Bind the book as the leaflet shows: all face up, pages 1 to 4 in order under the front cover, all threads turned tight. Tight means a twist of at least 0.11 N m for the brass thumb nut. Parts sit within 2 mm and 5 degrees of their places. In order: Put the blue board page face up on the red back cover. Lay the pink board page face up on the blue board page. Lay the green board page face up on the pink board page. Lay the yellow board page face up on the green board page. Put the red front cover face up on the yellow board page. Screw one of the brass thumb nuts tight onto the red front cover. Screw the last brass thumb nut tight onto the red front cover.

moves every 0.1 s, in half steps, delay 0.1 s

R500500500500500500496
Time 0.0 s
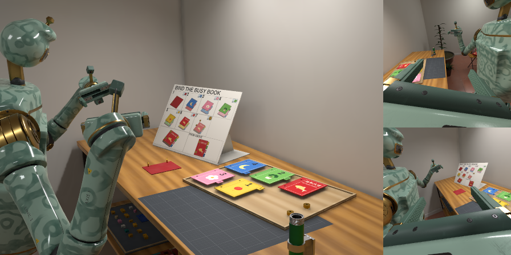C514 R456548478488507599599493512110e435611427 L417556609542506409412528461110e344603642

R508498503498506502500
R525496508492514507500
R543494515489522511500 L498498500
R557496518487530513500
R566500522487532513500
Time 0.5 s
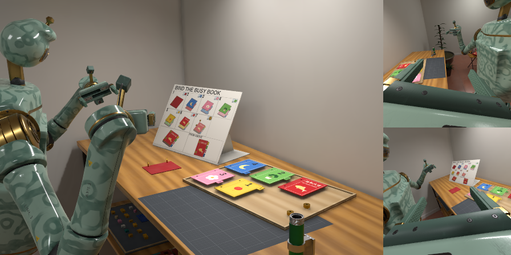C514 R463548480499513599600499501106e436608425 L417556609542506409412528461110e344603642

R568506522485534515500e515476487
R568514522485534515500
R565518520485534515500
R563524518485532513500
R561530518485534513500
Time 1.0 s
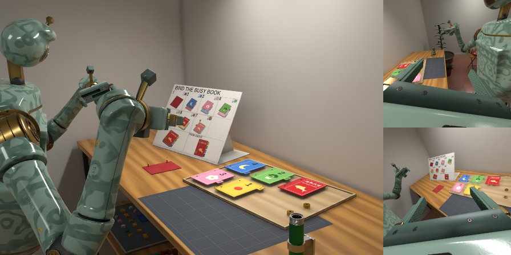C514 R482551486527529592595510469106e440601420 L417556609542506409412528461110e344603642

R559534516485534515500e510486495
R557538516485534515500e512486497
R555542514485534513500
R553546513485534513500
R551548511485532513500
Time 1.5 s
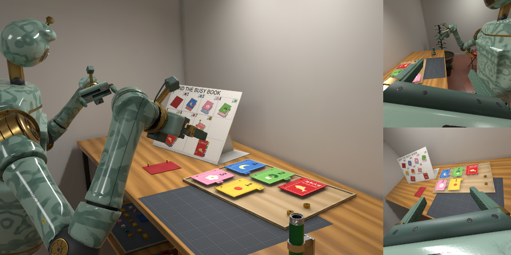C514 R497562491547545576579515441106e443596418 L417556609542506409412528461110e344603642

R547550509485532515500
R545550509485534515500
R543550509485534515500
R541554507485534513500
R541554507485532513500e524470504
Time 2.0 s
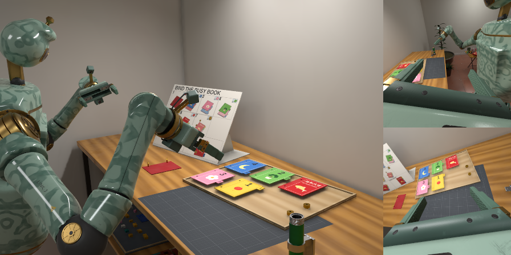C514 R509575494559561553557515419106e448591419 L417556610542506409412528461110e344603642

R538554506485532515500e528460502
R536556504485534515500e531458508
R534558506485534515500e533464516
R532556506487532515500e535460520
R528552504487532515500e537446518
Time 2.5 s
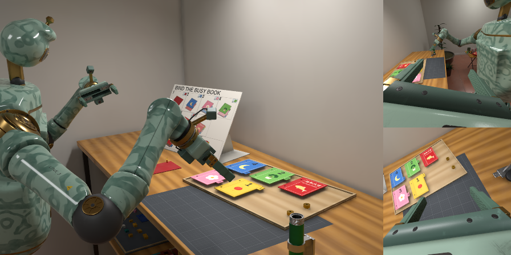C514 R517588496562573528532510406106e454583421 L417556609542506409412528461110e344603642

R524548502485532513500e537436522
R518538499487528513500e534442526
R512528497489524511500e526458526
R506516498492516507500e517476519
hold
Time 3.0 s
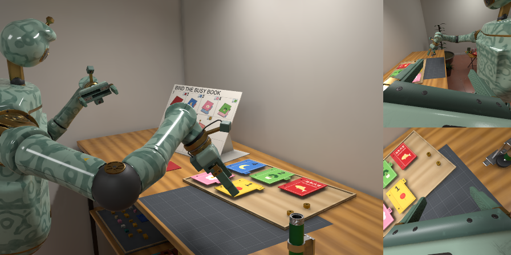C514 R523599496558581504506501400106e463569427 L417556610542506409412528461110e344603642

hold
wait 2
R498500500
B500500501
B502498508
B505495520
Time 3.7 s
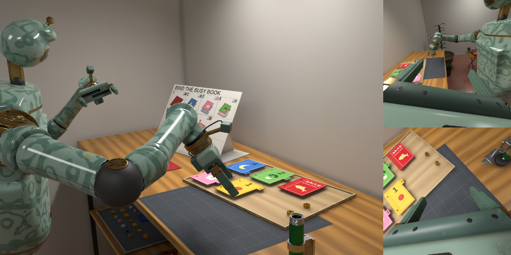C514 R523599496558582503506500400106e464568428 L416556610542506409412528461110e344603642

B509491535
R500500500500500502500 B512488548
B515486558
B517485566
B519483574
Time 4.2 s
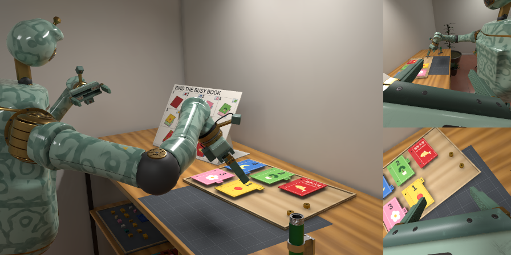C514 R531599521556582512521500402106e481568442 L408556616556506417419528448110e333603637

B520482577
B520481578
B519482575
B518484571
B516486564
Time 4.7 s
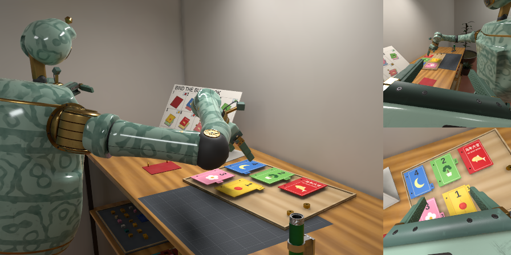C514 R536599569550582528549500413106e513568482 L390556624578506438439528426110e310603620

B513487553
B510490542
B507493528
B504497514
hold
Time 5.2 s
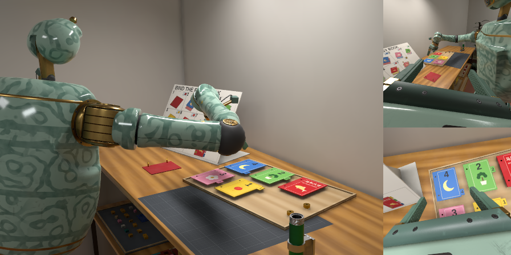C514 R533599591545582534561500420106e522568502 L381556626586506449449528419110e303603611

hold
R517512511e501496508 B500500500
R536528526e501490516
R540550531500502500500e499492518
R536562526e497504516
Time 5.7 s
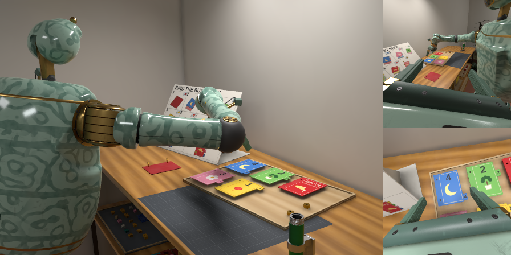C514 R537603595545582534560500420106e522567504 L381556626586506449449528419110e303603612

R525556516e497514512
R515540509502500498500e496516506
R506520504
hold
hold
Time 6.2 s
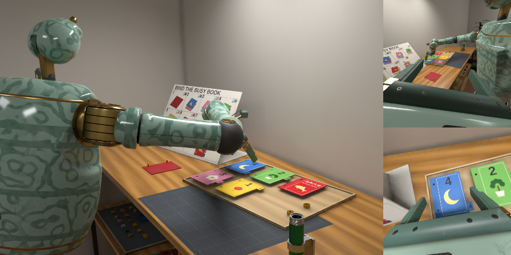C514 R542614598546582534560500420106e521569507 L381556625586506449449528419110e303603611

hold
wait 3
R502514502
R504530504
R502538506
R502532504500498500500
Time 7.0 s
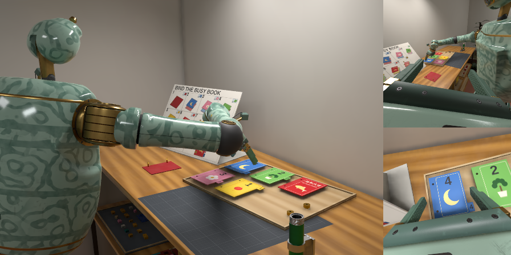C514 R542617599546582534560500420106e521571507 L381556626586506449449528419110e303603611

R500522502
R500512500
R500506500
hold
hold
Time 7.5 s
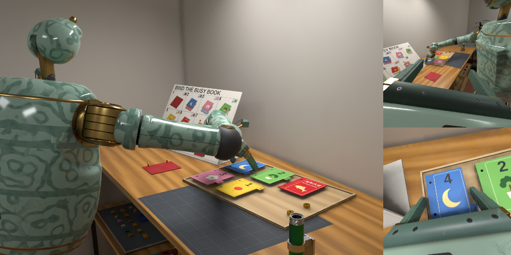C514 R543623600546582535560500420106e520574508 L381556626586506449449528419110e303603611

hold
hold
hold
R500498498
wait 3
R498498498500500500485
hold
R500498500
hold
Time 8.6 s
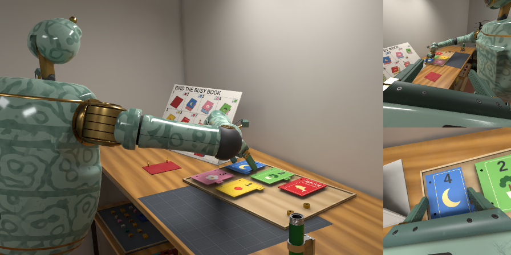C514 R543622600546582535560500420095e520574507 L381556626586506449449528419110e303603611

R498486500
R492462497500500500494
R478440493
R455424491500502500500e510454497
R433424486500504500500e508444501
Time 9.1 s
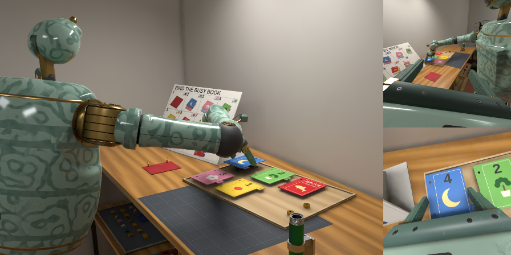C514 R541616599546582535560500420095e521571507 L381556626586506449449528419110e303603611

R419436483500506502500e506444504
R407450482500506502500e503440512
R399466485498506502500e500444524
R395480491e493444541
R393492495498504500500e487444553
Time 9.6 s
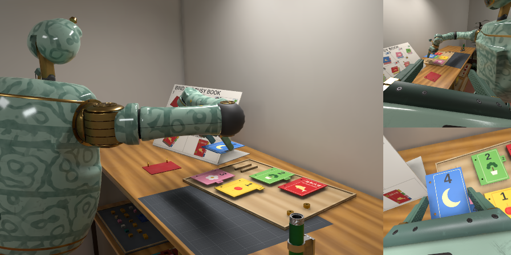C514 R517600594547582533556500417095e522553511 L381556626586506449449528419110e303603612

R394502499500506500500e478442568
R392512501500506502500e471444576
R392520507498506502500e462450587
R397524513e452464593
R401530522500504500500e442476598
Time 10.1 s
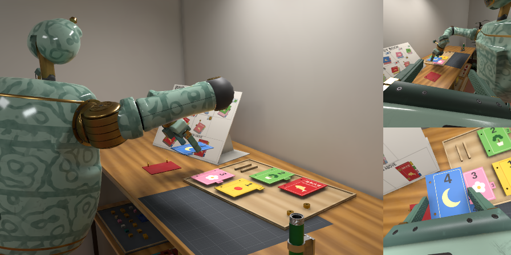C514 R490603595549582530552500415095e513540532 L381556626586506449449528419110e303603612

R406536532500506500500e434484598
R412538538500506502500e434502590
R422538539500504502500e439516576
R440532532500504502500e448512558
R459522523e458502539
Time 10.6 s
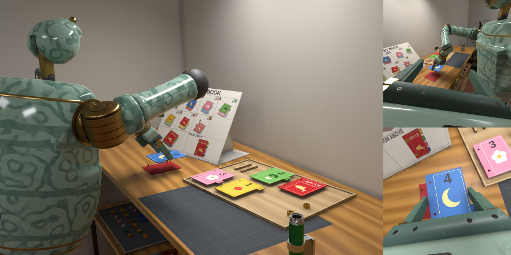C514 R468613603550582527548500412095e496540554 L381556626586506449449528419110e303603612

R477512512
hold
hold
hold
R500498500
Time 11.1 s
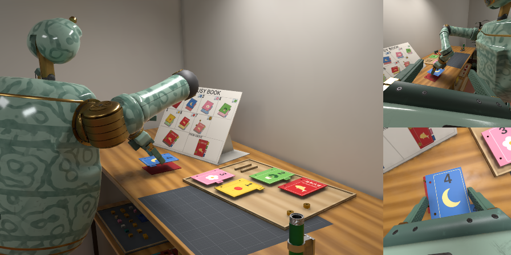C514 R464615605550582527548500412095e493540556 L381556626586506449449528419110e303603611

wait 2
R503506510
R503512522500500498500
R506518530
R506518532500498498500
R504514526
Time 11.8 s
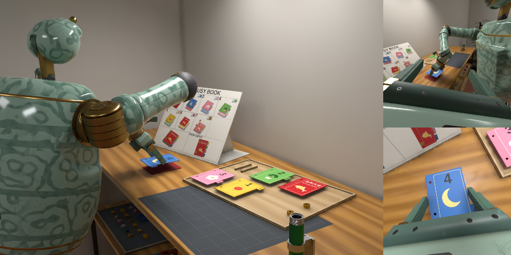C514 R465618610551582527548499412095e491544558 L381556626586506449449528419110e303603611

R501508516
R501502508500500500500
hold
hold
hold
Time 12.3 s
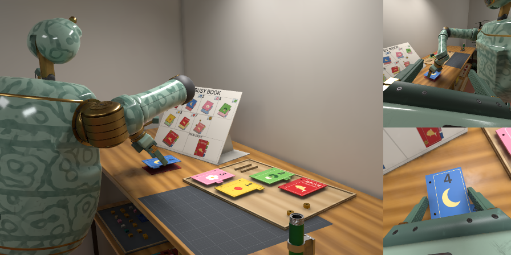C514 R465620614551582527548499412095e490545559 L381556626586506449449528419110e303603611

hold
R507484488
R513474479500498500500
R516482475
R512500475
R509506485
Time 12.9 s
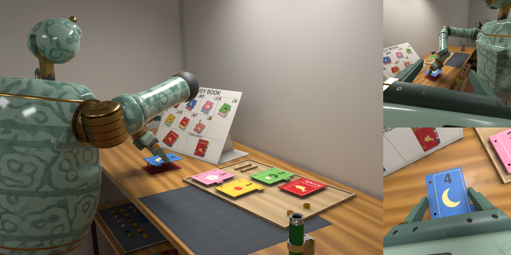C514 R467617610550582528549499413095e494542556 L381556625586506449449528419110e303603611

hold
hold
R500498498
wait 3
R491506513
R483512523500500502500
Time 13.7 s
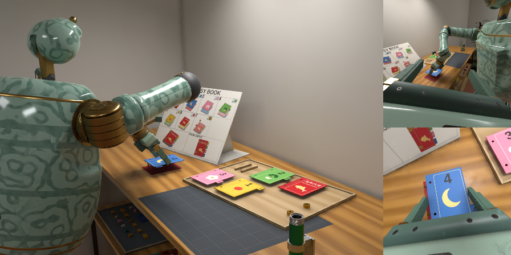C514 R468617608551582527549499413095e495542555 L381556626586506449449528419110e303603611

R481512523
R487508517
R495504508500500500500
R498500502
hold
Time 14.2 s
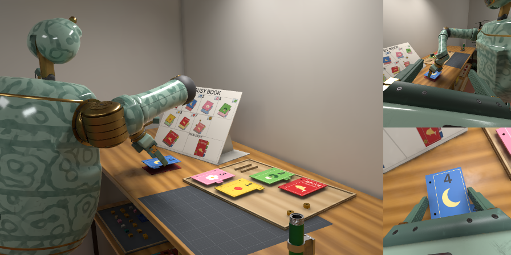C514 R465620613550582527549499413095e491545559 L381556626586506449449528419110e303603611

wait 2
R500502502
R500504504
R500504502500500498500
R500504500
R500504500
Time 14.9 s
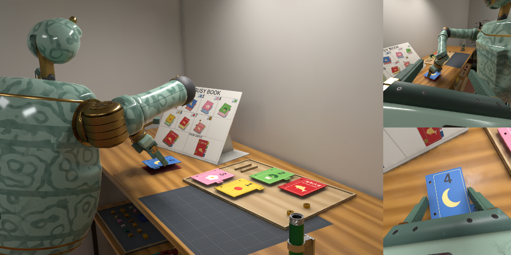C514 R465621614551582527549498413095e490546559 L381556626586506449449528419110e303603611

hold
R498502500
hold
R498502498
R500504498
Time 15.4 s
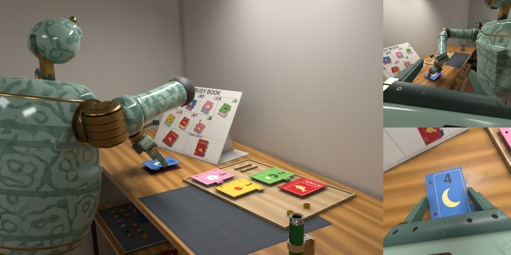C514 R465622614551582527549498413095e490546560 L381556626586506449449528419110e303603611

R500514498
R500520500
R500516498
hold
hold
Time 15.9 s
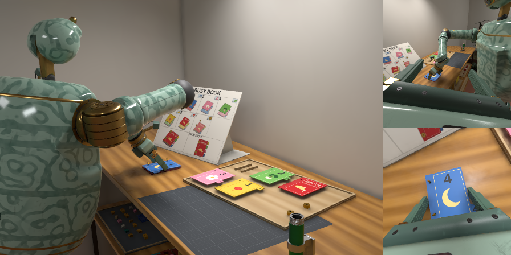C514 R465625614551582527549498413095e490548560 L381556626586506449449528419110e303603611

hold
R500498500
hold
hold
R500498500500500500511
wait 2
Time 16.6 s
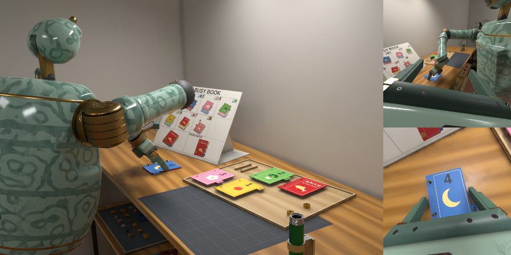C514 R465625614551582527549498413106e490548560 L381556626586506449449528419110e303603611

R500500498
R500496498
R506476494
R517452487
R542446465500498502500
R565452448
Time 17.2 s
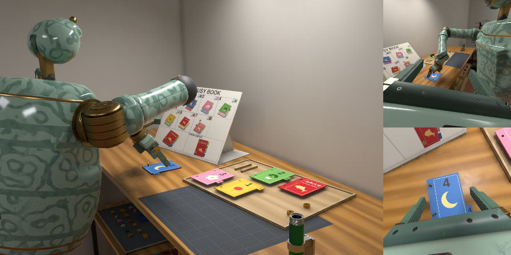C514 R469618611550582527549499413106e495543556 L380556626586506449449528419110e303603611

R582468435500496504500
R586480432498494504500
R588490430498492504500
R590496430498494504500
R590502428498494504500
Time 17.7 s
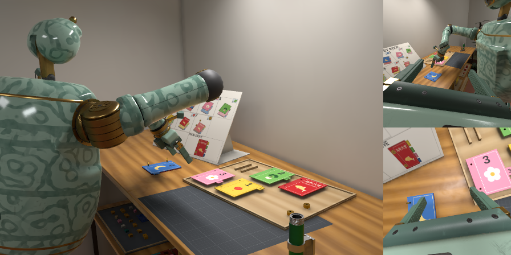C514 R491613594545584529554500416106e514539530 L381556626586506449449528419110e303603611

R588504430498494502500e541502385
R580508435498494502500
R568508443498494504500
R551506457
R534504472498498502500
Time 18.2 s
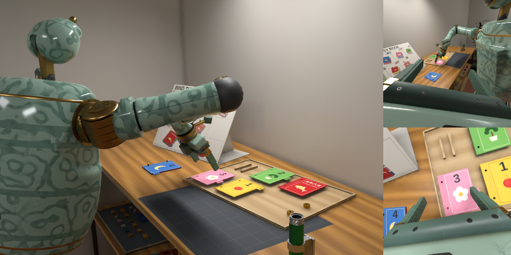C514 R510614578541586530559501419106e522542502 L381556625586506449449528419110e303603611

R515502487498498500500
hold
hold
hold
hold
R506512504
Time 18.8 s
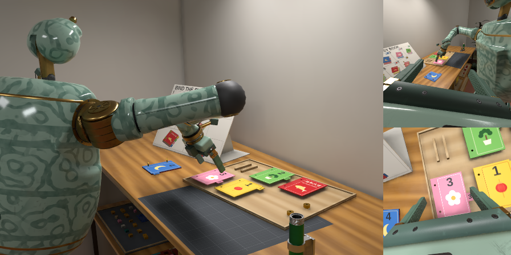C514 R512615577540587530559500420106e522542500 L381556626586506449449528419110e303603611

R512528505498498500500
R514536505498496498500
R512530503
R506520502
R502514500
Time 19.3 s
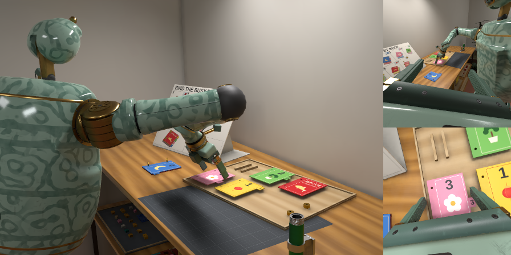C514 R515622578540587530561499421106e522546501 L381556626586506449449528419110e303603611

hold
hold
hold
R498498498500500500485
hold
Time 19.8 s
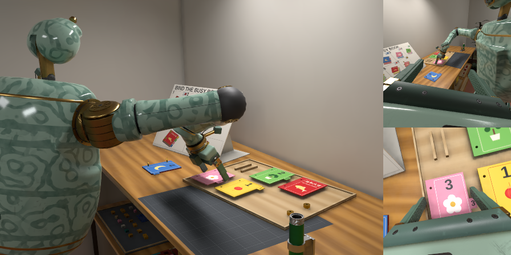C514 R515623578540586530561499421104e522547502 L381556626586506449449528419110e303603611

hold
hold
R498486502500500500494
R492464505e496476504
R473450518
R446448536500502500500
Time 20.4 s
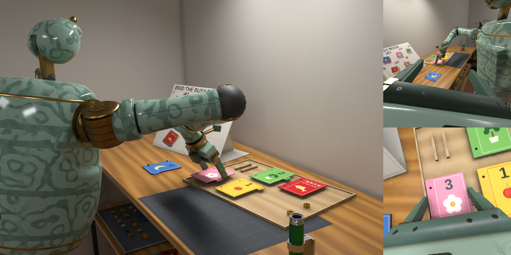C514 R514618579540586530561499421095e522543503 L381556626586506449449528419110e303603612

R425460549498506500500
R415478556498508500500
R412494558500506500500e465484608
R410504560500506500500
R412510558500506500500
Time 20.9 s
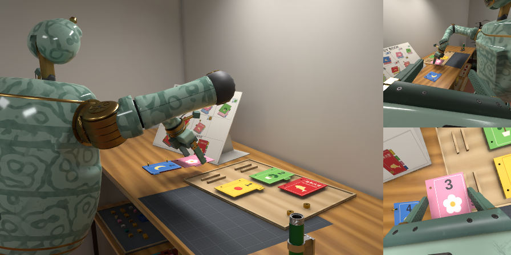C514 R494612592542586527557498418095e514538529 L381556626586506449449528419110e303603612

R412516558500506500500
R415516554500506502500
R423516549500508502500
R438514538500506500500
R458512527500504500500
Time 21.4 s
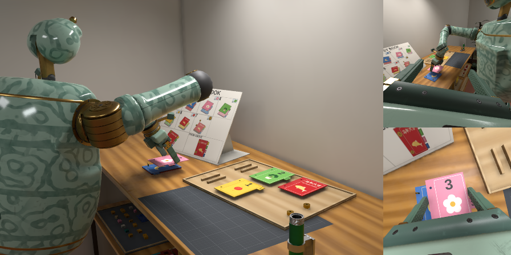C514 R474616605544587524551498414095e502541548 L381556626586506449449528419110e303603612

R477506516
hold
hold
R500498498
R500498498500502500500
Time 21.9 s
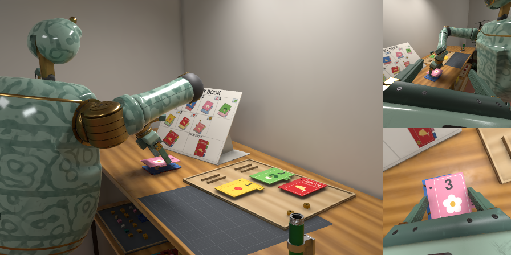C514 R468618609544587523550498413095e497543554 L381556626586506449449528419110e303603611

hold
hold
R501506518
R502514534
R500514532
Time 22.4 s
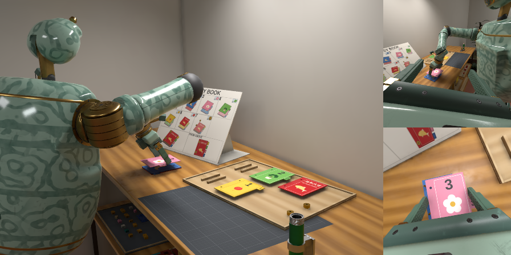C514 R468618611544587523549498413095e495544555 L381556625586506449449528419110e303603611

R499508522502500500500
R501502510
hold
hold
hold
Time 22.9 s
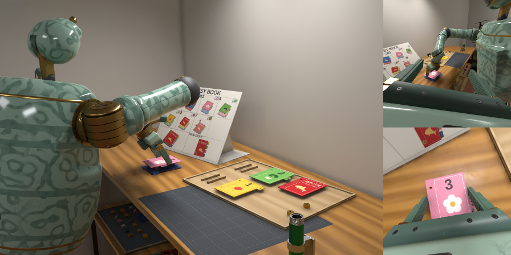C514 R469620615544587523549498413095e494546557 L381556626586506449449528419110e303603611

hold
R498502502
R498504504500500498500
R498506502
R500504500
R502504498
hold
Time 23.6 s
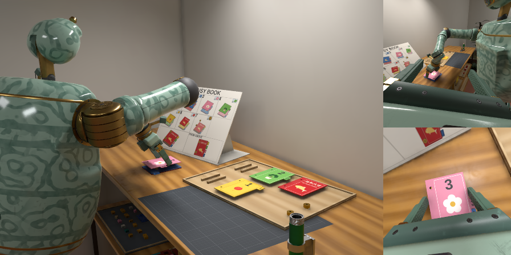C514 R468621616545586523549498413095e493546557 L381556626586506449449528419110e303603611

R498502500
R496502500
R498502498
R502504498
R502510498
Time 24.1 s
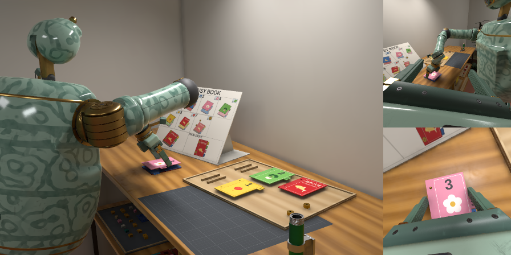C514 R468622616545586523549498413095e493547558 L381556626586506449449528419110e303603611

R500516498
hold
R500504500
hold
hold
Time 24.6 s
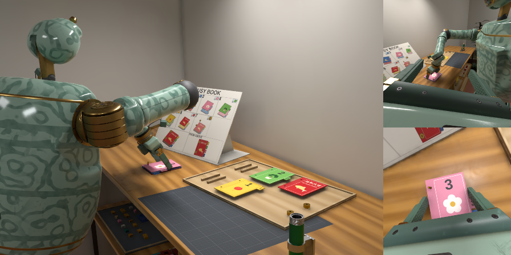C514 R468625616545586523549498413095e493549558 L381556626586506449449528419110e303603611

hold
R500498500500500500511
hold
hold
hold
R504486496
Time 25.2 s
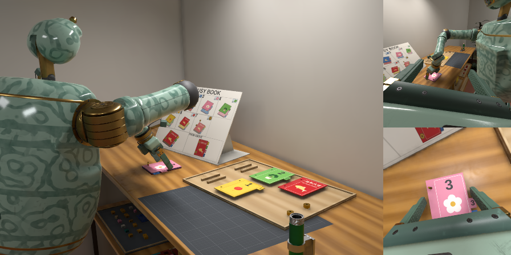C514 R468625616545586523549498413106e493549558 L381556626586506449449528419110e303603611

R510464493
R531450484
R558454468502500500500
R581464459502498500500
R593476452502496498500
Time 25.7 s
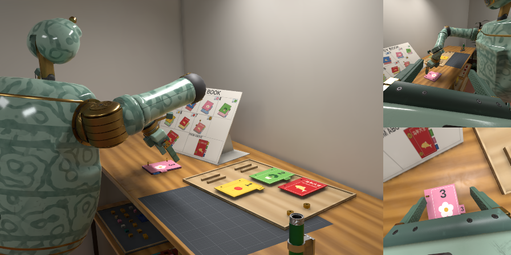C514 R480615610545586524549499413106e502542548 L381556626586506449449528419110e303603611

R595484452
R597488450500498498500e553486414
R597490452502496498500e546488411
R597492452502496498500
R595494450502496498500
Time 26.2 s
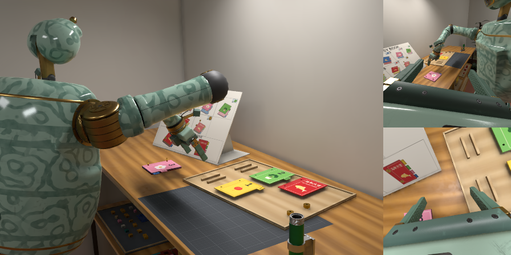C514 R502612599545585527552499415106e514539530 L381556626586506449449528419110e303603612

R595498450
R595500452502498498500
R597502452502496498500
R597504450
R595504450502496498500e507514423
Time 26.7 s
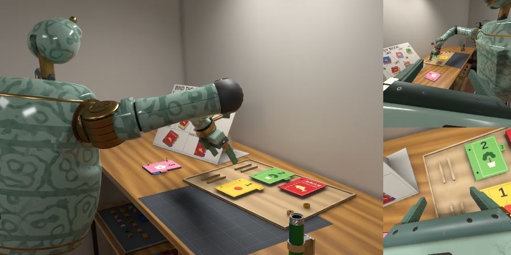C514 R528612587545584529555500417106e521542507 L381556626586506449449528419110e303603611

R595506450e503514430
R597506450502498498500e500514438
R591508452502498498500
R583506457502496498500
R566506464502496498500
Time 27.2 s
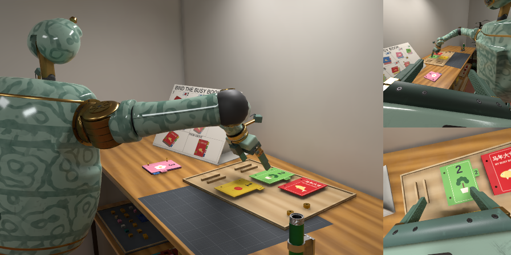C514 R552614575545584532558500418106e522546489 L381556625586506449449528419110e303603612

R547504477
R525500486
R510498493500500498500
hold
hold
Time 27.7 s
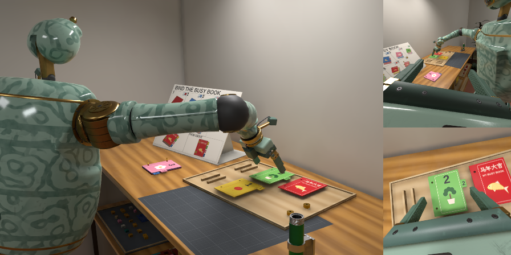C514 R561615571545583533559500419106e522549484 L381556626586506449449528419110e303603612

hold
hold
R502514506500498500500
R507528512
R509534511498498498500
R507528510
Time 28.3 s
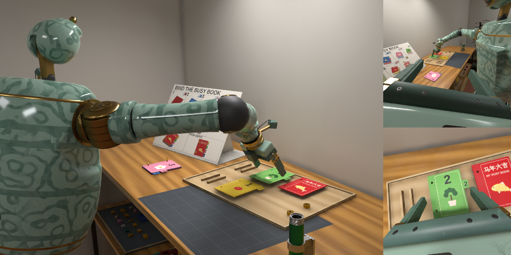C514 R562619572545583533560500420106e522550486 L381556626586506449449528419110e303603612

R502520506500498498500
R500514502
hold
hold
hold
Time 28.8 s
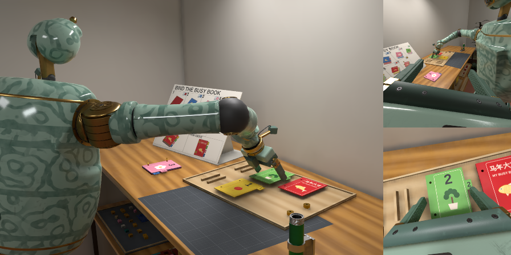C514 R562623574545583534561499421106e523551489 L381556626586506449449528419110e303603612

R500498498500500500485
hold
hold
hold
R496486500500500500494
R490464503e498478494
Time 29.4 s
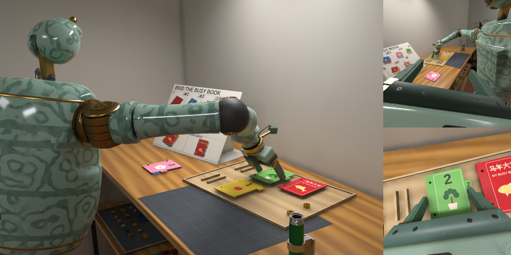C514 R562622574545583534561499421095e522551488 L381556626586506449449528419110e303603612

R469450512
R439448524
R418460533500502500500
R406474538500504502500
R402486538498506502500
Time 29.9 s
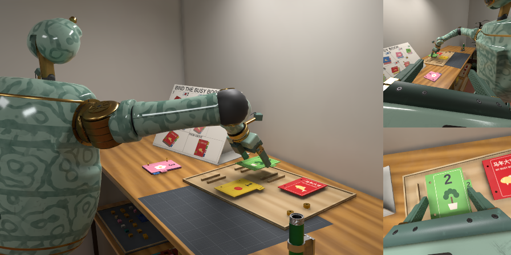C514 R546612580546583533560499420095e522545491 L381556626586506449449528419110e303603611

R400490539e498478560
R400492539500504500500e496478562
R400496539500504500500e493482571
R400502539498504500500e489486579
R400504539498504500500e483488585
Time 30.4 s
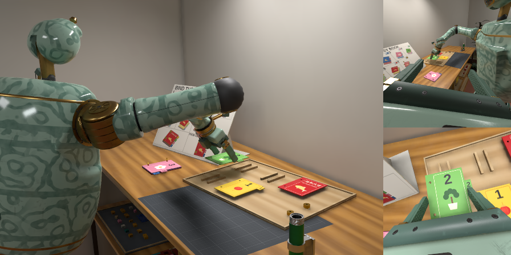C514 R520610589547583530556498417095e521540509 L381556625586506449449528419110e303603612

R398506539500504502500e476488590
R400508539500504502500
R400510539500504500500
R400512539500504500500
R400514539500504500500
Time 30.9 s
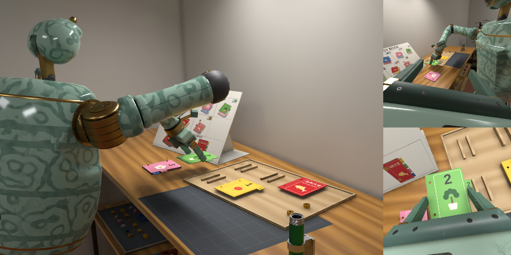C514 R497612598549583528553498415095e514539528 L381556625586506449449528419110e303603612

R400516537
R404516534500504500500
R414514532500504502500
R431512524500504502500
R453508517
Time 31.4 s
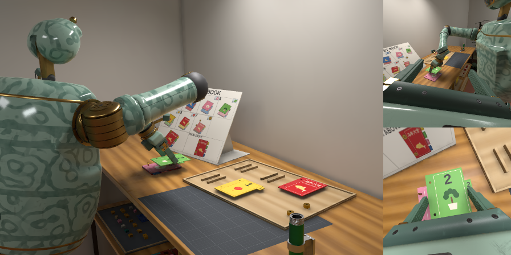C514 R471617607549583526549498413095e498543553 L381556626586506449449528419110e303603612

R473504510500502500500
hold
hold
hold
hold
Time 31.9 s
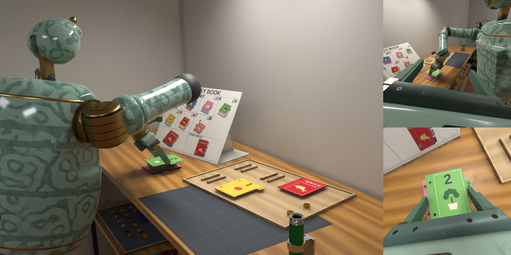C514 R468618609550583526548498413095e495543555 L381556626586506449449528419110e303603612

hold
R493506512500498500500
R486512525500498498500
R486512525500498498500
R489508517
R494504506
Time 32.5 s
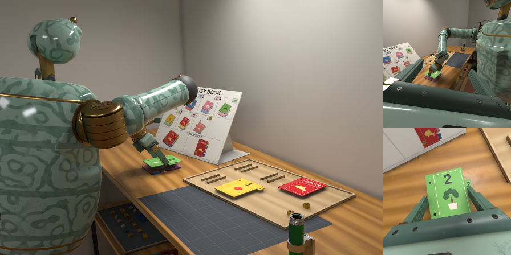C514 R466620613550583526549497413095e492545558 L381556626586506449449528419110e303603612

R498500502
hold
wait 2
R500500500
R500502502
R500504502
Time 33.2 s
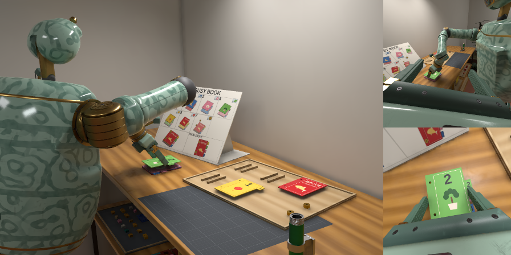C514 R465620614550583526550498413095e491546559 L381556626586506449449528419110e303603612

R500506502
R500504500
R500502500
R498502498
R498502500
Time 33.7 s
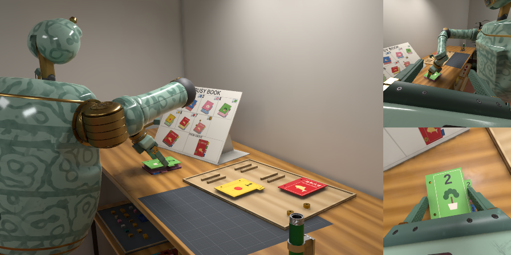C514 R465622614550583526550498413095e491547559 L381556626586506449449528419110e303603612

R498502500
R500504498
R500508498
R500510498
hold
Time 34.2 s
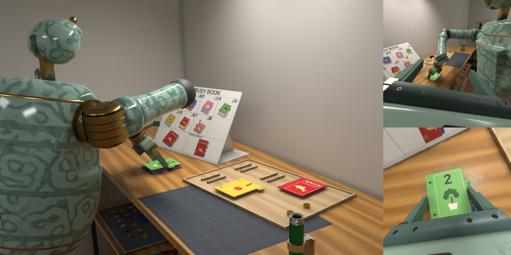C514 R465623614550583526550498413095e491548560 L381556626586506449449528419110e303603612

hold
hold
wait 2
R500500500500500498511
hold
hold
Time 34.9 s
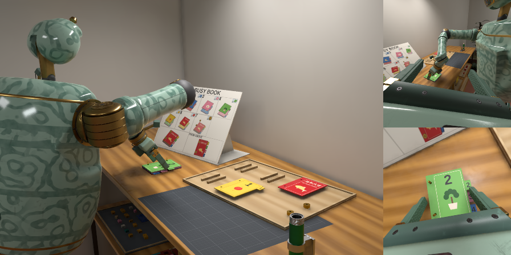C514 R465624614550582526550497413106e490548560 L381556626586506449449528419110e303603612

hold
R504486496
R507464490
R524450474500500502500
R547452451
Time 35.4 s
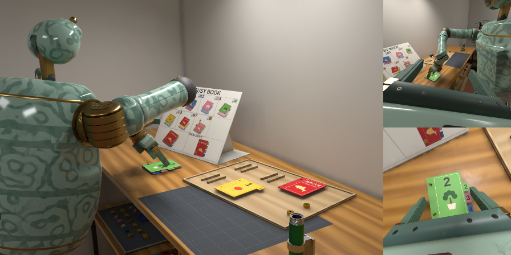C514 R466619613550582526550497413106e491546559 L381556626586506449449528419110e303603612

R566464432500498502500
R571478425498496502500
R575486421498496502500e564478410
R575490421
R575494421500498502500
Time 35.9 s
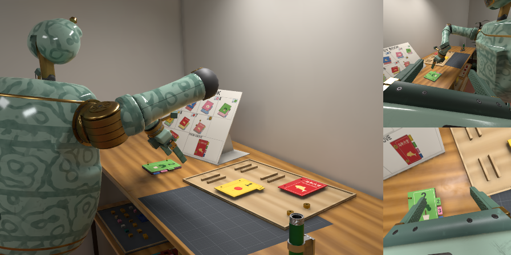C514 R484612595548584527552498415106e508538540 L381556626586506449449528419110e303603612

R575498421498496502500
R575500421498496502500
R575502421498496502500
R575504421e524512370
R575506421500498500500e512516369
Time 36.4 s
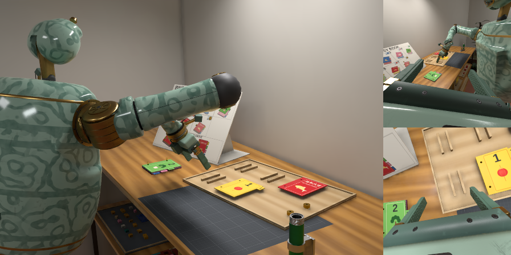C514 R503612575544585528555499417106e520539509 L381556626586506449449528419110e303603612

R573506421498496502500
R573508421498496502500e489550362
R571510423498498502500e479564367
R565510428500498502500
R552506442
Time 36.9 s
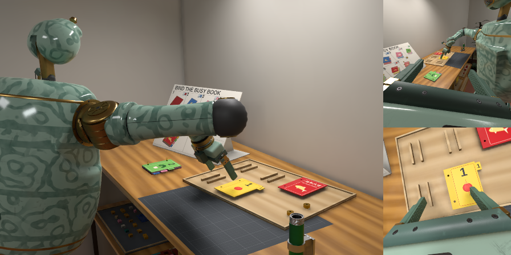C514 R524615554541586529558500419106e518552468 L381556625586506449449528419110e303603612

R536504462498498500500
R521502479498498500500
R509500491
hold
hold
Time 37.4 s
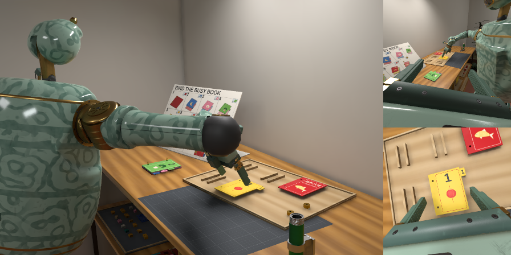C514 R529615549540587530559500420106e514556461 L381556626586506449449528419110e303603612

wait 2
R504514504
R510528507500498500500
R512532507
R508528505500498500500
R504520502
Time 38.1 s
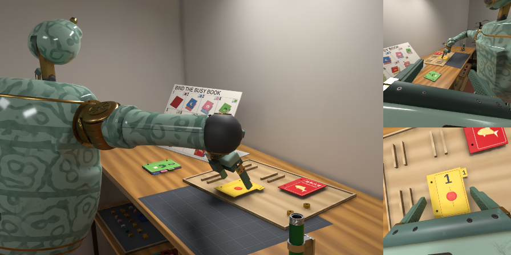C514 R531620550540587530560500420106e515555463 L381556626586506449449528419110e303603612

R502512500
R500506500
hold
hold
hold
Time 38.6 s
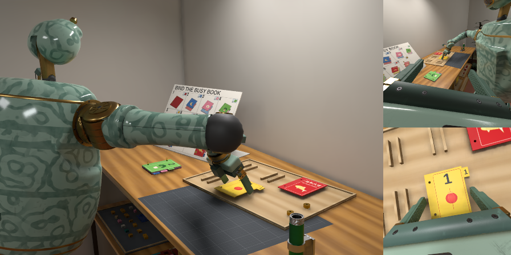C514 R532623550540587530560500420106e516555464 L381556626586506449449528419110e303603612

R500498498500500500485
hold
hold
hold
R496484502500500500494
R491460509
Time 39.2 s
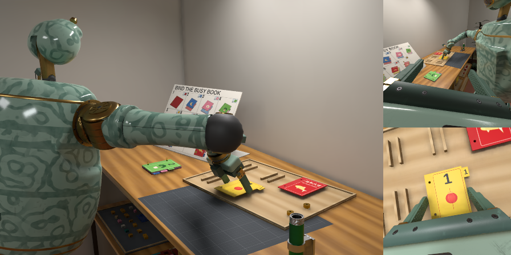C514 R532623550540587530560500420095e516555464 L381556626586506449449528419110e303603612

R472446526
R447450550500502500500
R428462569
R417476580498504500500
R413488582500504500500
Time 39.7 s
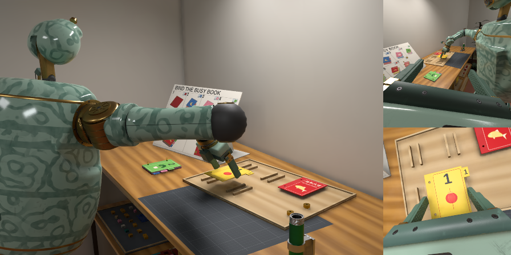C514 R520612561541586529559499419095e521548481 L381556626586506449449528419110e303603612

R413494582500504500500
R415498580500504500500
R415504580500504500500
R413508580500506500500
R413510580
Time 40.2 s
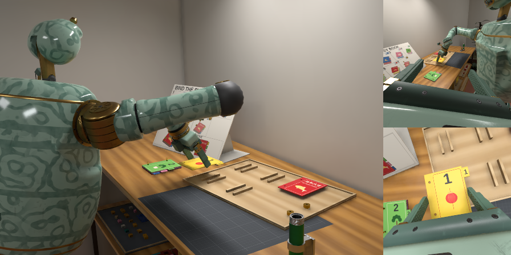C514 R500611580543586527556498417095e521544511 L381556626586506449449528419110e303603612

R415514580500504502500e452504621
R417516578500504502500
R419516573500504500500
R426518567500504500500
R441514554500504500500
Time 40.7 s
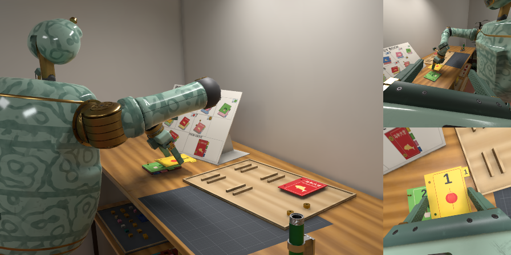C514 R478615600544587524552498414095e507545543 L381556626586506449449528419110e303603612

R460508537
R479504521502502500500
hold
R498500500
R500498498
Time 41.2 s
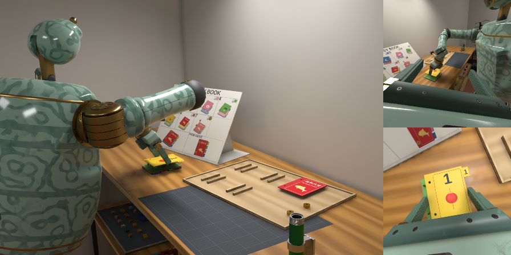C514 R468618609544587523549498413095e498548553 L381556626586506449449528419110e303603612

hold
hold
hold
R493506512
R486512525
R484514525
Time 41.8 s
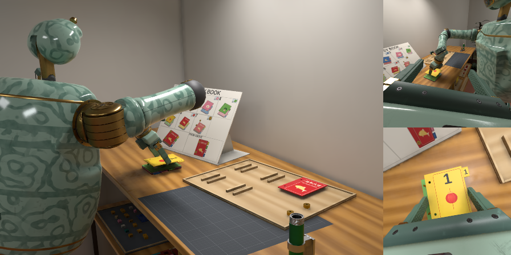C514 R467618611544587523549498413095e496549555 L381556625586506449449528419110e303603612

R489508517
R494504506
hold
hold
hold
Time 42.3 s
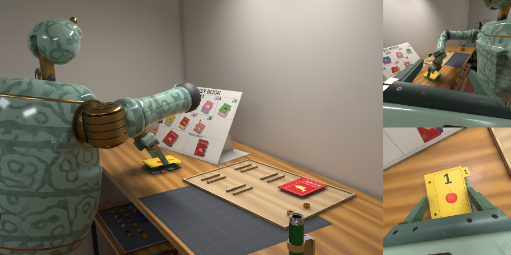C514 R465620614544587523549498413095e495550557 L381556626586506449449528419110e303603612

hold
R500500502500500502500
R500504504502500502500
R498506502
R498504500e496492502
R500502498e494486502
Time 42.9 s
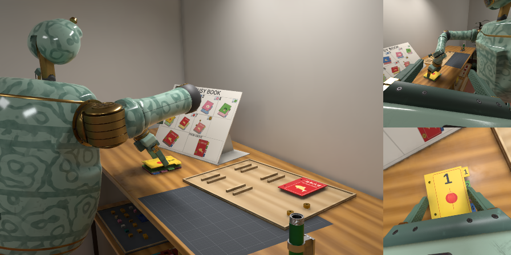C514 R465621614544587524549499413095e495551557 L381556626586506449449528419110e303603612

R502502498e494486502
R498502498e496496502
R498502500
R498502500
R500504498
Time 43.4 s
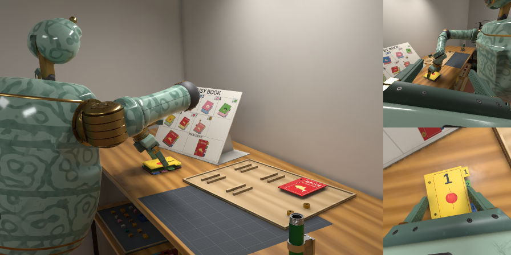C514 R465622614544587524549499413095e494549557 L381556626586506449449528419110e303603611

R500506498
R502506500
R500504500
hold
hold
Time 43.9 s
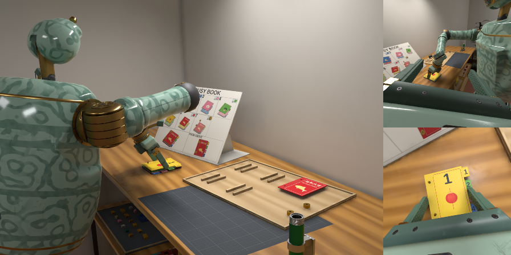C514 R465624614544587524549499413095e494550558 L381556626586506449449528419110e303603611

hold
hold
R500498498500500500511
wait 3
R504486498
R512464493
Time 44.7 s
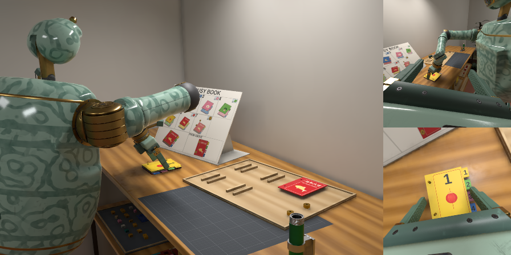C514 R465623614544587524549499413106e494550558 L381556626586506449449528419110e303603611

R533450478
R564456460
R587470446500498498500
R596482440502498498500
R596486440502498498500
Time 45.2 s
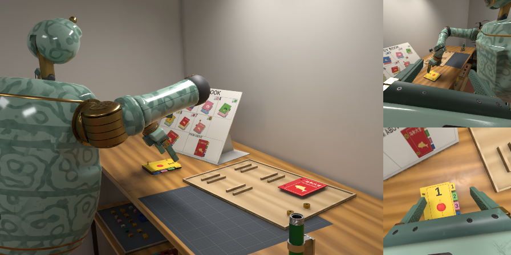C514 R477614607544587524550499413106e504543547 L381556626586506449449528419110e303603611

R598490440502496498500
R598490440
R598494438500498498500
R598494438500498496500e531498396
R596496438502498496500e523500394
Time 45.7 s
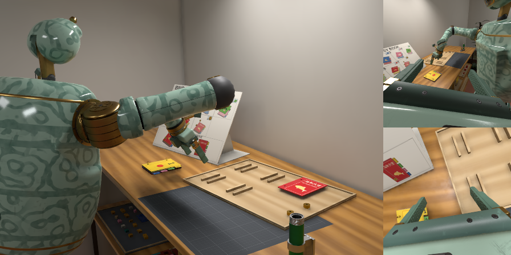C514 R505612590544586527553500415106e520542515 L381556626586506449449528419110e303603611

R596498438502498498500
R596500440500498498500
R598500440500498498500
R598502438502498498500
R598502438502498498500
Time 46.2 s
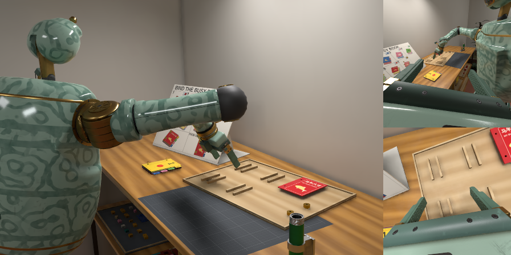C514 R531611575545585529555500416106e522547488 L381556626586506449449528419110e303603611

R596504438502496498500
R598504438
R596504438502498496500
R596504440502498496500
R596506438
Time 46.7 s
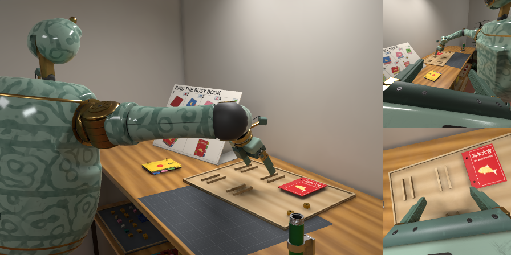C514 R554612561545584531557500418106e519552473 L381556626586506449449528419110e303603611

R592506440502498498500
R585506446502496496500
R569504455
R546502469502498498500
R525500484
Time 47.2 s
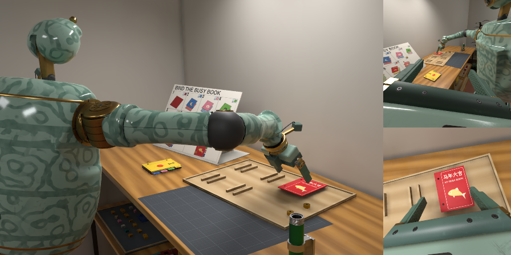C514 R578614546546582534559500420106e517555466 L381556625586506449449528419110e303603611

hold
R502498500
hold
hold
hold
R502514506
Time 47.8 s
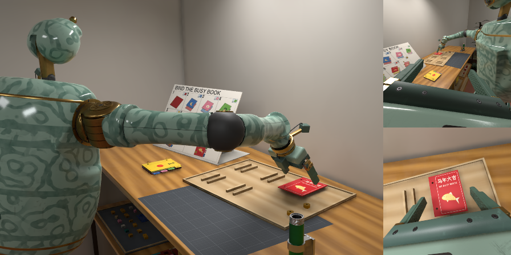C514 R580615545546582534560500420106e517555466 L381556625586506449449528419110e303603611

R507528512498498498500
R507532512
R505528508
R502520504
R502514502
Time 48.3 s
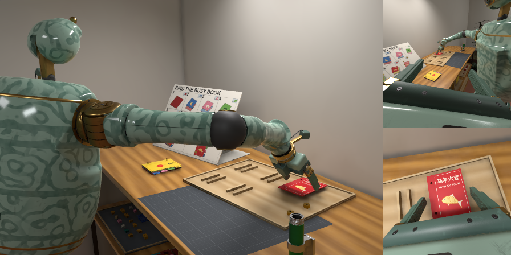C514 R582622548546582534560499420106e518555470 L381556625586506449449528419110e303603611

hold
hold
hold
R498498498500500500485
hold
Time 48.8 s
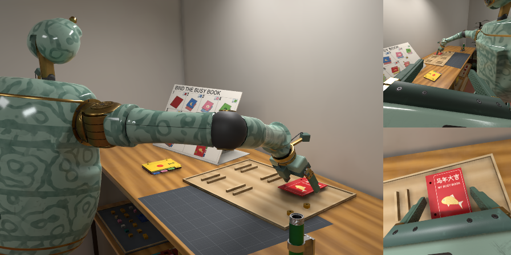C514 R582623548546582534560499420104e519556471 L381556626586506449449528419110e303603611

hold
hold
R500494500500500500494
R494474504
R483454509
R454448525
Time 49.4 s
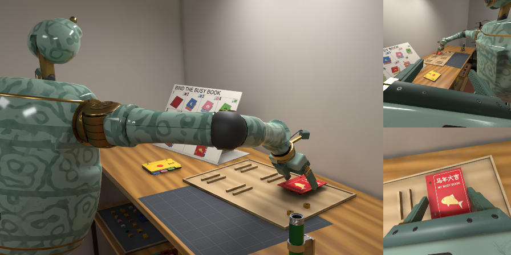C514 R580618549546582534560499420095e518555469 L381556626586506449449528419110e303603611

R426456541
R411470552500502500500
R403484554500504500500
R401490554e510488527
R401492554498502500500e513482539
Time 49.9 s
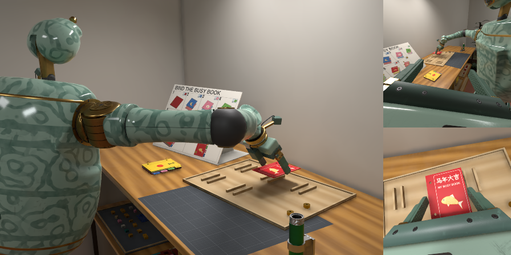C514 R558611561547582533559499419095e519553472 L381556625586506449449528419110e303603611

R403492554498502502500
R403496554500504502500
R401498554
R401500554500502500500
R401504554498502500500e508478590
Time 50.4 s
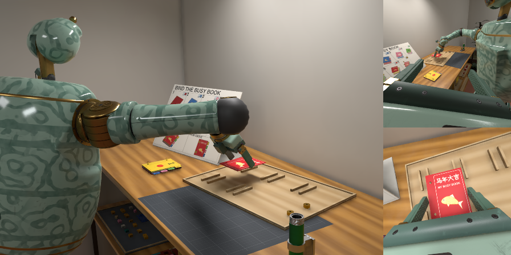C514 R535610573548582532556499417095e522550483 L381556625586506449449528419110e303603611

R401506554500502500500
R403506554500504500500
R401508554
R403508554500502500500
R401508554500502500500
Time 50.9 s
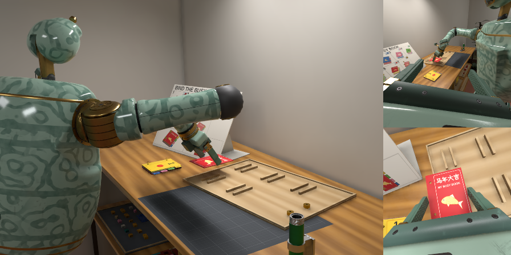C514 R509612587549582530554498416095e521546509 L381556626586506449449528419110e303602611

R401510552e459486613
R401512552500502500500e447480614
R403512552500504500500e437482610
R403514552e430488603
R409512548500502502500e435498584
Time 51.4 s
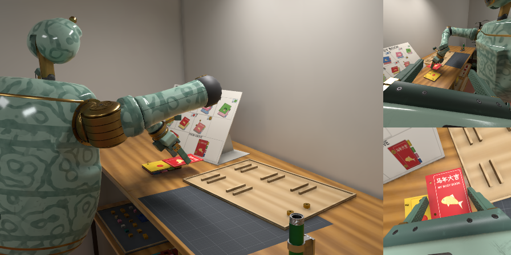C514 R484615600551581528551498414095e510543539 L381556626586506449449528419110e303603611

R421510543500502502500e438508570
R442508530e455508547
R463506518500502500500e468500530
R483502509e483496515
hold
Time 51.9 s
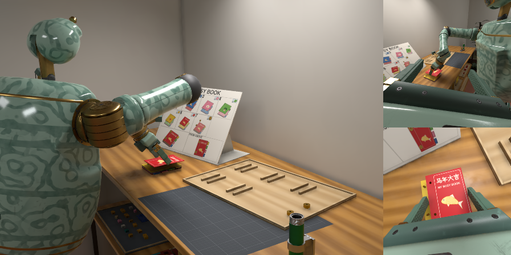C514 R468617609551582527550497413095e495544555 L381556626586506449449528419110e303603611

hold
hold
R500498498
hold
hold
R493504510
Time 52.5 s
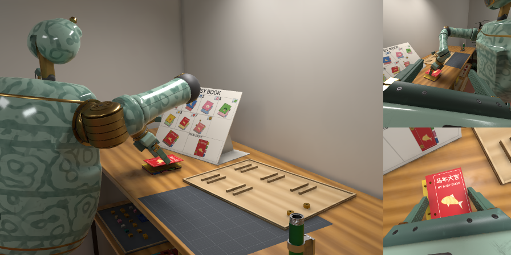C514 R468617609551582527550498413095e494543556 L381556626586506449449528419110e303603612

R485510523
R485510523502500502500
R491506517502500502500
hold
R498500502
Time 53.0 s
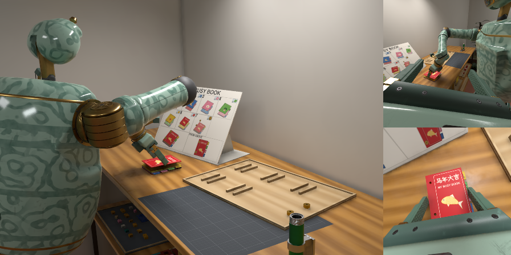C514 R465620614550582527549498413095e491546559 L381556626586506449449528419110e303603612

hold
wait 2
R498502502
R498504504
R498504502
R500504500
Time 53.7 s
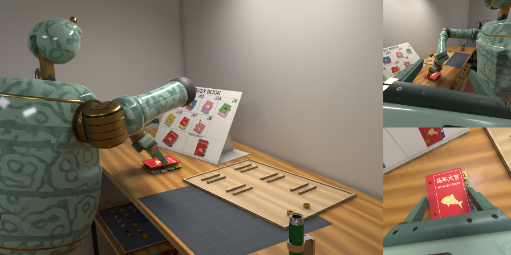C514 R465620614550582527549498413095e491546559 L381556626586506449449528419110e303603612

R502504498
R502504498
R500502500
R496502500
R498502500
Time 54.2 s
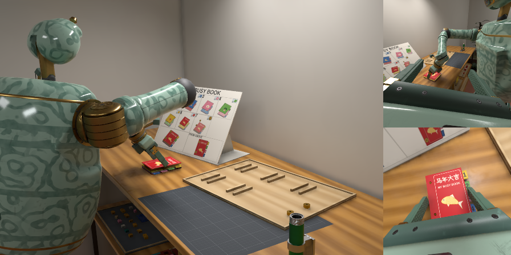C514 R465621614550582527550499413095e491547559 L381556626586506449449528419110e303603612

R500504498
R502504498
R500506498
hold
hold
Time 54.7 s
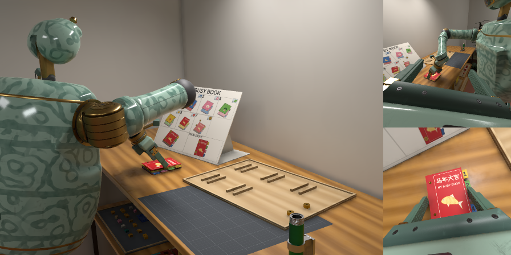C514 R465623614550582527549499413095e491548560 L381556626586506449449528419110e303603612

hold
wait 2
R500498500500500498511 L521490489500498506494
R500494500 L544480475501496512500
R504474496 L568478462501496516500
R511452487498500502500 L585482454501494518500
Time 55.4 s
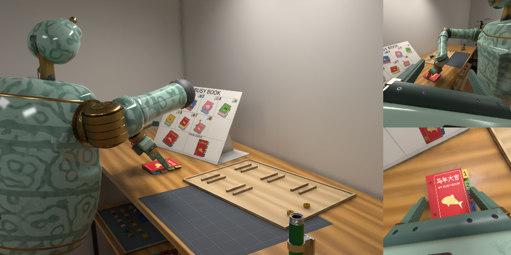C514 R465622614551582527550498413106e491547559 L387554622586511450449525418104e304599617

R528438468496492502500 L595494450501494520500
R547436449492482503500 L597508448501494520500e541466549
R560448434490474503500 L593524450501492518500e551480543
R567462425488470505500 L591538452501492518500
R569480421486470505500 L585554454499494520500
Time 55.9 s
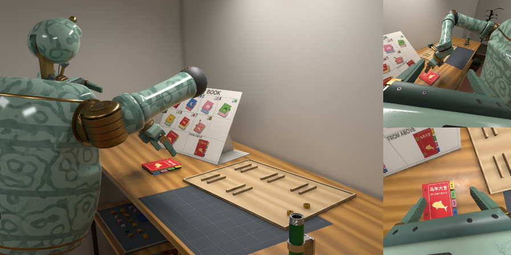C514 R474608605547584529559495419106e502537547 L409555611585525454449518416104e312592627

R571486421486470503500 L581562457501494520500
R571492417486468503500 L576572459501494520500
R571494417486468505500 L570576461501492520500
R573500417486470505500e533506364 L568584464501492520500
R573502417486470503500 L564588466501494520500
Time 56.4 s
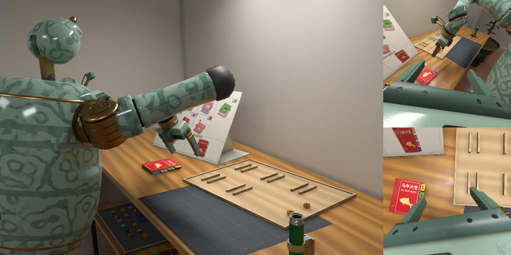C514 R494605582533589530581489443106e520536508 L432574600581542459451508413104e331594634

R571502417486470503500 L560592468501494520500
R569504417486468503500 L556592470501494520500
R571504417486468503500 L554596470501494520500
R571506417486470503500 L550596471501494520500e555534480
R571508417486470505500 L544590475501492522500e553530479
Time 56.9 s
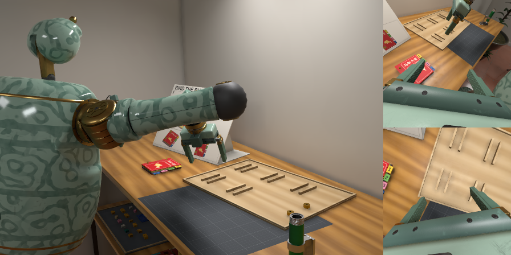C514 R511606563523593527593486467106e520542480 L446596593575554462454501411104e343599632

R571510415486468505500e470554412 L539582479501494520500
R571510415486468503500 L527560484501494516500
R571512415486468503500 L515540489501496514500
R571514415486470503500 L506516496
R571516415486470501500
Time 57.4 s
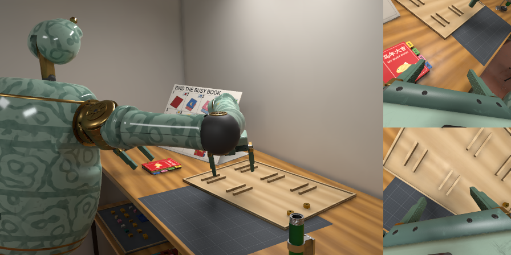C514 R530609542512597521599488496106e513555458 L455614588567566466459494409104e354605628

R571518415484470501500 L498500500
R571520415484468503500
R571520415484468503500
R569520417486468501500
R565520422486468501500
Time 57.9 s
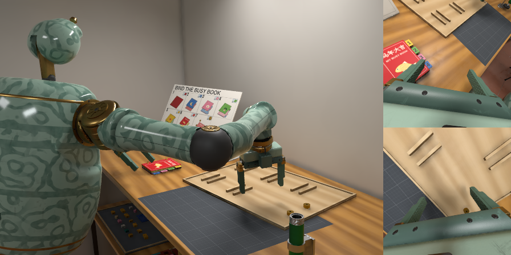C514 R550615518504599511596493528106e508560451 L455615588566567466459494409104e354605628

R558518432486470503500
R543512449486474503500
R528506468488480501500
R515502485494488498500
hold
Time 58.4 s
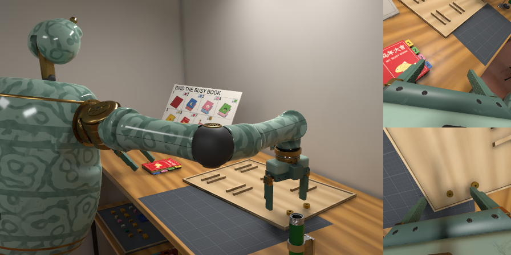C514 R561618505500600502587499549106e509559453 L455615588566567466459494409104e354605628

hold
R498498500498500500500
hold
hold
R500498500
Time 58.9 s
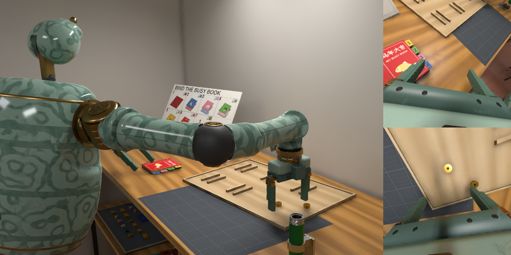C514 R562619505500600500586500551106e510558453 L455615588566567466459494409104e355605628

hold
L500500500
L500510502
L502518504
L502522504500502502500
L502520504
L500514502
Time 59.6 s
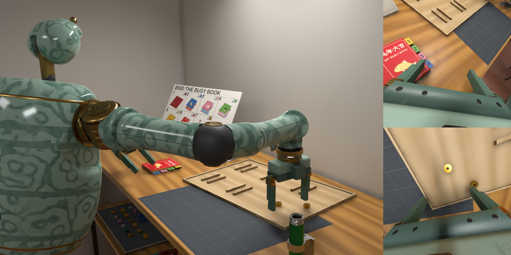C514 R562618505500600500586500551106e510558453 L456618589566567466459494409104e354606627

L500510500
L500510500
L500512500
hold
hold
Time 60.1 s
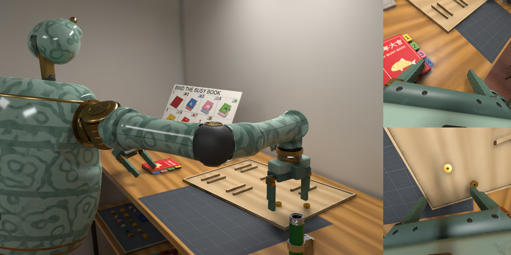C514 R562618505500600500586500551106e510558453 L456621589566567465458494409104e353607626

hold
R497500514500506500460
R492500531500510500460
R487502547500514500460
R483506553500516500461
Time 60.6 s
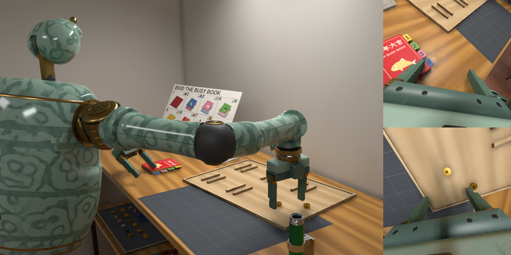C514 R561619509500600500589500546064e512557456 L456622589566567466459494409104e353607626

R487512549500518500500
R490518537500518500500
R493520522502514500500
R495518510502510500500 L498502498
R498514504500506500500
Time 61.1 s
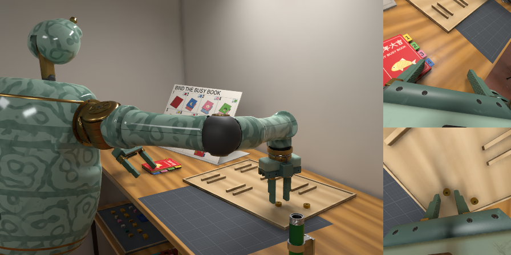C514 R558623518500600500594500533034e514555461 L456622589566567466459494409104e353607626

R500510502
hold
hold
hold
R500500500
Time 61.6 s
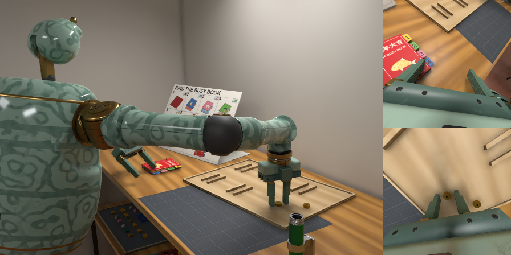C514 R558625519500600500595500531034e515555462 L456622589566567466459494409104e353607626

R500502502
hold
R500502500500502500500
hold
hold
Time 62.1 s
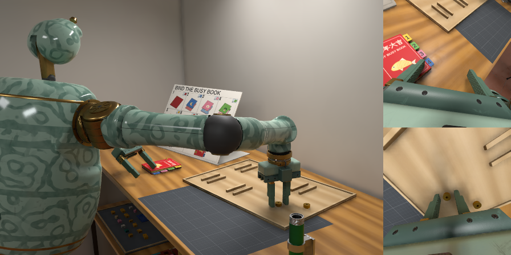C514 R558625519500600500595500531034e515555462 L456622589566567466459494409104e353607626

R500500500
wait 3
R500498500
R500496500
R500496500500498498500
R498496500
hold
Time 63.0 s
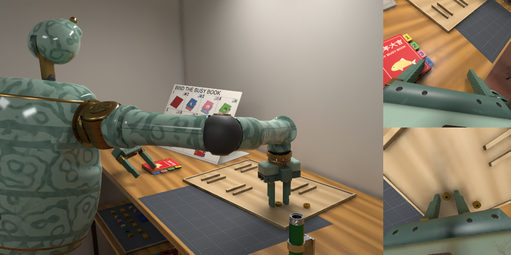C514 R558625519501600500595499531034e515555462 L456622589566567466459494409104e353607626

hold
hold
R500498498500500502466 L500506498
R498496500 L500510498
R494480504
R489464515500498500500
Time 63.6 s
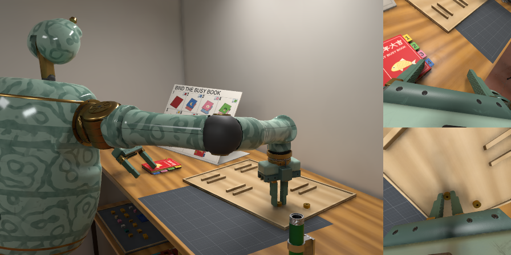C514 R558624519500600500595500531018e515555462 L456622589567567466458495409104e353607626

R474460534500490500500
R459464555500478500500
R450476565500470500500
R446486570500464500500
R445492572500462500500 L498508498
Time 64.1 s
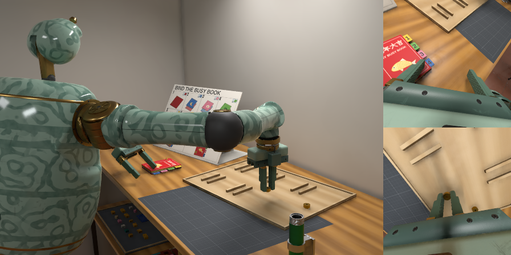C514 R550616529501600500590499544018e516553465 L456622589567567466458496409104e353607626

R447492572500462500500e517478545
R446492570502462502500
R446490570502462502500
R446494570500462502500
R445494572500462500500
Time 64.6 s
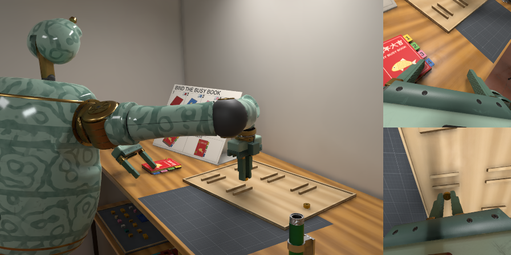C514 R536614547500600500570500572018e520549476 L456622589567567466458496409104e353607626

R444496570500462500500
R445496572502462500500
R446498570502462500500
R446498570502462502500
R447498572500462502500
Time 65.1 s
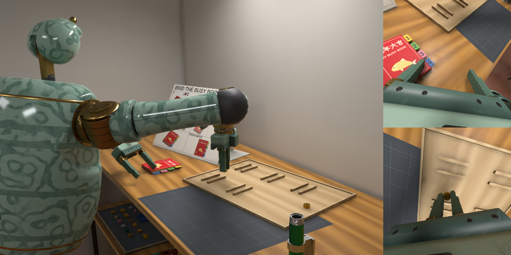C514 R520614567500600500537500593018e522545497 L456622589567567467458496409104e353607626

R444500570500462500500
R445500572502462500500
R444500570502462500500
R446502570500462500500e481492577
R446502570500462500500e475488580
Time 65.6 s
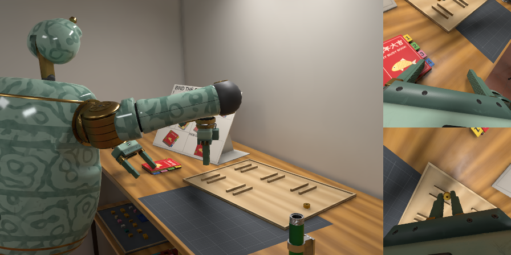C514 R507614583500600500507500600018e520544513 L456622589567567467458496409104e353607626

R446502570500464500500e473496576
R446502570502464500500e471502572
R444504570502462502500
R444504570502462502500
R446504570502462500500
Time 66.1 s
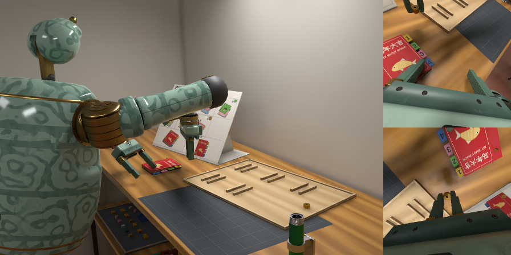C514 R491615603500600499470500595018e511543537 L456622589567567467458496409104e353607626

R446504570500462500500
R446506568500462500500
R446506568502462500500
R450506563502462500500
R458504557502464500500
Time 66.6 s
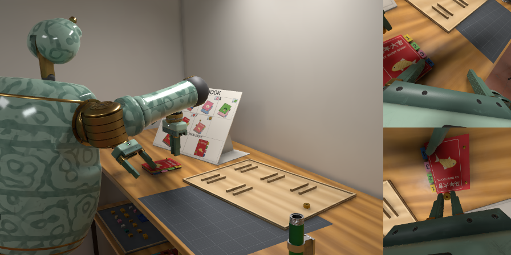C514 R478616619500600499442501581018e499545552 L456622589567567467458496409104e353607626

R469502542502468500500
R480502525502476500500
R491502511502486500500
hold
hold
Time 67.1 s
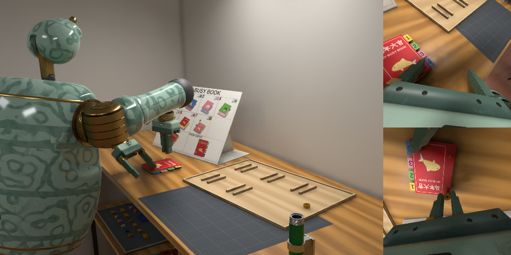C514 R470617629500600500423500564018e489547560 L456622589567567466458496409104e353607626

R502498500
hold
hold
hold
R500508496
R497516492
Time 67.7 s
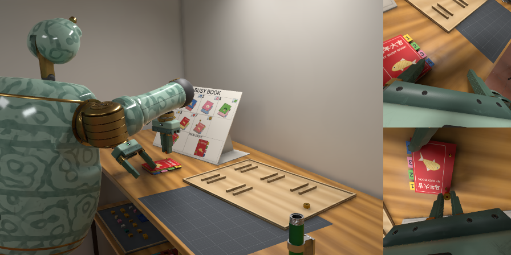C514 R470617629500600500423500564018e490547560 L456622589567567466458496409104e353607626

R499518492
R500516496
R500512498
R500510498
R500510500
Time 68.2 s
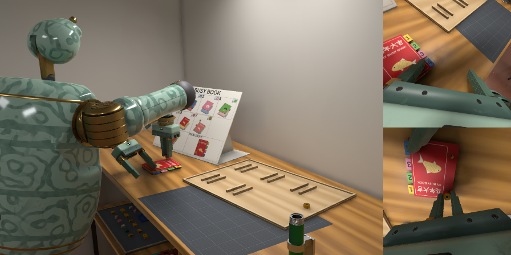C514 R470621628500600500423500564018e491549560 L456622589567567466458496409104e353607626

R500514500
hold
hold
R500498500
R500486500
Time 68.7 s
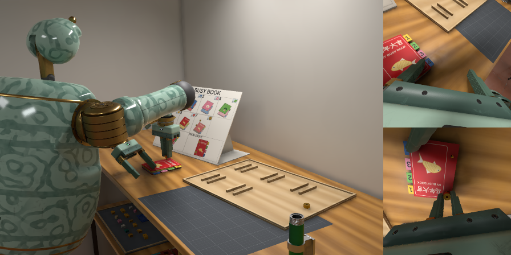C514 R470621628500600500423500564018e490549560 L456622589567567466458496409104e353607626

R504478504
R506482506
R504490506
hold
hold
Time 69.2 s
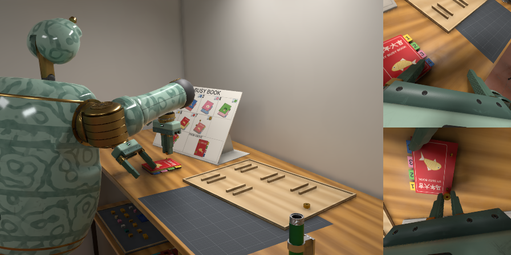C514 R471618629500600500423500564018e490548560 L456622589567567466458496409104e353607626

hold
hold
R498506496
R496512494
R494514494
R496512496
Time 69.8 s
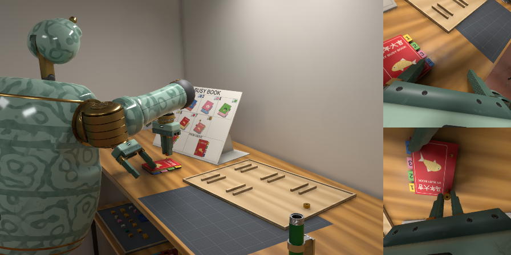C514 R470620628500600500423500564018e490548560 L456622589567567466458496409104e353607626

R498512498
R500510498
R500510500
R500512500
hold
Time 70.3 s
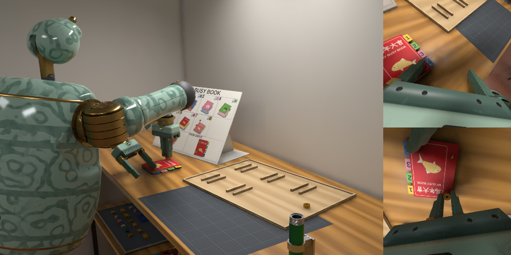C514 R470621628500600500423500564018e490549560 L456622589567567466458496409104e353607626

hold
R500498500
R502484502
R504478506
R507482508
R504492506
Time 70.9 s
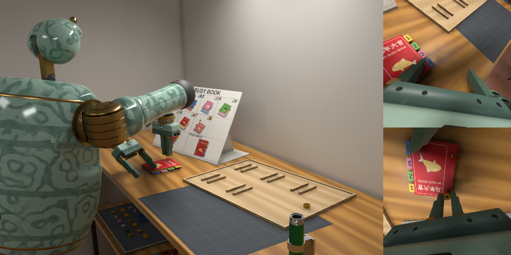C514 R471618628500600500423500564018e490548560 L456622589567567466458496409104e353607626

hold
hold
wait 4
R502502500
hold
hold
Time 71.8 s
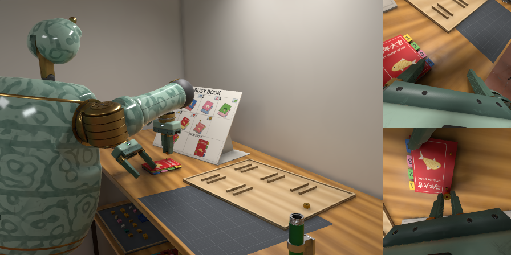C514 R471618629500600500423500564018e490548560 L456622589567567466458496409104e353607626

hold
R496506496
R493512492
R493514492
R496512494
R496510496
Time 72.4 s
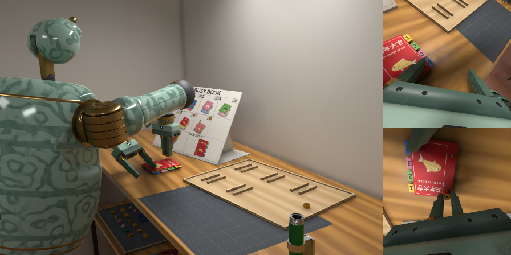C514 R470620628500600500423500564018e490549560 L456622589567567466458496409104e353607626

R498510498
R500510498
R500514498
hold
R500516498
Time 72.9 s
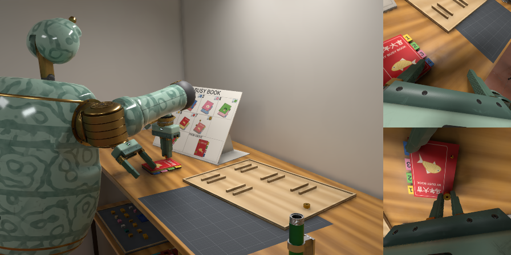C514 R470621628500600501424500564018e491549560 L456622589567567466458496409104e353607626

hold
hold
R500500500
R500486502
R504480506
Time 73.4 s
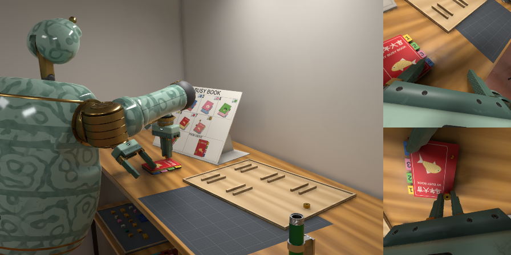C514 R470620628500600500423500564018e490549560 L456622589567566466458496409104e353607626

R506482506
R506492504
hold
hold
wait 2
R496504498
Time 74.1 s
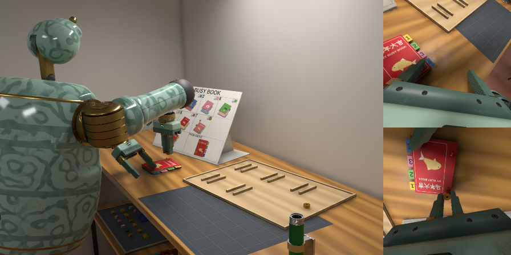C514 R471618629500600500423500564018e490548560 L456622589567567466458496409104e353607626

R492510495
R491512493
R496512494
R498510498
R500510500
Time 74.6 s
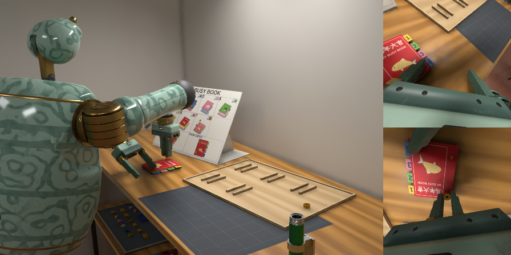C514 R470621628500600500423500564018e490549560 L456622589567567466458496409104e353607626

R500510500
R500510500
R500510500
R500504500500500498500
hold
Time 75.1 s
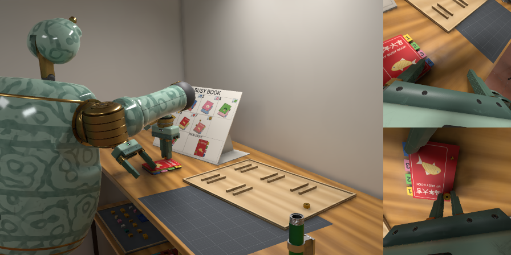C514 R470622628500600500423500564018e490550560 L456622589567567466458496409104e353607626

hold
R500504500500522500500
R500504500500564500500
R500504500498596500500
R500502500498606500500
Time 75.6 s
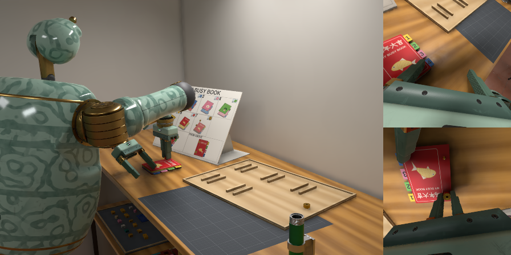C514 R470622628500600500445500583018e490550560 L456622589567567466458496409104e353607626

R500504500498610500500
R500502500498610500500
R500502500498608500500
R500504500498608500500
R500504500498610500500
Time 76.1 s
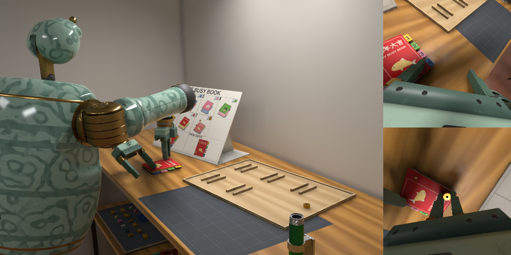C514 R470622628500600500538500593018e491551560 L456622589567567466458496409104e353607626

R500502500498610500500
R500502500498610500500
R500504500498610500500
R500504500498610500500
R500502500498610500500
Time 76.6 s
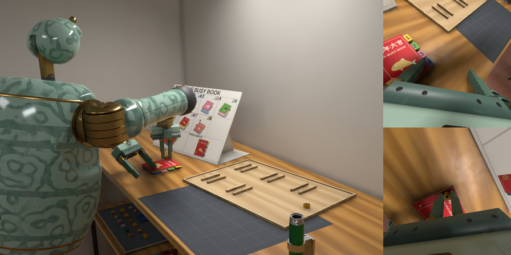C514 R470622628500600500599500511018e491554560 L456622589567567466458496409104e353607626

R502502500498608500500
R502502500498610500500
R502504500500610500500
R502504500500610500500
R502502500498610500500
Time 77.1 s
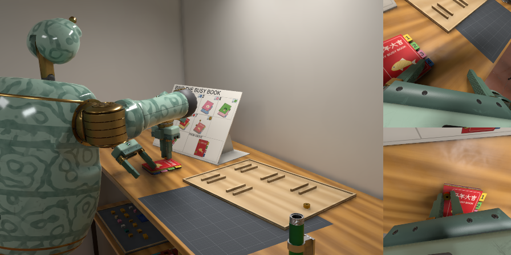C514 R470622628500600500565500424018e492556559 L456622589567567466458496409104e353607626

R502502500498610500500
R502502500498608500500
R502502498498610500500
R502502498498608500500
R502504498498610500500
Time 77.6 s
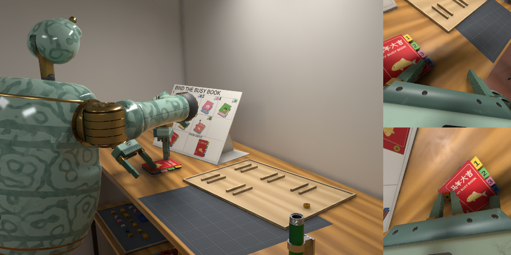C514 R470622628500600501483501401018e492558559 L456622589567566466458496409104e353607626

R502504498498608500500
R502502498496610500500
R502502498496610500500
R502504498498610500500
R502504498498586500500
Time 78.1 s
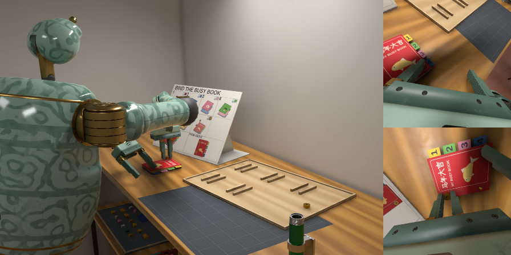C514 R470622628501600500409501458018e492561559 L456622589567566466458496409104e353607626

R502504498498544500500
hold
hold
R500500500500500500500
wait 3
R502502498500454500510
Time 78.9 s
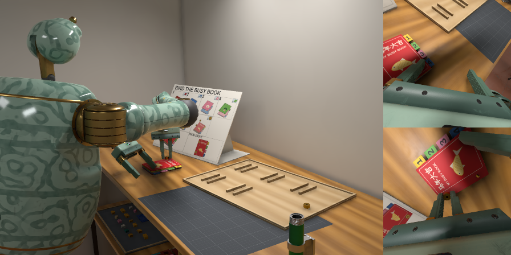C514 R470622628501600500401501486018e492563559 L456622589567566466458496409104e353607626

R502502498500408500508
R500500500500388500500
R500500500500384500500
R500500500500384500500
R500500500500384500500
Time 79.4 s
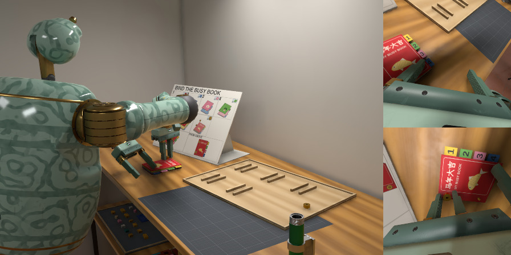C514 R470623627501600500453500412026e492559559 L456622589567566466458496409104e353607626

R500498502500386500500
R500498500502384500500
R500498500502384500500
R500500500502384498500
R500500502500386498500
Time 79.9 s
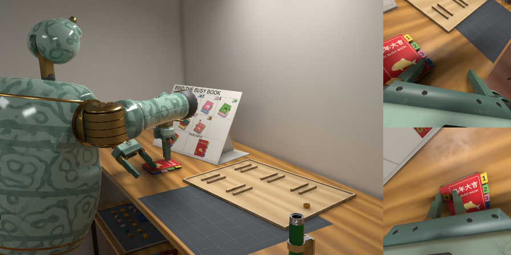C514 R470623628502600501552500415026e492555559 L456622589567566466458496409104e353607626

R500500500500384500500
R500498500500384500500
R500498500500384500500
R500500500500384500500
R500500502502384500500
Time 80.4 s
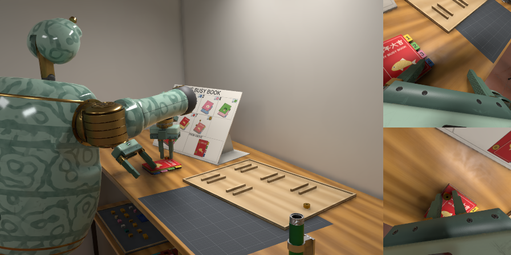C514 R470623628501600500600499492026e491553560 L456622589567566466458496409104e353607626

R500500500502384500500
R500498500502384500500
R500498500500386500500
R500500500500386498500
R500500500500384498500
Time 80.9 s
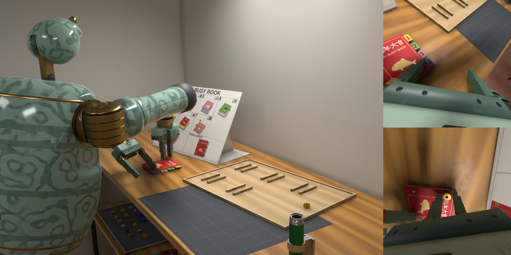C514 R470623628500600501557499582026e491551560 L456622589567566466458496409104e353607626

R500500500500384500500
R500500500500384500500
R500500500502386500500
R498498500502384500500
R500498500500384498500
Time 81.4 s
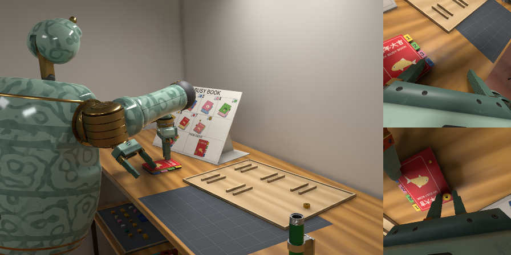C514 R470623628500600501458499591026e491549560 L456622589567566466458496409104e353607626

R500500500500384498500
R500500500500392500500
R500500500500430500500
hold
hold
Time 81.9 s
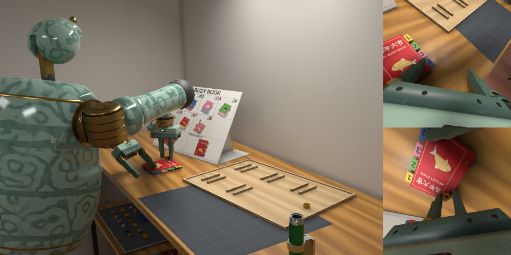C514 R470623628500600500405500530026e490548560 L456622589567566466458496409104e353607626

R500500498500500500500
hold
hold
R500498500500546500474
R500498500498594500500
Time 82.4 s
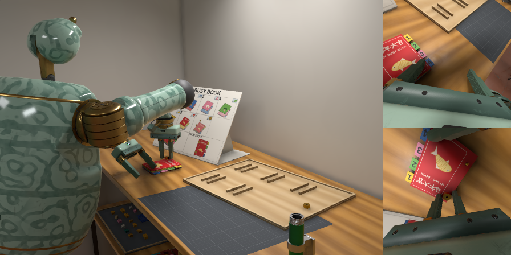C514 R470623628500600500409500541018e490548560 L456622589567566466458496409104e353607626

R500500500498614500500
R500500500498614500500
R500500500498616500500
R500500500498616500500
R500500500498616500500
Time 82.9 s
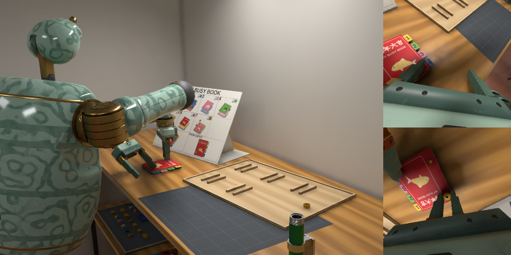C514 R470623628500600500488500599018e490549560 L456622589567566466458496409104e353607626

R500500500498616500500
R500500500498616500500
R500500500498618502500
R500500502498616502500
R500500502498614500500e502512498
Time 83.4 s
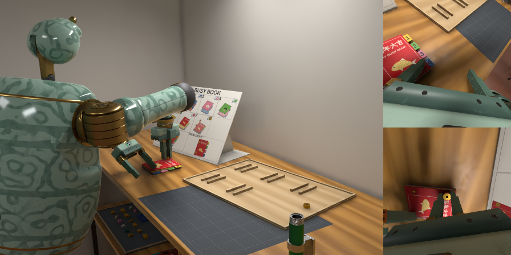C514 R470623628500600500573500568018e490550560 L456622589567566466458496409104e353607626

R500500502498616500500
R500500502500616500500
R500500502500616500500
R500500500498614500500
R500500500498614500500
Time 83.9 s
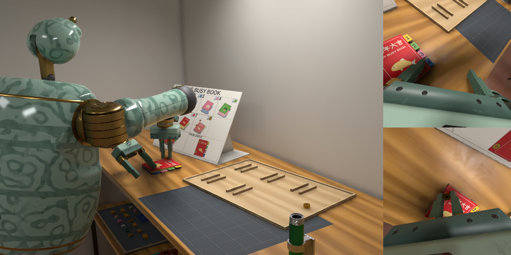C514 R470623628500600500596500470018e491553560 L456622589567566466458496409104e353607626

R500500500498614500500
R500500500498614500500
R502500500498616500500
R502500500498616500500
R502500500498616500500
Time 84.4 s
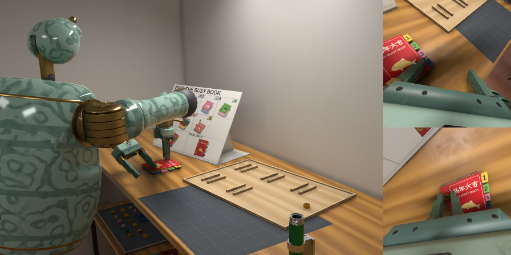C514 R470623628500600500524500403018e492555559 L456622589567566467458496409104e353607626

R500500500498616500500
R500500500498616500500e500520500
R500500500498614500500
R500500500498614502500
R500500500498616502500
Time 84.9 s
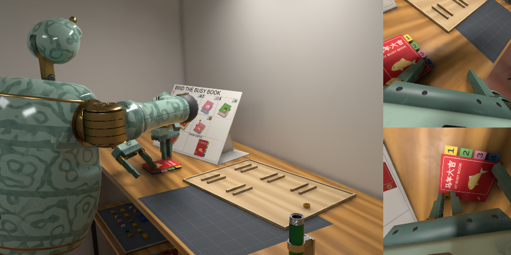C514 R470622628500600501428501431018e492559559 L456622589567566466458496409104e353607626

R500500500498608502500
R500500500498570500500
R500500500498528500500
hold
hold
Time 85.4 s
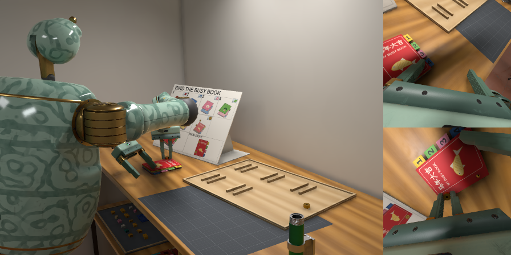C514 R470622628500600500401500486018e492562559 L456622589567566466458496409104e353607626

R500500500500456502510
R498500500502412502508
R500498500502394500500
R500498500502392500500
R500498500500392500500
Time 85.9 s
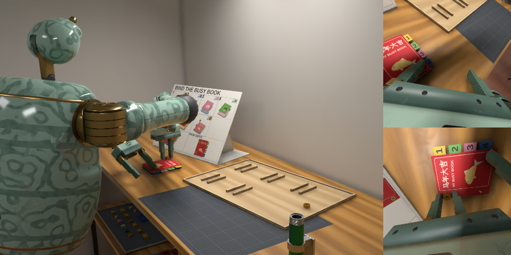C514 R470622628500600500425500433026e492560559 L456622589567566467458496409104e353607626

R500500500500392500500
R500500500502392500500
R500500500502392500500
R500498500502392500500
R500498500500392500500
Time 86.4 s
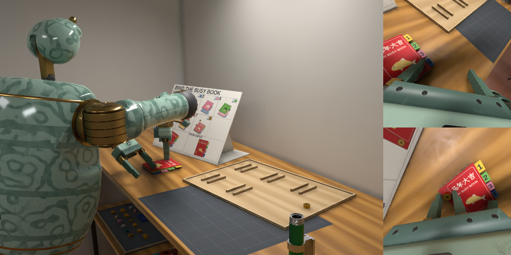C514 R470622628500600500523500403026e492556559 L456622589567566467458496409104e353607626

R500500500500392500500
R500500500502392500500
R500500500502392500500
R500500500502392500500
R500500500502392500500
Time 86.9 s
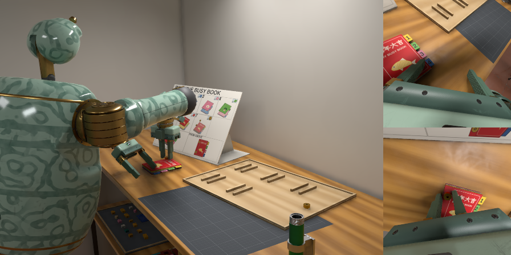C514 R470623628500600500590500456026e491554560 L456622589567566467458496409104e353607626

R500498500500392500500
R500498500500392500500
R500500500502392500500
R500500500502392500500
R500500498502392500500
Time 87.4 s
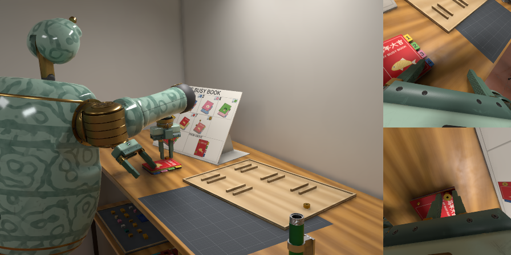C514 R470623628501600500582499558026e491551560 L456622589567566466458496409104e353607626

R500500500500392500500
R500500500500392500500
R500500500502392500500
R500500500502392500500
R500498500500394500500
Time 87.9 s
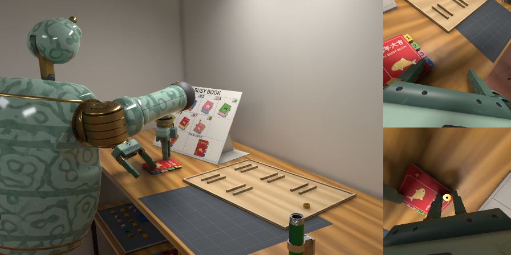C514 R470623628501600501508499600026e490550560 L456622589567566466458496409104e353607626

R500498500500392500500
R500500500502390500500
R500500500502392500500
R500500500502392500500
R500500500500400498500
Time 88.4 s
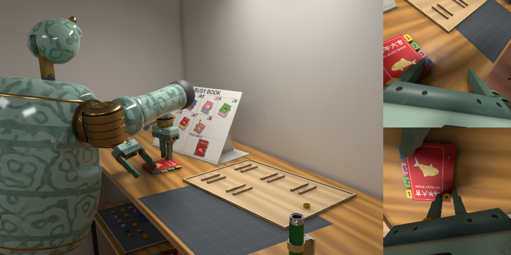C514 R470623628500600501422500563026e490549560 L456622589567566467458496409104e353607626

R500500500500434498500
R500500500500474500500
hold
hold
R500498500500544500474
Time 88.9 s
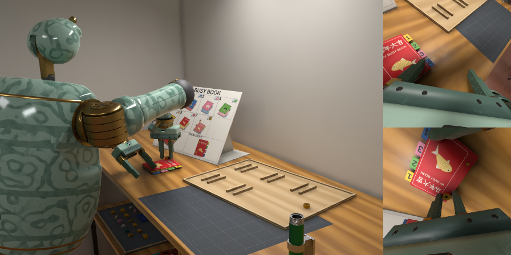C514 R470623628500600500404500528026e490548560 L456622589567566467458496409104e353607626

R500500500498588500500
R500500500498608502500
R500500500500610502500
R500500500500608500500
R500500500498608500500
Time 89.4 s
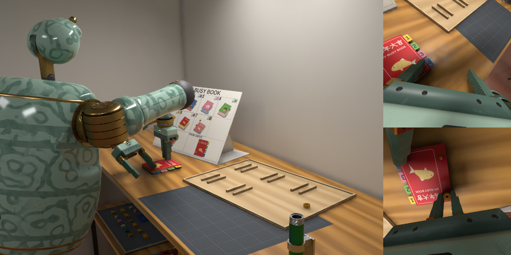C514 R470623628500600501461500592018e490549560 L456622589567566467458496409104e353607626

R500500500498608502500
R500500500498610502500
R500500500500608500500
R500500500500608500500
R500500500498608500500
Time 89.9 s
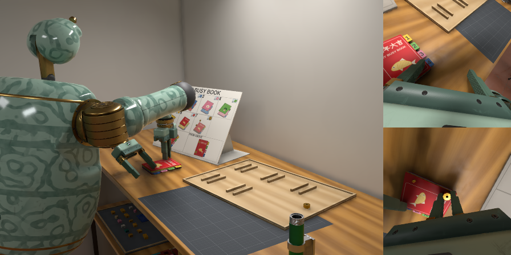C514 R470623628500600501546499589018e491550560 L456622589567566467458496409104e353607626

R500500502498608500500
R500500502498608502500
R500500502500608502500e504514500
R500500502500608500500
R500500502500608500500
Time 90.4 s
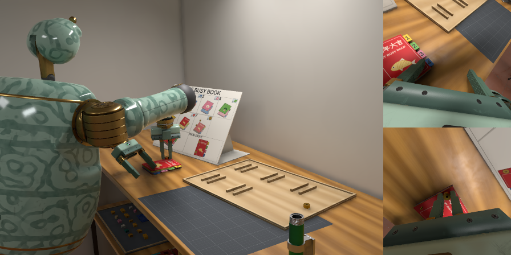C514 R470623628500600500599500511018e491552560 L456622589567566466458496409104e353607626

R500500502500608502500
R500500502498608502500
R502500502498608502500
R502500502500608500500
R502500500500608500500
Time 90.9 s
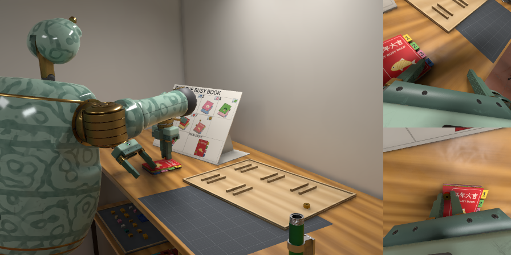C514 R470623628500600500566500424018e491554560 L456622589567566467458496409104e353607626

R502500500500608500500
R502500500498608500500
R500500500498608500500
R500502500498610500500
R500502500498610502500
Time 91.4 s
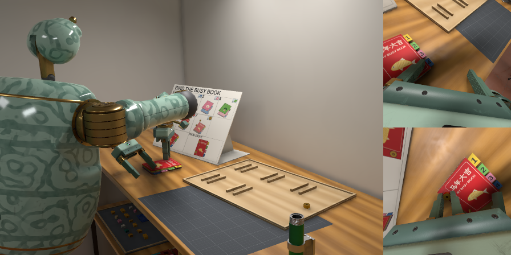C514 R470623628501600501464501407018e492557559 L456622589567566466458496409104e353607626

R500502500498608502500
R500502500498606500500e500520498
R500502498498608500500
R500502498498602502500
R500502498498566502500
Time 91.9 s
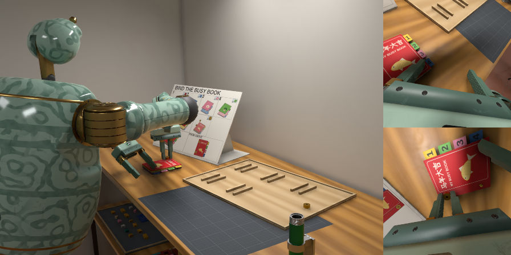C514 R470623628501600501405501467018e492560559 L456622589567566466458496409104e353607626

hold
hold
hold
R498502498500456500510
R498500498500414500508
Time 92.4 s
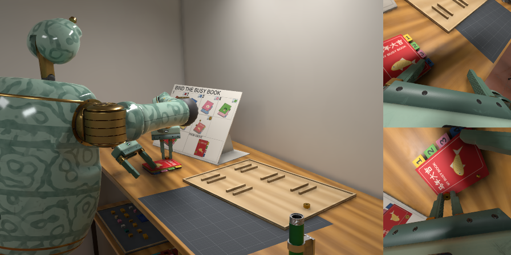C514 R470623628500600501401501484018e492562559 L456622589567566466458496409104e353607626

R500500500500392500500
R500498500500392500500
R500500500500392500500
R500498500502390500500
R500498500502392500500
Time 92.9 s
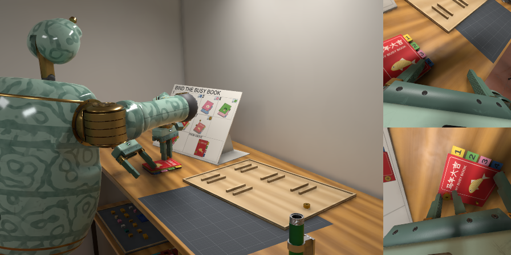C514 R470623628501600500465500406026e492558559 L456622589567566466458496409104e353607626

R500498500502392500500
R500500500500392498500
R502500500500390498500
R502500500500392500500
R502498500502392500500
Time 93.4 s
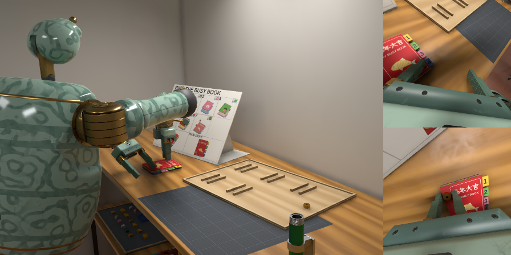C514 R470623628501600500558500419026e492555560 L456622589567566466458496409104e353607626

R500498500502392500500
R500500500502392500500
R500500500500392498500
R500498500500392498500
R500498500502390500500
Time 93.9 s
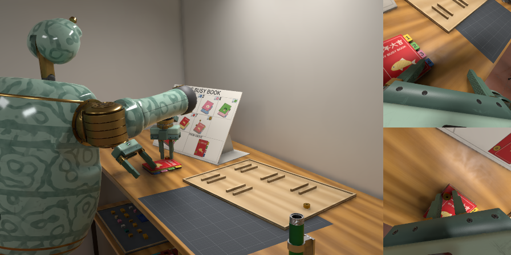C514 R470623628501600501600499503026e491552560 L456622589567566466458496409104e353607626

R500500500502392500500
R502500500500392500500
R500500500500392498500
R500500500502392500500
R500500500502392500500
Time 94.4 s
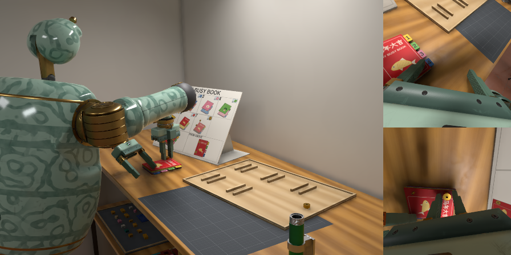C514 R470623628500600501553499585026e491550560 L456622589567566466458496409104e353607626

R502500500500392498500
R500498500500392498500
R498498500500392500500
R500500498500392500500
R502500498502392498500
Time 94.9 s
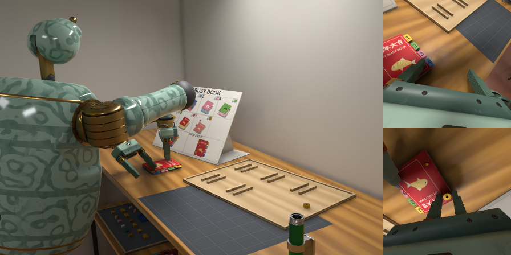C514 R470623628500600501460499592026e491549560 L456622589567566466458496409104e353607626

R500500500502392498500
R500498500500392500500
R500500500500398500500
R500500500500434500500
hold
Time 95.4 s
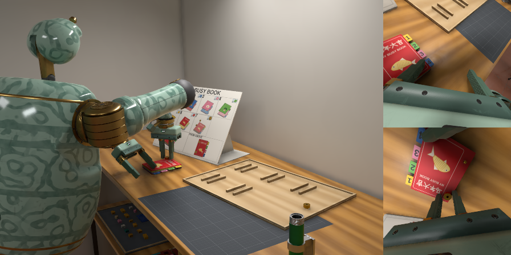C514 R470623627500600501404500529026e490548560 L456622589567566466458496409104e353607626

hold
hold
R500500500500544500474
R500500500498586500500
R500500500498608500500
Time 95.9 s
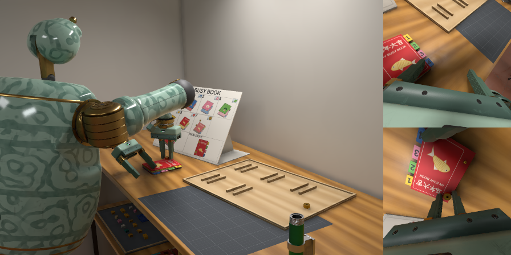C514 R470623628500600500416500554018e490548560 L456622589567566466458496409104e353607626

R500500500498608500500
R500500500498610500500
R500500498498608502500
R500500498498608502500
R500500498498608502500
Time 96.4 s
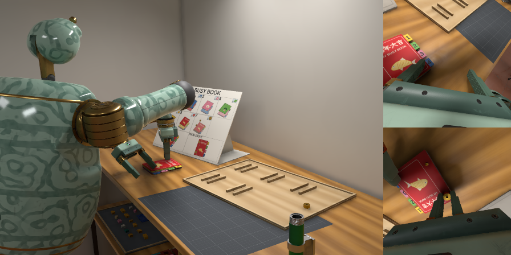C514 R470623628500600500489500599018e490549560 L456622589567566466458496409104e353607626

R500500500498608500500
R500500500498608500500
R500500500498608502500
R500500498498608502500
R500500498498608502500
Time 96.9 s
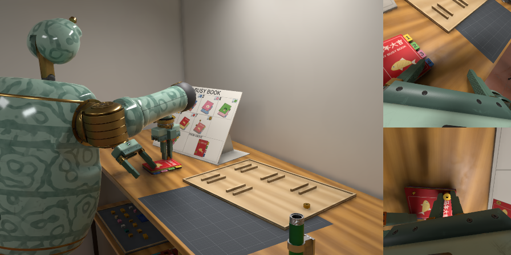C514 R470623628500600501582500558018e491551560 L456622589567566466458496409104e353607626

R500500498496610502500
R500500498496608502500
R500500500498608502500e504516498
R500500500498608502500
R500502500498608502500
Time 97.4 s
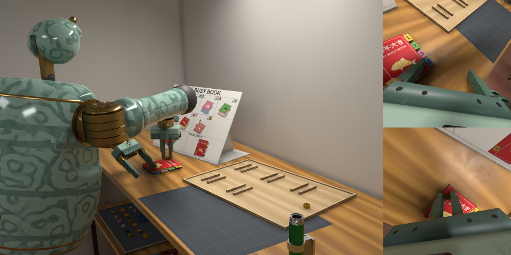C514 R470623628500600501593501464018e492553559 L456622589567566466458496409104e353607626

R500502500498608502500
R500502500498608500500
R500502500498608500500
R500502500498608500500
R500502500498606502500
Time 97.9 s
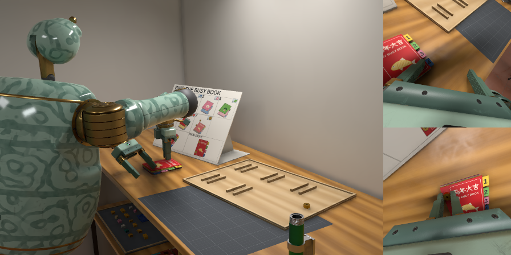C514 R470623628500600501522501402018e492556559 L456622589567566466458496409104e353607626

R500502500498608502500
R500502500498610500500
R500502500498608500500
R500502500498608502500
R500502500498608502500
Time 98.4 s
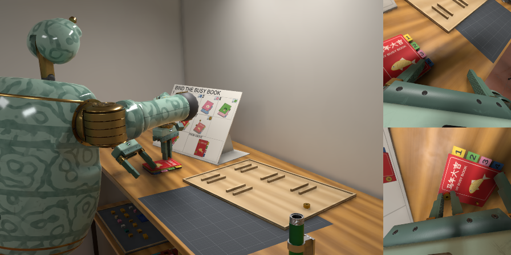C514 R470623628500600501440501420018e493558559 L456622589567566466458496409104e353607626

R500502500498608502500
R500502500498602500500
R500502500498566500500
R500502500498526502500
hold
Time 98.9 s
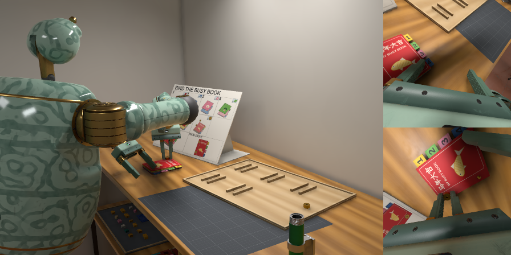C514 R470623628501600501401501486018e492560559 L456622589567566467458496409104e353607626

hold
R500502500502454500510
R500502500502410500508
R500500500502392500500
R500498500500390500500
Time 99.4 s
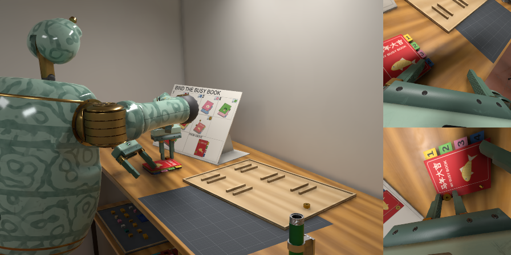C514 R470623628500600501414500449026e493560559 L456622589567566466458496409104e353607626

R500498500500390500500
R500500500502390500500
R500500498502390500500
R500498500502392500500
R500498500502390500500
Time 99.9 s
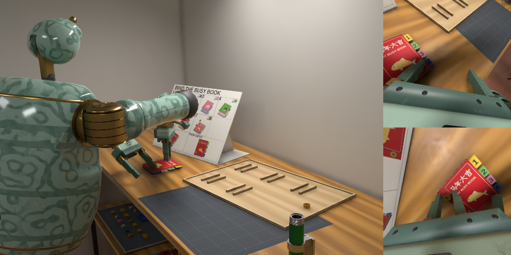C514 R470623628500600500505500400026e492556559 L456622589567566466458496409104e353607626

R500500500502390500500
R500500498502392498500
R500498500502392498500
R500498500502390500500
R500500500500390500500
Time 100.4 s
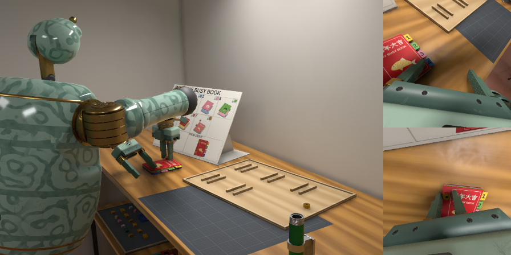C514 R470623627500600500581500442026e492554559 L456622589567566466458496409104e353607626

R502500500500392500500
R500498500502390500500
R500498500502390500500
R500500498502392500500
R500500500502390498500
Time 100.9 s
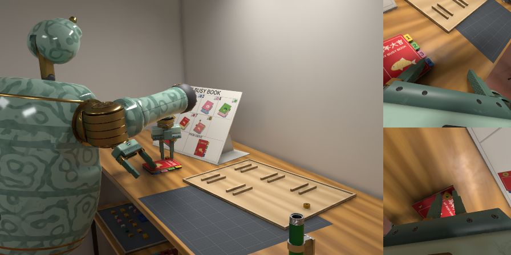C514 R470623627500600500593500536026e491551560 L456622589567566466458496409104e353607626

R500500500502390498500
R500500500502390500500
R500500500500398500500
R502498500500434500500
hold
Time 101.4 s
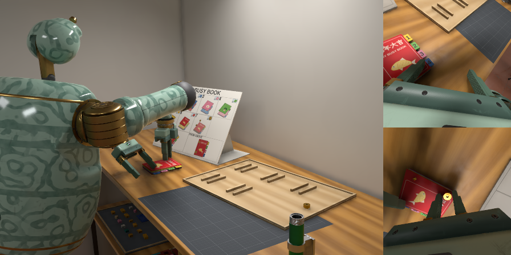C514 R470623627500600500527500596026e491550560 L456622589567566466458496409104e353607626

R500500500500496500500
hold
R500500500500508500474
R500500498500546500500
R500500498500588500500
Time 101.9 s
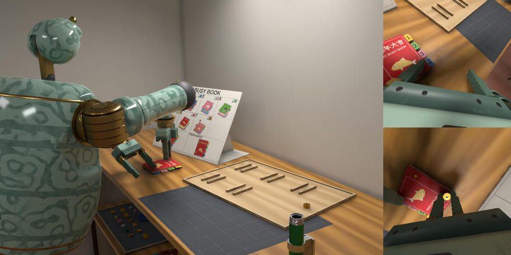C514 R470623627501600501534499594018e491550560 L456622589567566466458496409104e353607626

R500500498498610500500
R500502500498614502500
R500502500498614502500
R500502500498614500500
R500502500498614500500
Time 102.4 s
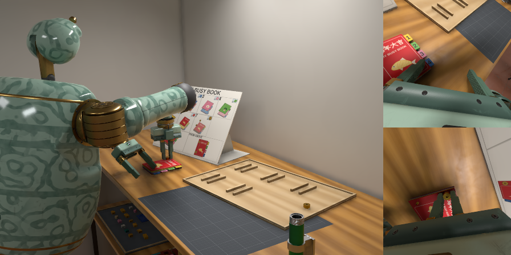C514 R470623627500600500595500531018e491551560 L456622589567566467458496409104e353607626

R500502500500614500500
R500502500500614500500
R502502500498614502500
R502502500498614502500
R502502500498614500500e504518498
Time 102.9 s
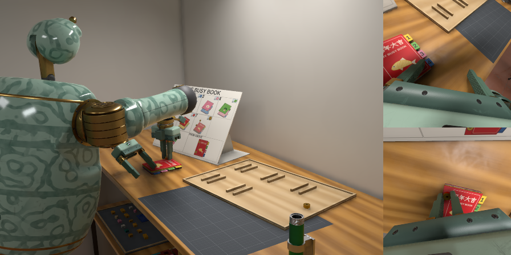C514 R470623627500600500569500427018e491553560 L456622589567566467458496409104e353607626

R502502498500614500500
R500504498500616500500
R500504500498618500500
R500504500498616500500
R500502500498614500500
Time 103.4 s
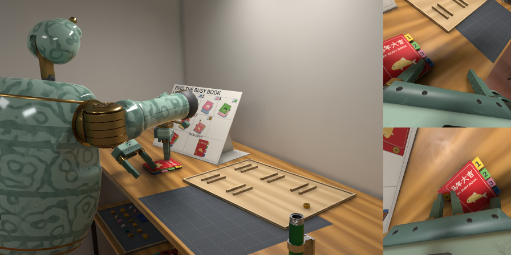C514 R470623627500600500484500401018e492556559 L456622589567566467458496409104e353607626

R500502498498608502500
R500502498498570502500
R500502498500528500500
hold
hold
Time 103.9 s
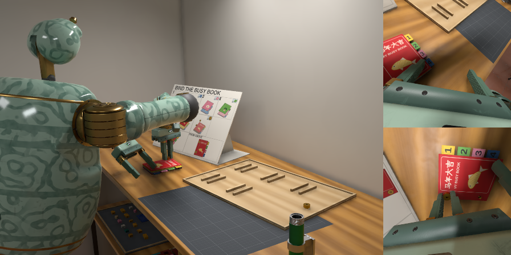C514 R470623628500600501430501429018e493559559 L456622589567566466458496409104e353607626

R500502498498500500516
hold
hold
hold
R500498500500492500500
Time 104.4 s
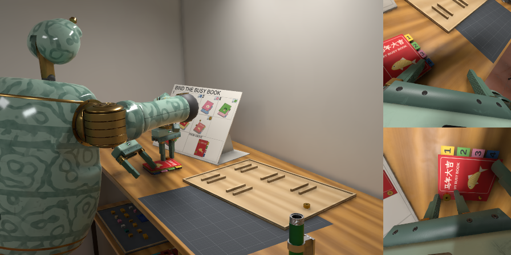C514 R470623627500600500429500429034e493559559 L456622589567566466458496409104e353607626

R500498500502454500500
R500492500502420500500
R506474494500436500500
R513456485500470500500 L498506498
R534456464500484500500 L498490498
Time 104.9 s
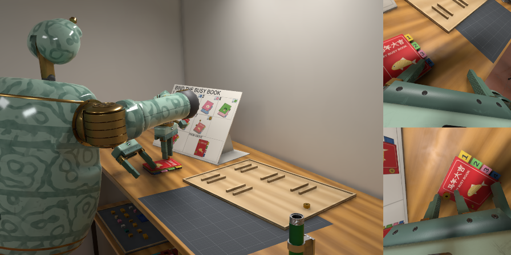C514 R471619626500600500465500406034e494554557 L456622589567567466458496409104e353607626

R556464442500478500500 L500468498496498504500
R567478427500468500500 L506440500498490500500
R569486421500462500500 L510422503500480498500
R569490421500460500500 L512416505500472496500
R571492421500460500500 L518414507500466494500
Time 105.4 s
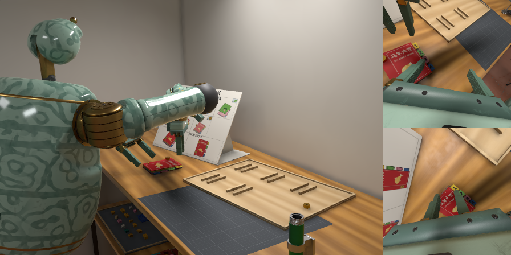C514 R486613611501600501489501401034e507549544 L457609590570566472468494406104e356603628

R571494421500460500500 L525418508502464494500
R571494421498460500500 L533422510502462494500e557440520
R571496421498460498500 L541428513502462494500e562420524
R569496423500460498500 L549432515502464494500e562394528
R571500421500460500500 L559442516502464494500e560372526
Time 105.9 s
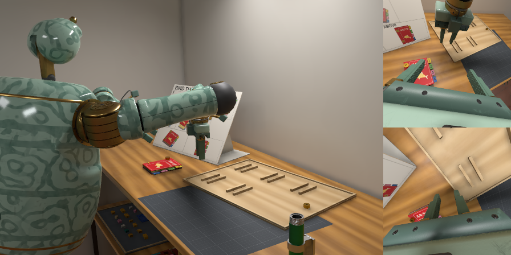C514 R507612589501600501529500404034e520546517 L467587593579562500503496400104e373584635

R571498423500460500500 L565456520502464494500e557360514
R569500423500460500500 L570482522500464494500e556368496
R569502423500458498500 L572508523500464494500e557376480
R569504423500460498500 L562536522500464496500e556382466
R569504423498460498500 L548556523502464496500e561394450
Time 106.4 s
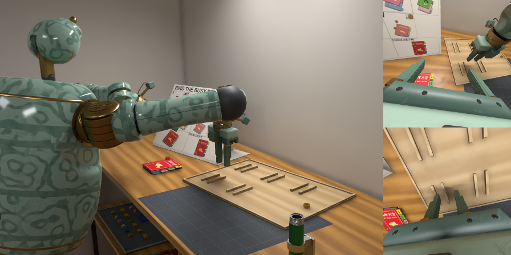C514 R526612569500600501561501421034e522546496 L485584599577558526535496406104e389550633

R569506421498460500500 L533570522502462494500e566414436
R571506421500458500500 L523580519500462494500e569438425
R569506423500458498500 L515582513500464496500e569472423
R569506423500460498500 L507580512502464496500e565504428
R569508423500460498500 L501574508502462494500e558526434
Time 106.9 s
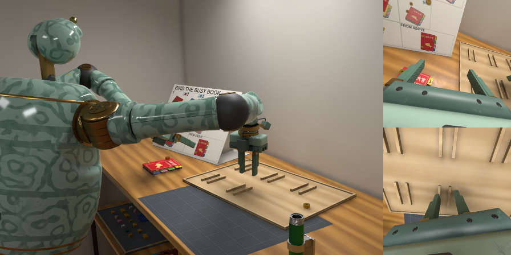C514 R542614551500600501584500446034e521547483 L491602603569554549561494421104e403537618

R569508423500458498500 L498568506500464494500e548538443
R567508423500458498500 L496550502500470496500
R569510423500460498500 L494532500500476498500
R569510423500460498500 L496516498500486498500
R567510423500460498500
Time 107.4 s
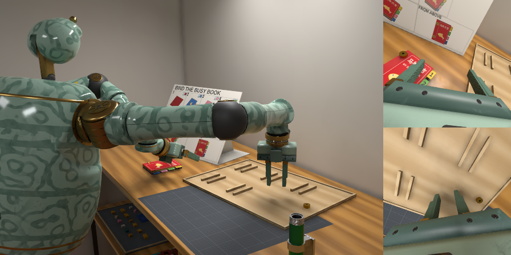C514 R563617529500600501599500483034e519550472 L491615604555551567580491441104e414545604

R562508430498458498500 L498500500
R554508438498460498500
R541506455500466500500
R526504470500474500500
R511500485500484498500
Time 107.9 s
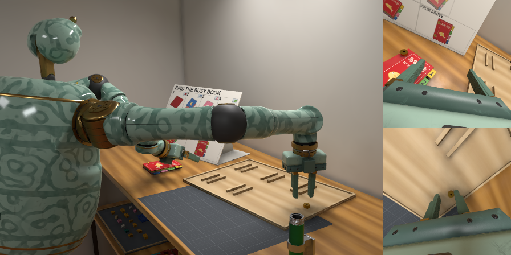C514 R575619516500600501599500513034e519552471 L491615604555551567580491441104e414546604

hold
R500498500
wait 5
R498498500
hold
hold
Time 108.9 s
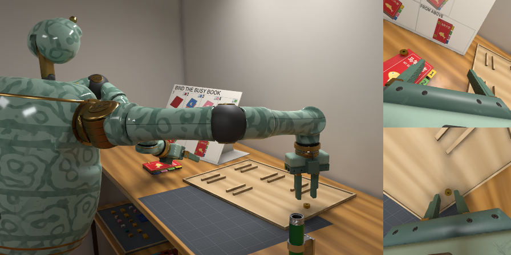C514 R576619515501600501598499517034e519552471 L491615604555551567580491441104e414546604

hold
R500510498500488500500 L508506503502496502500
R502520498500476500500 L514512505502492502500
R504524498500470500500 L514514505502492502500
R504522498500472500500 L510512507502494500500e506528496
R502514498500482500500 L504506506500496500500e500522504
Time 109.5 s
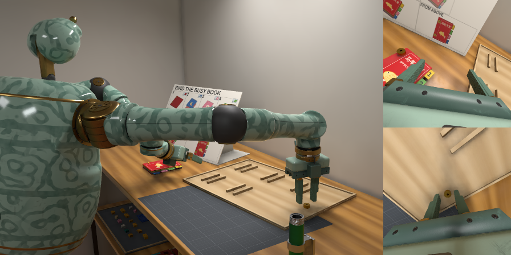C514 R577622515500600501595500531034e519552472 L493618605551550569583493444104e416549602

R498508500
R498502500
hold
hold
hold
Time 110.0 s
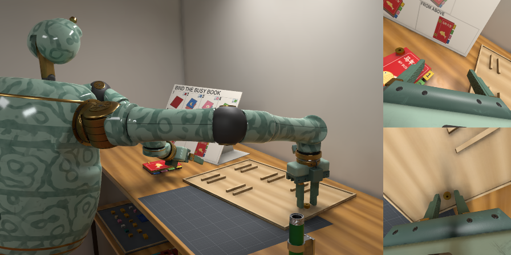C514 R577625515500600501592500538034e519553473 L494618606550551570584493446104e416551602

R500498500500500498466 L498502500
R498494500 L498506500
R494474506500500500500
R489450515500498502500
R478430535500488500500e500474500
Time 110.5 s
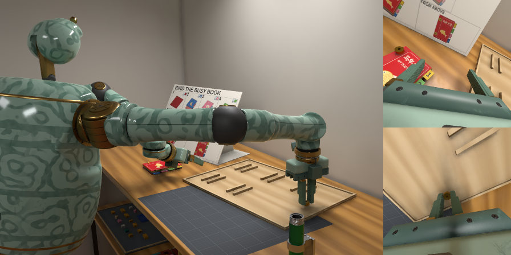C514 R576621515500600501592499538018e519553472 L494620606550551570584493445104e416552602

R466422558500478500500
R455424577500470500500
R449436585500466502500
R448448590500464500500
R446454592500464500500
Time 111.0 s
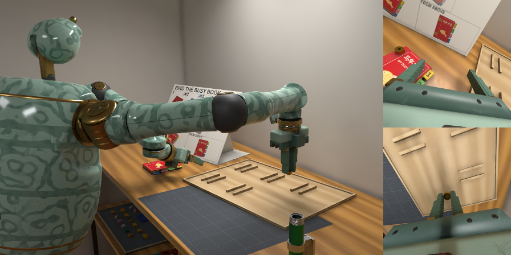C514 R566603532500600500581499558018e519546475 L494619606550551570584493446104e416552602

R440460594500462500500
R438466594502462502500
R436476590502464502500
R434480590502464500500e500472560
R430486591500464500500
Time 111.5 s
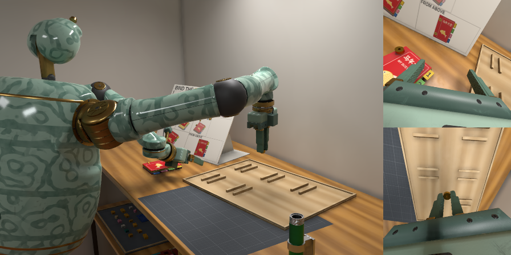C514 R550595556500600500557500582018e521540488 L494619606550551570584493446104e416552602

R426488591500464500500
R425494587502464500500
R423498587502462500500
R423502585502462500500
R421504583500464500500
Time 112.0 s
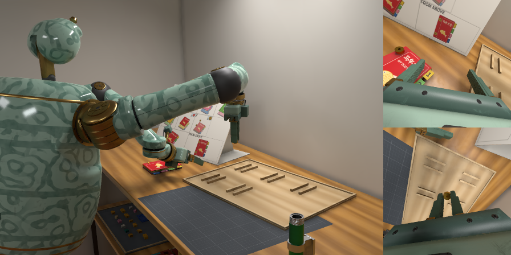C514 R529594582500600500524500597018e519534509 L494619606550551570584493446104e416552602

R419506583500464500500
R421510583502464500500
R419512579502464502500
R415514578502464502500
R413516576502462500500
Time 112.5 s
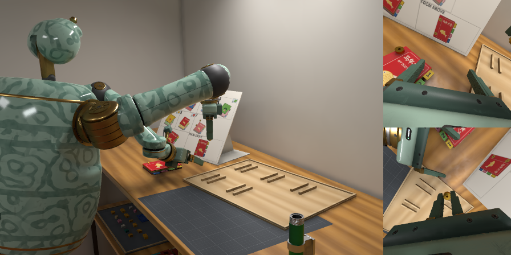C514 R510596601500600500494500600018e514534526 L494619606550551570584493446104e416552602

R412520572502462500500
R408522564502464500500
R405526556502464500500
R401532547500464500500
R400536537500464500500
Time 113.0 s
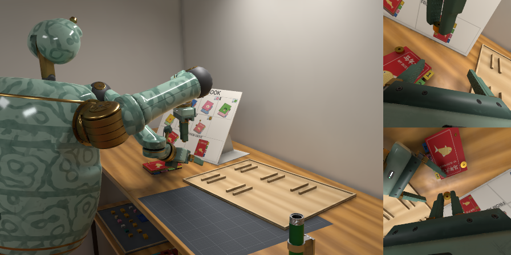C514 R483604619500600500458500591018e501538549 L494619606550551570584493446104e416552602

R397542521502464500500
R396546509502464500500
R404546500500464500500
R416542499500464500500
R440530498500468500500
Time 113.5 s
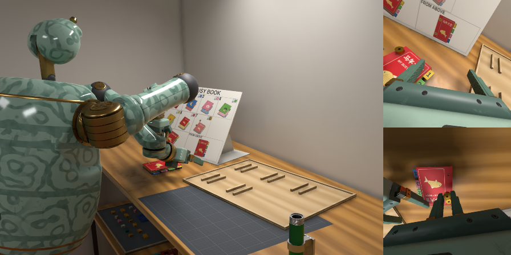C514 R458615622500600500431500572018e491544559 L494619606550551570584493446104e416552602

R462518496502476500500
R480508497502486502500
hold
R500498500
hold
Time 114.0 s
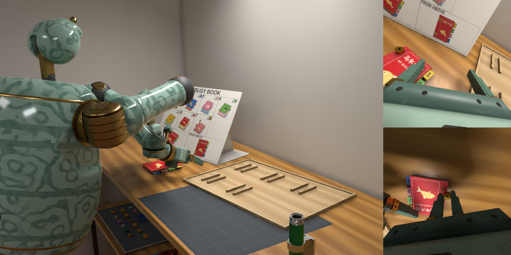C514 R453618621499600501423499564018e490546560 L494619606550551570584493445104e416552602

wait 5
L498498498
hold
L500498498
L500498498
hold
L500500498498500502500
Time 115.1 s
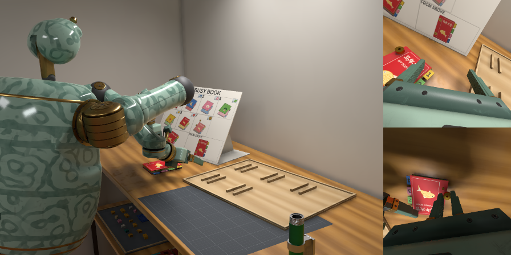C514 R453618621499600501423499564018e490546560 L494619606550551570584493445104e416552602

L500500498492500507500
L500502500487500509500
L502502502485500511500
L500504502485500511500
L500506500490500507500
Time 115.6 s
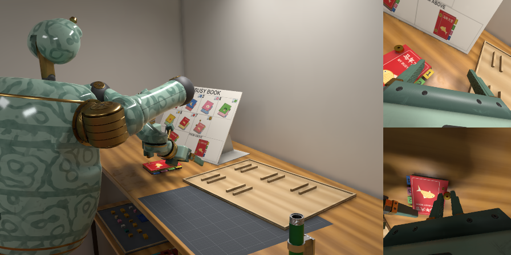C514 R453618621499600501423499564018e490546560 L494620606546560565584494446104e415552605

L500508498496500502500
hold
hold
hold
R499504492498500498500 L498504500
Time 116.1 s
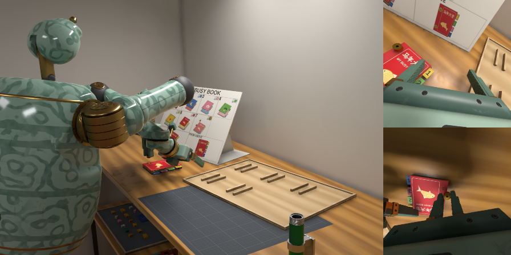C514 R453618621499600501423499564018e490546560 L494621606545563563584494446104e415553605

R499508482 L498506500
R499510482500500498500 L500508500
R501508488500500498500
R502508494
R500508500
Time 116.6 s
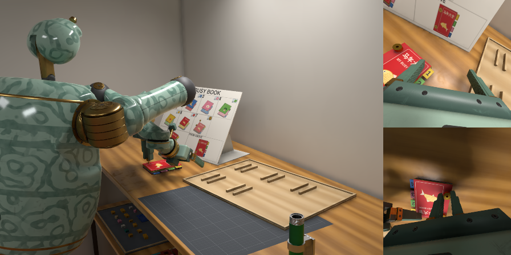C514 R453620618501600500423501564018e491546559 L494621606544563564584495446104e415553605

R500510500
R500510500
hold
hold
R500502500500524500500
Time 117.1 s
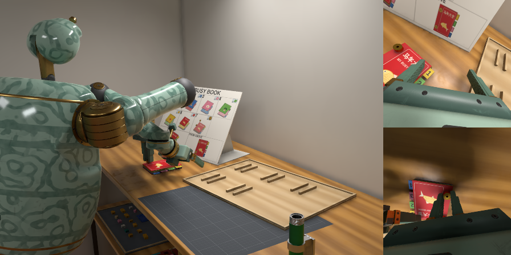C514 R453622618501600500423501564018e491547559 L494621606544563564584495446104e415553605

R500502500500566500500
R500504500500598500500
R500504500500610500500
R500504500500612500500
R502502500500612500500
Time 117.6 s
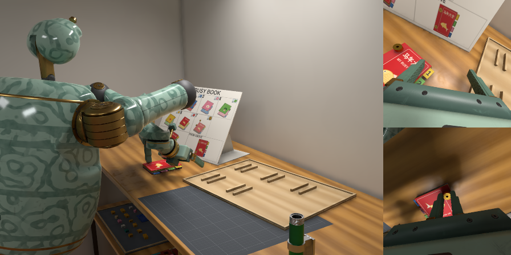C514 R453622618501600500492500600018e491549559 L494621606544563564584495446104e415553605

R502502500500610500500
R502504500500610500500
R500504500500612500500
R500504500500610500500
R502504500500612500500
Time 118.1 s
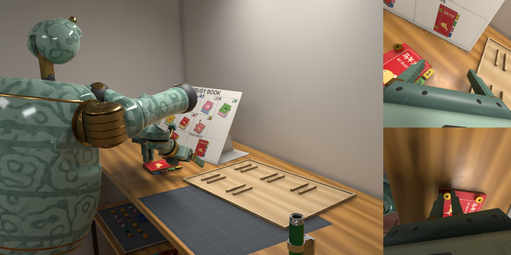C514 R453622618501600500579499562018e492552559 L494621606544563564584495446104e415553605

R502504500500610500500
R502502500500610500500
R502502500500612500500
R502504500500612500500
R502504500500612500500
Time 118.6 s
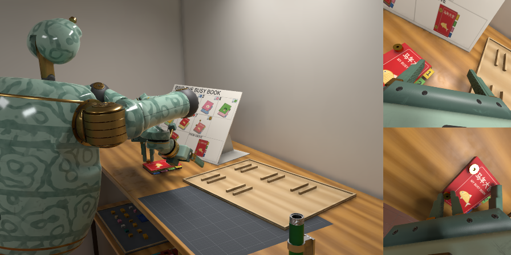C514 R453622618501600500595499468018e493556558 L494621606544563564584495446104e415553605

R502504500500610500500
R502504500500610500500
R502504500500612500500
R502504500500612500500
R502504500500610500500
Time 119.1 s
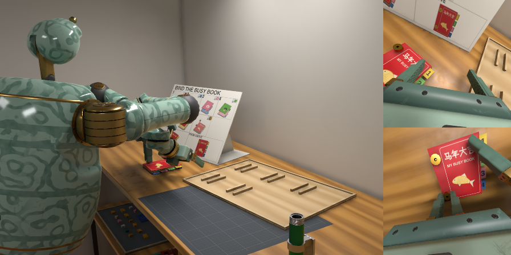C514 R453622618501600500525500403018e493561558 L494621606544563564584495446104e415553605

R502504500500610500500
R502504500500610500500
R502504500500612500500
R502502500500612500500
R502504500500610498500
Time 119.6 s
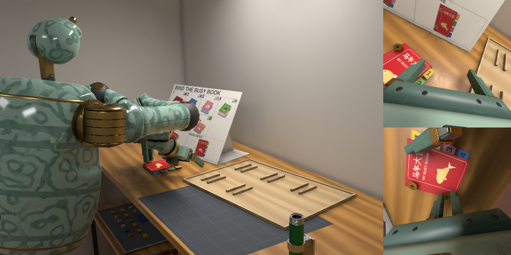C514 R453621618501600500433501426018e493566558 L494621606544563564584495446104e415553605

R502504500500588498500
R502504500500546500500
hold
hold
R500500500
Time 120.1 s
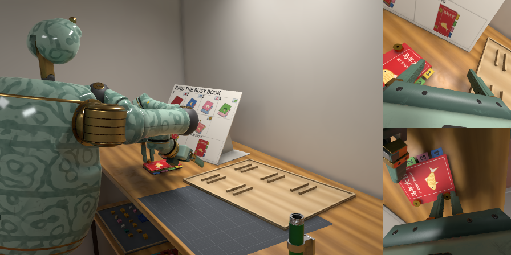C514 R453621618501600500409501458018e492569557 L494621606544563564584495446104e415553605

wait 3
R502502500500454500510
R502502500500408500508
R502502500498388500500
R500498500498388500500
R500498500500386500500
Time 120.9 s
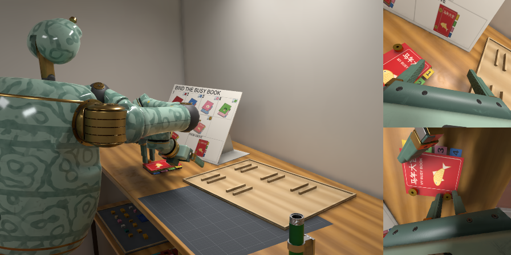C514 R453622618502600500442501419026e493566558 L494621606544563564584495446104e415553605

R500498500500386500500
R500498500500386500500
R500498500500388500500
R500500500500388500500
R500500500500386500500
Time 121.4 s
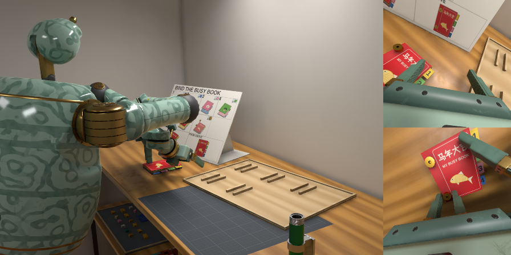C514 R453622618502600500548499413026e493558558 L494621606544563564584495446104e415553605

R498498500500386500500
R500498500500386500500
R500500500500388500500
R500498500500388500500
R500498500498388500500
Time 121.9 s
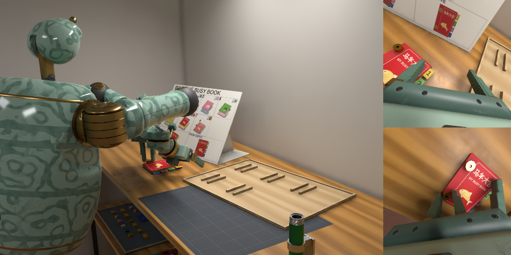C514 R453622618502600501600498496026e493553559 L494621606544563564584495446104e415553605

R500498500498386500500
R498500500500386500500
R500500500500386500500
R500498500500386500500
R500500500500388500500
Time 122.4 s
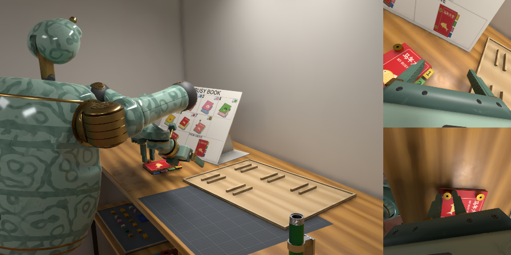C514 R453622618502600500555499583026e492548559 L494621606544563564584495446104e415553605

R500500500500386500500
R500498498500386500500
R500498500500386500500
R500498500500388500500
R500500500500386498500
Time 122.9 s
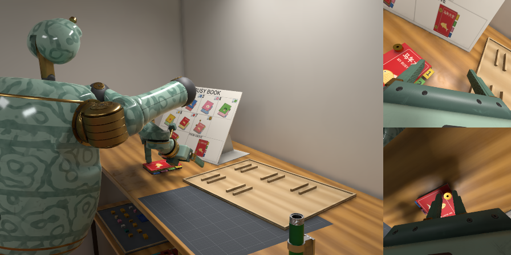C514 R453622618501600501457500591026e491545559 L494621606544563564584495446104e415553605

R500500498498386498500
R500500500498386500500
R500500500500394500500
R500500500500432500500
R500498500500474500500
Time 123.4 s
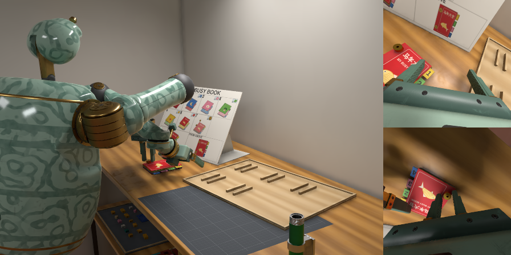C514 R453622618501600500401501516026e490543560 L494621606544563564584495446104e415553605

R500498500500496500500
hold
R500500500500508500474
R500500500500546500500
R500500500500586500500
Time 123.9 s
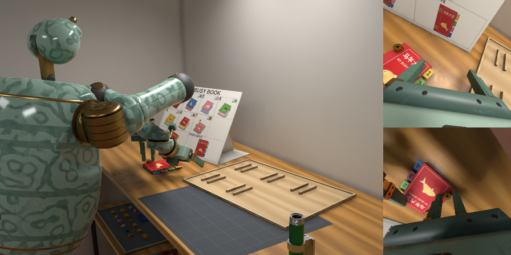C514 R453621618501600500401501513026e490543560 L494621606544563564584495446104e415553605

R500502500500608500500
R500502500500614500500
R500502500500614500500e506518498
R502502500500614502500
R502502500500614502500
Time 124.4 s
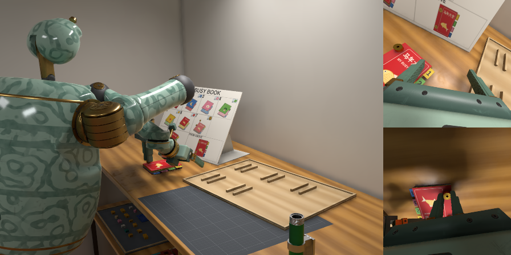C514 R453621618502600500458501591018e491546559 L494621606544563564584495446104e415553605

R502502500500614500500
R502502500500614500500
R502502498500614500500
R502502498500612500500
R502502498500614500500
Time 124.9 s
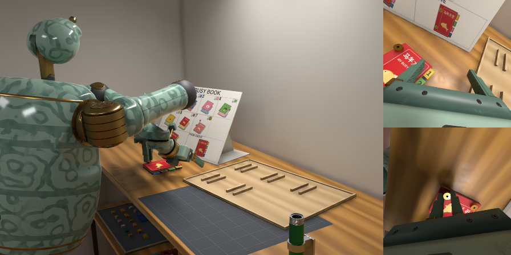C514 R453621618501600500555499583018e492549559 L494621607544563564584495446104e415553604

R502502498500614500500
R502502498498614500500
R500502498498612500500
R500502500500614500500
R500502500500614500500
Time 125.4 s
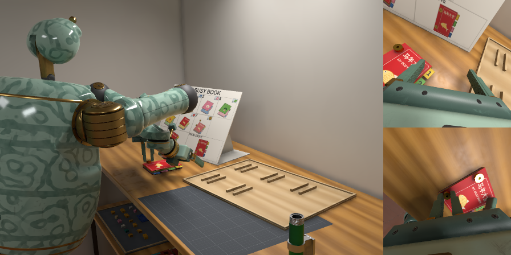C514 R453621618501600500600499497018e493553559 L494621606544563564584495446104e415553604

R500502500500614500500
R500502500500614500500
R500502500500612500500e504528498
R500504500500614500500
R500504500500614502500
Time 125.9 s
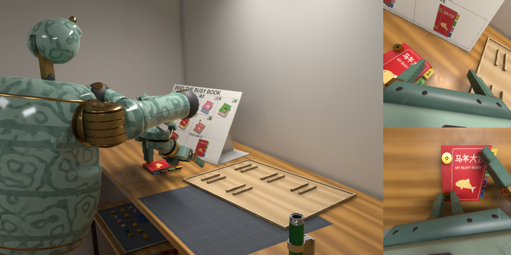C514 R453621618502600500558499418018e493557558 L494621606545563564584495446104e415553605

R500504500500612502500
R500504500500614500500
R500504500500614500500
R500504502500612500500
R500504502500612500500
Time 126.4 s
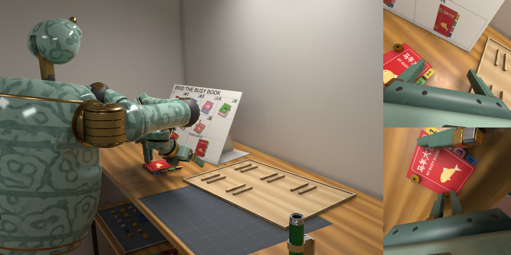C514 R453621618501600500451501413018e493564558 L494621606544563564584495446104e415553605

R500504502500606500500
R500504502500568500500
R500504502500526500500
hold
hold
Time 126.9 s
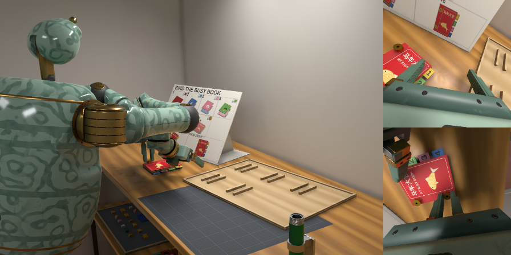C514 R453621618501600500410501457018e493567558 L494621606544563564584495446104e415553605

R500500500500500500500
hold
hold
hold
R500502502500452500510
R500504502500408502508
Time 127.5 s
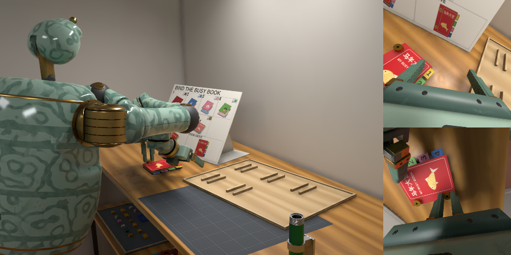C514 R453621618502600500415501447027e493566558 L494621606544563564584495446104e415553605

R500502502500388502500
R500500500500386502500
R500498500500386500500
R500498500500388500500
R500500500500386502500
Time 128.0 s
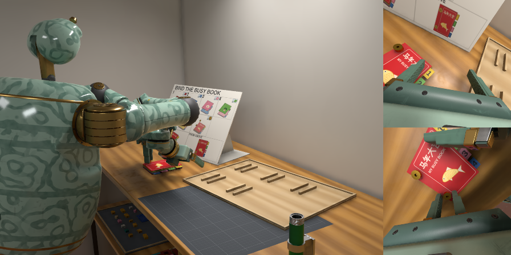C514 R453622618501600500491500400026e493561558 L494621606544563564584495446104e415553605

R500500500500386502500
R500498500500388502500
R498498500500388500500
R500500500500386500500
R500500500500384500500
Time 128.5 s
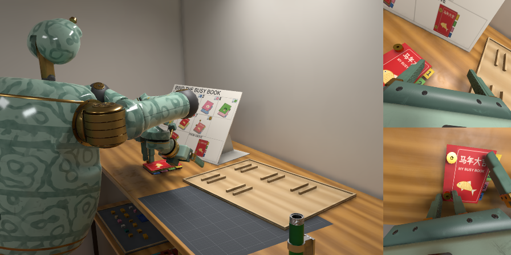C514 R453622618501600499580499440026e493556559 L494621606544563564584495446104e415553605

R500500500500386502500
R500500500500386502500
R500500500500386500500
R500498500500388500500
R500500500500386500500
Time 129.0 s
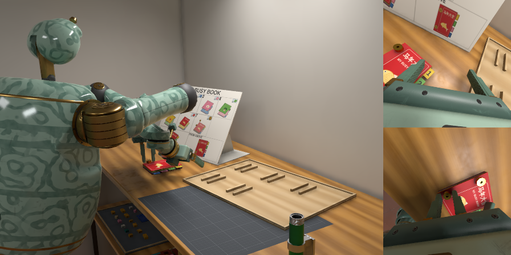C514 R453622618502600499588499548026e492550559 L494621606544563564584495446104e415553605

R500498500500388500500
R500500500500386500500
R500500500498386502500
R500500500498386500500
R500500500500386500500
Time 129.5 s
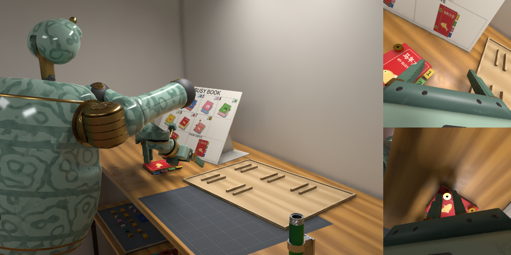C514 R453622618502600499515501599026e491547560 L494621606544563564584495446104e415553605

R498500500500386500500
R500500500500386500500
R500498500500386500500
R500500500498388500500
R500500500498386500500
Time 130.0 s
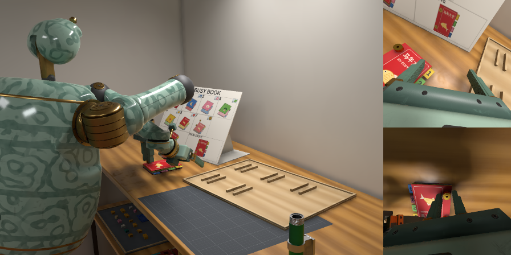C514 R453622618502600500417502556026e490544560 L494621606544563564584495446104e415553605

R500500502500394502500
R500498500500432500500
R500500500500474500500
hold
hold
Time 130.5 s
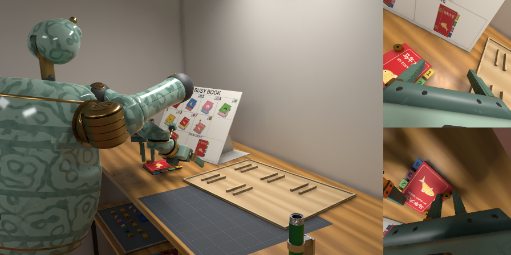C514 R453622618502600500400502509026e489543560 L494621606544563564584495446104e415553605

hold
hold
hold
R502500500
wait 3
R500500500500546500475
R500500500500590500500
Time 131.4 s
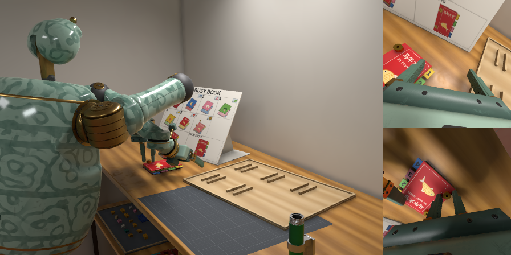C514 R453622618501600500401501512023e490543560 L494621606544563564584495446104e415553605

R500502500500612500500
R498502500500614500500
R498502500500614500500
R498502500500614502500e506520500
R498502500500614502500
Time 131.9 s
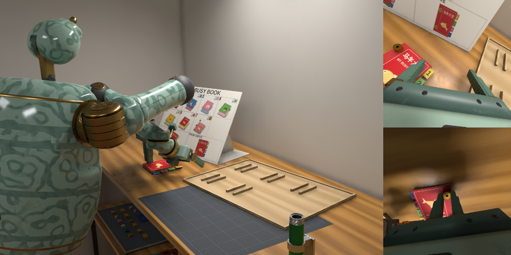C514 R453622618502600500456501590018e490545560 L494621606544563564584495446104e415553605

R498502500500614502500
R498502502500612500500
R496502502502614500500
R496502502502614500500
R498502502502612502500
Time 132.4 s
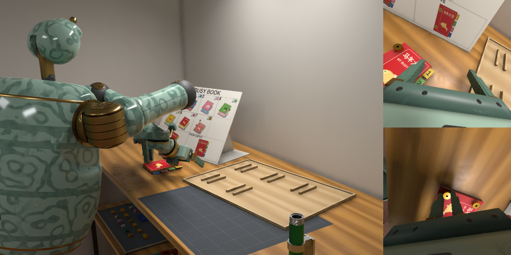C514 R453622618502600500555499584018e491549559 L494621606544563564584495446104e415553605

R498502502502612502500
R498502502500612500500
R498502502500614500500
R498502502502614500500
R498502502502614500500
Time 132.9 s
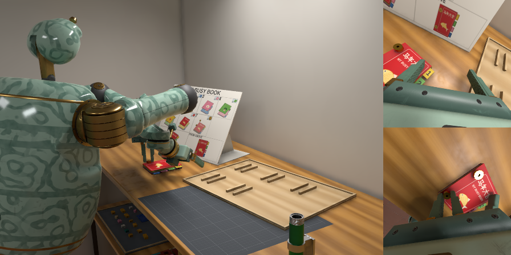C514 R453622618501600500600499498018e492552559 L494621606544563564584495446104e415553605

R500502502500614500500
R500502502500612500500e502528498
R500502502500612500500
R500504500500614500500
R500504500500614500500
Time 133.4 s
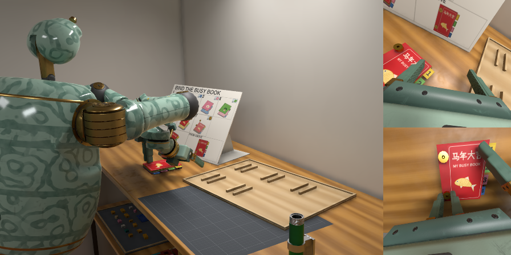C514 R453622618502600500550499413018e493557559 L494621606544563564584495446104e415553605

R500504500500614500500
R500504500500614500500
R500504498500614500500
R500504498500612500500
R500504498500614500500
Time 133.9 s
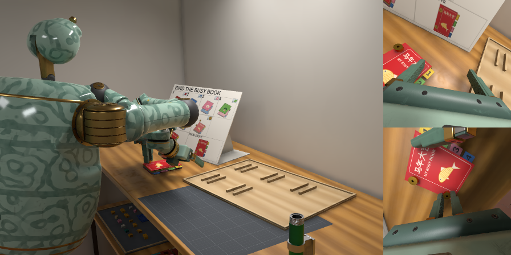C514 R453622619502600500443501418018e493564558 L494621607544563564584495446104e415553605

R500504498500606500500
R500504498500568500500
R500504498500526500500
hold
hold
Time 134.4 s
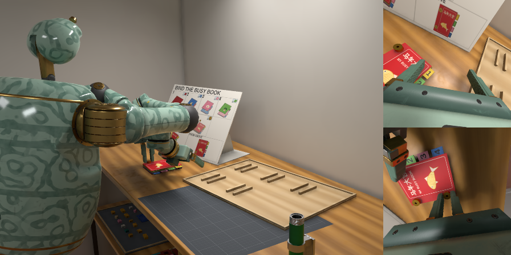C514 R453622619501600500410501456018e492567558 L494621606544563564584495446104e415553605

R500500500500500500500
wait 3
R500502498500452500510
R500504498500408500508
R500502500500388500500
R500500500500386500500
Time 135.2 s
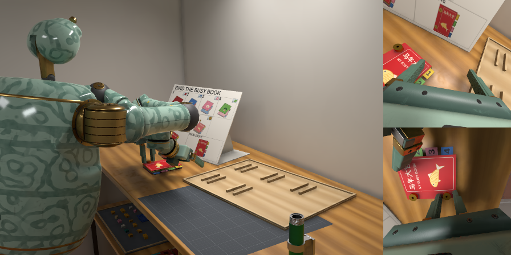C514 R453622618501600500428501431026e493565558 L494621606544563564584495446104e415553605

R500498500500386500500
R500498500500386500500
R500498500500386500500
R500500500500388500500
R500500500500386498500
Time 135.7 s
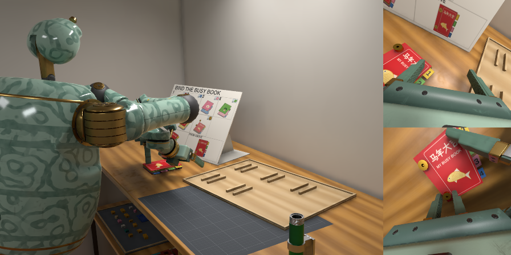C514 R453622618501600500532500405026e493558558 L494621606544563564584495446104e415553605

R500500500500386498500
R500498500500386500500
R500500500500386500500
R500500500500388500500
R498500500500386500500
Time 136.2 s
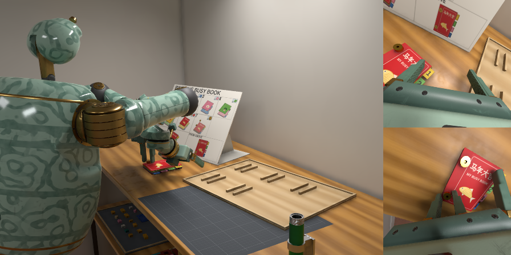C514 R453623618502600501598498478026e492553559 L494621606544563564584495446104e415553605

R500498500500386500500
R500498498500386500500
R500500498498386500500
R500500500498386498500
R500500500500386498500
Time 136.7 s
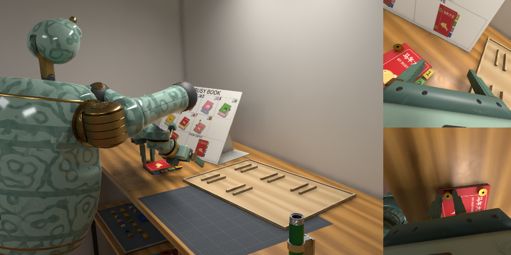C514 R453623618501600501576499565026e492549559 L494621606544563564584495446104e415553605

R500500500500386500500
R500500500500386500500
R500500500500386500500
R500500498500386500500
R500498498500384500500
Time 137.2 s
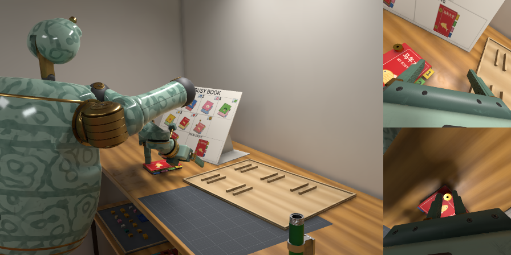C514 R453623618501600501474500597026e491546559 L494621606544563564584495446104e415553605

R500498500498386500500
R500500500498386498500
R500500500500386498500
R500500500500392500500
R502500500500430500500
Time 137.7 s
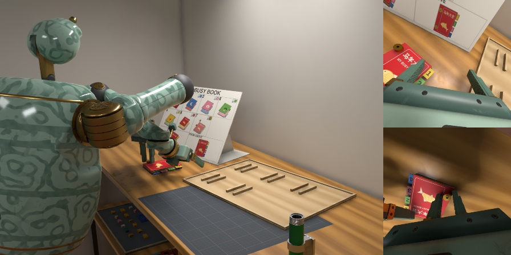C514 R453623618502600500407501538026e490544560 L494621606544563564584495446104e415553605

R500500500
hold
hold
R500500500500546500474
R500500500500592500500
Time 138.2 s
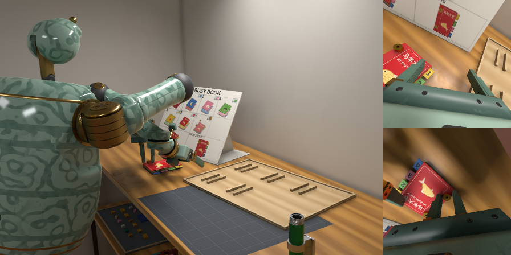C514 R453623618501600500400501508026e489543560 L494621606544563564584495446104e415553605

R500500500500614500500
R500500500500614500500
R500500500500614500500
R502500498500614502500
R502500498500614502500
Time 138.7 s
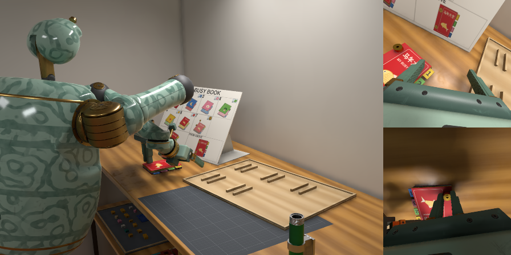C514 R453623618502600500447501584018e490545560 L494621606544563564584495446104e415553605

R502500500500614500500e508516495
R502500500500612500500
R502500500500614500500
R502500500500614500500
R502500500500616500500
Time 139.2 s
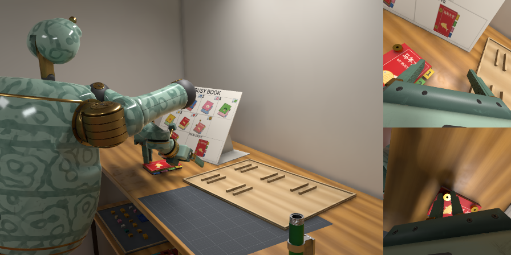C514 R453623618501600500544500590018e491548559 L494621606544563564584495446104e415553605

R502500498500614500500
R500500498500614500500
R500500500500612500500
R500500500500614500500
R500500500500614500500
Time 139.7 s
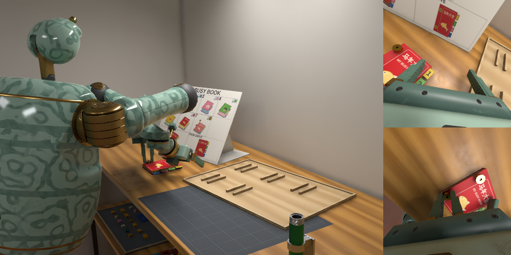C514 R453623618501600500600499508018e492551559 L494621606544563564584495446104e415553605

R498500500500614500500
R498500500500614500500e502524498
R498500500500614500500
R496500500500614500500
R496500500500614502500
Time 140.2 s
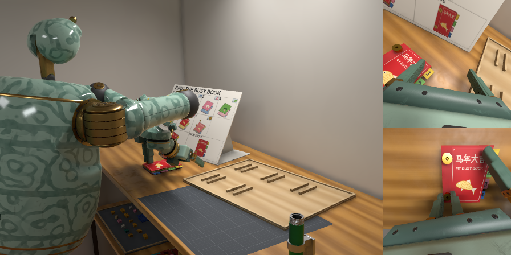C514 R453623618502600500559499419018e493556558 L494621606544563564584495446104e415553604

R496500500500614502500
R496500500500612500500
R496500500500614500500
R496500500500614502500
R496500500502614502500
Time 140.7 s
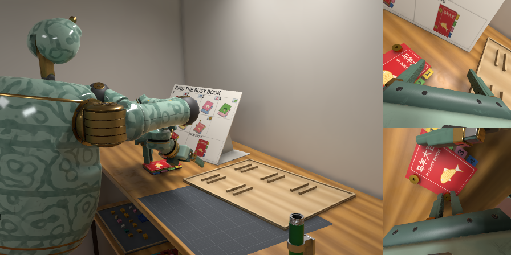C514 R453622618502600500462501408018e493561558 L494621606544563564584495446104e415553604

R498500500502606500500
R498500502500568500500
R498500502
hold
hold
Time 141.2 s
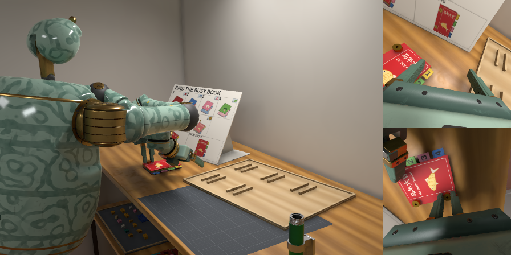C514 R453622618502600500411502455018e493566558 L494621606544563564584495446104e415553604

R498500500500456502510
R498500500500410502508
R500500500500390500500
R500500500500390500500
R500498500500388500500
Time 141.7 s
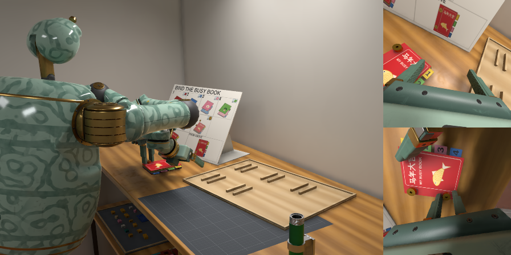C514 R452623618501600500443501418026e493563558 L494621606544563564584495446104e415553604

R500498500500388500500
R500498502500390500500
R500500500498390500500
R500500500498388500500
R500500500500390502500
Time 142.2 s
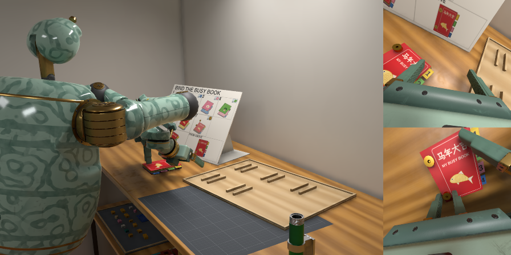C514 R452623618502600499548499412026e492556559 L494621606544563564584495446104e415553604

R500498502500390502500
R502498500500390500500
R500498500500388500500
R500500500500388500500
R500500502500388500500
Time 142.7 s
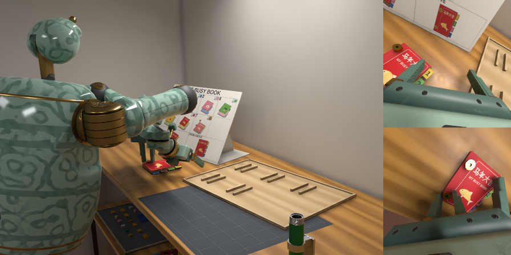C514 R453623618502600500599498484026e492552559 L494621606544563564584495446104e415553604

R500500500498388500500
R500500500500390500500
R502500500500390500500
R500500500500388500500
R500498500498388500500
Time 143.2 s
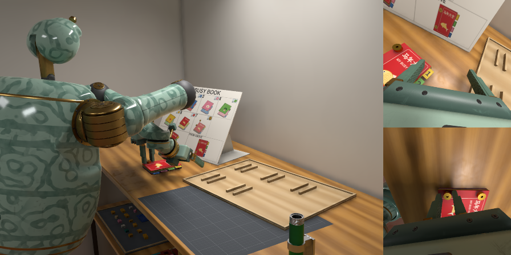C514 R453623618502600500567499574026e491548560 L494621606544563564584495446104e415553604

R498498500498390500500
R500500500500396500500
R500500500500432500500
R502500500500474500500
R500500500
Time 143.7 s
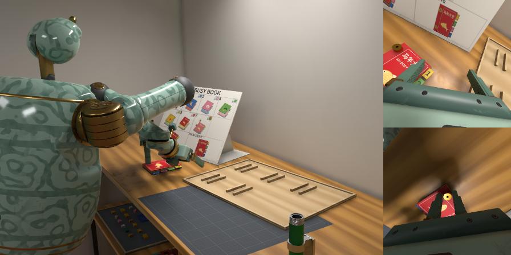C514 R453623618502600500485500599026e490546560 L494621606544563564584495446104e415553604

hold
R500500500500508500474
R500500500500544500500
R500498500500582500500
R500500500502602500500
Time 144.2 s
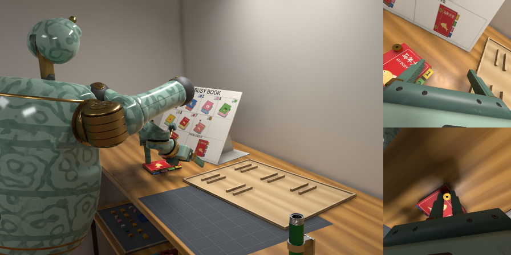C514 R453623618502600500504500600018e490546560 L494621606544563564584495446104e415553604

R500500500502606500500e508518497
R500500500502608500500
R500500500502608502500
R500500500502608502500
R500500500502608500500
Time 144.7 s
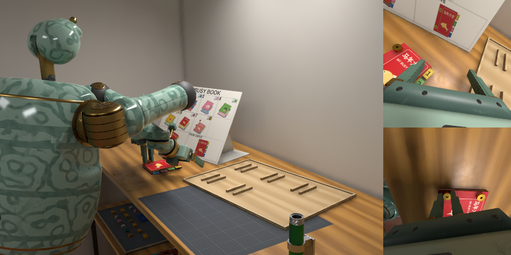C514 R453623618502600500578498562018e491550559 L494621606544563564584495446104e415553605

R500500500500608500500
R500500500500608500500
R500500500502608500500
R500500500502606500500
R500500500502608500500
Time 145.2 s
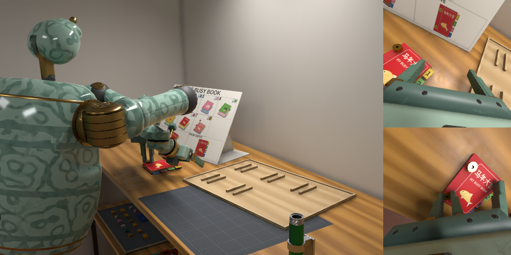C514 R453623618502600500595498470018e492553559 L494621606544563564584495446104e415553605

R500500500500608500500
R500500500500608500500
R500500500502608500500
R500500500502608500500
R500500500502608500500
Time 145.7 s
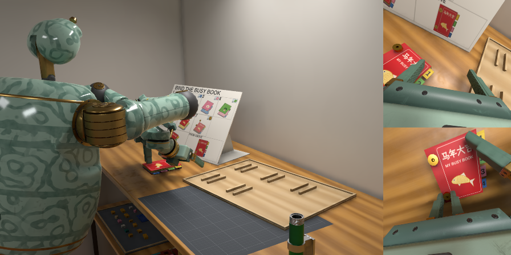C514 R453623618503600500529499404018e492557559 L494621606544563564584495446104e415553605

R500500500500610500500e500528498
R500500498500602500500
R498500498500566500500
hold
R498500498500506500500
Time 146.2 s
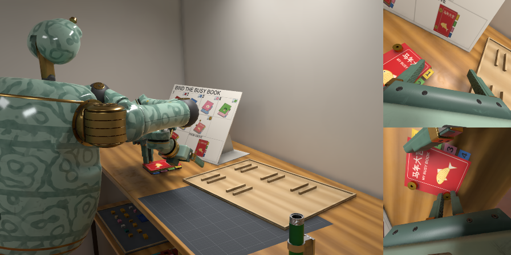C514 R453623618503600500447502415018e493563558 L494621606544563564584495446104e415553605

hold
R500500498
R500500498500504502500
R500500498500528500500
R500500498500552500500
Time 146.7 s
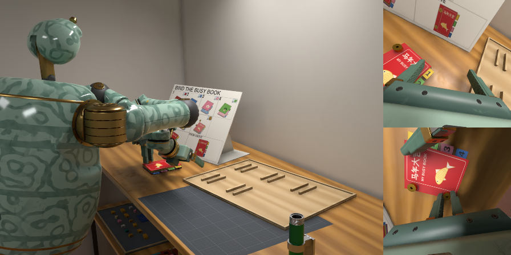C514 R452623618502600501442502418018e493563558 L494621606544563564584495446104e415553605

R498500498500556500500
R500500498500548500500
R500500498500528500500
R498502500500512500500
hold
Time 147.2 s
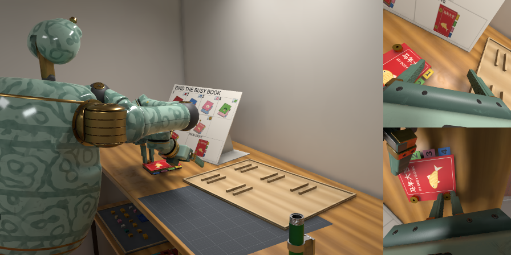C514 R453623618503600500417502445018e493565558 L494621606544563564584495446104e415553605

hold
R500500500
hold
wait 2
R500500500500500500527 L500506498496500498503
hold
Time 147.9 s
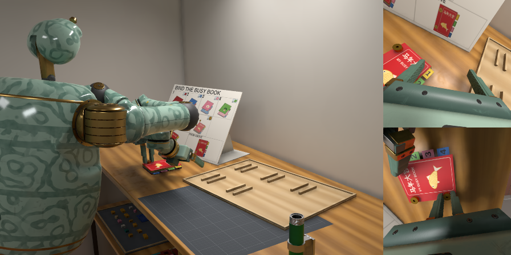C514 R453623618503600500416503446036e493565558 L494621606544563564584495446107e415553605

hold
hold
R500498500
R500482502 L498498500
R500460504500500502500 L498486500
R503436514 L494468502
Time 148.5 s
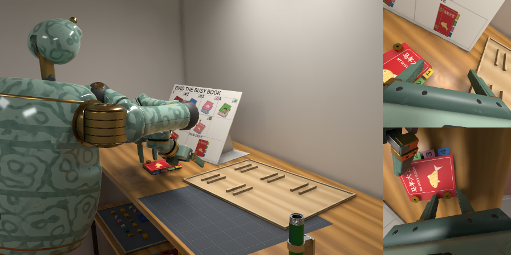C514 R453619619502600500416502446045e493563558 L494620606544563563584495446107e415552605

R510418527 L490454501
R515410545 L484450501
R520416559 L480454503
R524426565 L476460506
R524438563 L478466505
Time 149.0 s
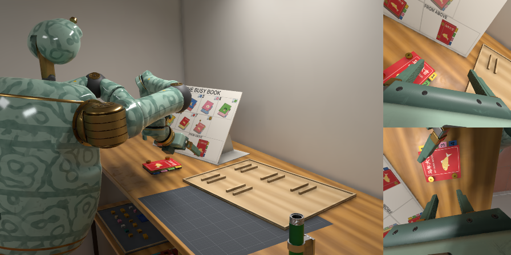C514 R457598631502600500416501446045e484549564 L490609607545563563584494446107e411543609

R519452553 L482474503
R515466539502500500500 L486482501
R510482523 L492490501
L496496500
hold
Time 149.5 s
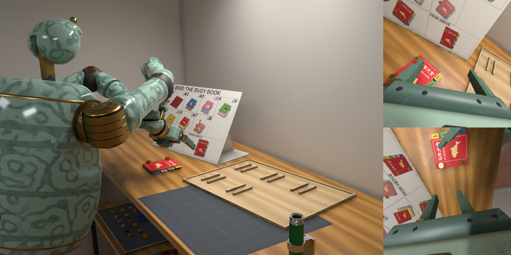C514 R460590640502600500416501446045e473543569 L487605608545563563584494446107e409539611

hold
hold
hold
hold
hold
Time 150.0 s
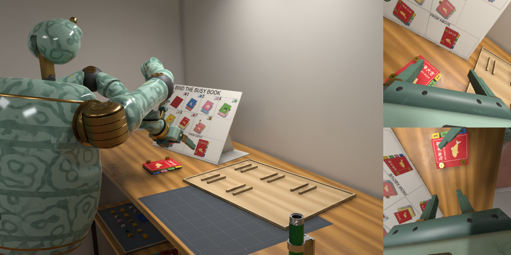C514 R461590640502600500416502446045e473544569 L487605608545563563584494446107e409539611

hold
hold
hold
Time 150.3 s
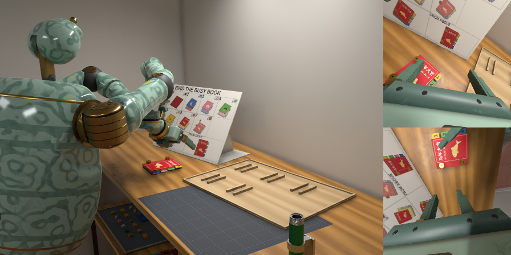C514 R460590640502600500416502446045e473544569 L487605608545563563584494446107e409539611

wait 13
L500498498
done
